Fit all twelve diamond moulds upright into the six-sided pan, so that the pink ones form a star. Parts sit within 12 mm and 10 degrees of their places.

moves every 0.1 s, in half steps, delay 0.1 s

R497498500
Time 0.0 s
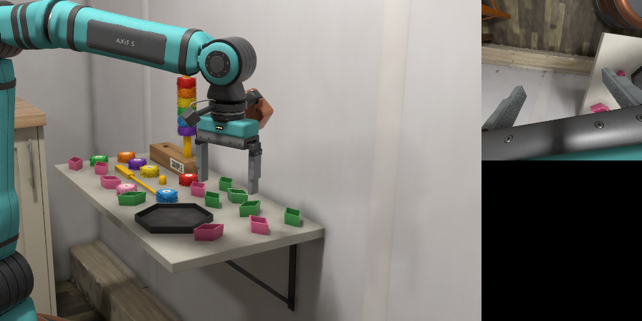C516 R497594541500600500421500562110

E490510
E466535
E433569
E402600
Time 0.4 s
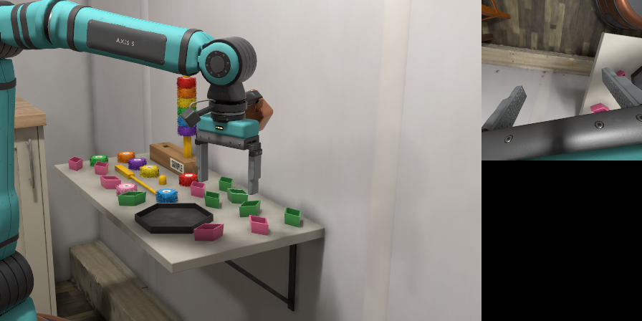C516 R497594541500600500421500562110

E384620
E382621
E398605
E430572
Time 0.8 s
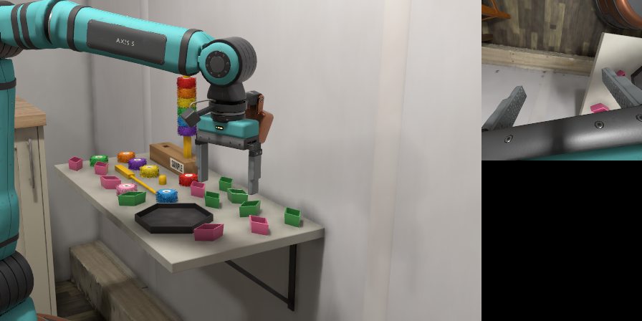C516 R497594541500600500421500562110

hold
hold
hold
hold
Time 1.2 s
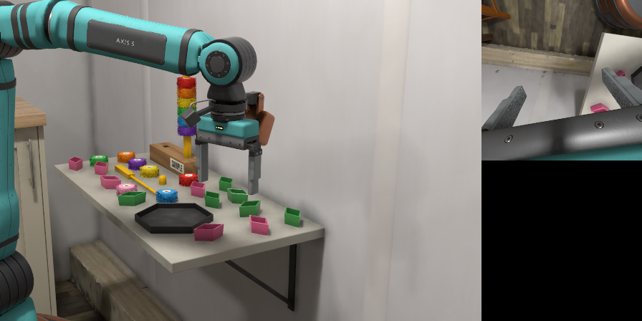C516 R497594541500600500421500562110

hold
hold
R494500518502498499460
R490504536503494498460
R483510569505490493460
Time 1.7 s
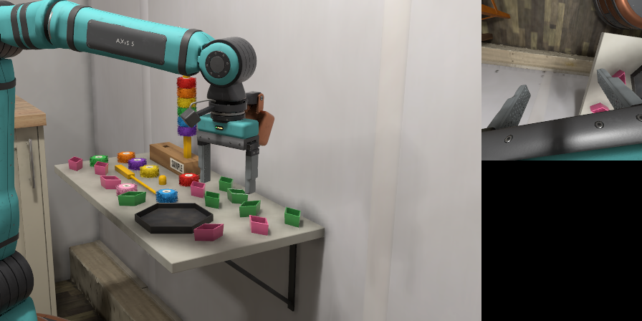C516 R497594543500600501421500561075

R478516595507486492460
R471518619508484491460
R470522633510482490475
R468524638513482491500
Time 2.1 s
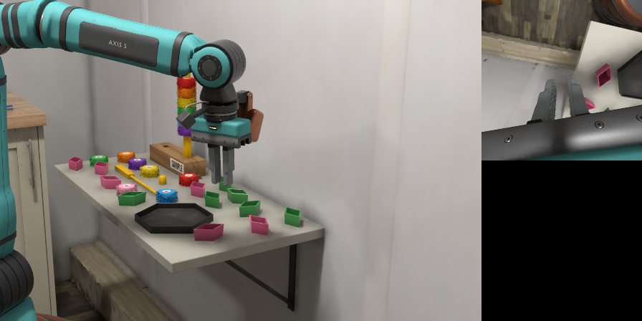C516 R494597560504600504416501554011

R469524639513480491500
R468524639514480492500
R468524641514480492500
R467524641513480491500
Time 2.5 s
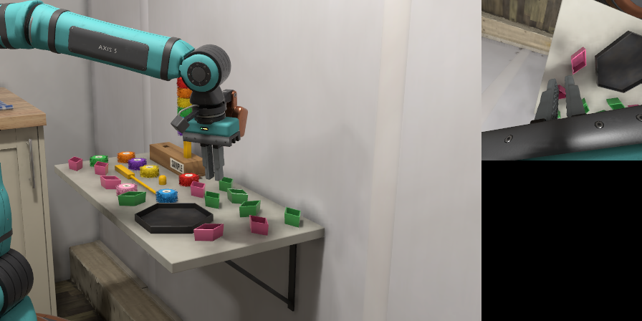C516 R489602582508599511411502545011

R466524641513480491500
R466524642514480491500
R466524642515480494500
R467524641515480494500
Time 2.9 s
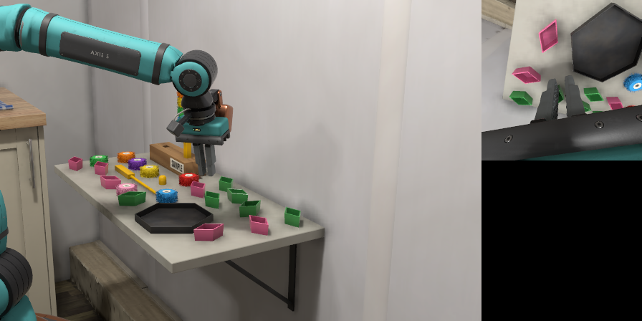C516 R484606604510598519407503535011

R466524641515480494500
R465522642515480495500
R465522641515480495500
R466524641515480496500
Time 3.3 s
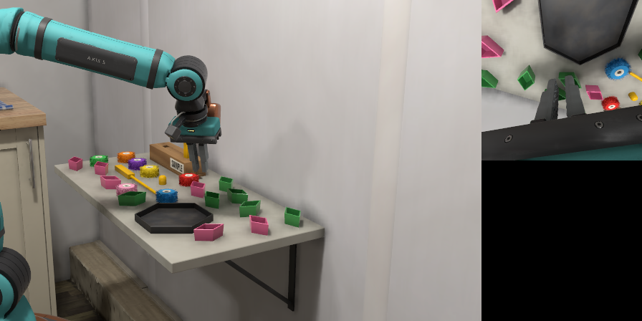C516 R480610623511596526404504527011

R467524641515480494500
R467526637515480494500
R468530633515480495500
R471538621514482498500
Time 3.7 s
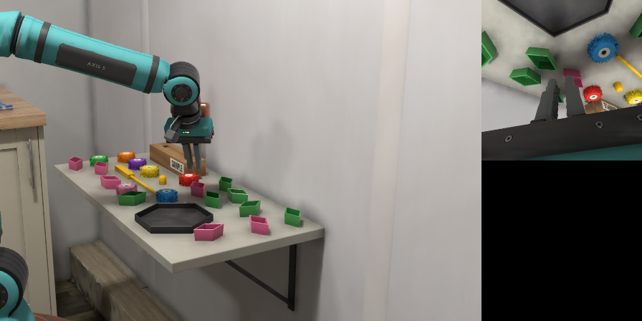C516 R475614645510594534401505516011

R474544605512484498500
R480546577510490499500
R487544548
R492532525504496500500
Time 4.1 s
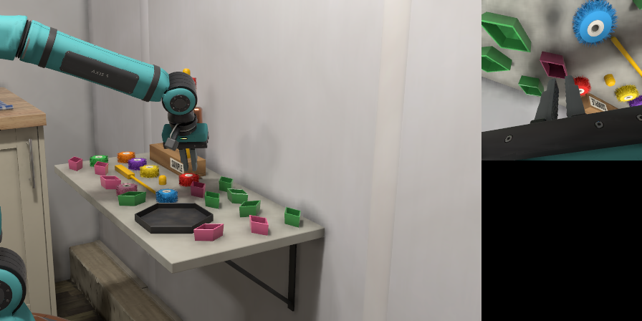C516 R471622662508591540401505509011

hold
hold
hold
hold
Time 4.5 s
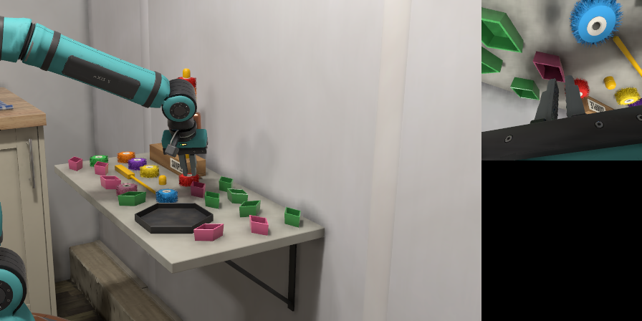C516 R471624663508591541400505508011

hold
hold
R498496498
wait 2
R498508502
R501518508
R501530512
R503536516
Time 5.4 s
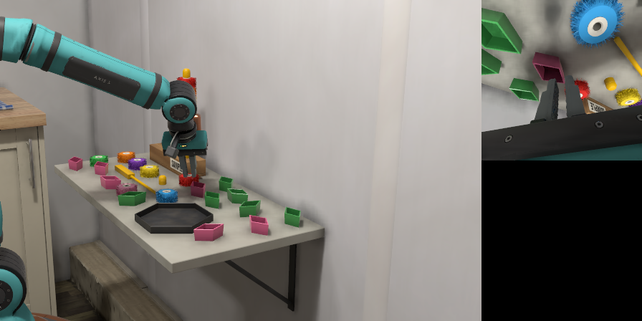C516 R471627664508591541400505508011

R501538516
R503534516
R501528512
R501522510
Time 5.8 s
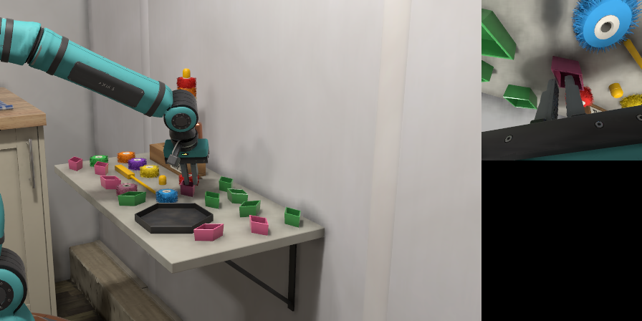C516 R472632667508591541400505508011

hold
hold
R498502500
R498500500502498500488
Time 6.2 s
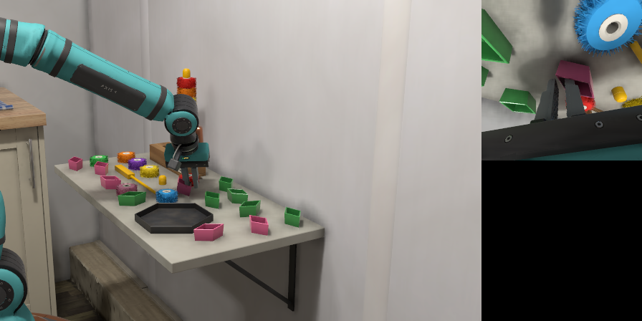C516 R472634668508591541400505508011

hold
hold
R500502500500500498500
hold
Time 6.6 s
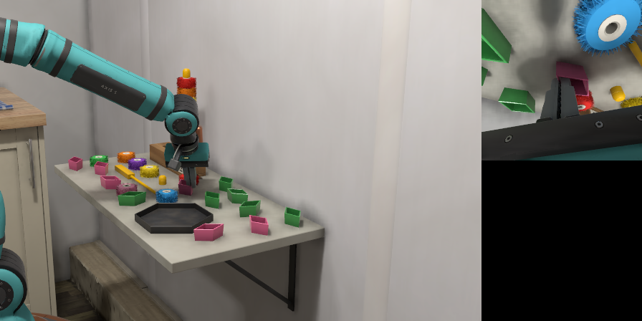C516 R472634668507591541400505507001

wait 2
R498480498
R498458494500502500500
R494434474500504500500
R492424448500510502500
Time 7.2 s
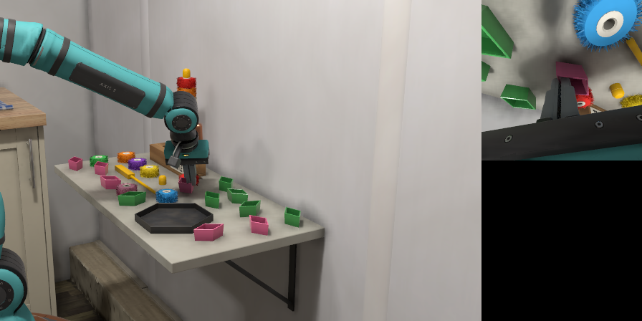C516 R471630667508591541400505508001

R491434414500516504500
R492454386501522506500
R491474366501526506500
R490488356499528506500
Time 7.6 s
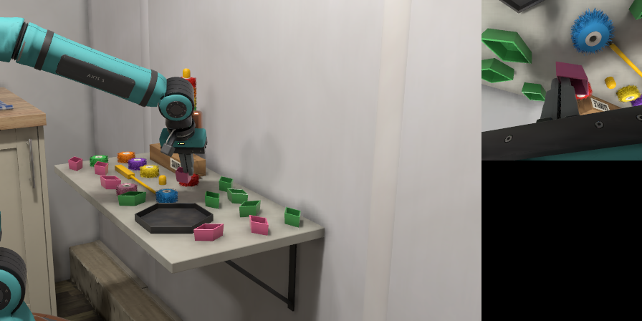C516 R471621651509591541402502518001

R490496352499528506500
R490500351499528506500
R490500350500528506500
R489502353500528506500
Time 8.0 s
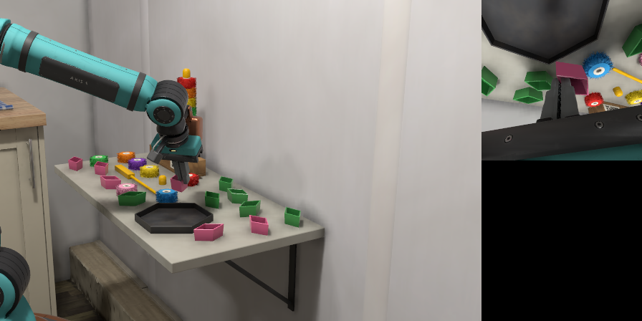C516 R469621628513591540405499532001

R490506360498528505500
R491510371498526505500
R493514397500520504500
R494518426499514503500
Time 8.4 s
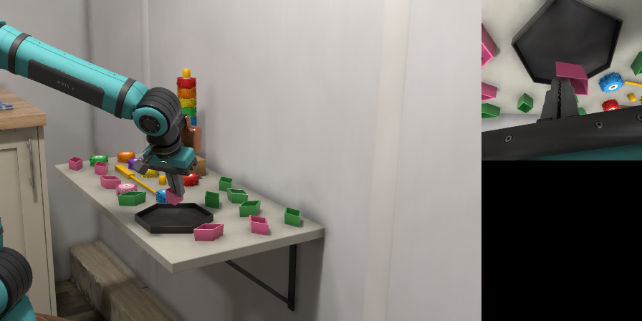C516 R468622608516591538411496545001

R495516455
hold
hold
hold
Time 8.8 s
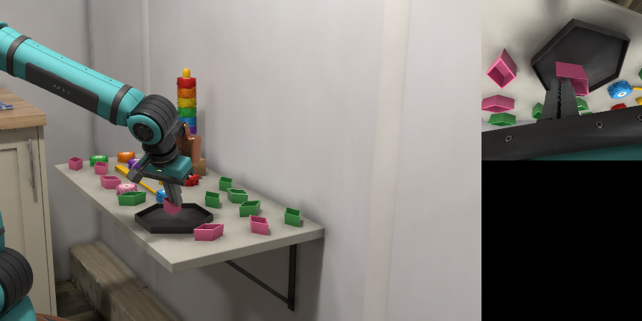C516 R468624602516591537412496548001

hold
R500506500501500502500
R500512500
R500522500
R498526501
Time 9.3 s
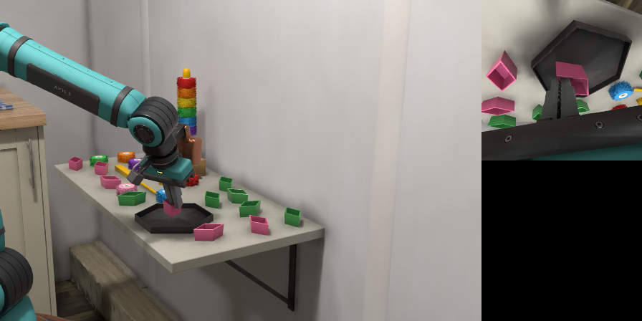C516 R468625602516591538413495548001

R498528501
R498526501
R499524498
R499522498
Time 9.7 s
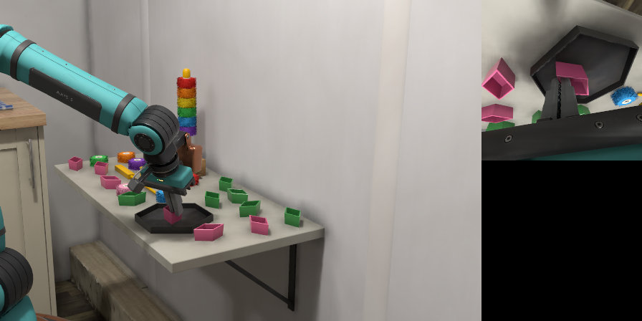C516 R468631603515591538413495548001

R497518499
R497512499
hold
hold
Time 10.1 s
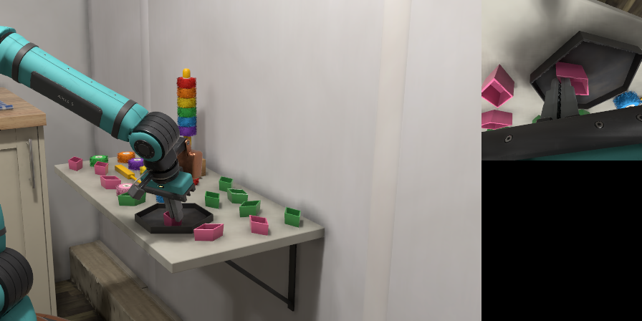C516 R468633602515591538413495548001

hold
hold
R498498501500500500510
hold
hold
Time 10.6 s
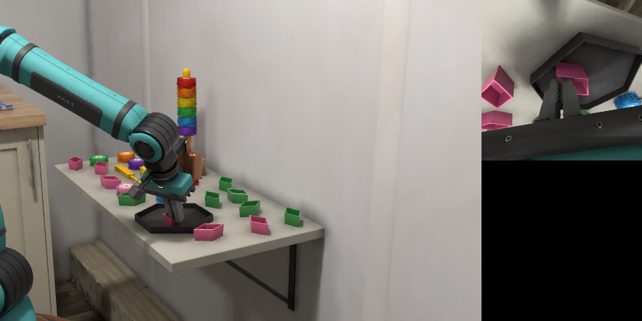C516 R468633603515591538413495548011

hold
R499498498
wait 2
R497480499
R494460506500498500500
R480444529499496498500
R461440558499492498500
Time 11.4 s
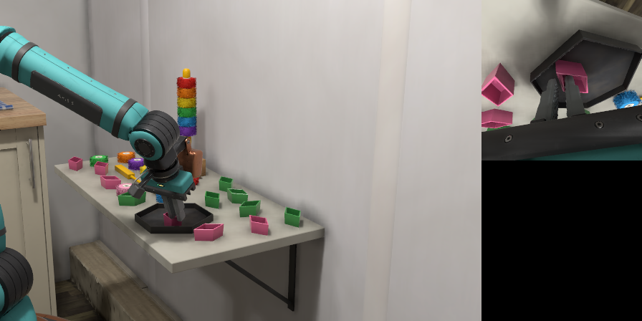C516 R468630603515591538412495548011

R440452587499490498500
R427468606499486498500
R419484618499484498500
R416492624498484496500
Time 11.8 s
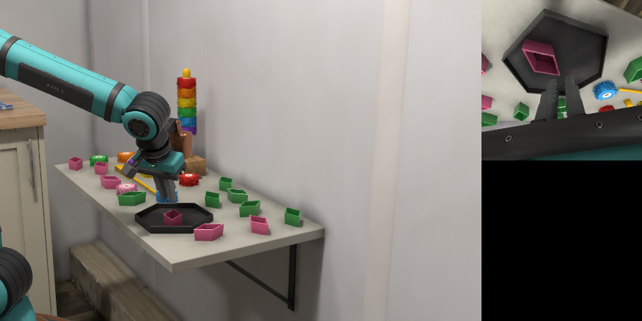C516 R461624614514592537410496544011

R415496625500484496500
R415498624501484497500
R417498623501484497500
R417500622501484497500
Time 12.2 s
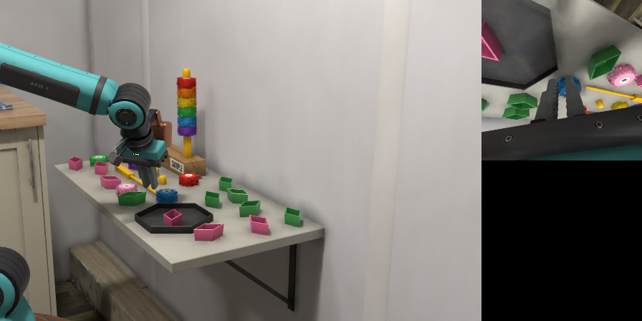C516 R446623636513592537406499535011

R418498621501484497500
R421498617501484497500
R423498616501484497500
R424500616501484498500
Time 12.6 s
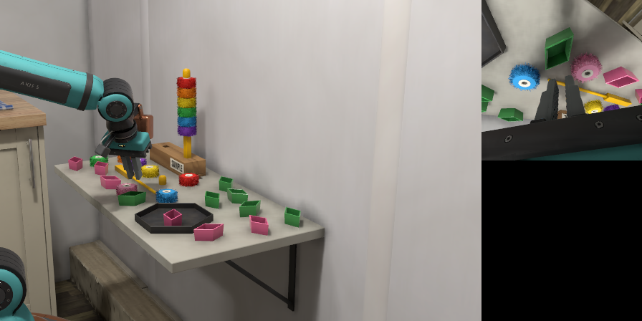C516 R434623655511592538404500527011

R424500616501484498500
R422500616501484498500
R422498618502484498500
R420498620502484498500
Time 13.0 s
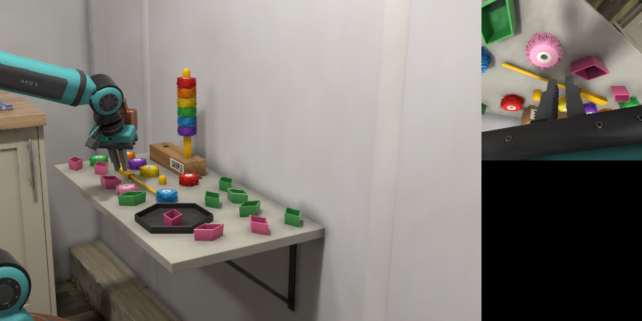C516 R422623673509592538402502519011

R417498625502484498500
R417500627502484498500
R416500625502484498500
R421502620502484498500
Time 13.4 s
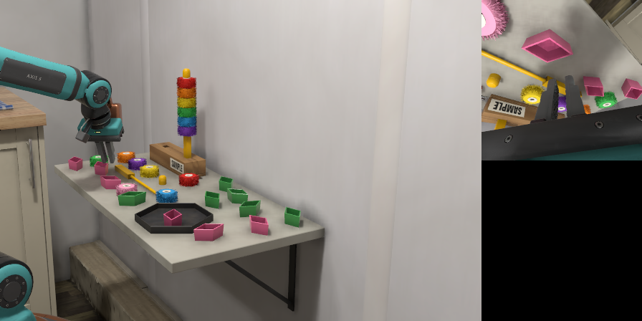C516 R409623692508592538401504511011

R428504607502486500500
R442506585502488500500
R459508560502492500500
R475506533
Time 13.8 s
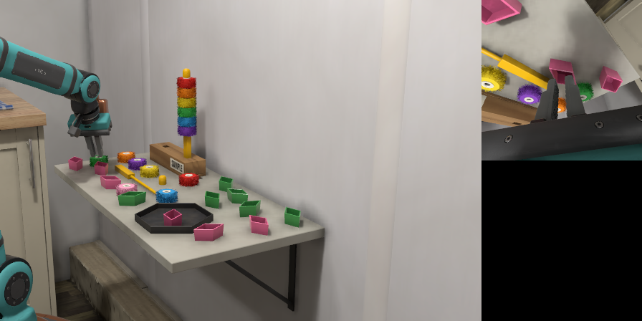C516 R399624708506592539400505503011

hold
hold
hold
R500498500
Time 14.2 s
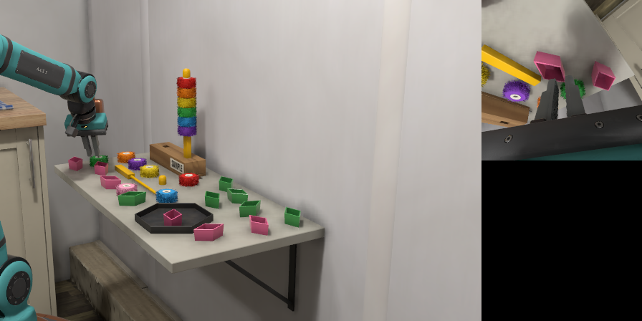C516 R397625711506592540400505502011

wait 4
R500498498
hold
hold
R500508502500498500500
R500518506
R500530510500496500500
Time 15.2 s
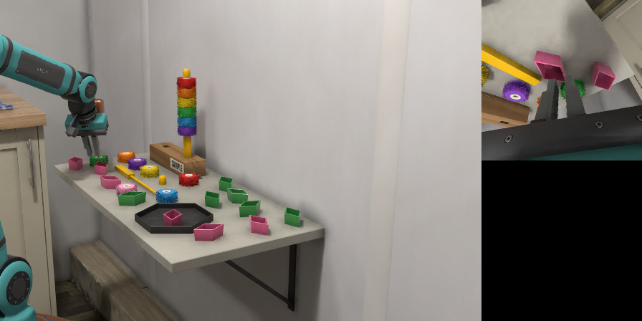C516 R397625712506592540400505502011

R500536514
R500538514
R500534514
R500528510502500500500
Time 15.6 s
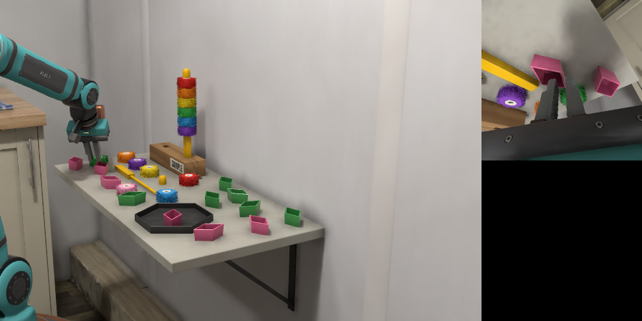C516 R397631714505592540400505500011

R500520508
R500514504
hold
R500502500
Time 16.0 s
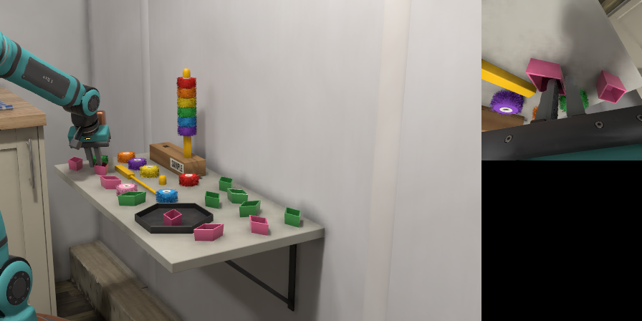C516 R397634715505591540400505500011

hold
R500498500500500500488
hold
hold
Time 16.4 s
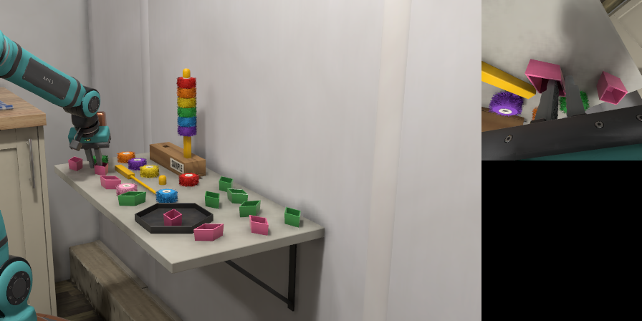C516 R397635715505591540400505500007

hold
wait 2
R500480498
R502462496
R512440482500502500500
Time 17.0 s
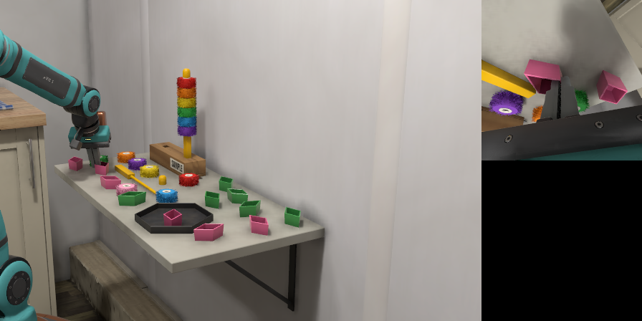C516 R397633716505591540400505500001

R524428462500506500500
R546434436500510500500
R561450413500514500500
R575472396500518500500
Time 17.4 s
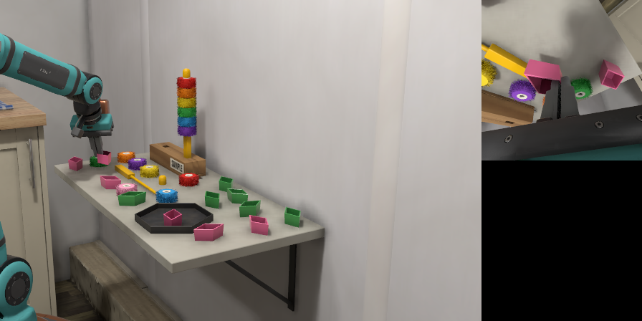C516 R403623708506591540400505504001

R581486388500518498500
R584494384500520498500
R585498382498520498500
R585498381498520498500
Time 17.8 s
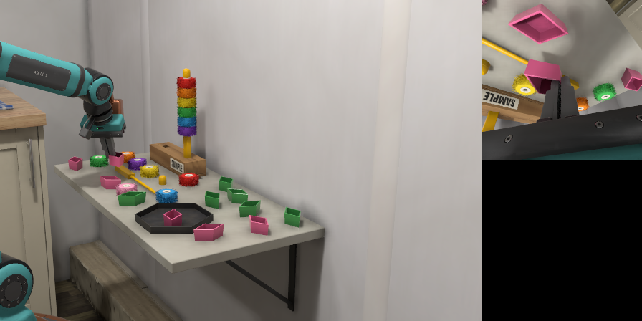C516 R416621690510591540401504514001

R586500380498520498500
R585500380498520498500
R586500381498520498500
R586500380498520498500
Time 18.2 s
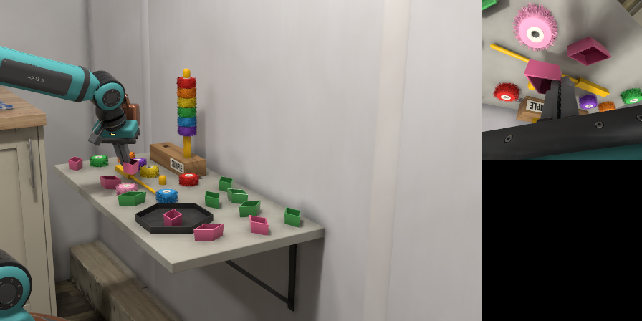C516 R430621672514591539403505525001

R587500381498520499500
R587500380498520499500
R587500381497520499500
R587500382499520498500
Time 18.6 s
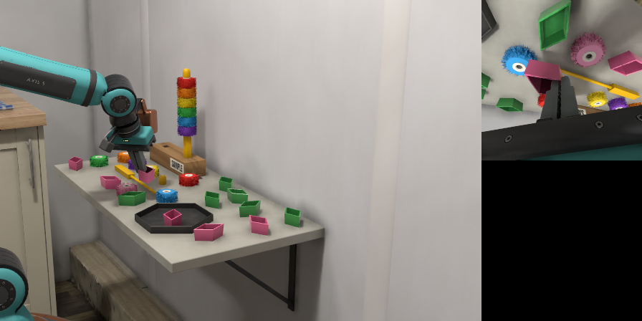C516 R443621654518591537406505535001

R585502383499520498500
R580506388498518501500
R573510397498518501500
R559516418498514501500
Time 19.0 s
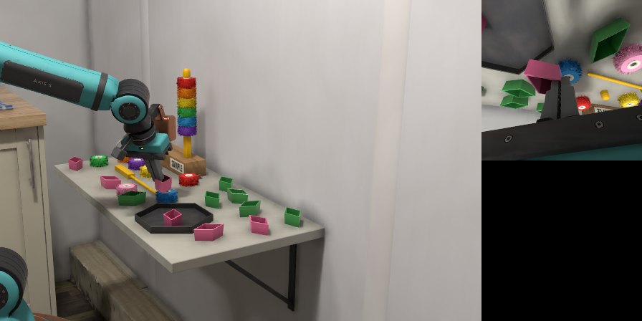C516 R456622636522591535410504544001

R542518440499510498500
R525516465
hold
hold
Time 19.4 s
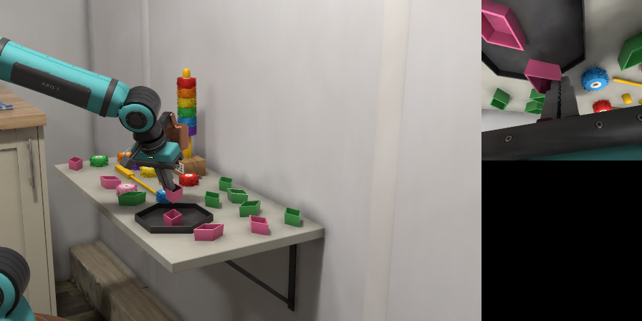C516 R461625629523591534412505547001

hold
R499498498
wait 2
R497504499500502500500
R497512499
R498520501
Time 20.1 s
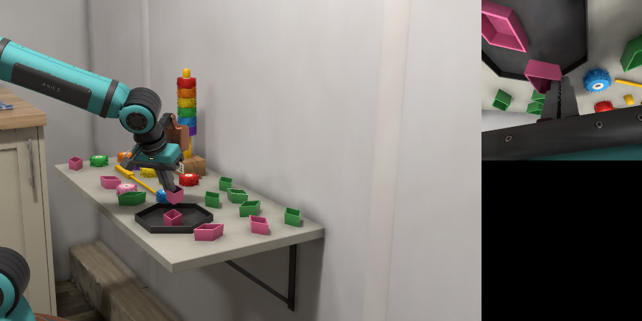C516 R461625629524591533412505548001

R500526500
R499528498
R499528498
R499524498
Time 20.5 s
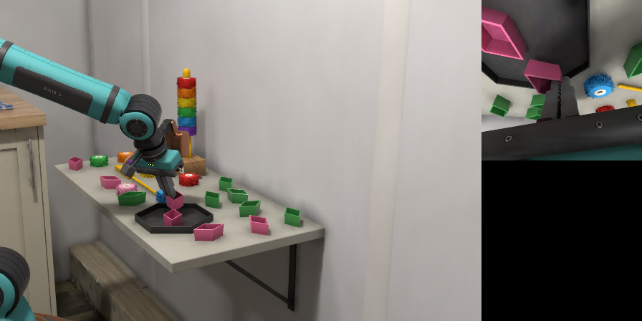C516 R461630629524591533413505548001

R499520498
R497516499
R497512499
hold
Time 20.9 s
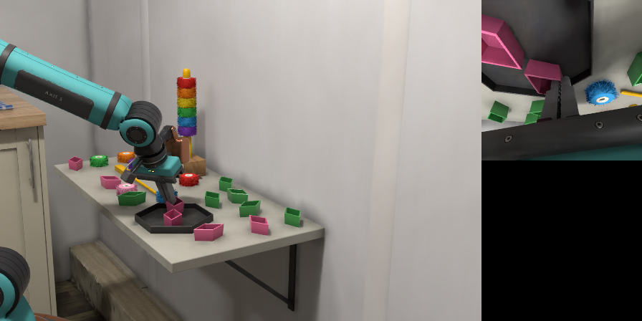C516 R461633629524591533413505548001

hold
R499500498
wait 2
R499498498498500501510
hold
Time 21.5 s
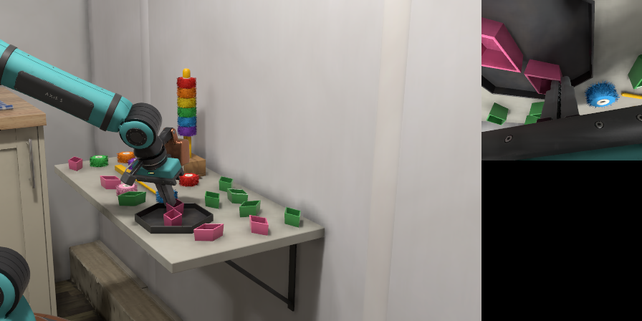C516 R461634629524591533413505548002

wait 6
R497498499
hold
hold
R496480500
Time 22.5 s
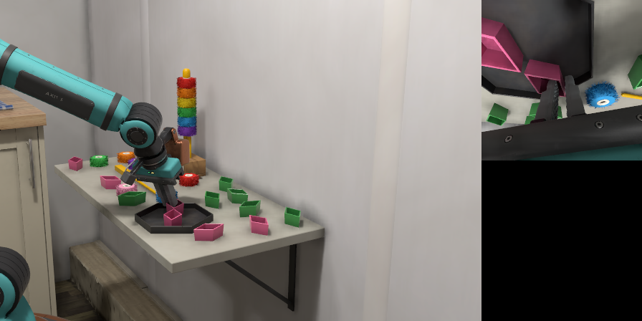C516 R461634629523592533413505548011

R494460506
R474444528502496499500
R452442554503494501500
R430454580503490501500
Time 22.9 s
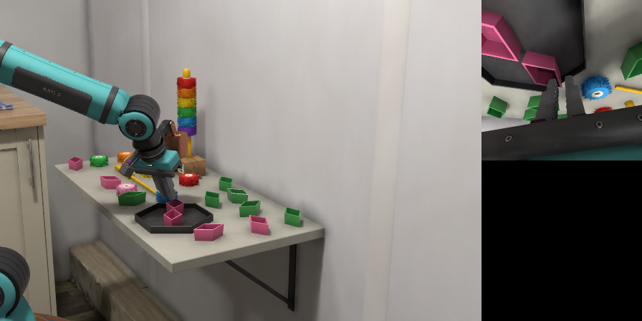C516 R458627632523591533412505547011

R414468598502490504500
R404482611502488504500
R401492615502488504500
R398496616504486503500
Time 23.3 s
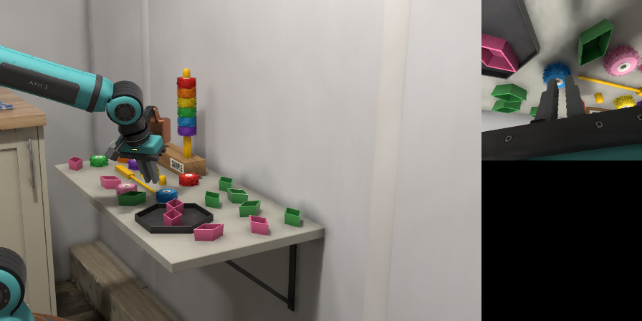C516 R447623646520592534410504543011

R397498616504486505500
R398498615504486505500
R398498614504488505500
R401498613504488505500
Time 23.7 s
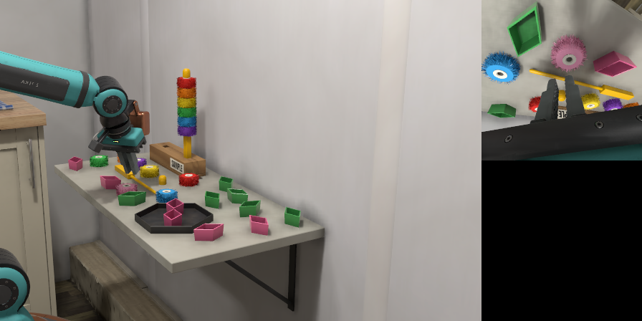C516 R429623667516592537407502536011

R402498614504488505500
R401500615504486505500
R401500617504486505500
R398500618504486505500
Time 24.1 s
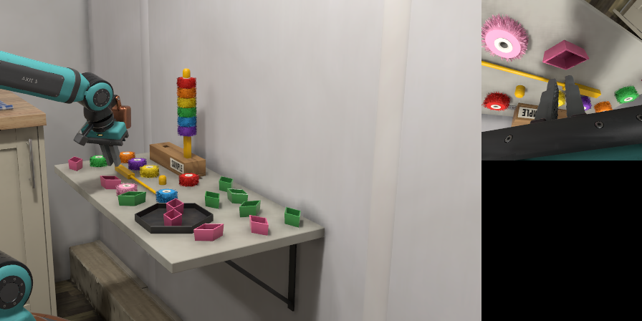C516 R414623685512592539404500529011

R396498618504486505500
R396498617504486505500
R397500619503488505500
R400500613501488506500
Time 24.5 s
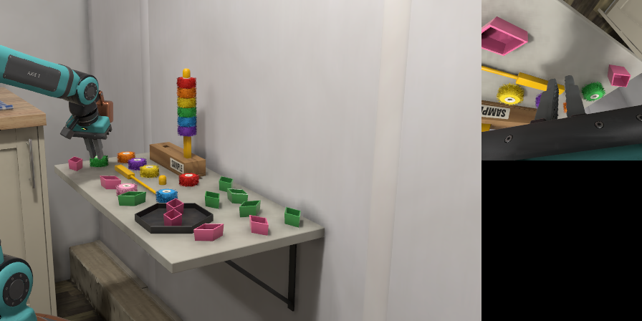C516 R398623703507591540403498523011

R406504608501488506500
R421504589501490504500
R440508567503492504500
R461506542
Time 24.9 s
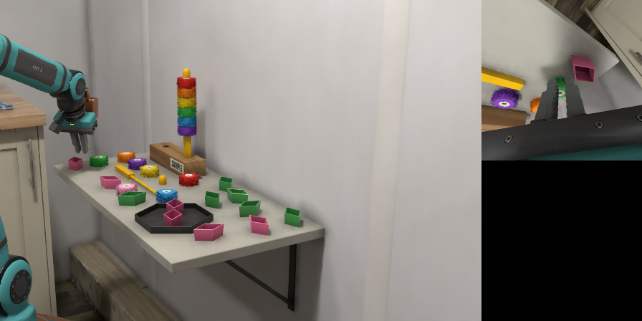C516 R386624717504591540402496518011

hold
R491502508
hold
hold
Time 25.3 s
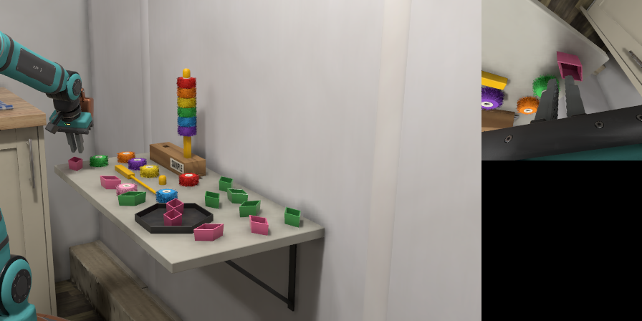C516 R383625721502591541401495516011

hold
R500508502500502500500
R501518508500504500500
R502530512500506500500
R500536514500506500500
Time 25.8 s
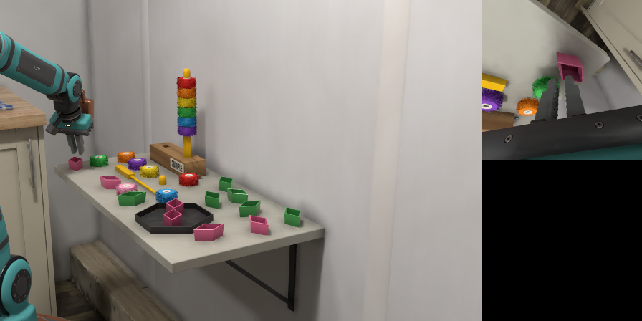C516 R383626722503591541402495517011

R501538514500506500500
R501534514
R500528512
R500522508
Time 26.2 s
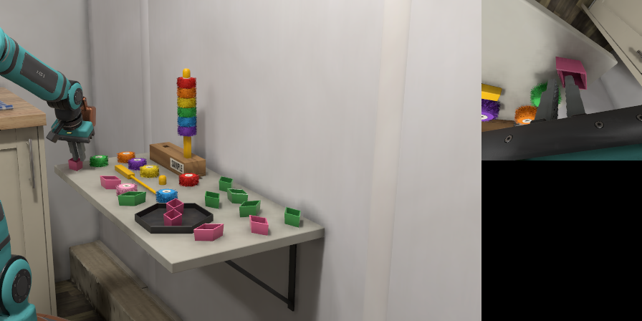C516 R383632724504591541402495520011

R499514504
hold
R500500500
hold
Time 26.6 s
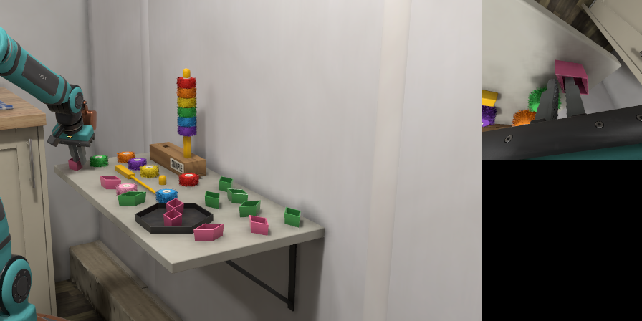C516 R383635725504591541402495520011

R500498500500500500488
hold
R500498498
hold
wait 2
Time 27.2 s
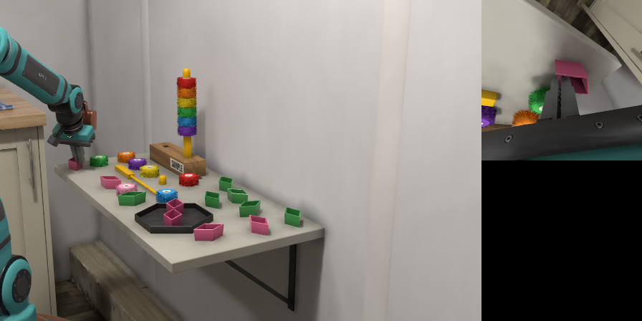C516 R383635725504591541402495520001

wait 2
R500480498
R501460496
R512436479500506500500
R526426456500514500500
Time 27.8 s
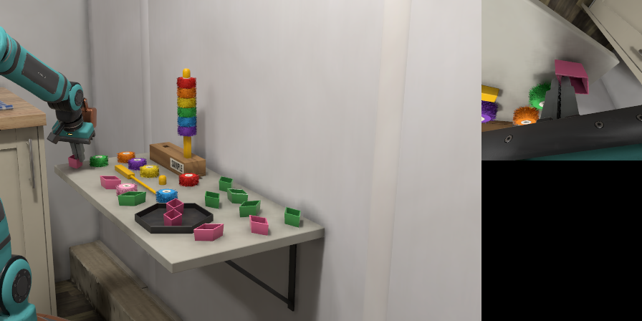C516 R384630724504591541402495521001

R546434427500524500500
R561452401500532500500
R572474383500538500500
R578488375500542500500
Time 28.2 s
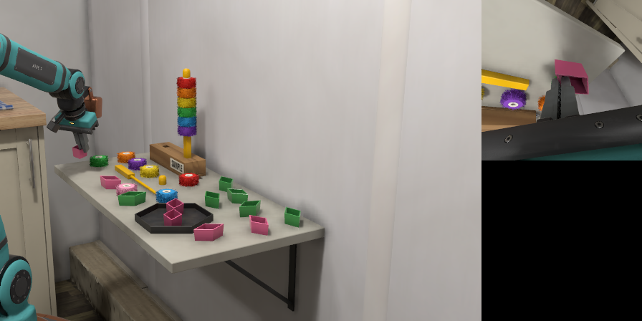C516 R390622714508591540406494532001

R580494370499544498500
R582498368497544499500
R580498367497542499500
R581500366499542498500
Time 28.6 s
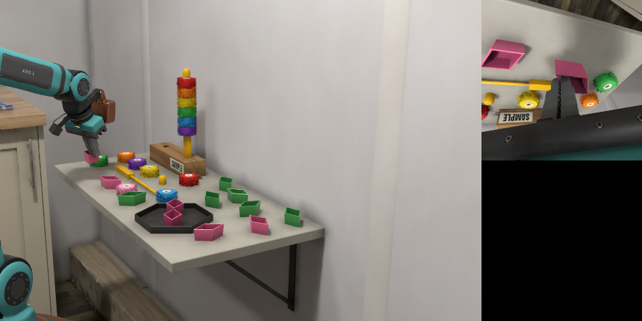C516 R405621691518591537417494555001

R580500367499544498500
R580500367499544498500
R581500366499544498500
R581500367499544499500
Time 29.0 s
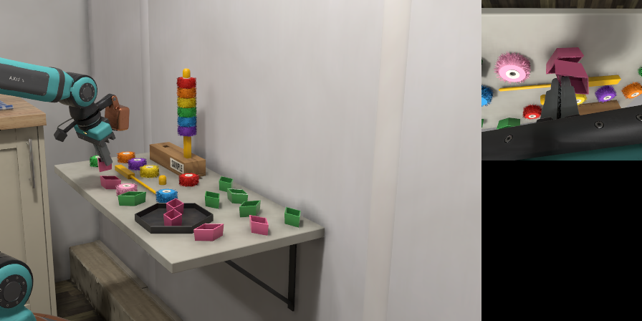C516 R417621671526591532432493573001

R579500368499542499500
R579500371498542499500
R578500371497542498500
R577500371497542498500
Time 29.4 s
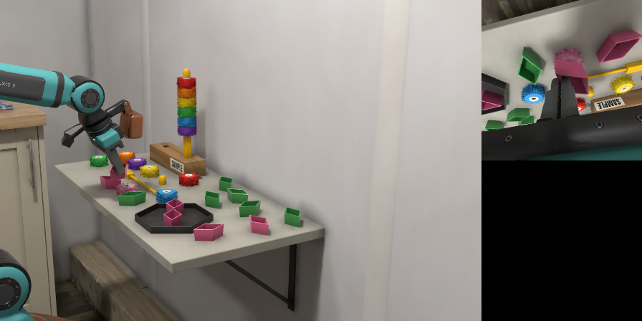C516 R428621653531591527448493585001

R577500371498542499500
R576500372497542501500
R577500370497542501500
R579500369498542499500
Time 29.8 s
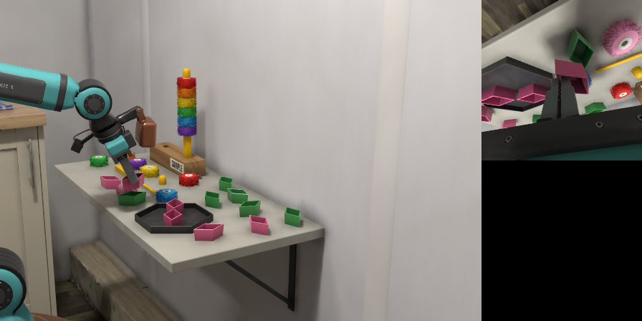C516 R441621631537591518470493595001

R575504373498542499500
R572508378498538500500
R558514397498532500500
R545518423498524500500
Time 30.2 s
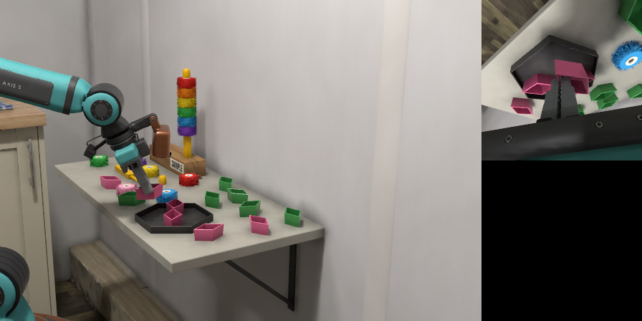C516 R451622614539591511489493599001

R529516452498516500500
R516512475
hold
hold
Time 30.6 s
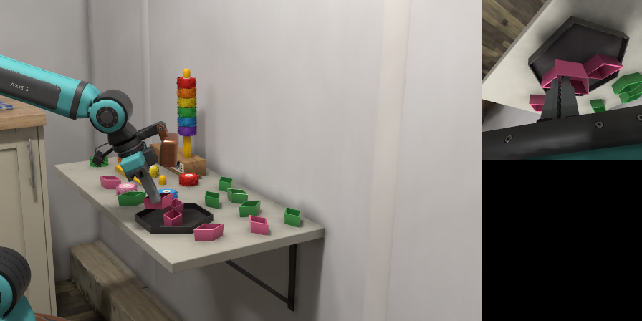C516 R456625606540591506498494600001

hold
R500498498
hold
R500500498
R500506498498500498500
R498514498
R498522498
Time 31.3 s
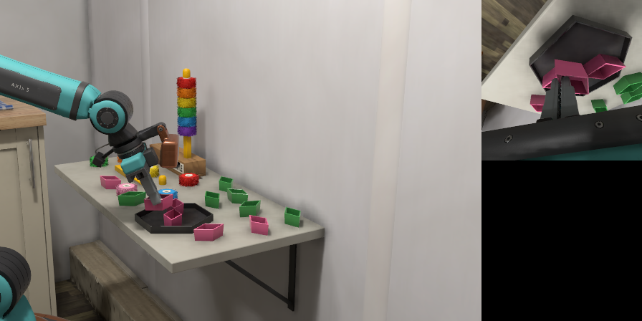C516 R456625606541591506498495600001

R498528498
R500530498
R500528498
R500524500
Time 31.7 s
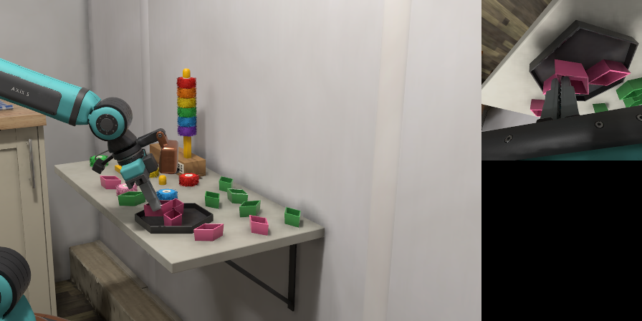C516 R456630606541591505498495600001

R498520500
R500516500
R500510498
R500506498
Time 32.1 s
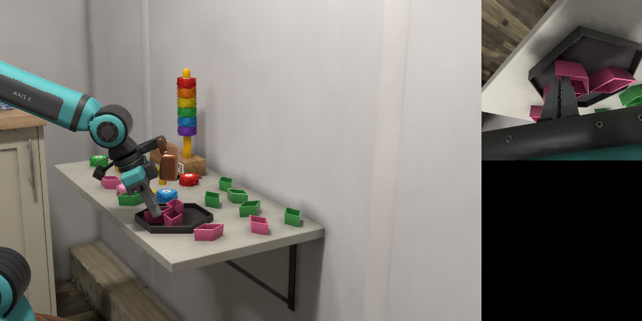C516 R456633606541591505498495600001

hold
hold
hold
R498498498500500500510
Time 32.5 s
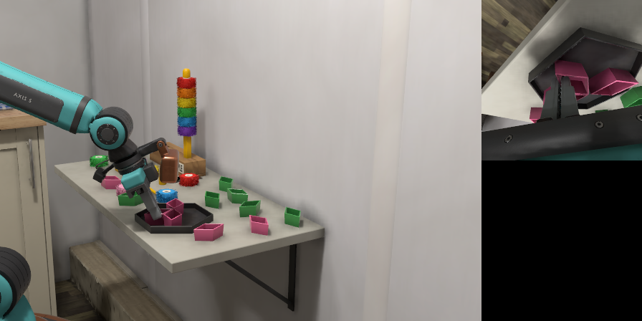C516 R456634606541591505498495600001

hold
hold
R500498500
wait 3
R500482498
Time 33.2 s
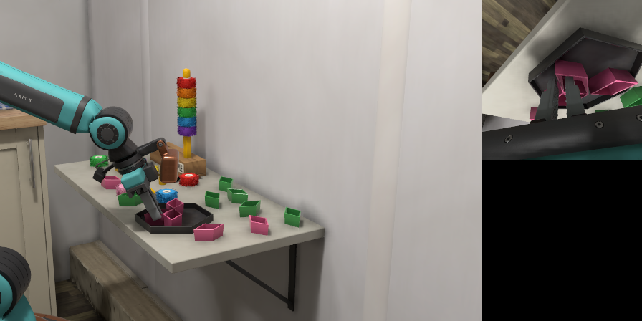C516 R456634606541591505498495600011

R504464498500502500500
R530446493500508500500
R560442489500516500500
R594454483502524500500
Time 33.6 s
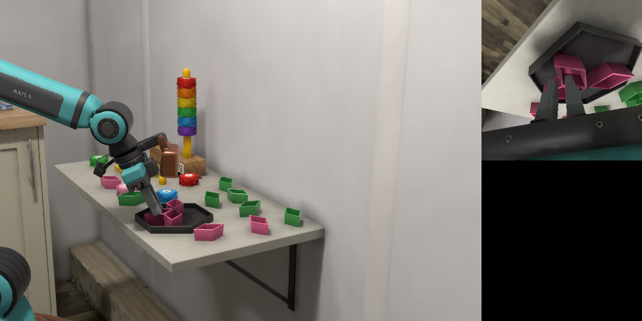C516 R458628606541591504500495600011

R618468481502530498500
R633482478500532498500
R638492476500534498500
R640496476500534498500
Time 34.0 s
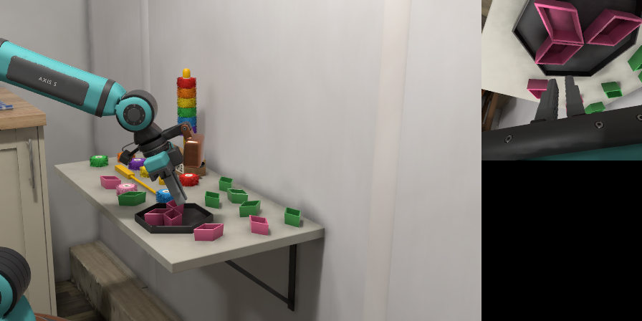C516 R476623603541591498515495599011

R638498475499536496500
R632500478499534496500
R621502481499532496500
R598506484499524498500
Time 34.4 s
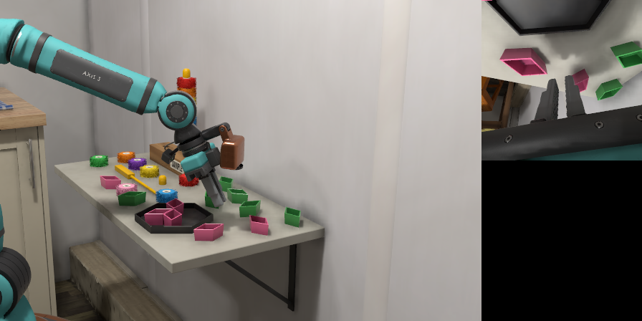C516 R498623599541591490534495594011

R570506488499518498500
R540504492
hold
hold
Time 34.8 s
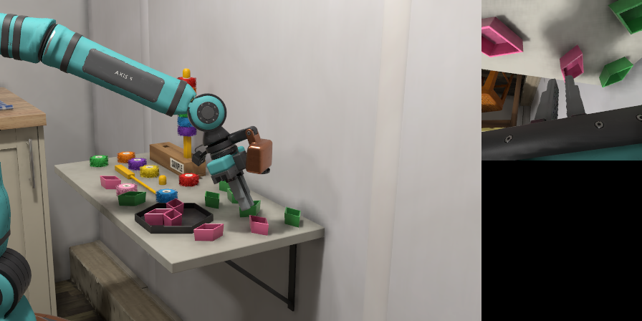C516 R510625597540590486543495590011

hold
hold
R502508499
R507518497
R512530497501500497500
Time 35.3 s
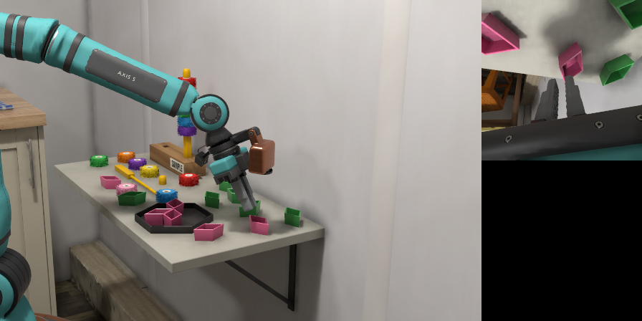C516 R510625597541590486543495590011

R515534495
R513534494
R513532494
R511526495
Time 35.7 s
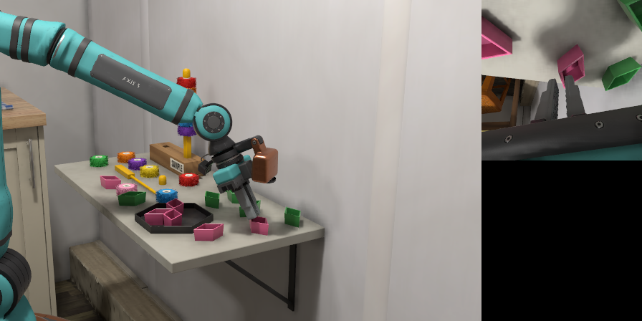C516 R513631597542590486543494590011

R509520496
R505512497
R501506497
hold
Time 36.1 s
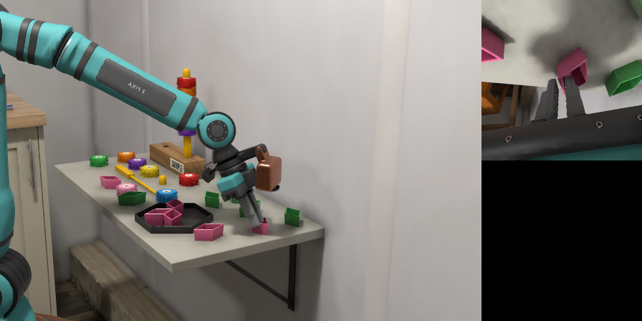C516 R514634596542590486543494590011

hold
R497498499500500500488
hold
hold
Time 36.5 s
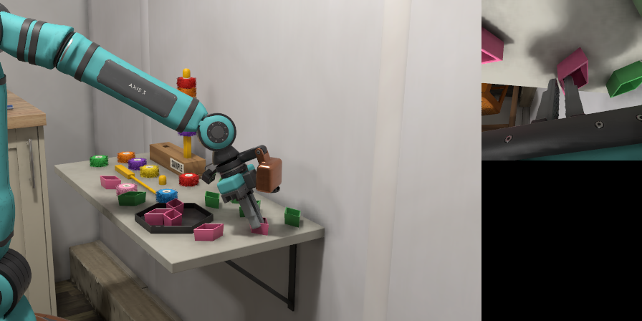C516 R514635596542590486543494590002

hold
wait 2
R498480501
R494460501500498500500
R477436507500492500500
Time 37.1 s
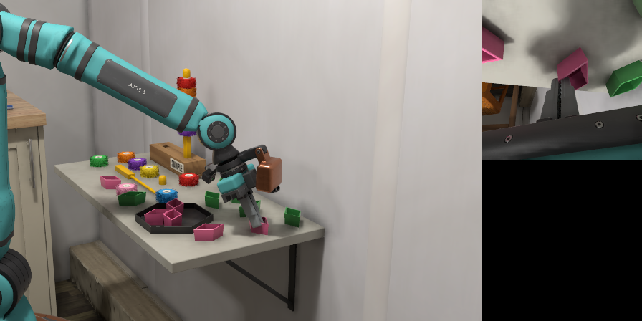C516 R514633596541590486543494590001

R452426511500484500500
R420434522500474500500
R393450529500464500500
R374472534500458500500
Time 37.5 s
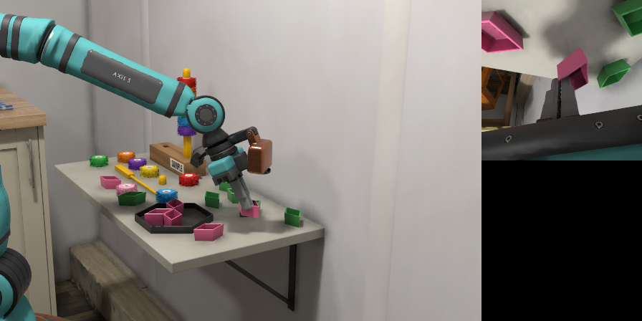C516 R505623599543590491532494595001

R365486537500456500500
R367498536500456500500
R376506534500458500500
R401514526500466500500
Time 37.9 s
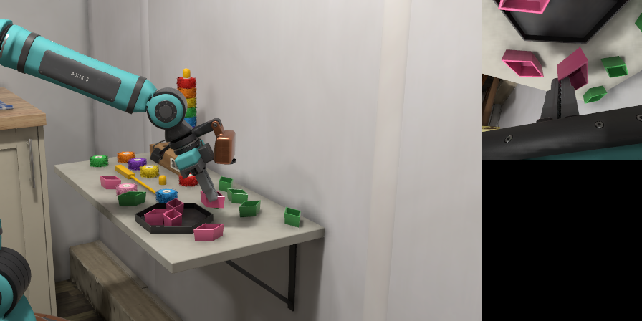C516 R486622604544590500511495599001

R427518518500476502500
R458516509
R480508504
R492502500500498500500
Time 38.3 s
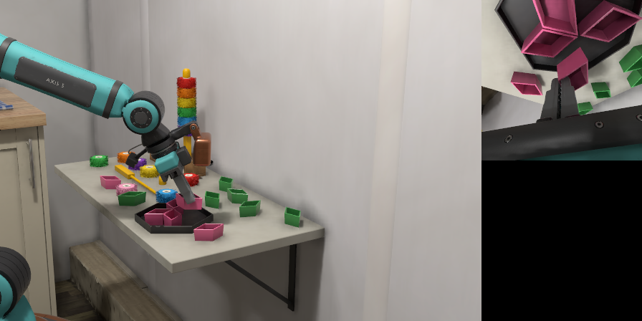C516 R475624607543590505498495600001

hold
hold
hold
R498504498
R500512498502500498500
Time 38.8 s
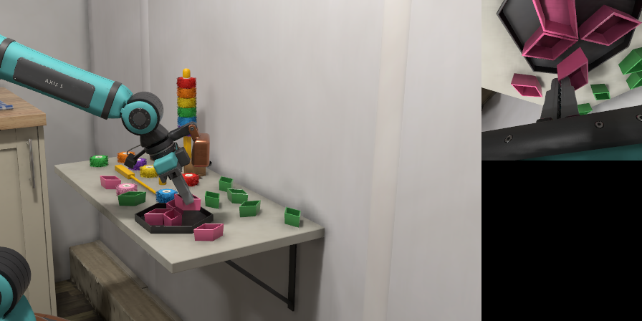C516 R475625607543590505498495600001

R500522498
R500526498
R498528498
R498526498
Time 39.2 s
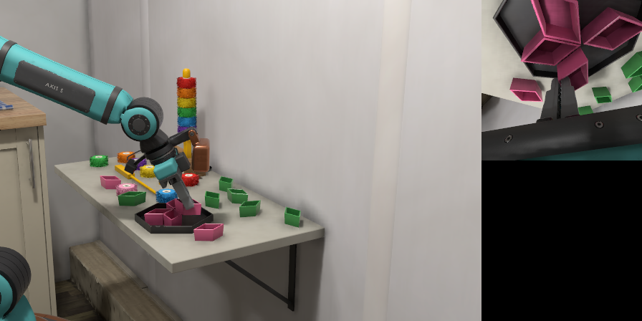C516 R475629607544590506498494600001

R498524498
R498520500
R498516500
R498512500
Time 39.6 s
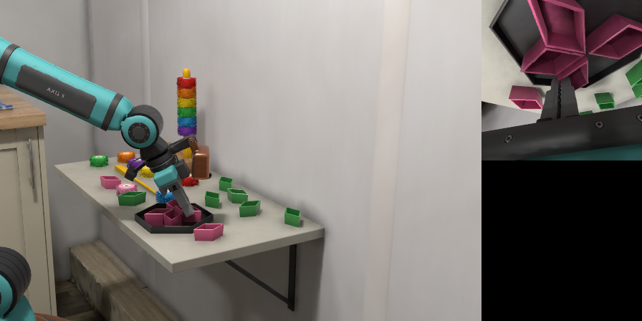C516 R475632607544590506498494600001

hold
hold
hold
hold
R498500498500500500510
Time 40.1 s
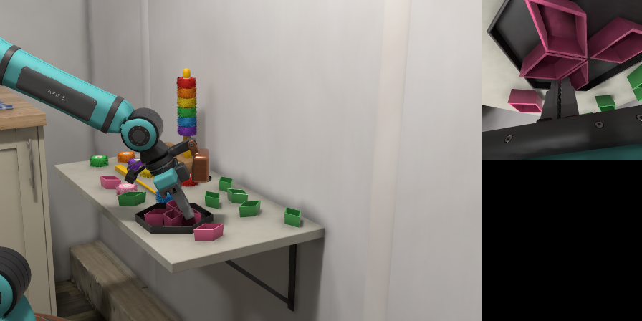C516 R475634607544590506498494600001

hold
hold
hold
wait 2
R500484500
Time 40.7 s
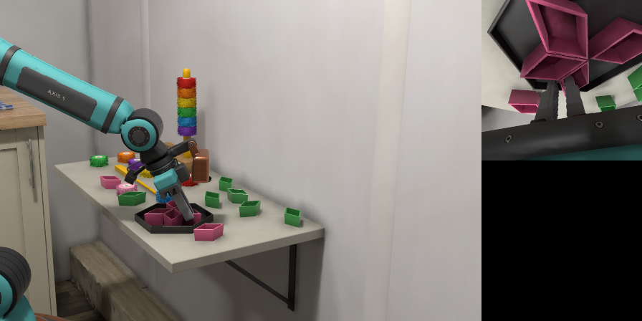C516 R475634607544590506498494600011

R500466498
R508446486496502502500
R519434470492504502500
R535446449488506504500
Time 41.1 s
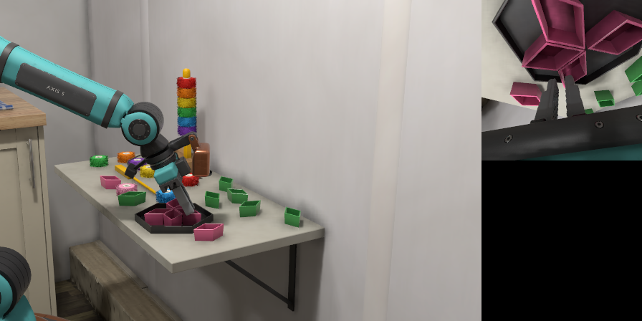C516 R476627605543590504498496600011

R545466433484508506500
R543488436484508506500
R534502448488506504500
R518504470
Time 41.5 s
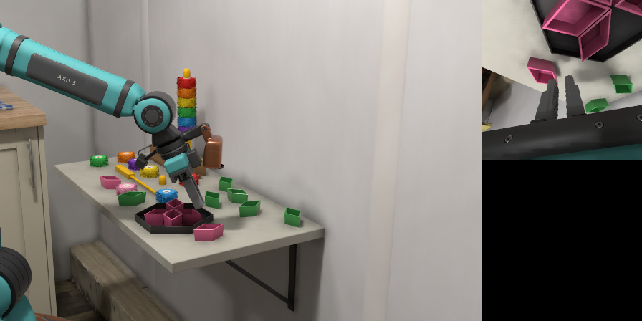C516 R482624597541591497502503600011

R508502484496502500500
hold
hold
hold
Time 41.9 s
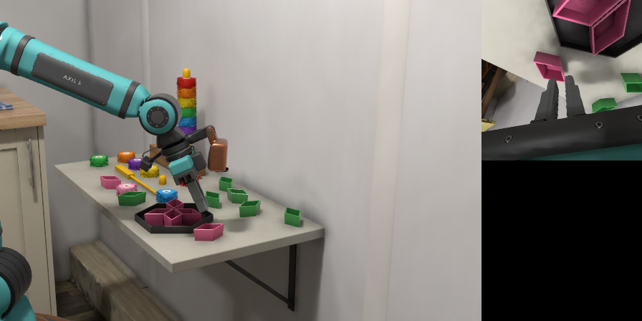C516 R484624594540591494503505600011

R502508500
R506520498
R512532498
R516538498
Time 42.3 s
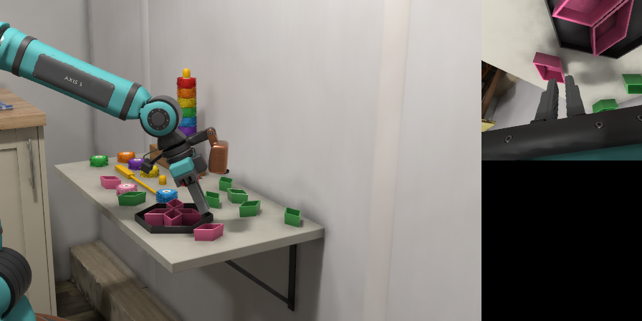C516 R485626594540591494503505600011

R516538498
R514534498
R512528498
R508522498
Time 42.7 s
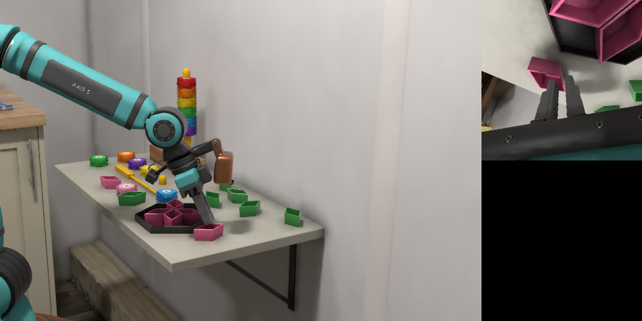C516 R488633593540591494503505600011

R504514498
hold
R500500498
hold
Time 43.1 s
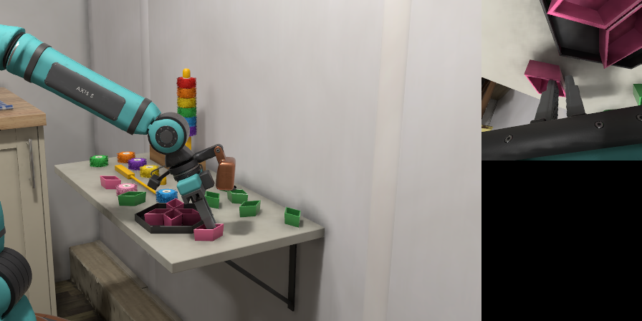C516 R488635593540591494503505600011

R498498500500500498488
R498498500
hold
hold
hold
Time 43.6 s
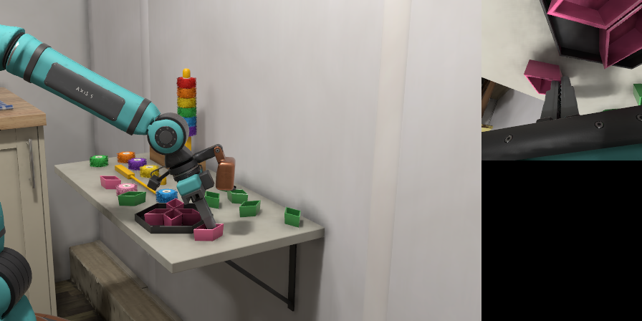C516 R488635593541591494503506600001

hold
R498482500
R498464502
R492442512
R485430528500498500500
R472434557500496500500
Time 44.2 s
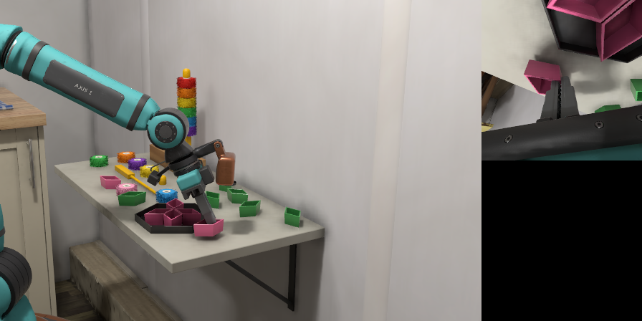C516 R488630594541591494503505600001

R462448583
R453468603500494500500
R448484613502494500500
R449496611502494500500
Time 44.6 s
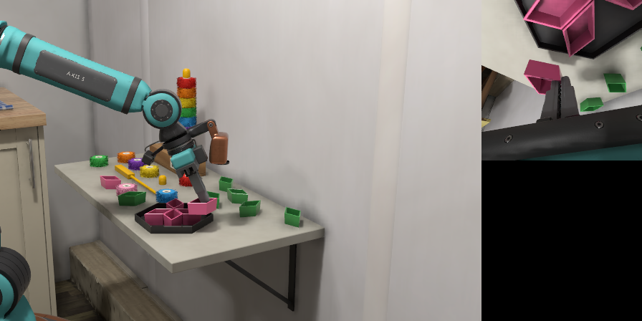C516 R483622607541591494501506600001

R452506602502494500500
R464514580
R473518556
R486516530
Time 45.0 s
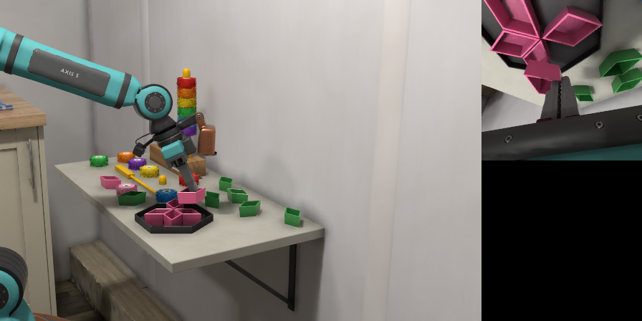C516 R476623622542591495498506600001

hold
hold
R498500500
R498498500
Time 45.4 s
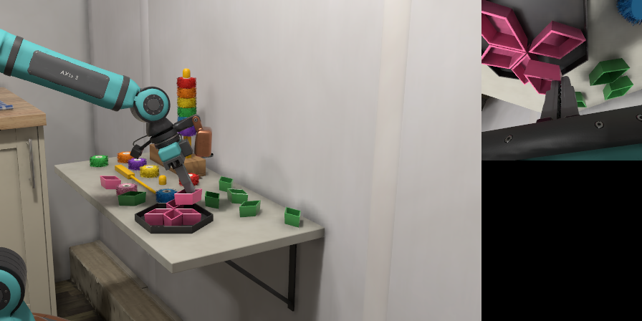C516 R475625625541591496498505600001

hold
R498498500
R498504500
R498512498
R500520498
R500526498
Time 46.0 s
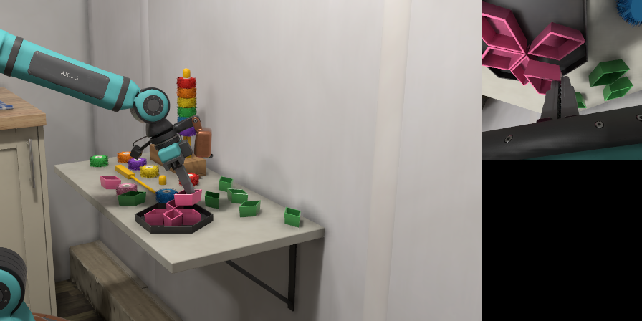C516 R474626625541591496498505600001

R498528500
R498528500
R498524500
R498522498
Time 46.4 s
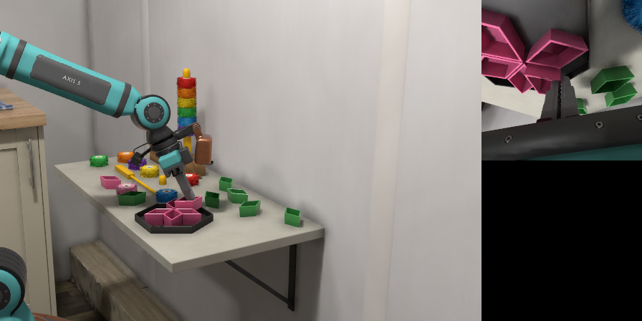C516 R475631625541591496498505600001

R498516498
R498512498
hold
R498504500
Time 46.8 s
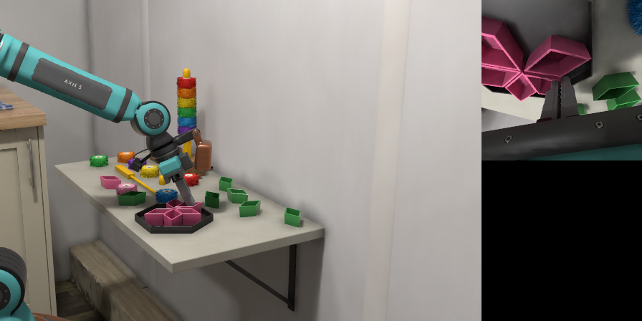C516 R475633625541591496498505600001

hold
hold
hold
R500498500502500500510
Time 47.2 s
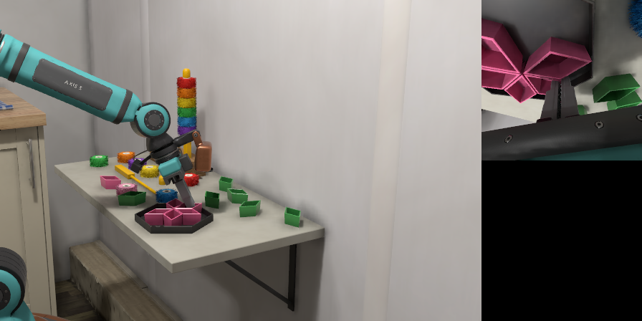C516 R474634625541591496498505600001

hold
hold
R498498498500500500500
hold
hold
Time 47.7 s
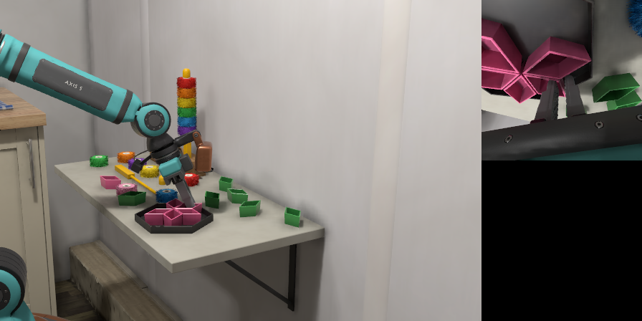C516 R475634625541591496498505600011

hold
R498480500
R494462504
R476446519500498500500
R453440539
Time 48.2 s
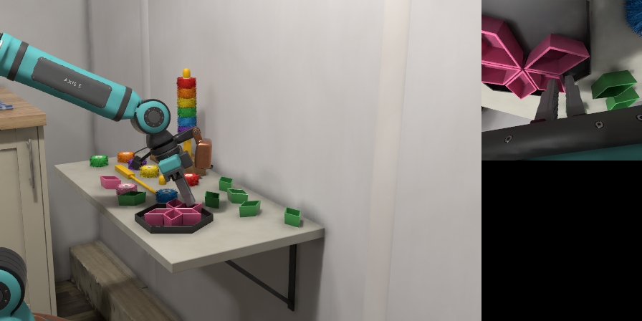C516 R474630626541591496498505600011

R429450562500496502500
R412464578500496502500
R401482589500496502500
R395490592500496502500
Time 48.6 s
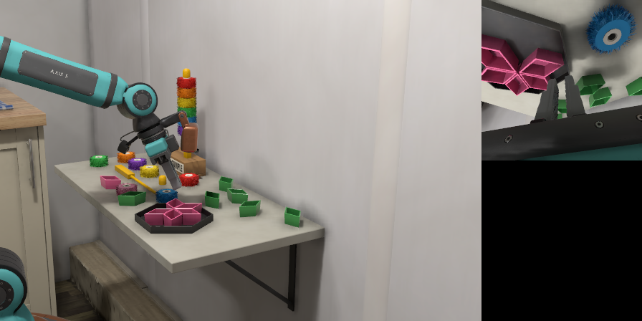C516 R462624637541591497496506600011

R392496596502494502500
R391498595502494502500
R391498596502494502500
R392498597
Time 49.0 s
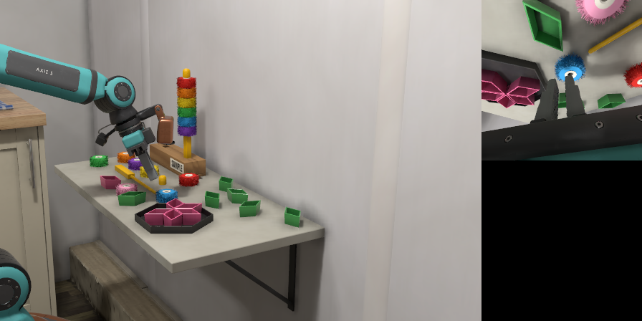C516 R445623652540591498493506600011

R391498597500494502500
R390500596500494504500
R392500596
R393500595502494504500
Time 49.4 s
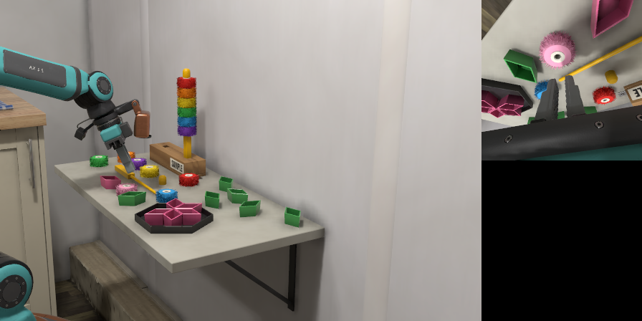C516 R428623667540592498490506599011

R399500591
R405502583502496504500
R422506568502496502500
R442510550
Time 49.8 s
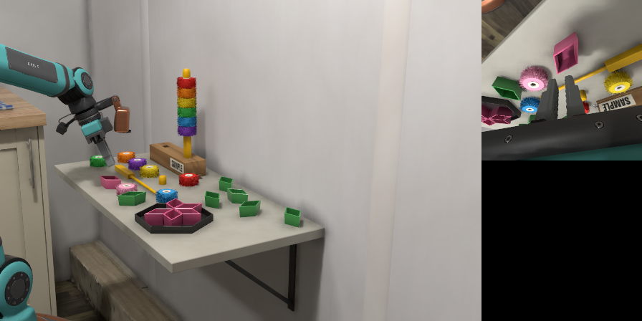C516 R413623680539592499488506599011

R464508530
hold
hold
R498500502500500502500
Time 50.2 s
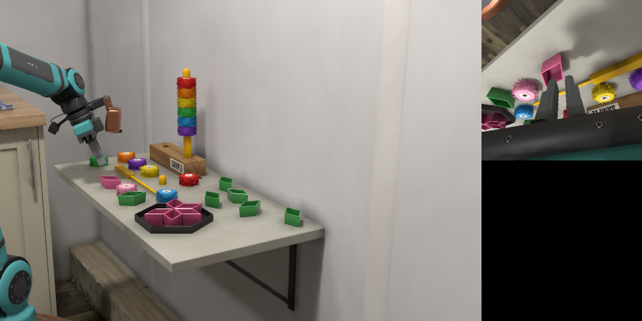C516 R409624684539592500487505599011

hold
hold
R502504498500502500500
R504508499500506500500
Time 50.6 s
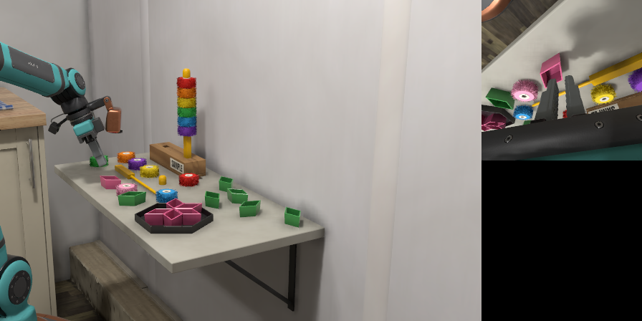C516 R409624684538592500487506599011

R508516499500512500500
R512522499500516500500
R514528497500516500500
R516532497500514500500
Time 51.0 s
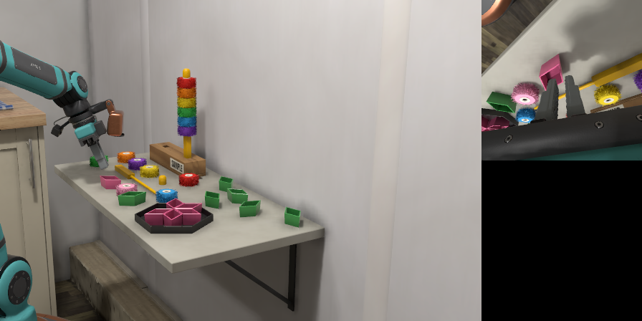C516 R411628684538592497495506600011

R514532497
R512530496
R510526496
R508520498
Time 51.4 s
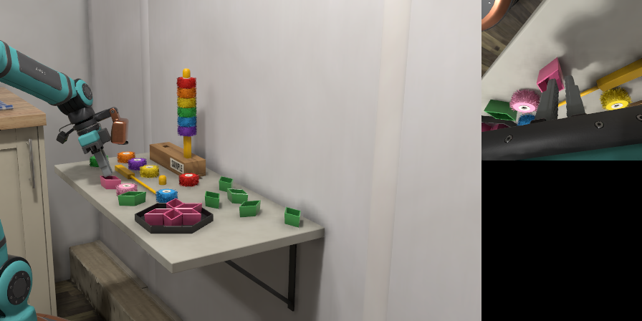C516 R413633684538592495498506600011

R506512498
hold
hold
hold
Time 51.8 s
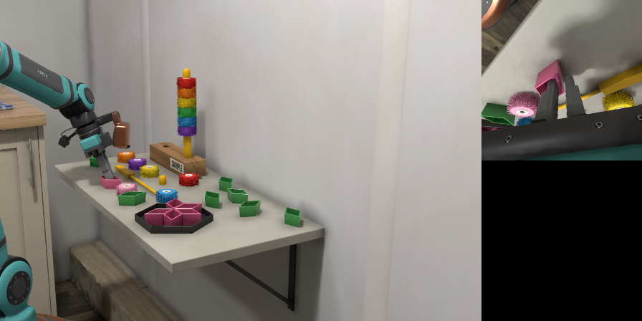C516 R414635684538592495498506600011

R498498498500500500488
hold
hold
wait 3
R500482500
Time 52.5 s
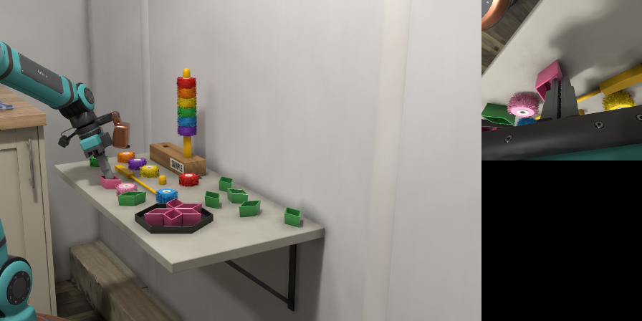C516 R414635684538592495498506600001

R502462496
R510440482
R525428462
R543436437
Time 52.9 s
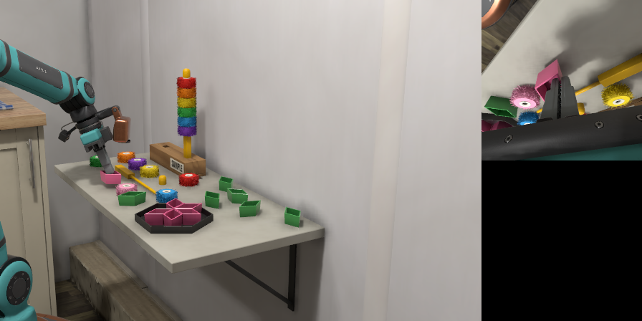C516 R415628682538593496498506600001

R560452415
R570470397
R576484387500500498500
R578492383
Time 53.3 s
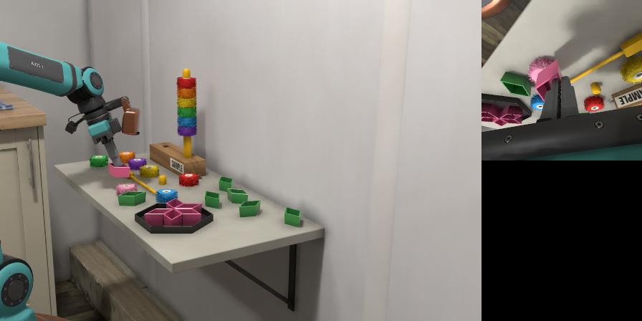C516 R426622668537593496498505600001

R580498382
R580498382
R578498384
R578498386
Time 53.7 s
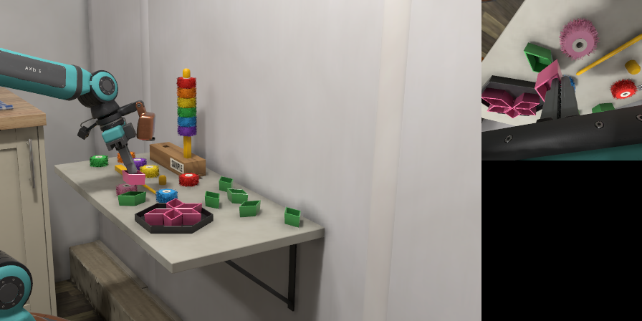C516 R438621650537593497498505600001

R578500386
R576504390
R570508397
R556514415
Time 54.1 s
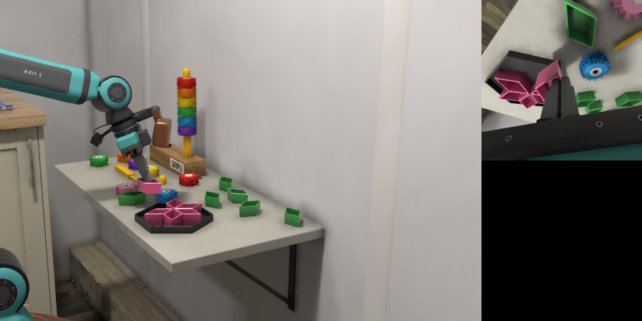C516 R450622633537593497498504600001

R541518439
R525516462500500498500
hold
hold
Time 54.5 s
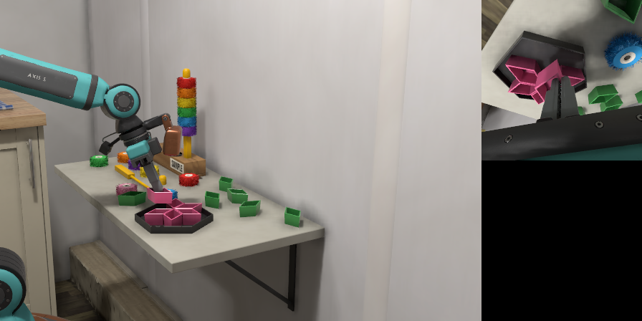C516 R455624625538592496498505600001

hold
hold
R498506498
R498514498498500500500
R498522498
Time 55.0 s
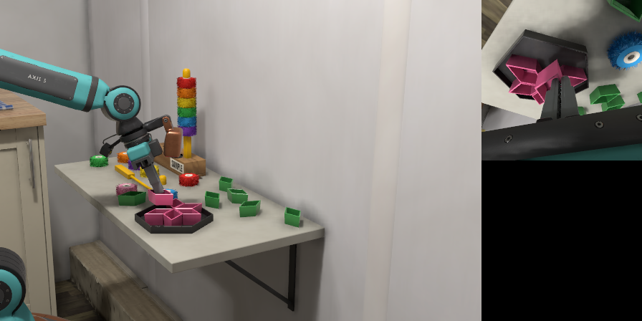C516 R455626624538592496498505600001

R498526498
R498526498
R500526500
R500524500
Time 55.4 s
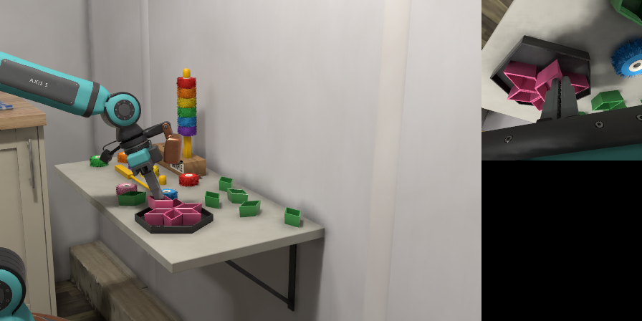C516 R455630624538592496498506600001

R498522500
R498516498
R498512498
hold
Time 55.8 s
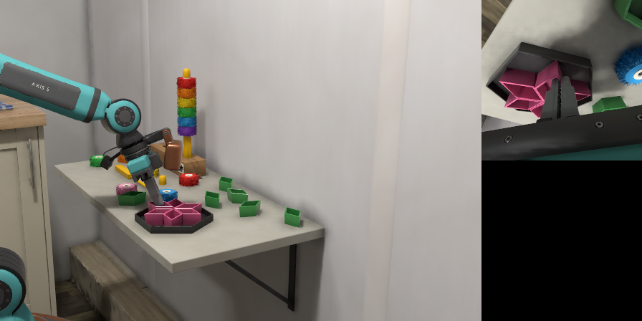C516 R455633624538592496498506600001

hold
hold
hold
R500500500500500500510
hold
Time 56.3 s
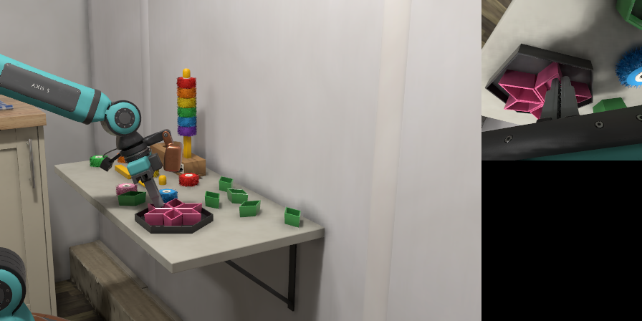C516 R455634624538592496498506600001

hold
hold
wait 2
R500480498
R504464502
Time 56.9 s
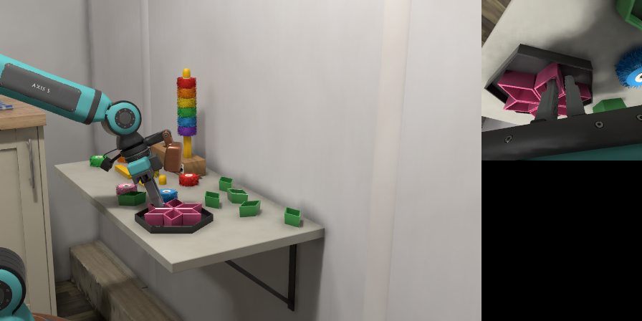C516 R455634625538592495498506600011

R522446516500504496500
R545442537500508494500
R573452557500512490500
R592468572500514488500
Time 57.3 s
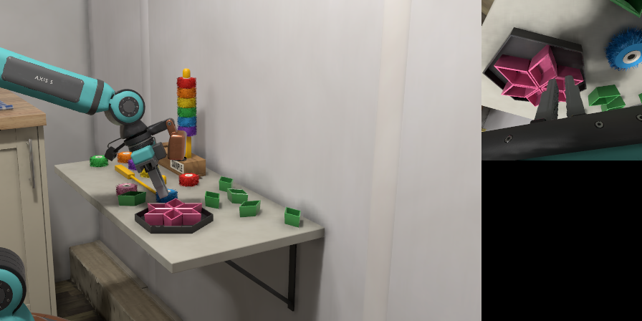C516 R461625629540591494501506600011

R603482583500516488500
R607492588501516486500
R610496590501516486500
R608498587501516486500
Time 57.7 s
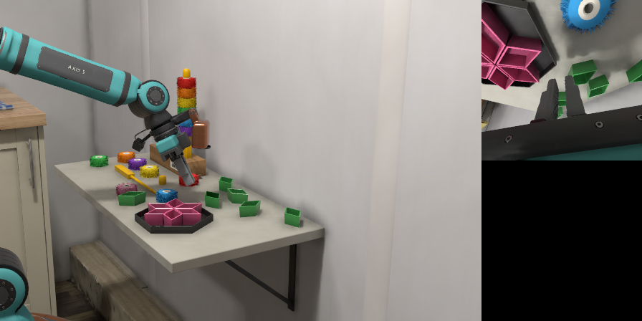C516 R478623642546588490511506599011

R603500581499516486500
R593502575498514486500
R574506561498512488500
R555506545
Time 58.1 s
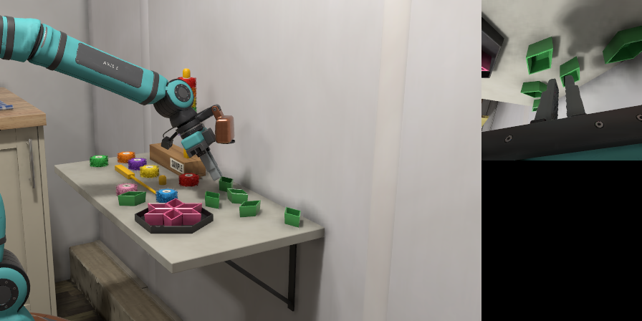C516 R492624653550585486518506598011

R532504526
R515502513502502498500
hold
hold
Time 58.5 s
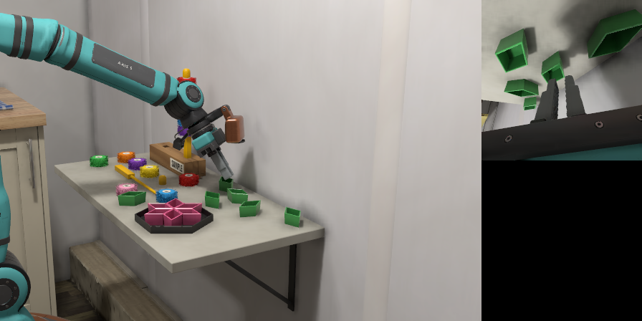C516 R497625658552584484521505598011

hold
R503506497500500498500
R509516496
R517526492
R519532494
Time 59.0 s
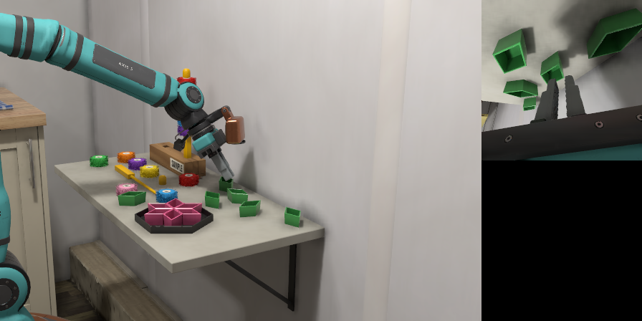C516 R498627658552584484521505598011

R521534491
R519530494
R515526495
R511518495
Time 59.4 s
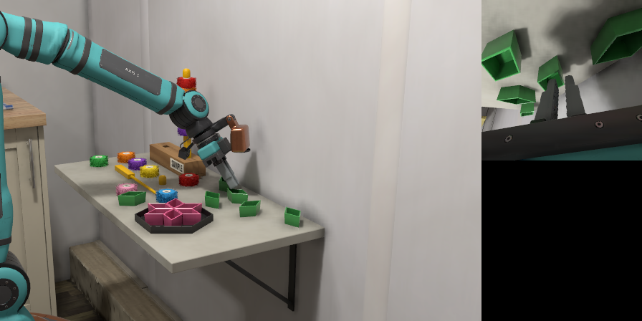C516 R502632657552584484521505598011

R505512497
hold
hold
hold
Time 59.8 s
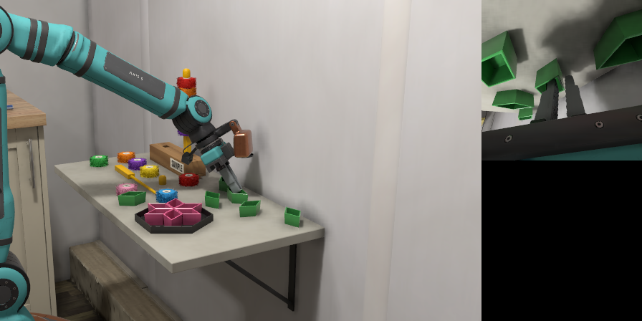C516 R503634656552584484521505598011

R498498498500500500488
hold
hold
hold
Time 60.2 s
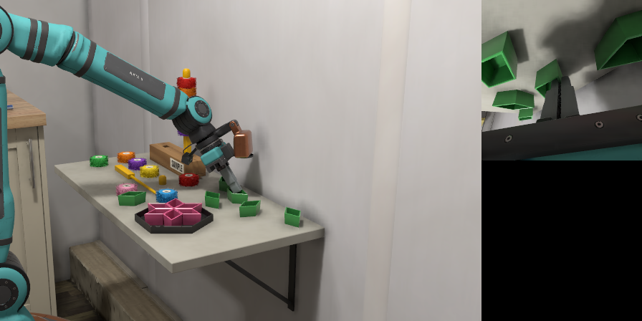C516 R503634656552584484521505598001

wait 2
R498480500
R496462499
R483440489500496498500
R466428477500492498500
R440432458500486498500
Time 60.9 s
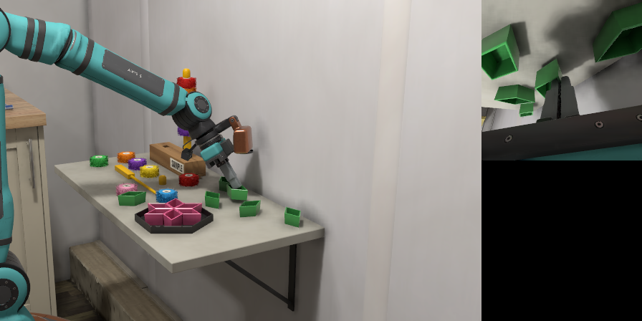C516 R502629656553584485520505598001

R417448441500482500500
R400470431500478500500
R391486426500478500500
R394498426498478500500
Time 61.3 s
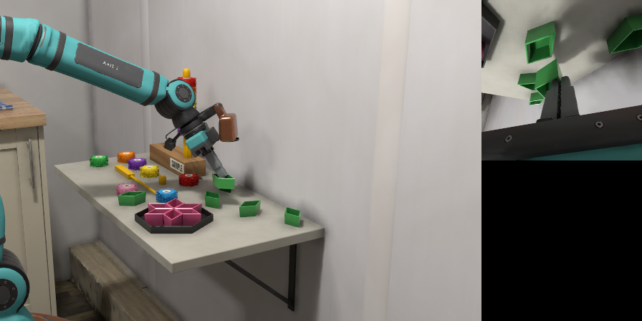C516 R492622648554583489512505599001

R401506431498480500500
R422514445498484500500
R445518462500488500500
R468516478
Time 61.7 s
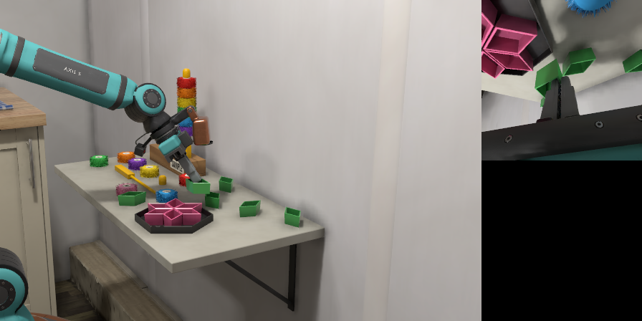C516 R476622637555583495501506600001

hold
hold
hold
hold
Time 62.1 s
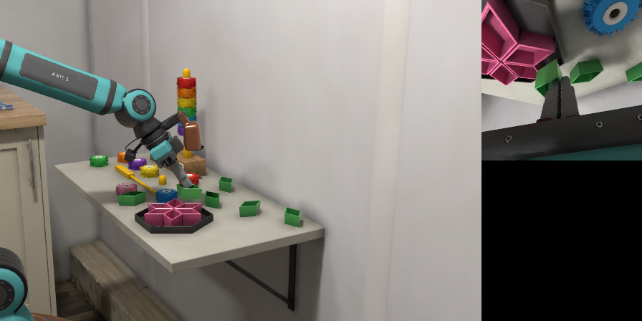C516 R472624635555583496498506600001

R498504498
R498512498
R498520498502498502500
R498526498
R498528498
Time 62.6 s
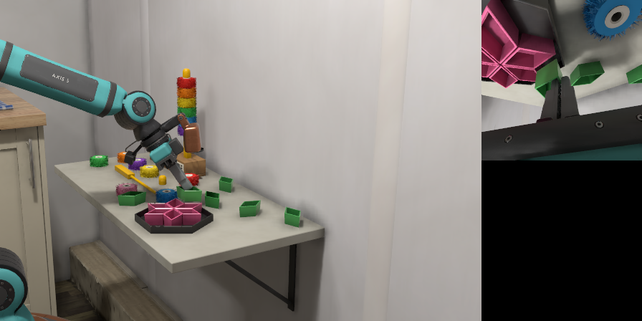C516 R472627635555583497498505600001

R498528498500500500500
R498524498
R498520498
R500514498
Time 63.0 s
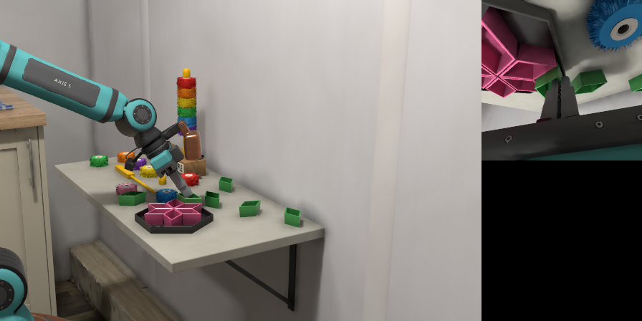C516 R472631635555584497497505600001

R500512498
hold
hold
hold
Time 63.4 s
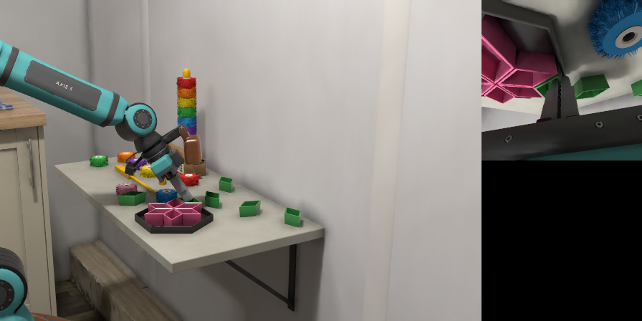C516 R472633634555584497497505600001

R498498500
hold
hold
R498498498500500500510
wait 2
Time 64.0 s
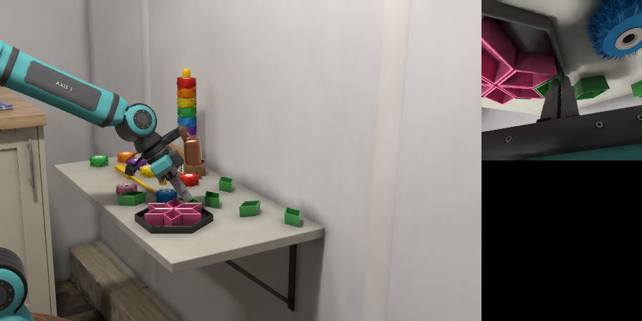C516 R472633635555584497497505600007

hold
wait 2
R500482500
R502466498
R520450493502496502500
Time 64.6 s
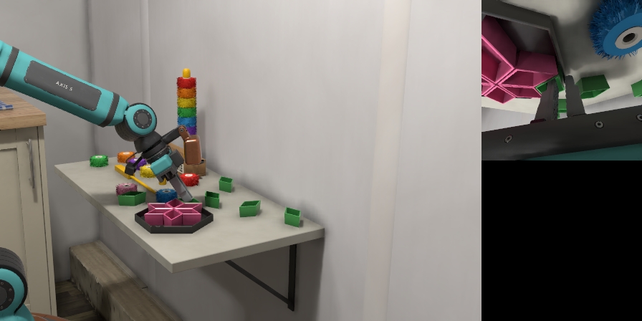C516 R472632634555584497497505600011

R542442485504492504500
R571450474506488508500
R593464468508484510500
R609480460507482512500
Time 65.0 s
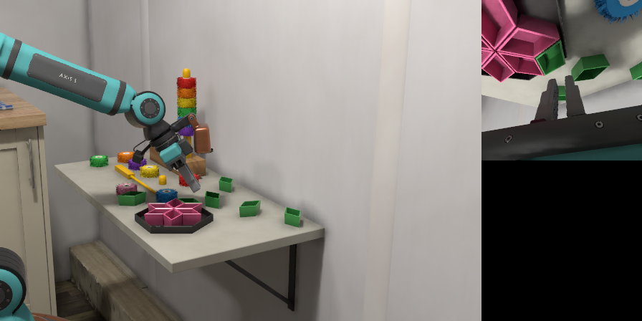C516 R481624632551586502492502600011

R614492459509480513500
R609498459507480513500
R600502463507480511500
R580504471505484509500
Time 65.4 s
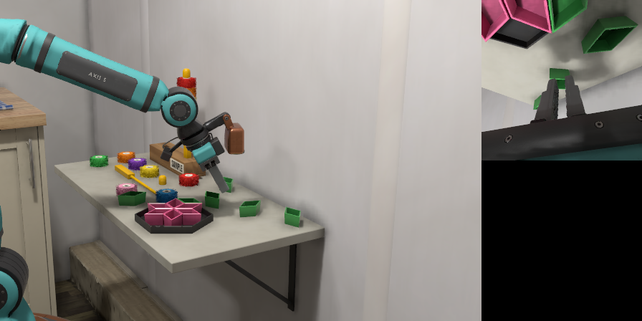C516 R499623625544589511481497598011

R557506476503488507500
R532504486
hold
hold
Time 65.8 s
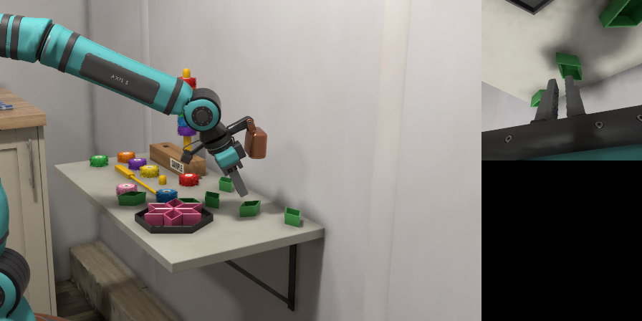C516 R506624623541590514476495597011

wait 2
R502508500
R506518501502502500500
R511530505
R515536506
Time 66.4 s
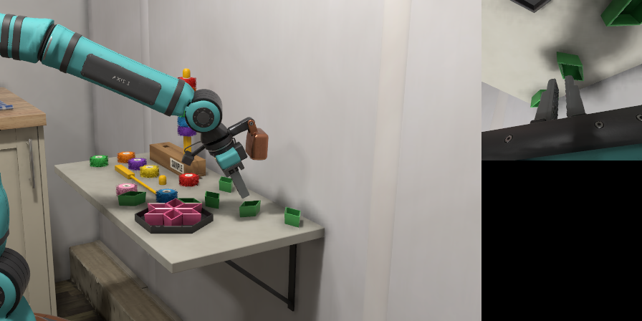C516 R507626623541590515477495597011

R515536506
R513532505500500498500
R511528505
R509522504
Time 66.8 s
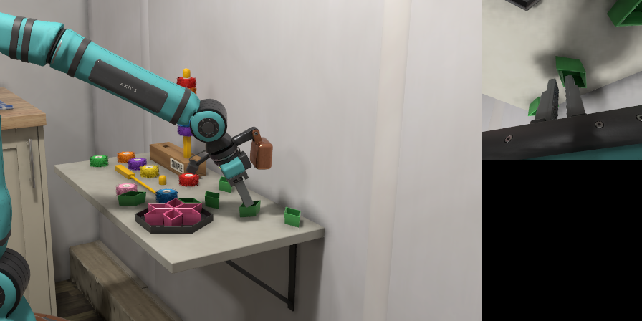C516 R510632624540590515477494597011

hold
hold
hold
R498498500500500500488
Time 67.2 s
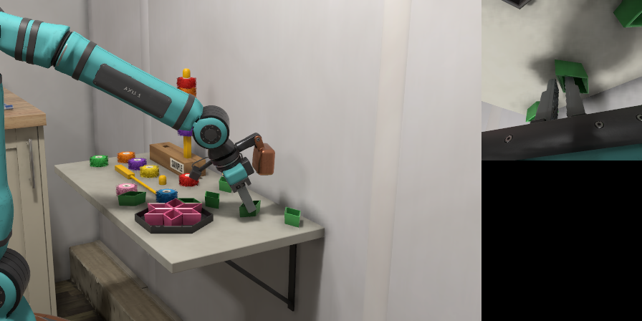C516 R511635624541590515477494597011

hold
hold
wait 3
R498482500
R497464497
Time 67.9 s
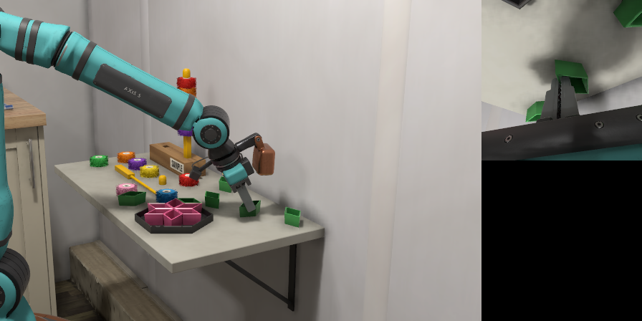C516 R511635624541590515477494597001

R484440490500502500500
R466428478500504500500
R442434460500510500500
R419450442500512500500
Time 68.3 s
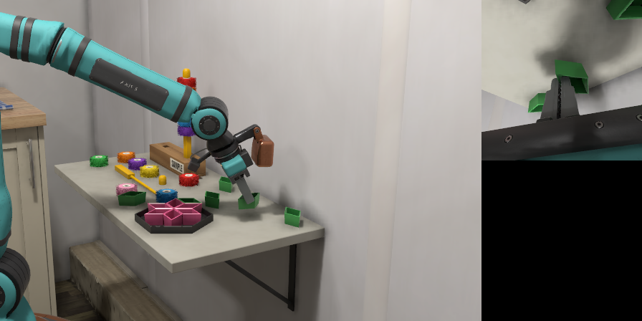C516 R508626622541590514478494597001

R402468432500516500500
R393482424498516500500
R390492424498518500500
R391498422498518500500
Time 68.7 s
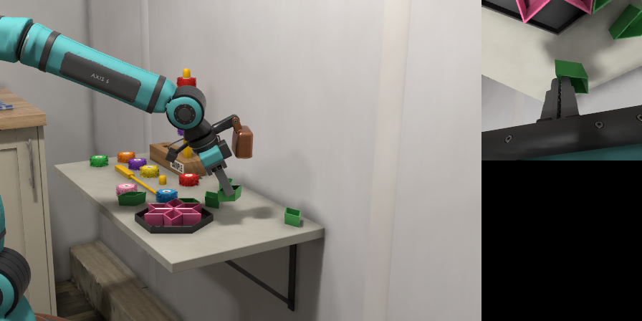C516 R494621612542590511486494599001

R396504428500518500500
R404508434500516500500
R426514448
R446516461498508500500
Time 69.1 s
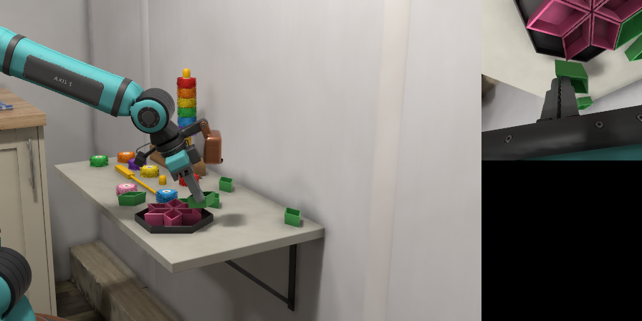C516 R478622601544590507495494600001

R471514479
R484508487
hold
hold
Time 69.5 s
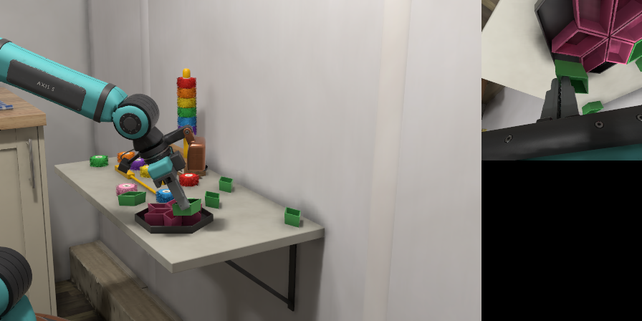C516 R473625597544590505498495600001

hold
R500506500500500502500
R500512500
R500522500
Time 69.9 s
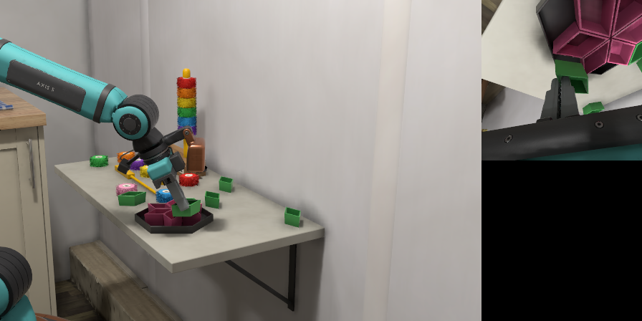C516 R473625597543590505498495600001

R498526500
R498528500
R498526498
R498524498
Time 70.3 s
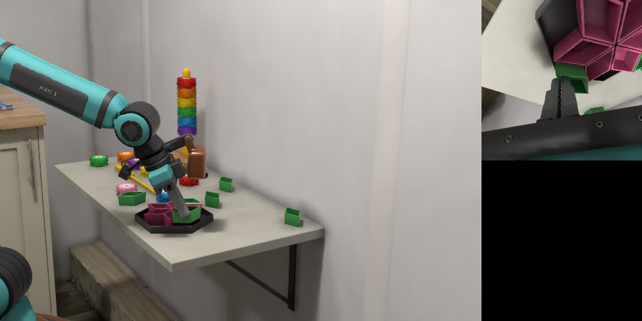C516 R473630597543590505498495600001

R498520498
R498516500
R500512500
hold
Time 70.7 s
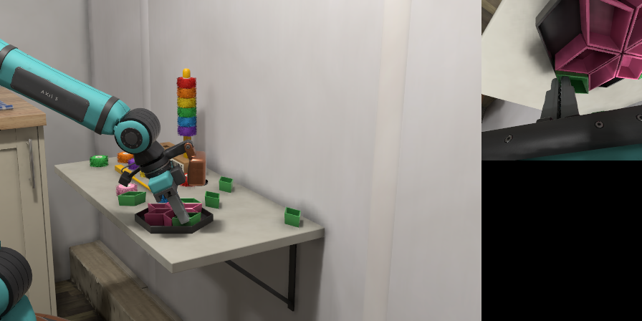C516 R473633597543590505498495600001

hold
R498500498
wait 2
R498498498500500500510
hold
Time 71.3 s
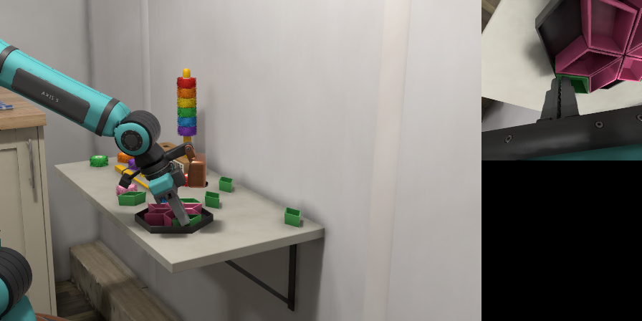C516 R473634597543590505498495600001

hold
R498498500
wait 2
R498480500
R500460506500502500500
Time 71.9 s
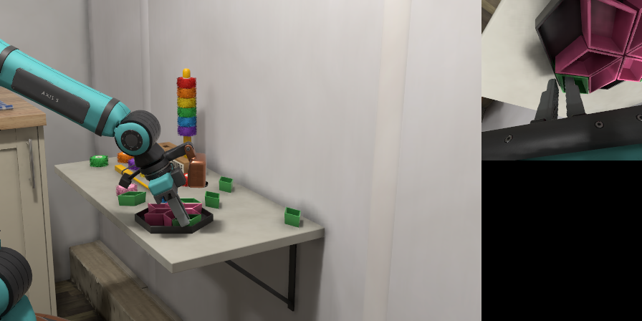C516 R473634597543590505498495600011

R505444530500510500500
R513440560498518500500
R519452592496526500500
R524468610494532500500
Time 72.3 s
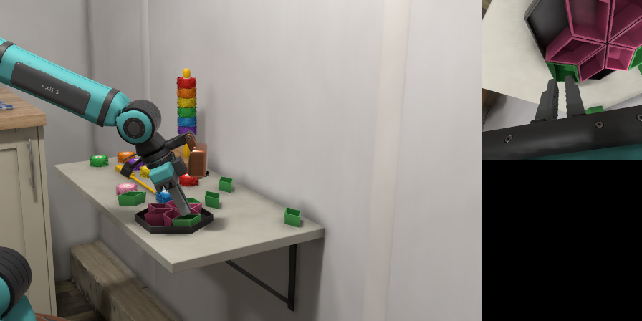C516 R474627601543590503502496600011

R525482625494536502500
R527492632494538503500
R529496637494540503500
R528498639494540501500
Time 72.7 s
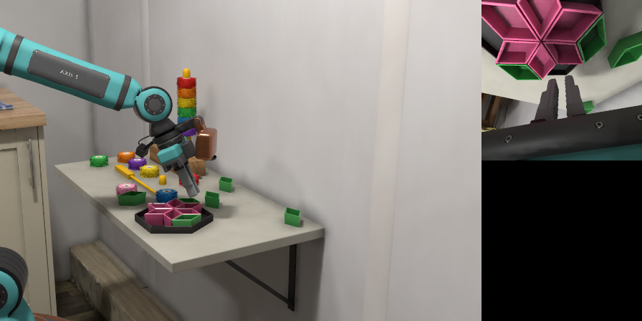C516 R478623622541591491523500597011

R527500636494540502500
R524502627496538501500
R518504604497532503500
R513508579499524503500
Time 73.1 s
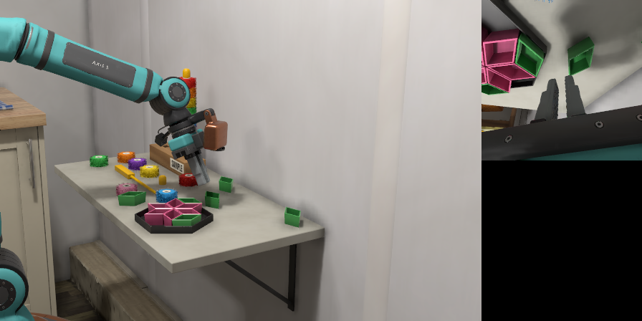C516 R482623641537591480541503591011

R507506550499514503500
hold
R499500510500502500500
hold
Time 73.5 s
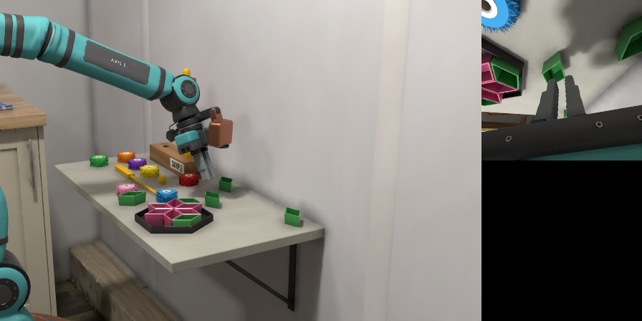C516 R484625651533591475550505586011

hold
hold
R502508496
R507518492
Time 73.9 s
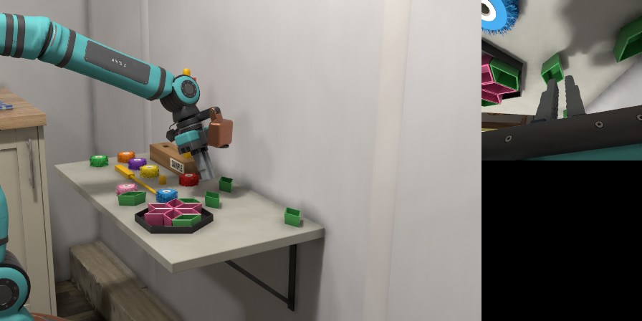C516 R484625651534591475550505586011

R512530489
R514536488
R512536489
R510532490
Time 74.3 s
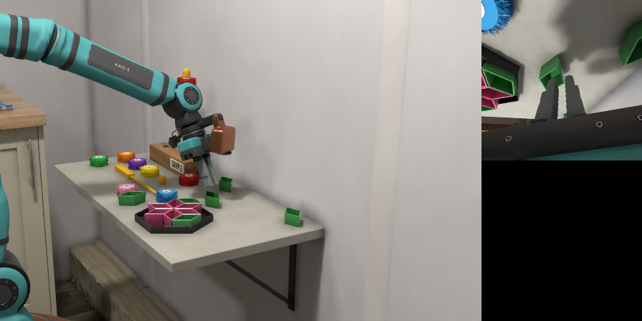C516 R486630650534591475550505586011

R509526492
R508520493
R504514495
hold
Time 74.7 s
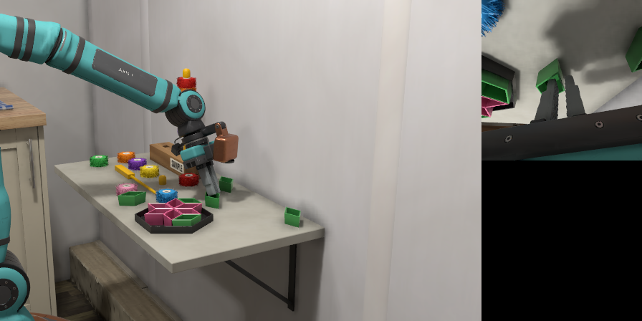C516 R488634649534591475550505586011

hold
hold
R499496498500500500488
hold
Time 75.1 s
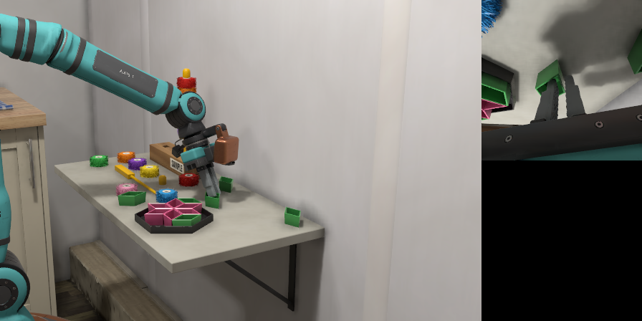C516 R488635648534591475550505586011

hold
hold
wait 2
R498480501
R498462497500502500500
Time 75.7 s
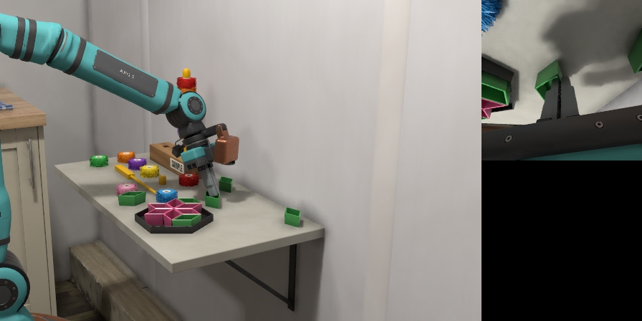C516 R488634648533591475550505586001

R496438481500508500500
R494426462500518500500
R490434436500530500500
R488452418500540500500
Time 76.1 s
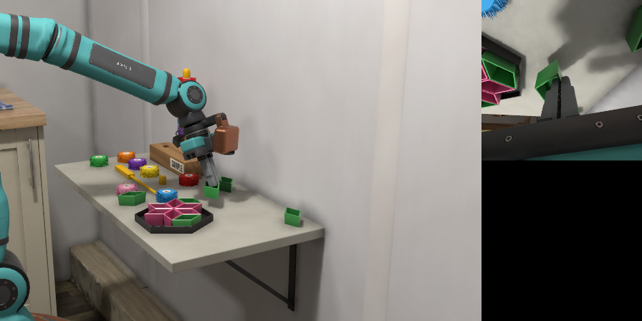C516 R488626645532591474555505584001

R488476404498546501500
R489488400497548500500
R489498403497546500500
R489506410497542500500
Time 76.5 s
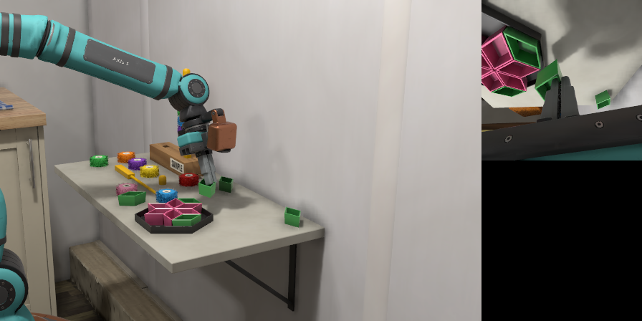C516 R486622631525591467573505568001

R490512427500534500500
R491518447500526500500
R493514468
R495508485
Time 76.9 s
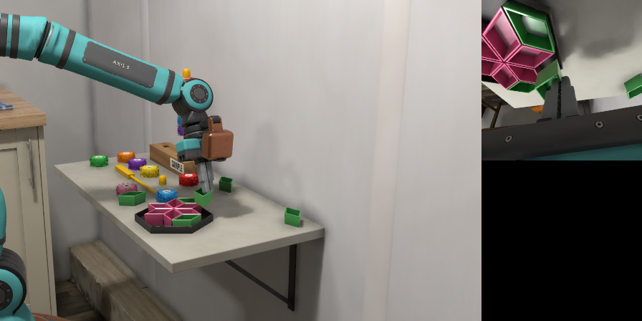C516 R485624620518591463584505554001

hold
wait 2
R498504499
R498512499498502499500
R498520499
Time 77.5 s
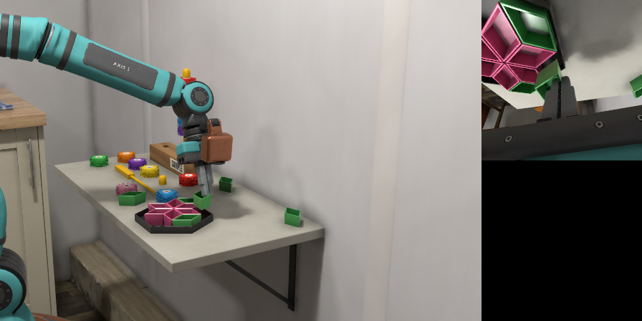C516 R485625618517591462585505552001

R497526501
R497526501
R498526499
R498524499
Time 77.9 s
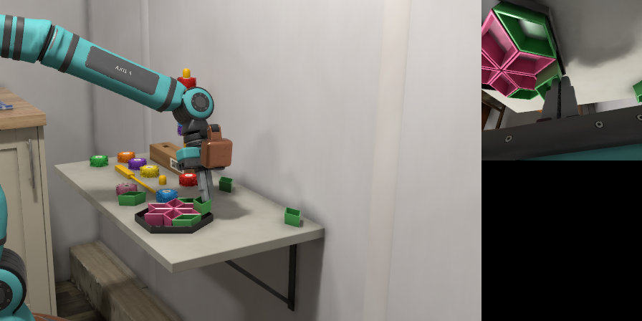C516 R485629618517591461586505551001

R498522499
R498516499
R498512499
hold
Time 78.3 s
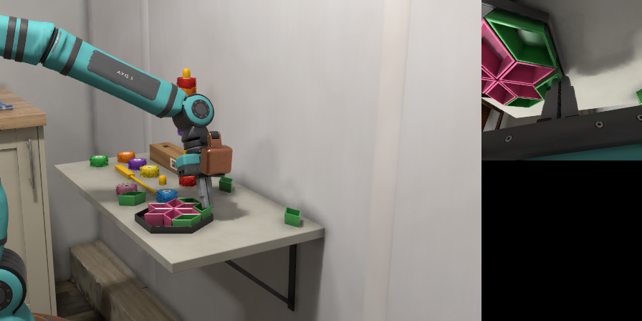C516 R485633618517591461586505551001

hold
hold
hold
R497498501500500500510
hold
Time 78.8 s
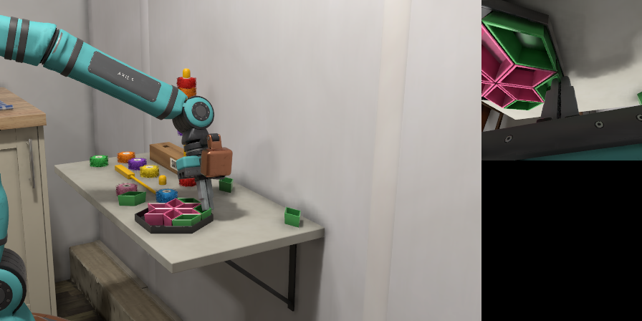C516 R485634618517591462586505551001

hold
hold
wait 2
R498480499
R499462506500498500500
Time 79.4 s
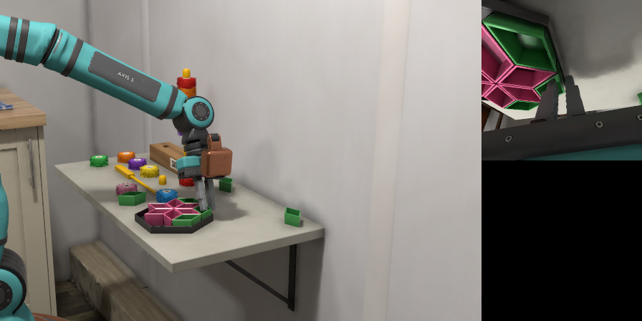C516 R485633618517591462586505551011

R499444532501494498500
R503440565500488496500
R505452599500480493500
R506466625499474490500
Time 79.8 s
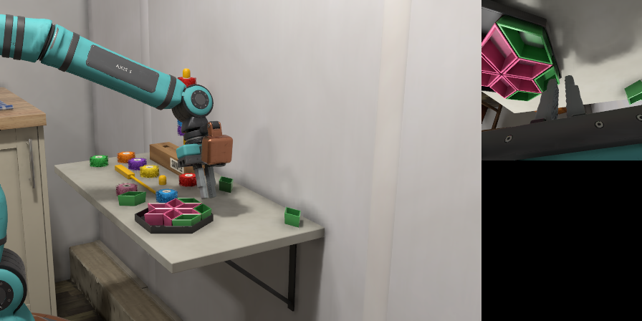C516 R485625626521590463583504556011

R507482640499472490500
R507492646501472491500
R508496649502472491500
R509498647503470490500
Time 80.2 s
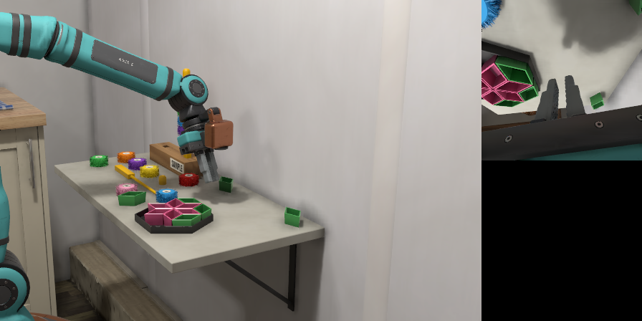C516 R487623648531589466574501568011

R508500643504472490500
R508502631504474490500
R505506608503480492500
R503508580503484495500
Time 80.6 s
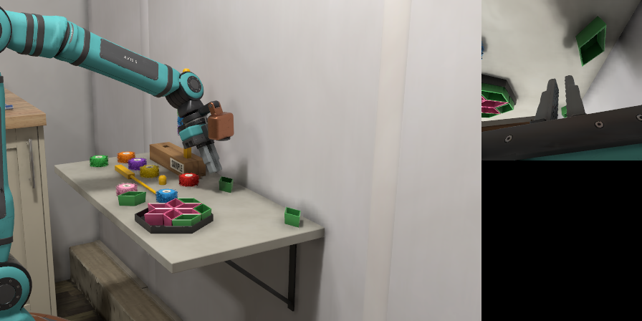C516 R489623670540587472563496577011

R501508548
R500502523502494499500
hold
hold
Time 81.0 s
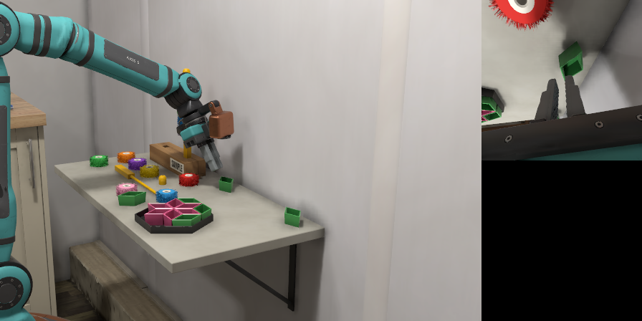C516 R489625676542587474560495580011

hold
R505508496
R510518493
R514530489
R516536488
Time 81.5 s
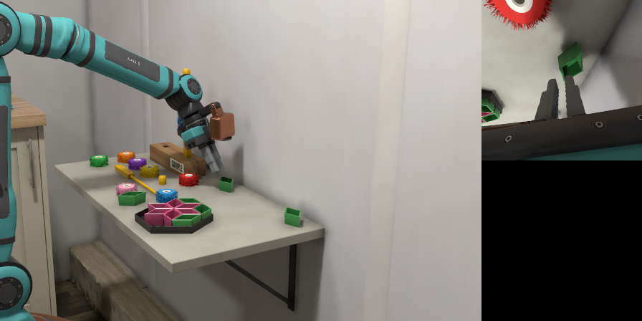C516 R490627675542587474560495580011

R516536488
R514532489
R513526490
R510520493
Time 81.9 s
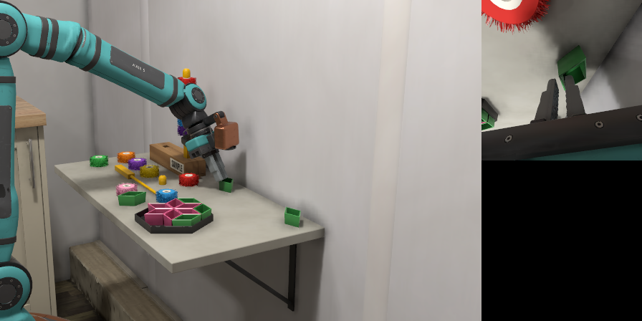C516 R493633673542587474560495580011

R505512494
R502506496
hold
hold
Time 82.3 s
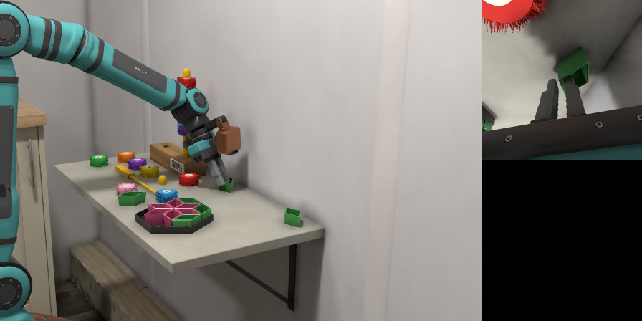C516 R494635672542587474560495580011

R498498501499500498488
hold
hold
hold
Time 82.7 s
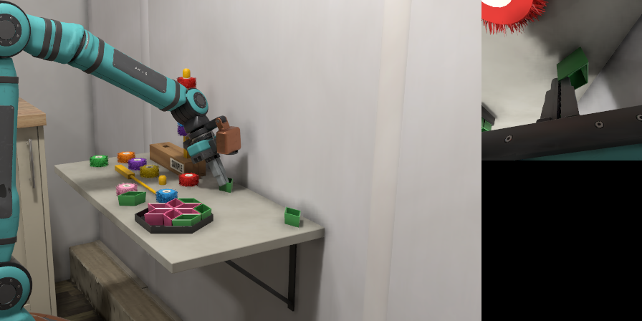C516 R494635673542587474560495580001

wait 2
R499480498
R496460495
R490438480502496499500
R479426458502490499500
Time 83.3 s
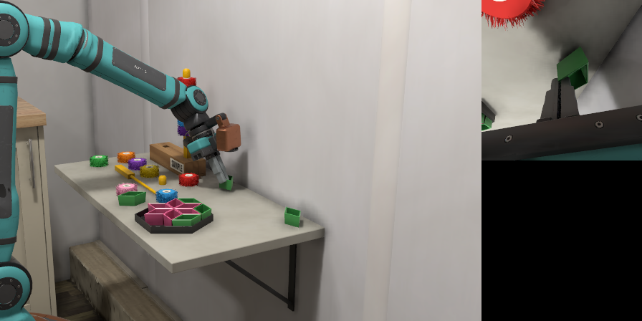C516 R494630672543587474559495580001

R467434428502482499500
R454450402500476500500
R446472385500472500500
R441486376500470500500
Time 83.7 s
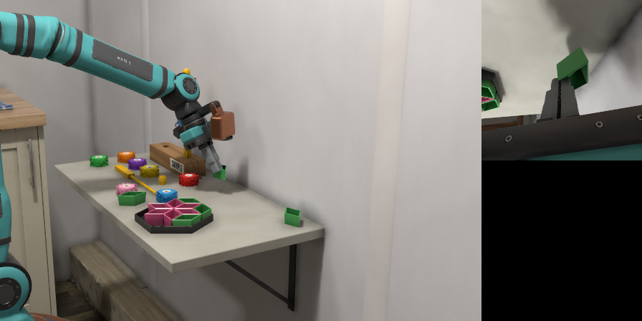C516 R488622659545587480550494586001

R440494373500468500500
R440496371500468500500
R437498370500468500500
R438498370499468498500
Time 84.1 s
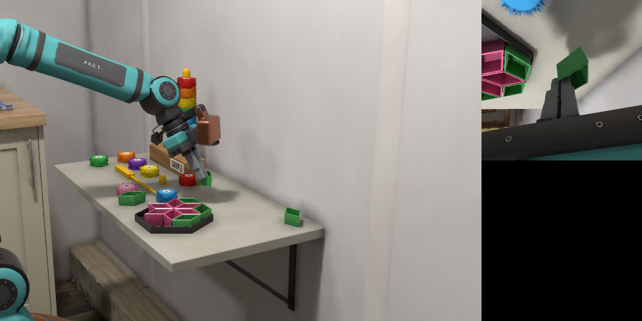C516 R479621639548587488534494594001

R439498371497470499500
R439496372497470499500
R441498377498470501500
R441498380500470500500
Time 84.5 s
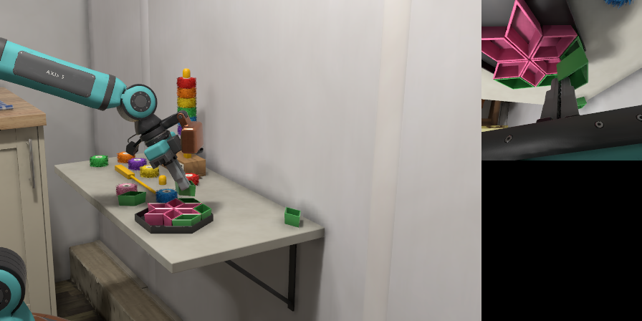C516 R469621619549587497517494598001

R445502386500472500500
R449504390498472498500
R457512410498478500500
R468516432498484500500
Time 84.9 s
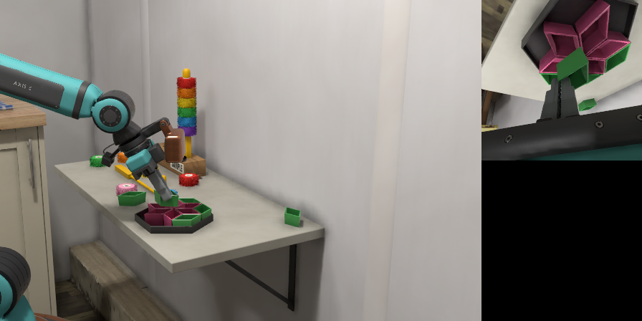C516 R461622602550587504502494600001

R481516458498490500500
hold
hold
hold
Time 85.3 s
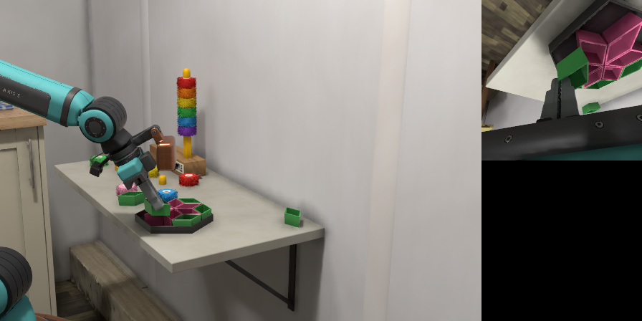C516 R459624597549587506498495600001

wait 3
R500506500
R500514500
R500522498
R500528498
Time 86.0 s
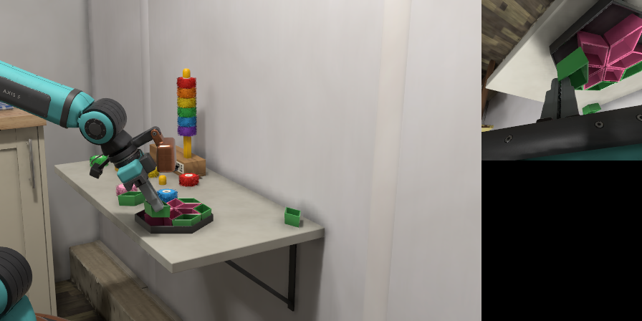C516 R459626597550587506498495600001

R498530498
R498530500
R500526500
R500522500
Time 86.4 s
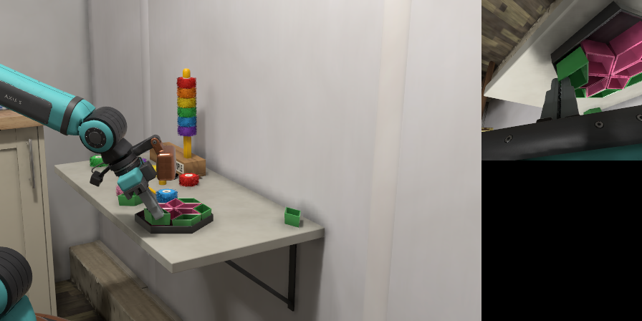C516 R459631597550587506498495600001

R500518498
R498512498
R498508498
hold
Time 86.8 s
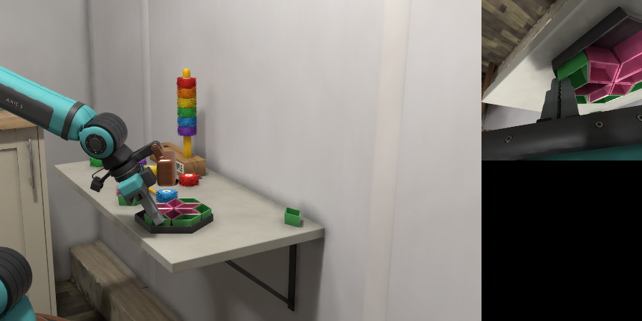C516 R459633597549587506498495600001

hold
hold
R500500498500500500510
hold
hold
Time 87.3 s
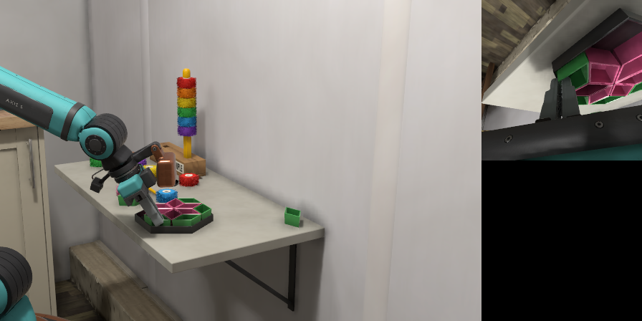C516 R459634597549587506498495600011

hold
hold
R500498500
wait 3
R500480498
R504462498500496500500
R524444502500486498500
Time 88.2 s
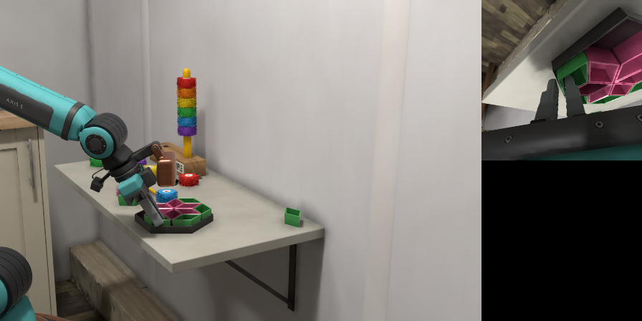C516 R459632597549587506498495600011

R546442507500474496500
R570454513498464496500
R583470515498456496500
R589486516499452496500
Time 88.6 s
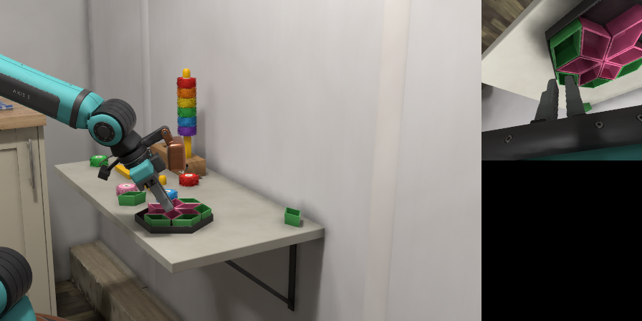C516 R467624598549586513481496598011

R593494516499450494500
R593498516500450494500
R591498518498450493500
R590498518499448493500
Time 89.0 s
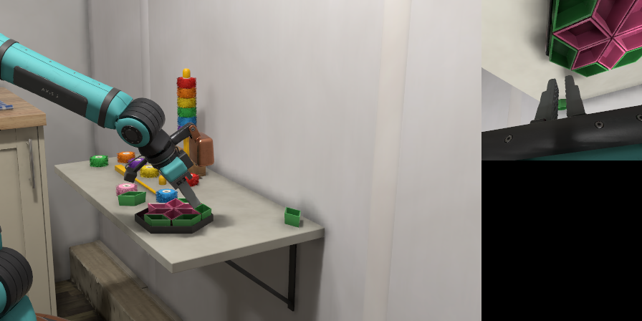C516 R482624601546585526455497589011

R589498518499448493500
R590500516501448494500
R589500516502450494500
R590498516503450493500
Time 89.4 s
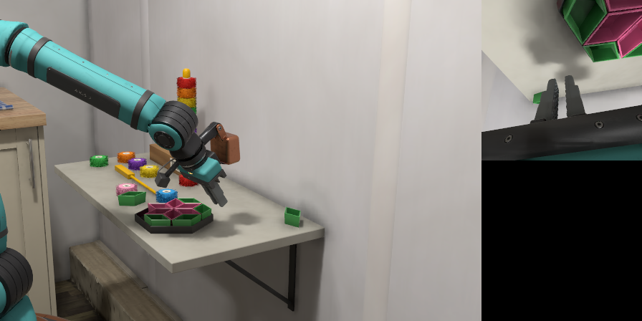C516 R497624604540584538432500573011

R588498517503450491500
R587498517502448493500
R586498517502448493500
R586498518503448493500
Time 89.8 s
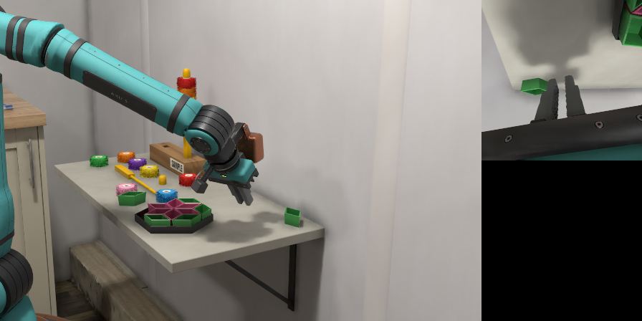C516 R511624607531582548414502551011

R585498517503450493500
R581500515504452496500
R573502513505456496500
R559506511503464497500
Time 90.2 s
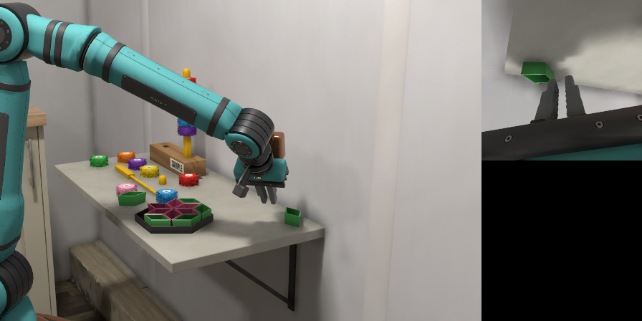C516 R524624609519581556404504527011

R544506509503474497500
R524504505502484498500
R511502502
hold
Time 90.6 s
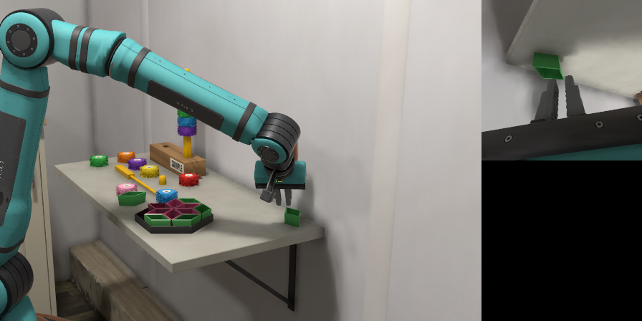C516 R530625610513580559401505515011

hold
hold
R499506506
R500514514
R503524522
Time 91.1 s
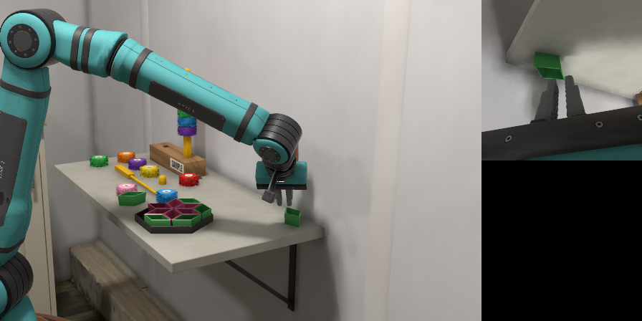C516 R530626611513580559401505515011

R504530528
R504530526500500498500
R504528524
R501522520
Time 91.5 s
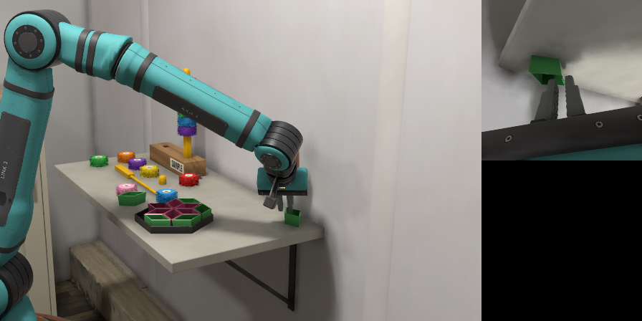C516 R531631615513580559401505515011

R500518516
R500510510
hold
hold
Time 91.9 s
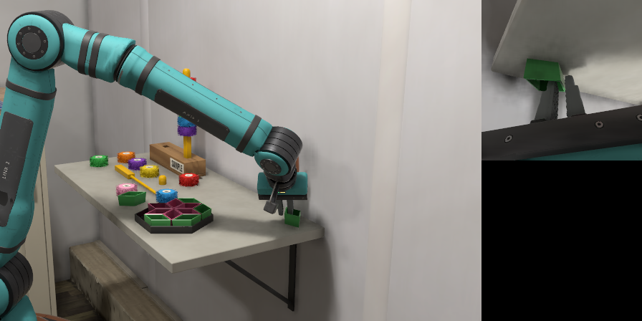C516 R532634617513580559401505515011

R498498500500500500488
hold
hold
hold
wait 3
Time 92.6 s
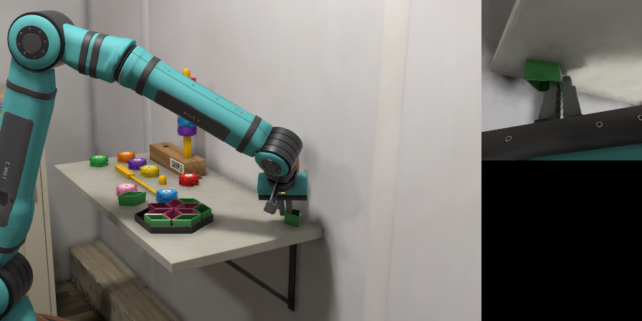C516 R532634617513580559401505515001

hold
R498478498
R494458499
R476436500500502500500
R450426502500506500500
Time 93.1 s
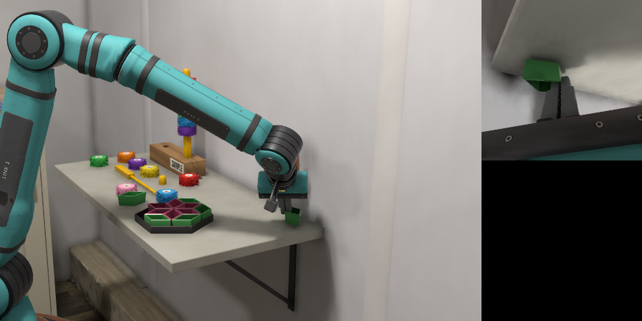C516 R531631617513580559401505515001

R415436503500510500500
R387452502500512500500
R367472503500514500500
R358486503500516500500
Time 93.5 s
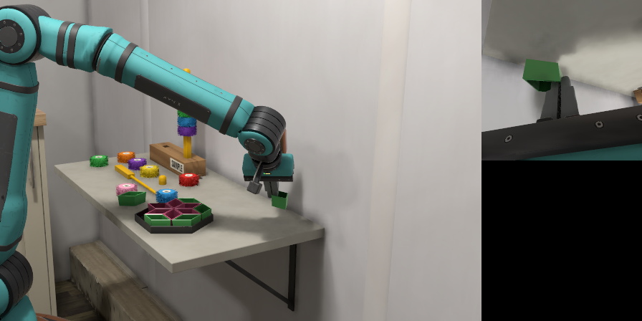C516 R519622618516580558402505520001

R353494503500516500500
R353498504500516500500
R352498504500516500500
R353498503500516500500
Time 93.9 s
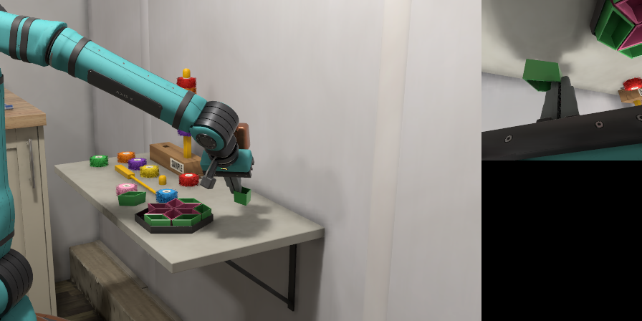C516 R496621618522580557404505529001

R352498502500516500500
R353498501500518500500
R352500503500518500500
R355500503500516500500
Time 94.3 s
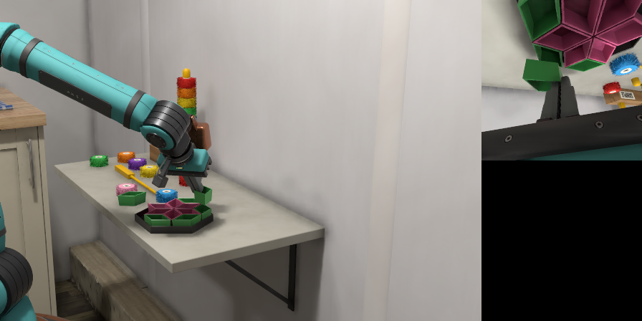C516 R476621619526579555407506536001

R363504504500514500500
R374508502500514500500
R401514501501512502500
R428518500
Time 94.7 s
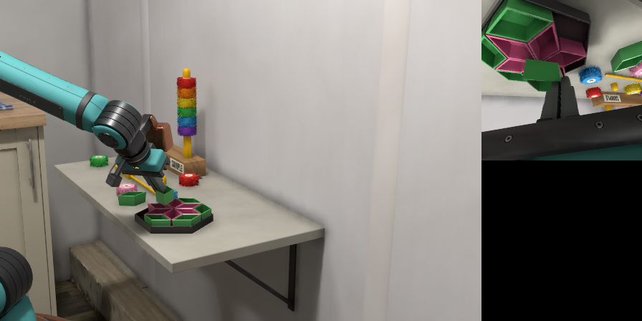C516 R452622619532579552411506545001

R459514499499504503500
R481508499498502501500
hold
hold
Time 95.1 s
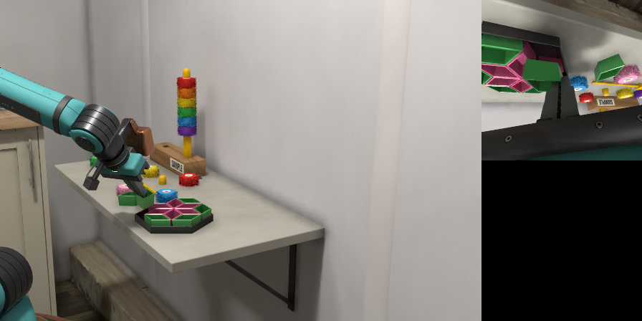C516 R445624619533580551412505548001

R499500498
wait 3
R500506500
R503512501502500499500
R503520501
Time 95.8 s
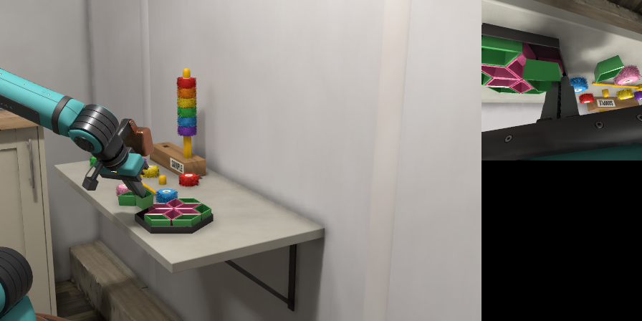C516 R445625619533580551412506548001

R502526499
R499528498
R499528498
R499524498
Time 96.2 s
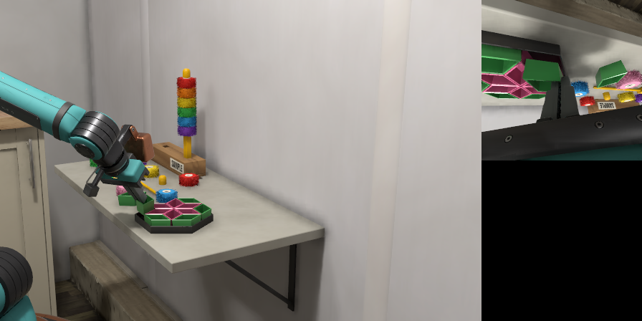C516 R445629620533579551412506548001

R499522498
R499518498
R499514498
hold
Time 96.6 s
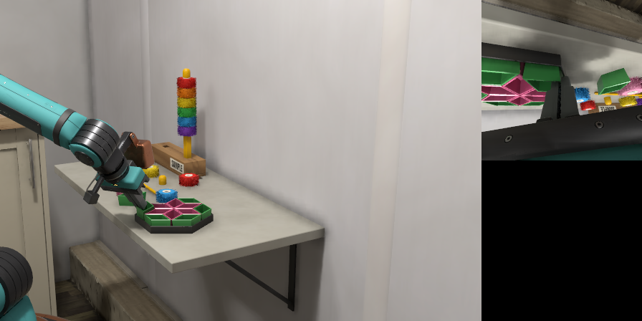C516 R445632620533579551412506548001

hold
hold
hold
R502498499501500502510
hold
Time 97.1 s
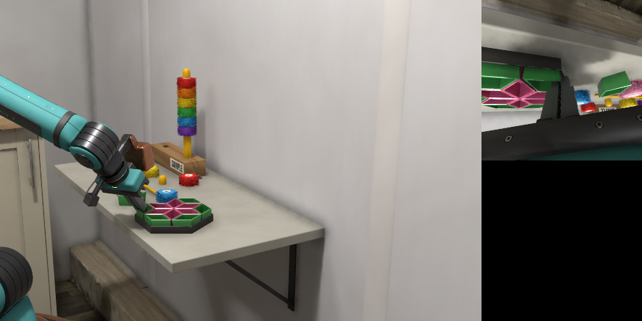C516 R445633620533579551412506548001

hold
hold
hold
R499500498
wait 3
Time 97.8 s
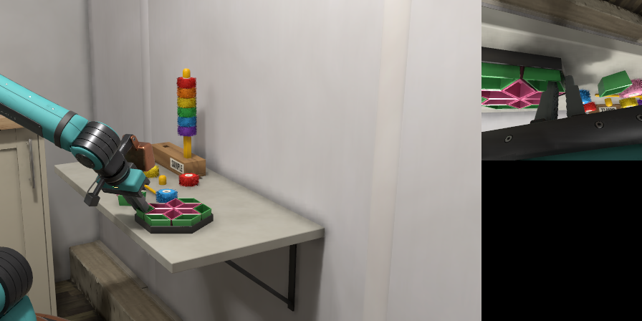C516 R445633620533579552412505548011

R499480498
R496464502
R484446520494504501500
R470440541487506505500
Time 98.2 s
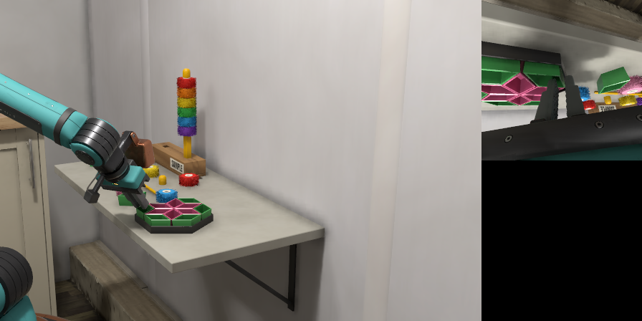C516 R445630620533579551412505548011

R460452559484508509500
R456468564483510510500
R455484565483510510500
R454492567483510510500
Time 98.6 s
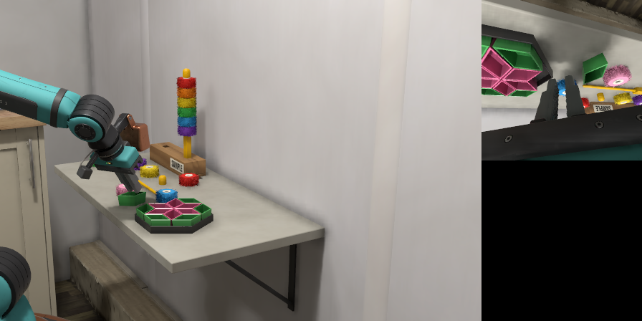C516 R438623630531586541415505552011

R454496566485510509500
R453498565485508510500
R459502558487508509500
R467506548488506508500
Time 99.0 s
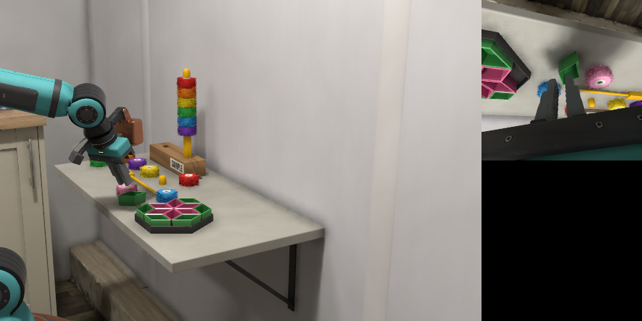C516 R431623640528591531417506556011

R479506533493504507500
hold
R496502508
hold
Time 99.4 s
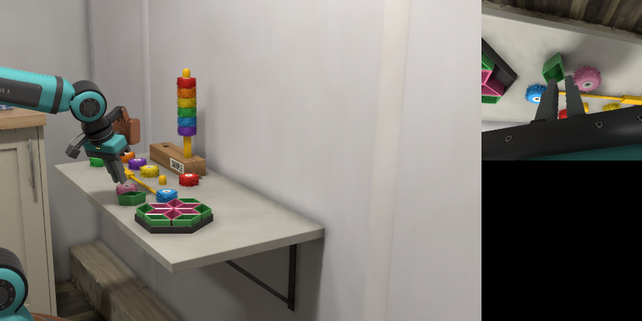C516 R428624644526593528418506557011

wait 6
R502500499
hold
hold
hold
R502508503
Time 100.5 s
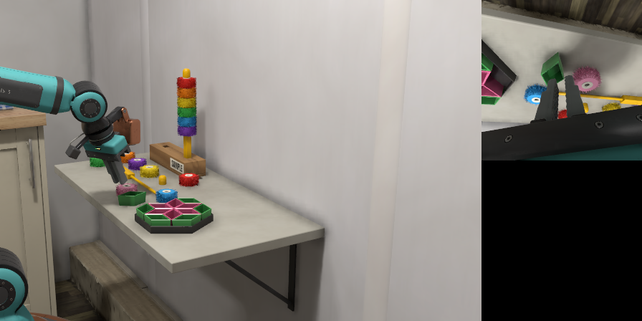C516 R428624645526593528418505557011

R505518507
R510532510
R511538512
R511538512
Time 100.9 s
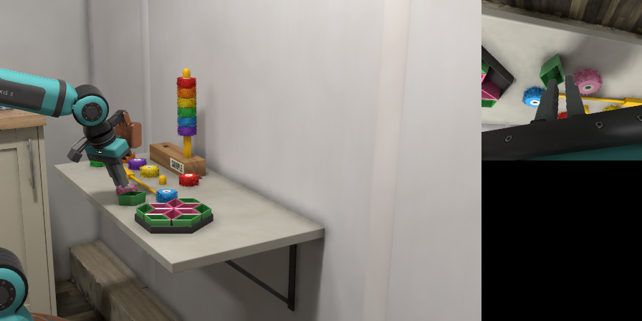C516 R429628646526593528418505557011

R510536510
R508530509
R507522507
R503514505
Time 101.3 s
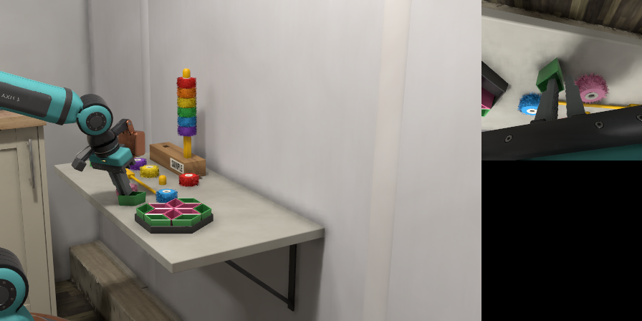C516 R431634648526593528418505557011

hold
R500502500
hold
R499500498500500500488
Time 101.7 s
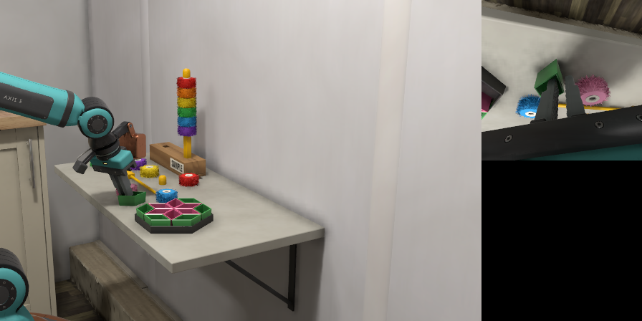C516 R431635648526593528418505557011

hold
hold
hold
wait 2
R502482499
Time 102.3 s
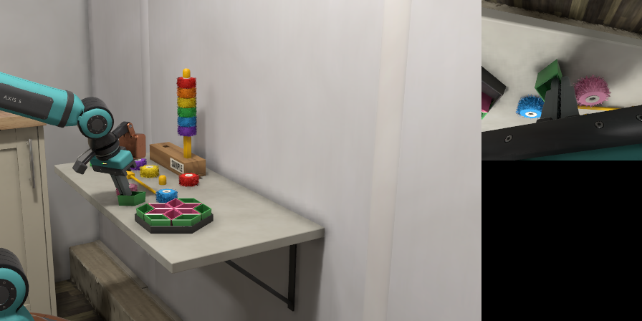C516 R431635648526593528418506557001

R503464498
R515438490
R528426478500496500500
R552434459500492500500
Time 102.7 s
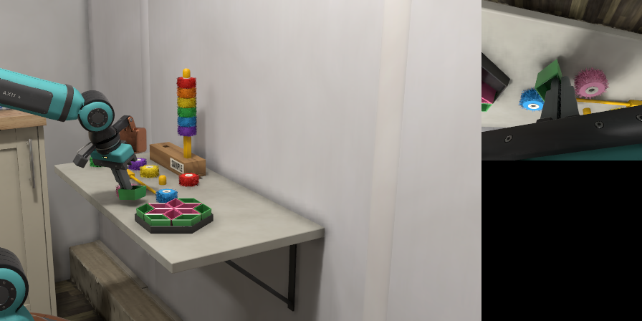C516 R433627647525593528418505557001

R574452442500490500500
R589478431500488500500
R592496429500488500500
R576510441500490500500
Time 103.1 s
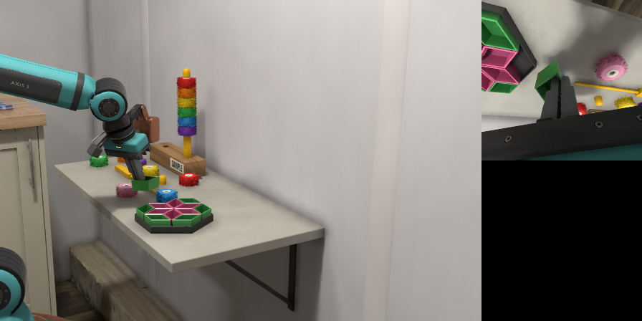C516 R445622637523592530414505551001

R555518455499492498500
R531516473
hold
hold
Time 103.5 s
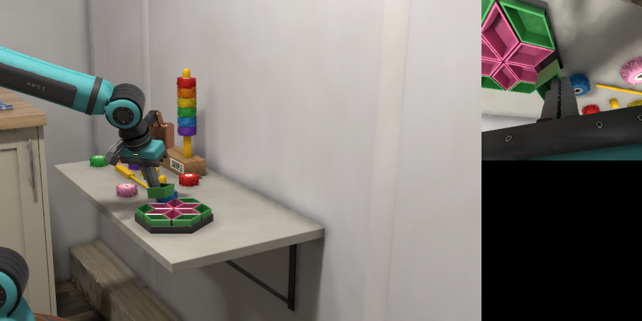C516 R452625632523592531413505548001

R501500497500500500500
hold
hold
R497506499
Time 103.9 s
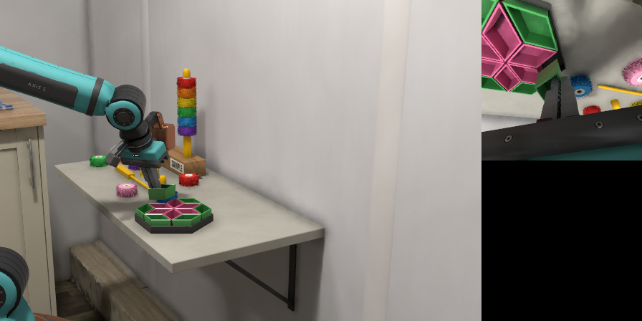C516 R452625632523592531413505548001

R497512499
R497520499
R499526498
R499528498
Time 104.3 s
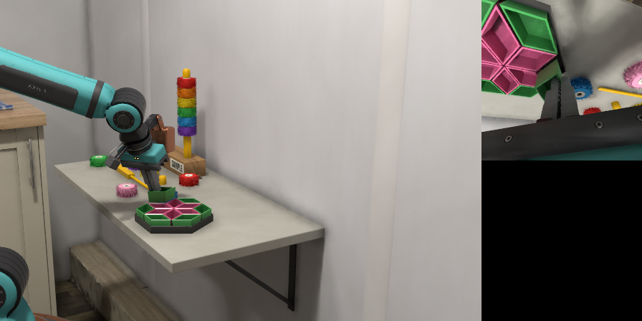C516 R452627632523592531413505548001

R499528498
R499524498
R499522498
R499518498
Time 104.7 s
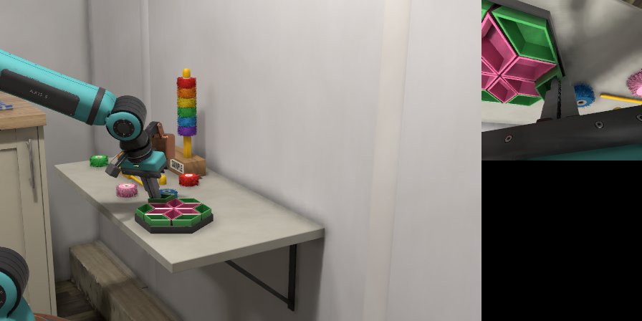C516 R452632632523592531413505548001

R499512498
R497506499
hold
hold
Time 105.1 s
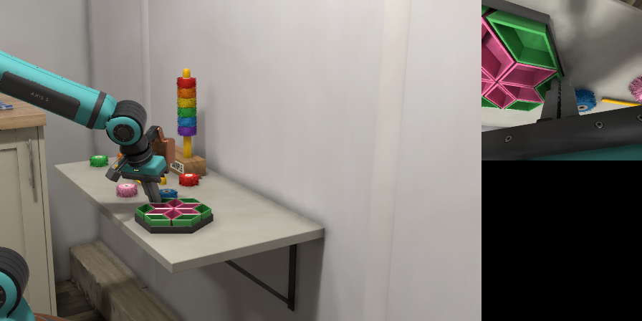C516 R452634632523592531413505548001

hold
R499500498500500500510
hold
hold
hold
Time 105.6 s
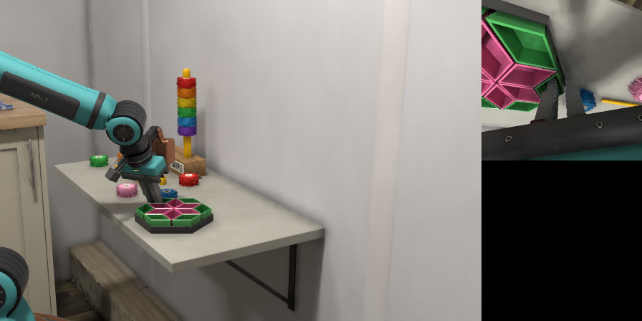C516 R452634632523593531413505548011

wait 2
R500484500
R499466498
R496442493501500502500
R492422486501500502540
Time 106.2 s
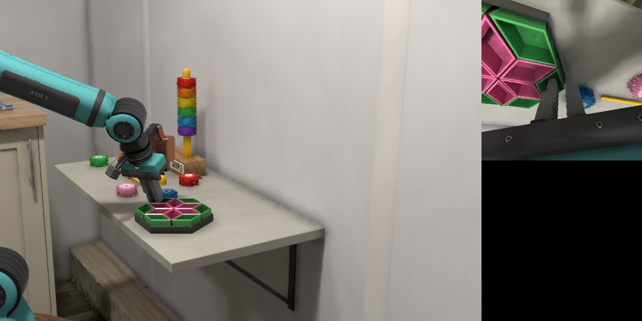C516 R452630632522593531413505548011

R486406478502500503540
R481396469503500505540
R478396464503500505521
R477404462503500505500
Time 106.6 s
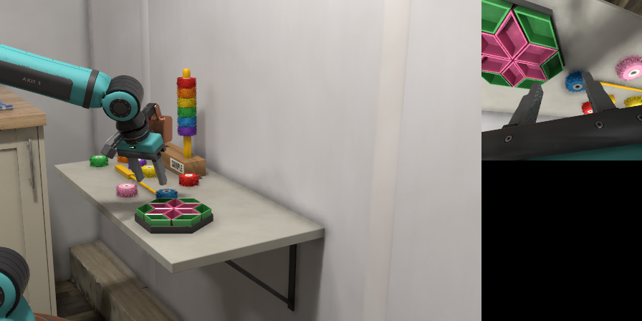C516 R449615628520593532413503548060

R481422469503500505500
R485442476
R491466484
hold
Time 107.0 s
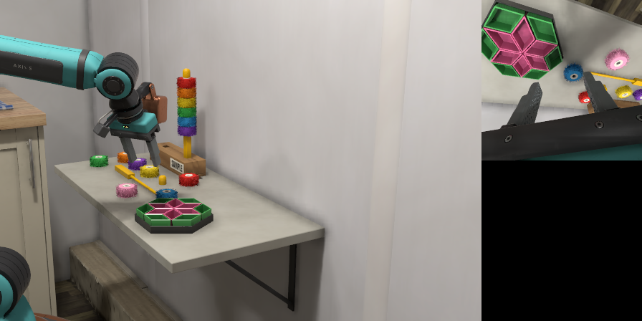C516 R447605624519593533413500548060

R498494497
hold
hold
hold
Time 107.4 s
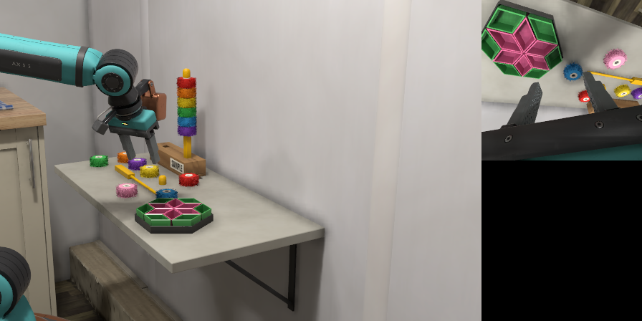C516 R447604623518593533413500548060

hold
hold
hold
hold
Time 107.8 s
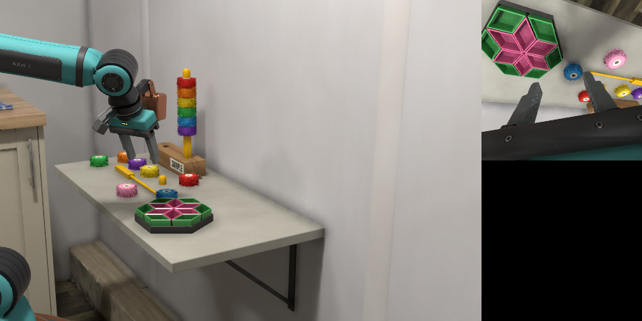C516 R447604623518593533413500548060

hold
hold
hold
hold
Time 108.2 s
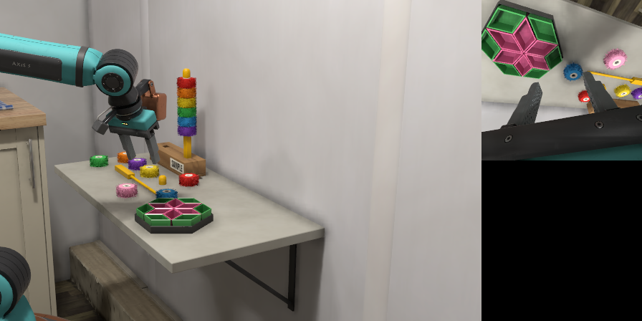C516 R447604623518593533413500548060

done
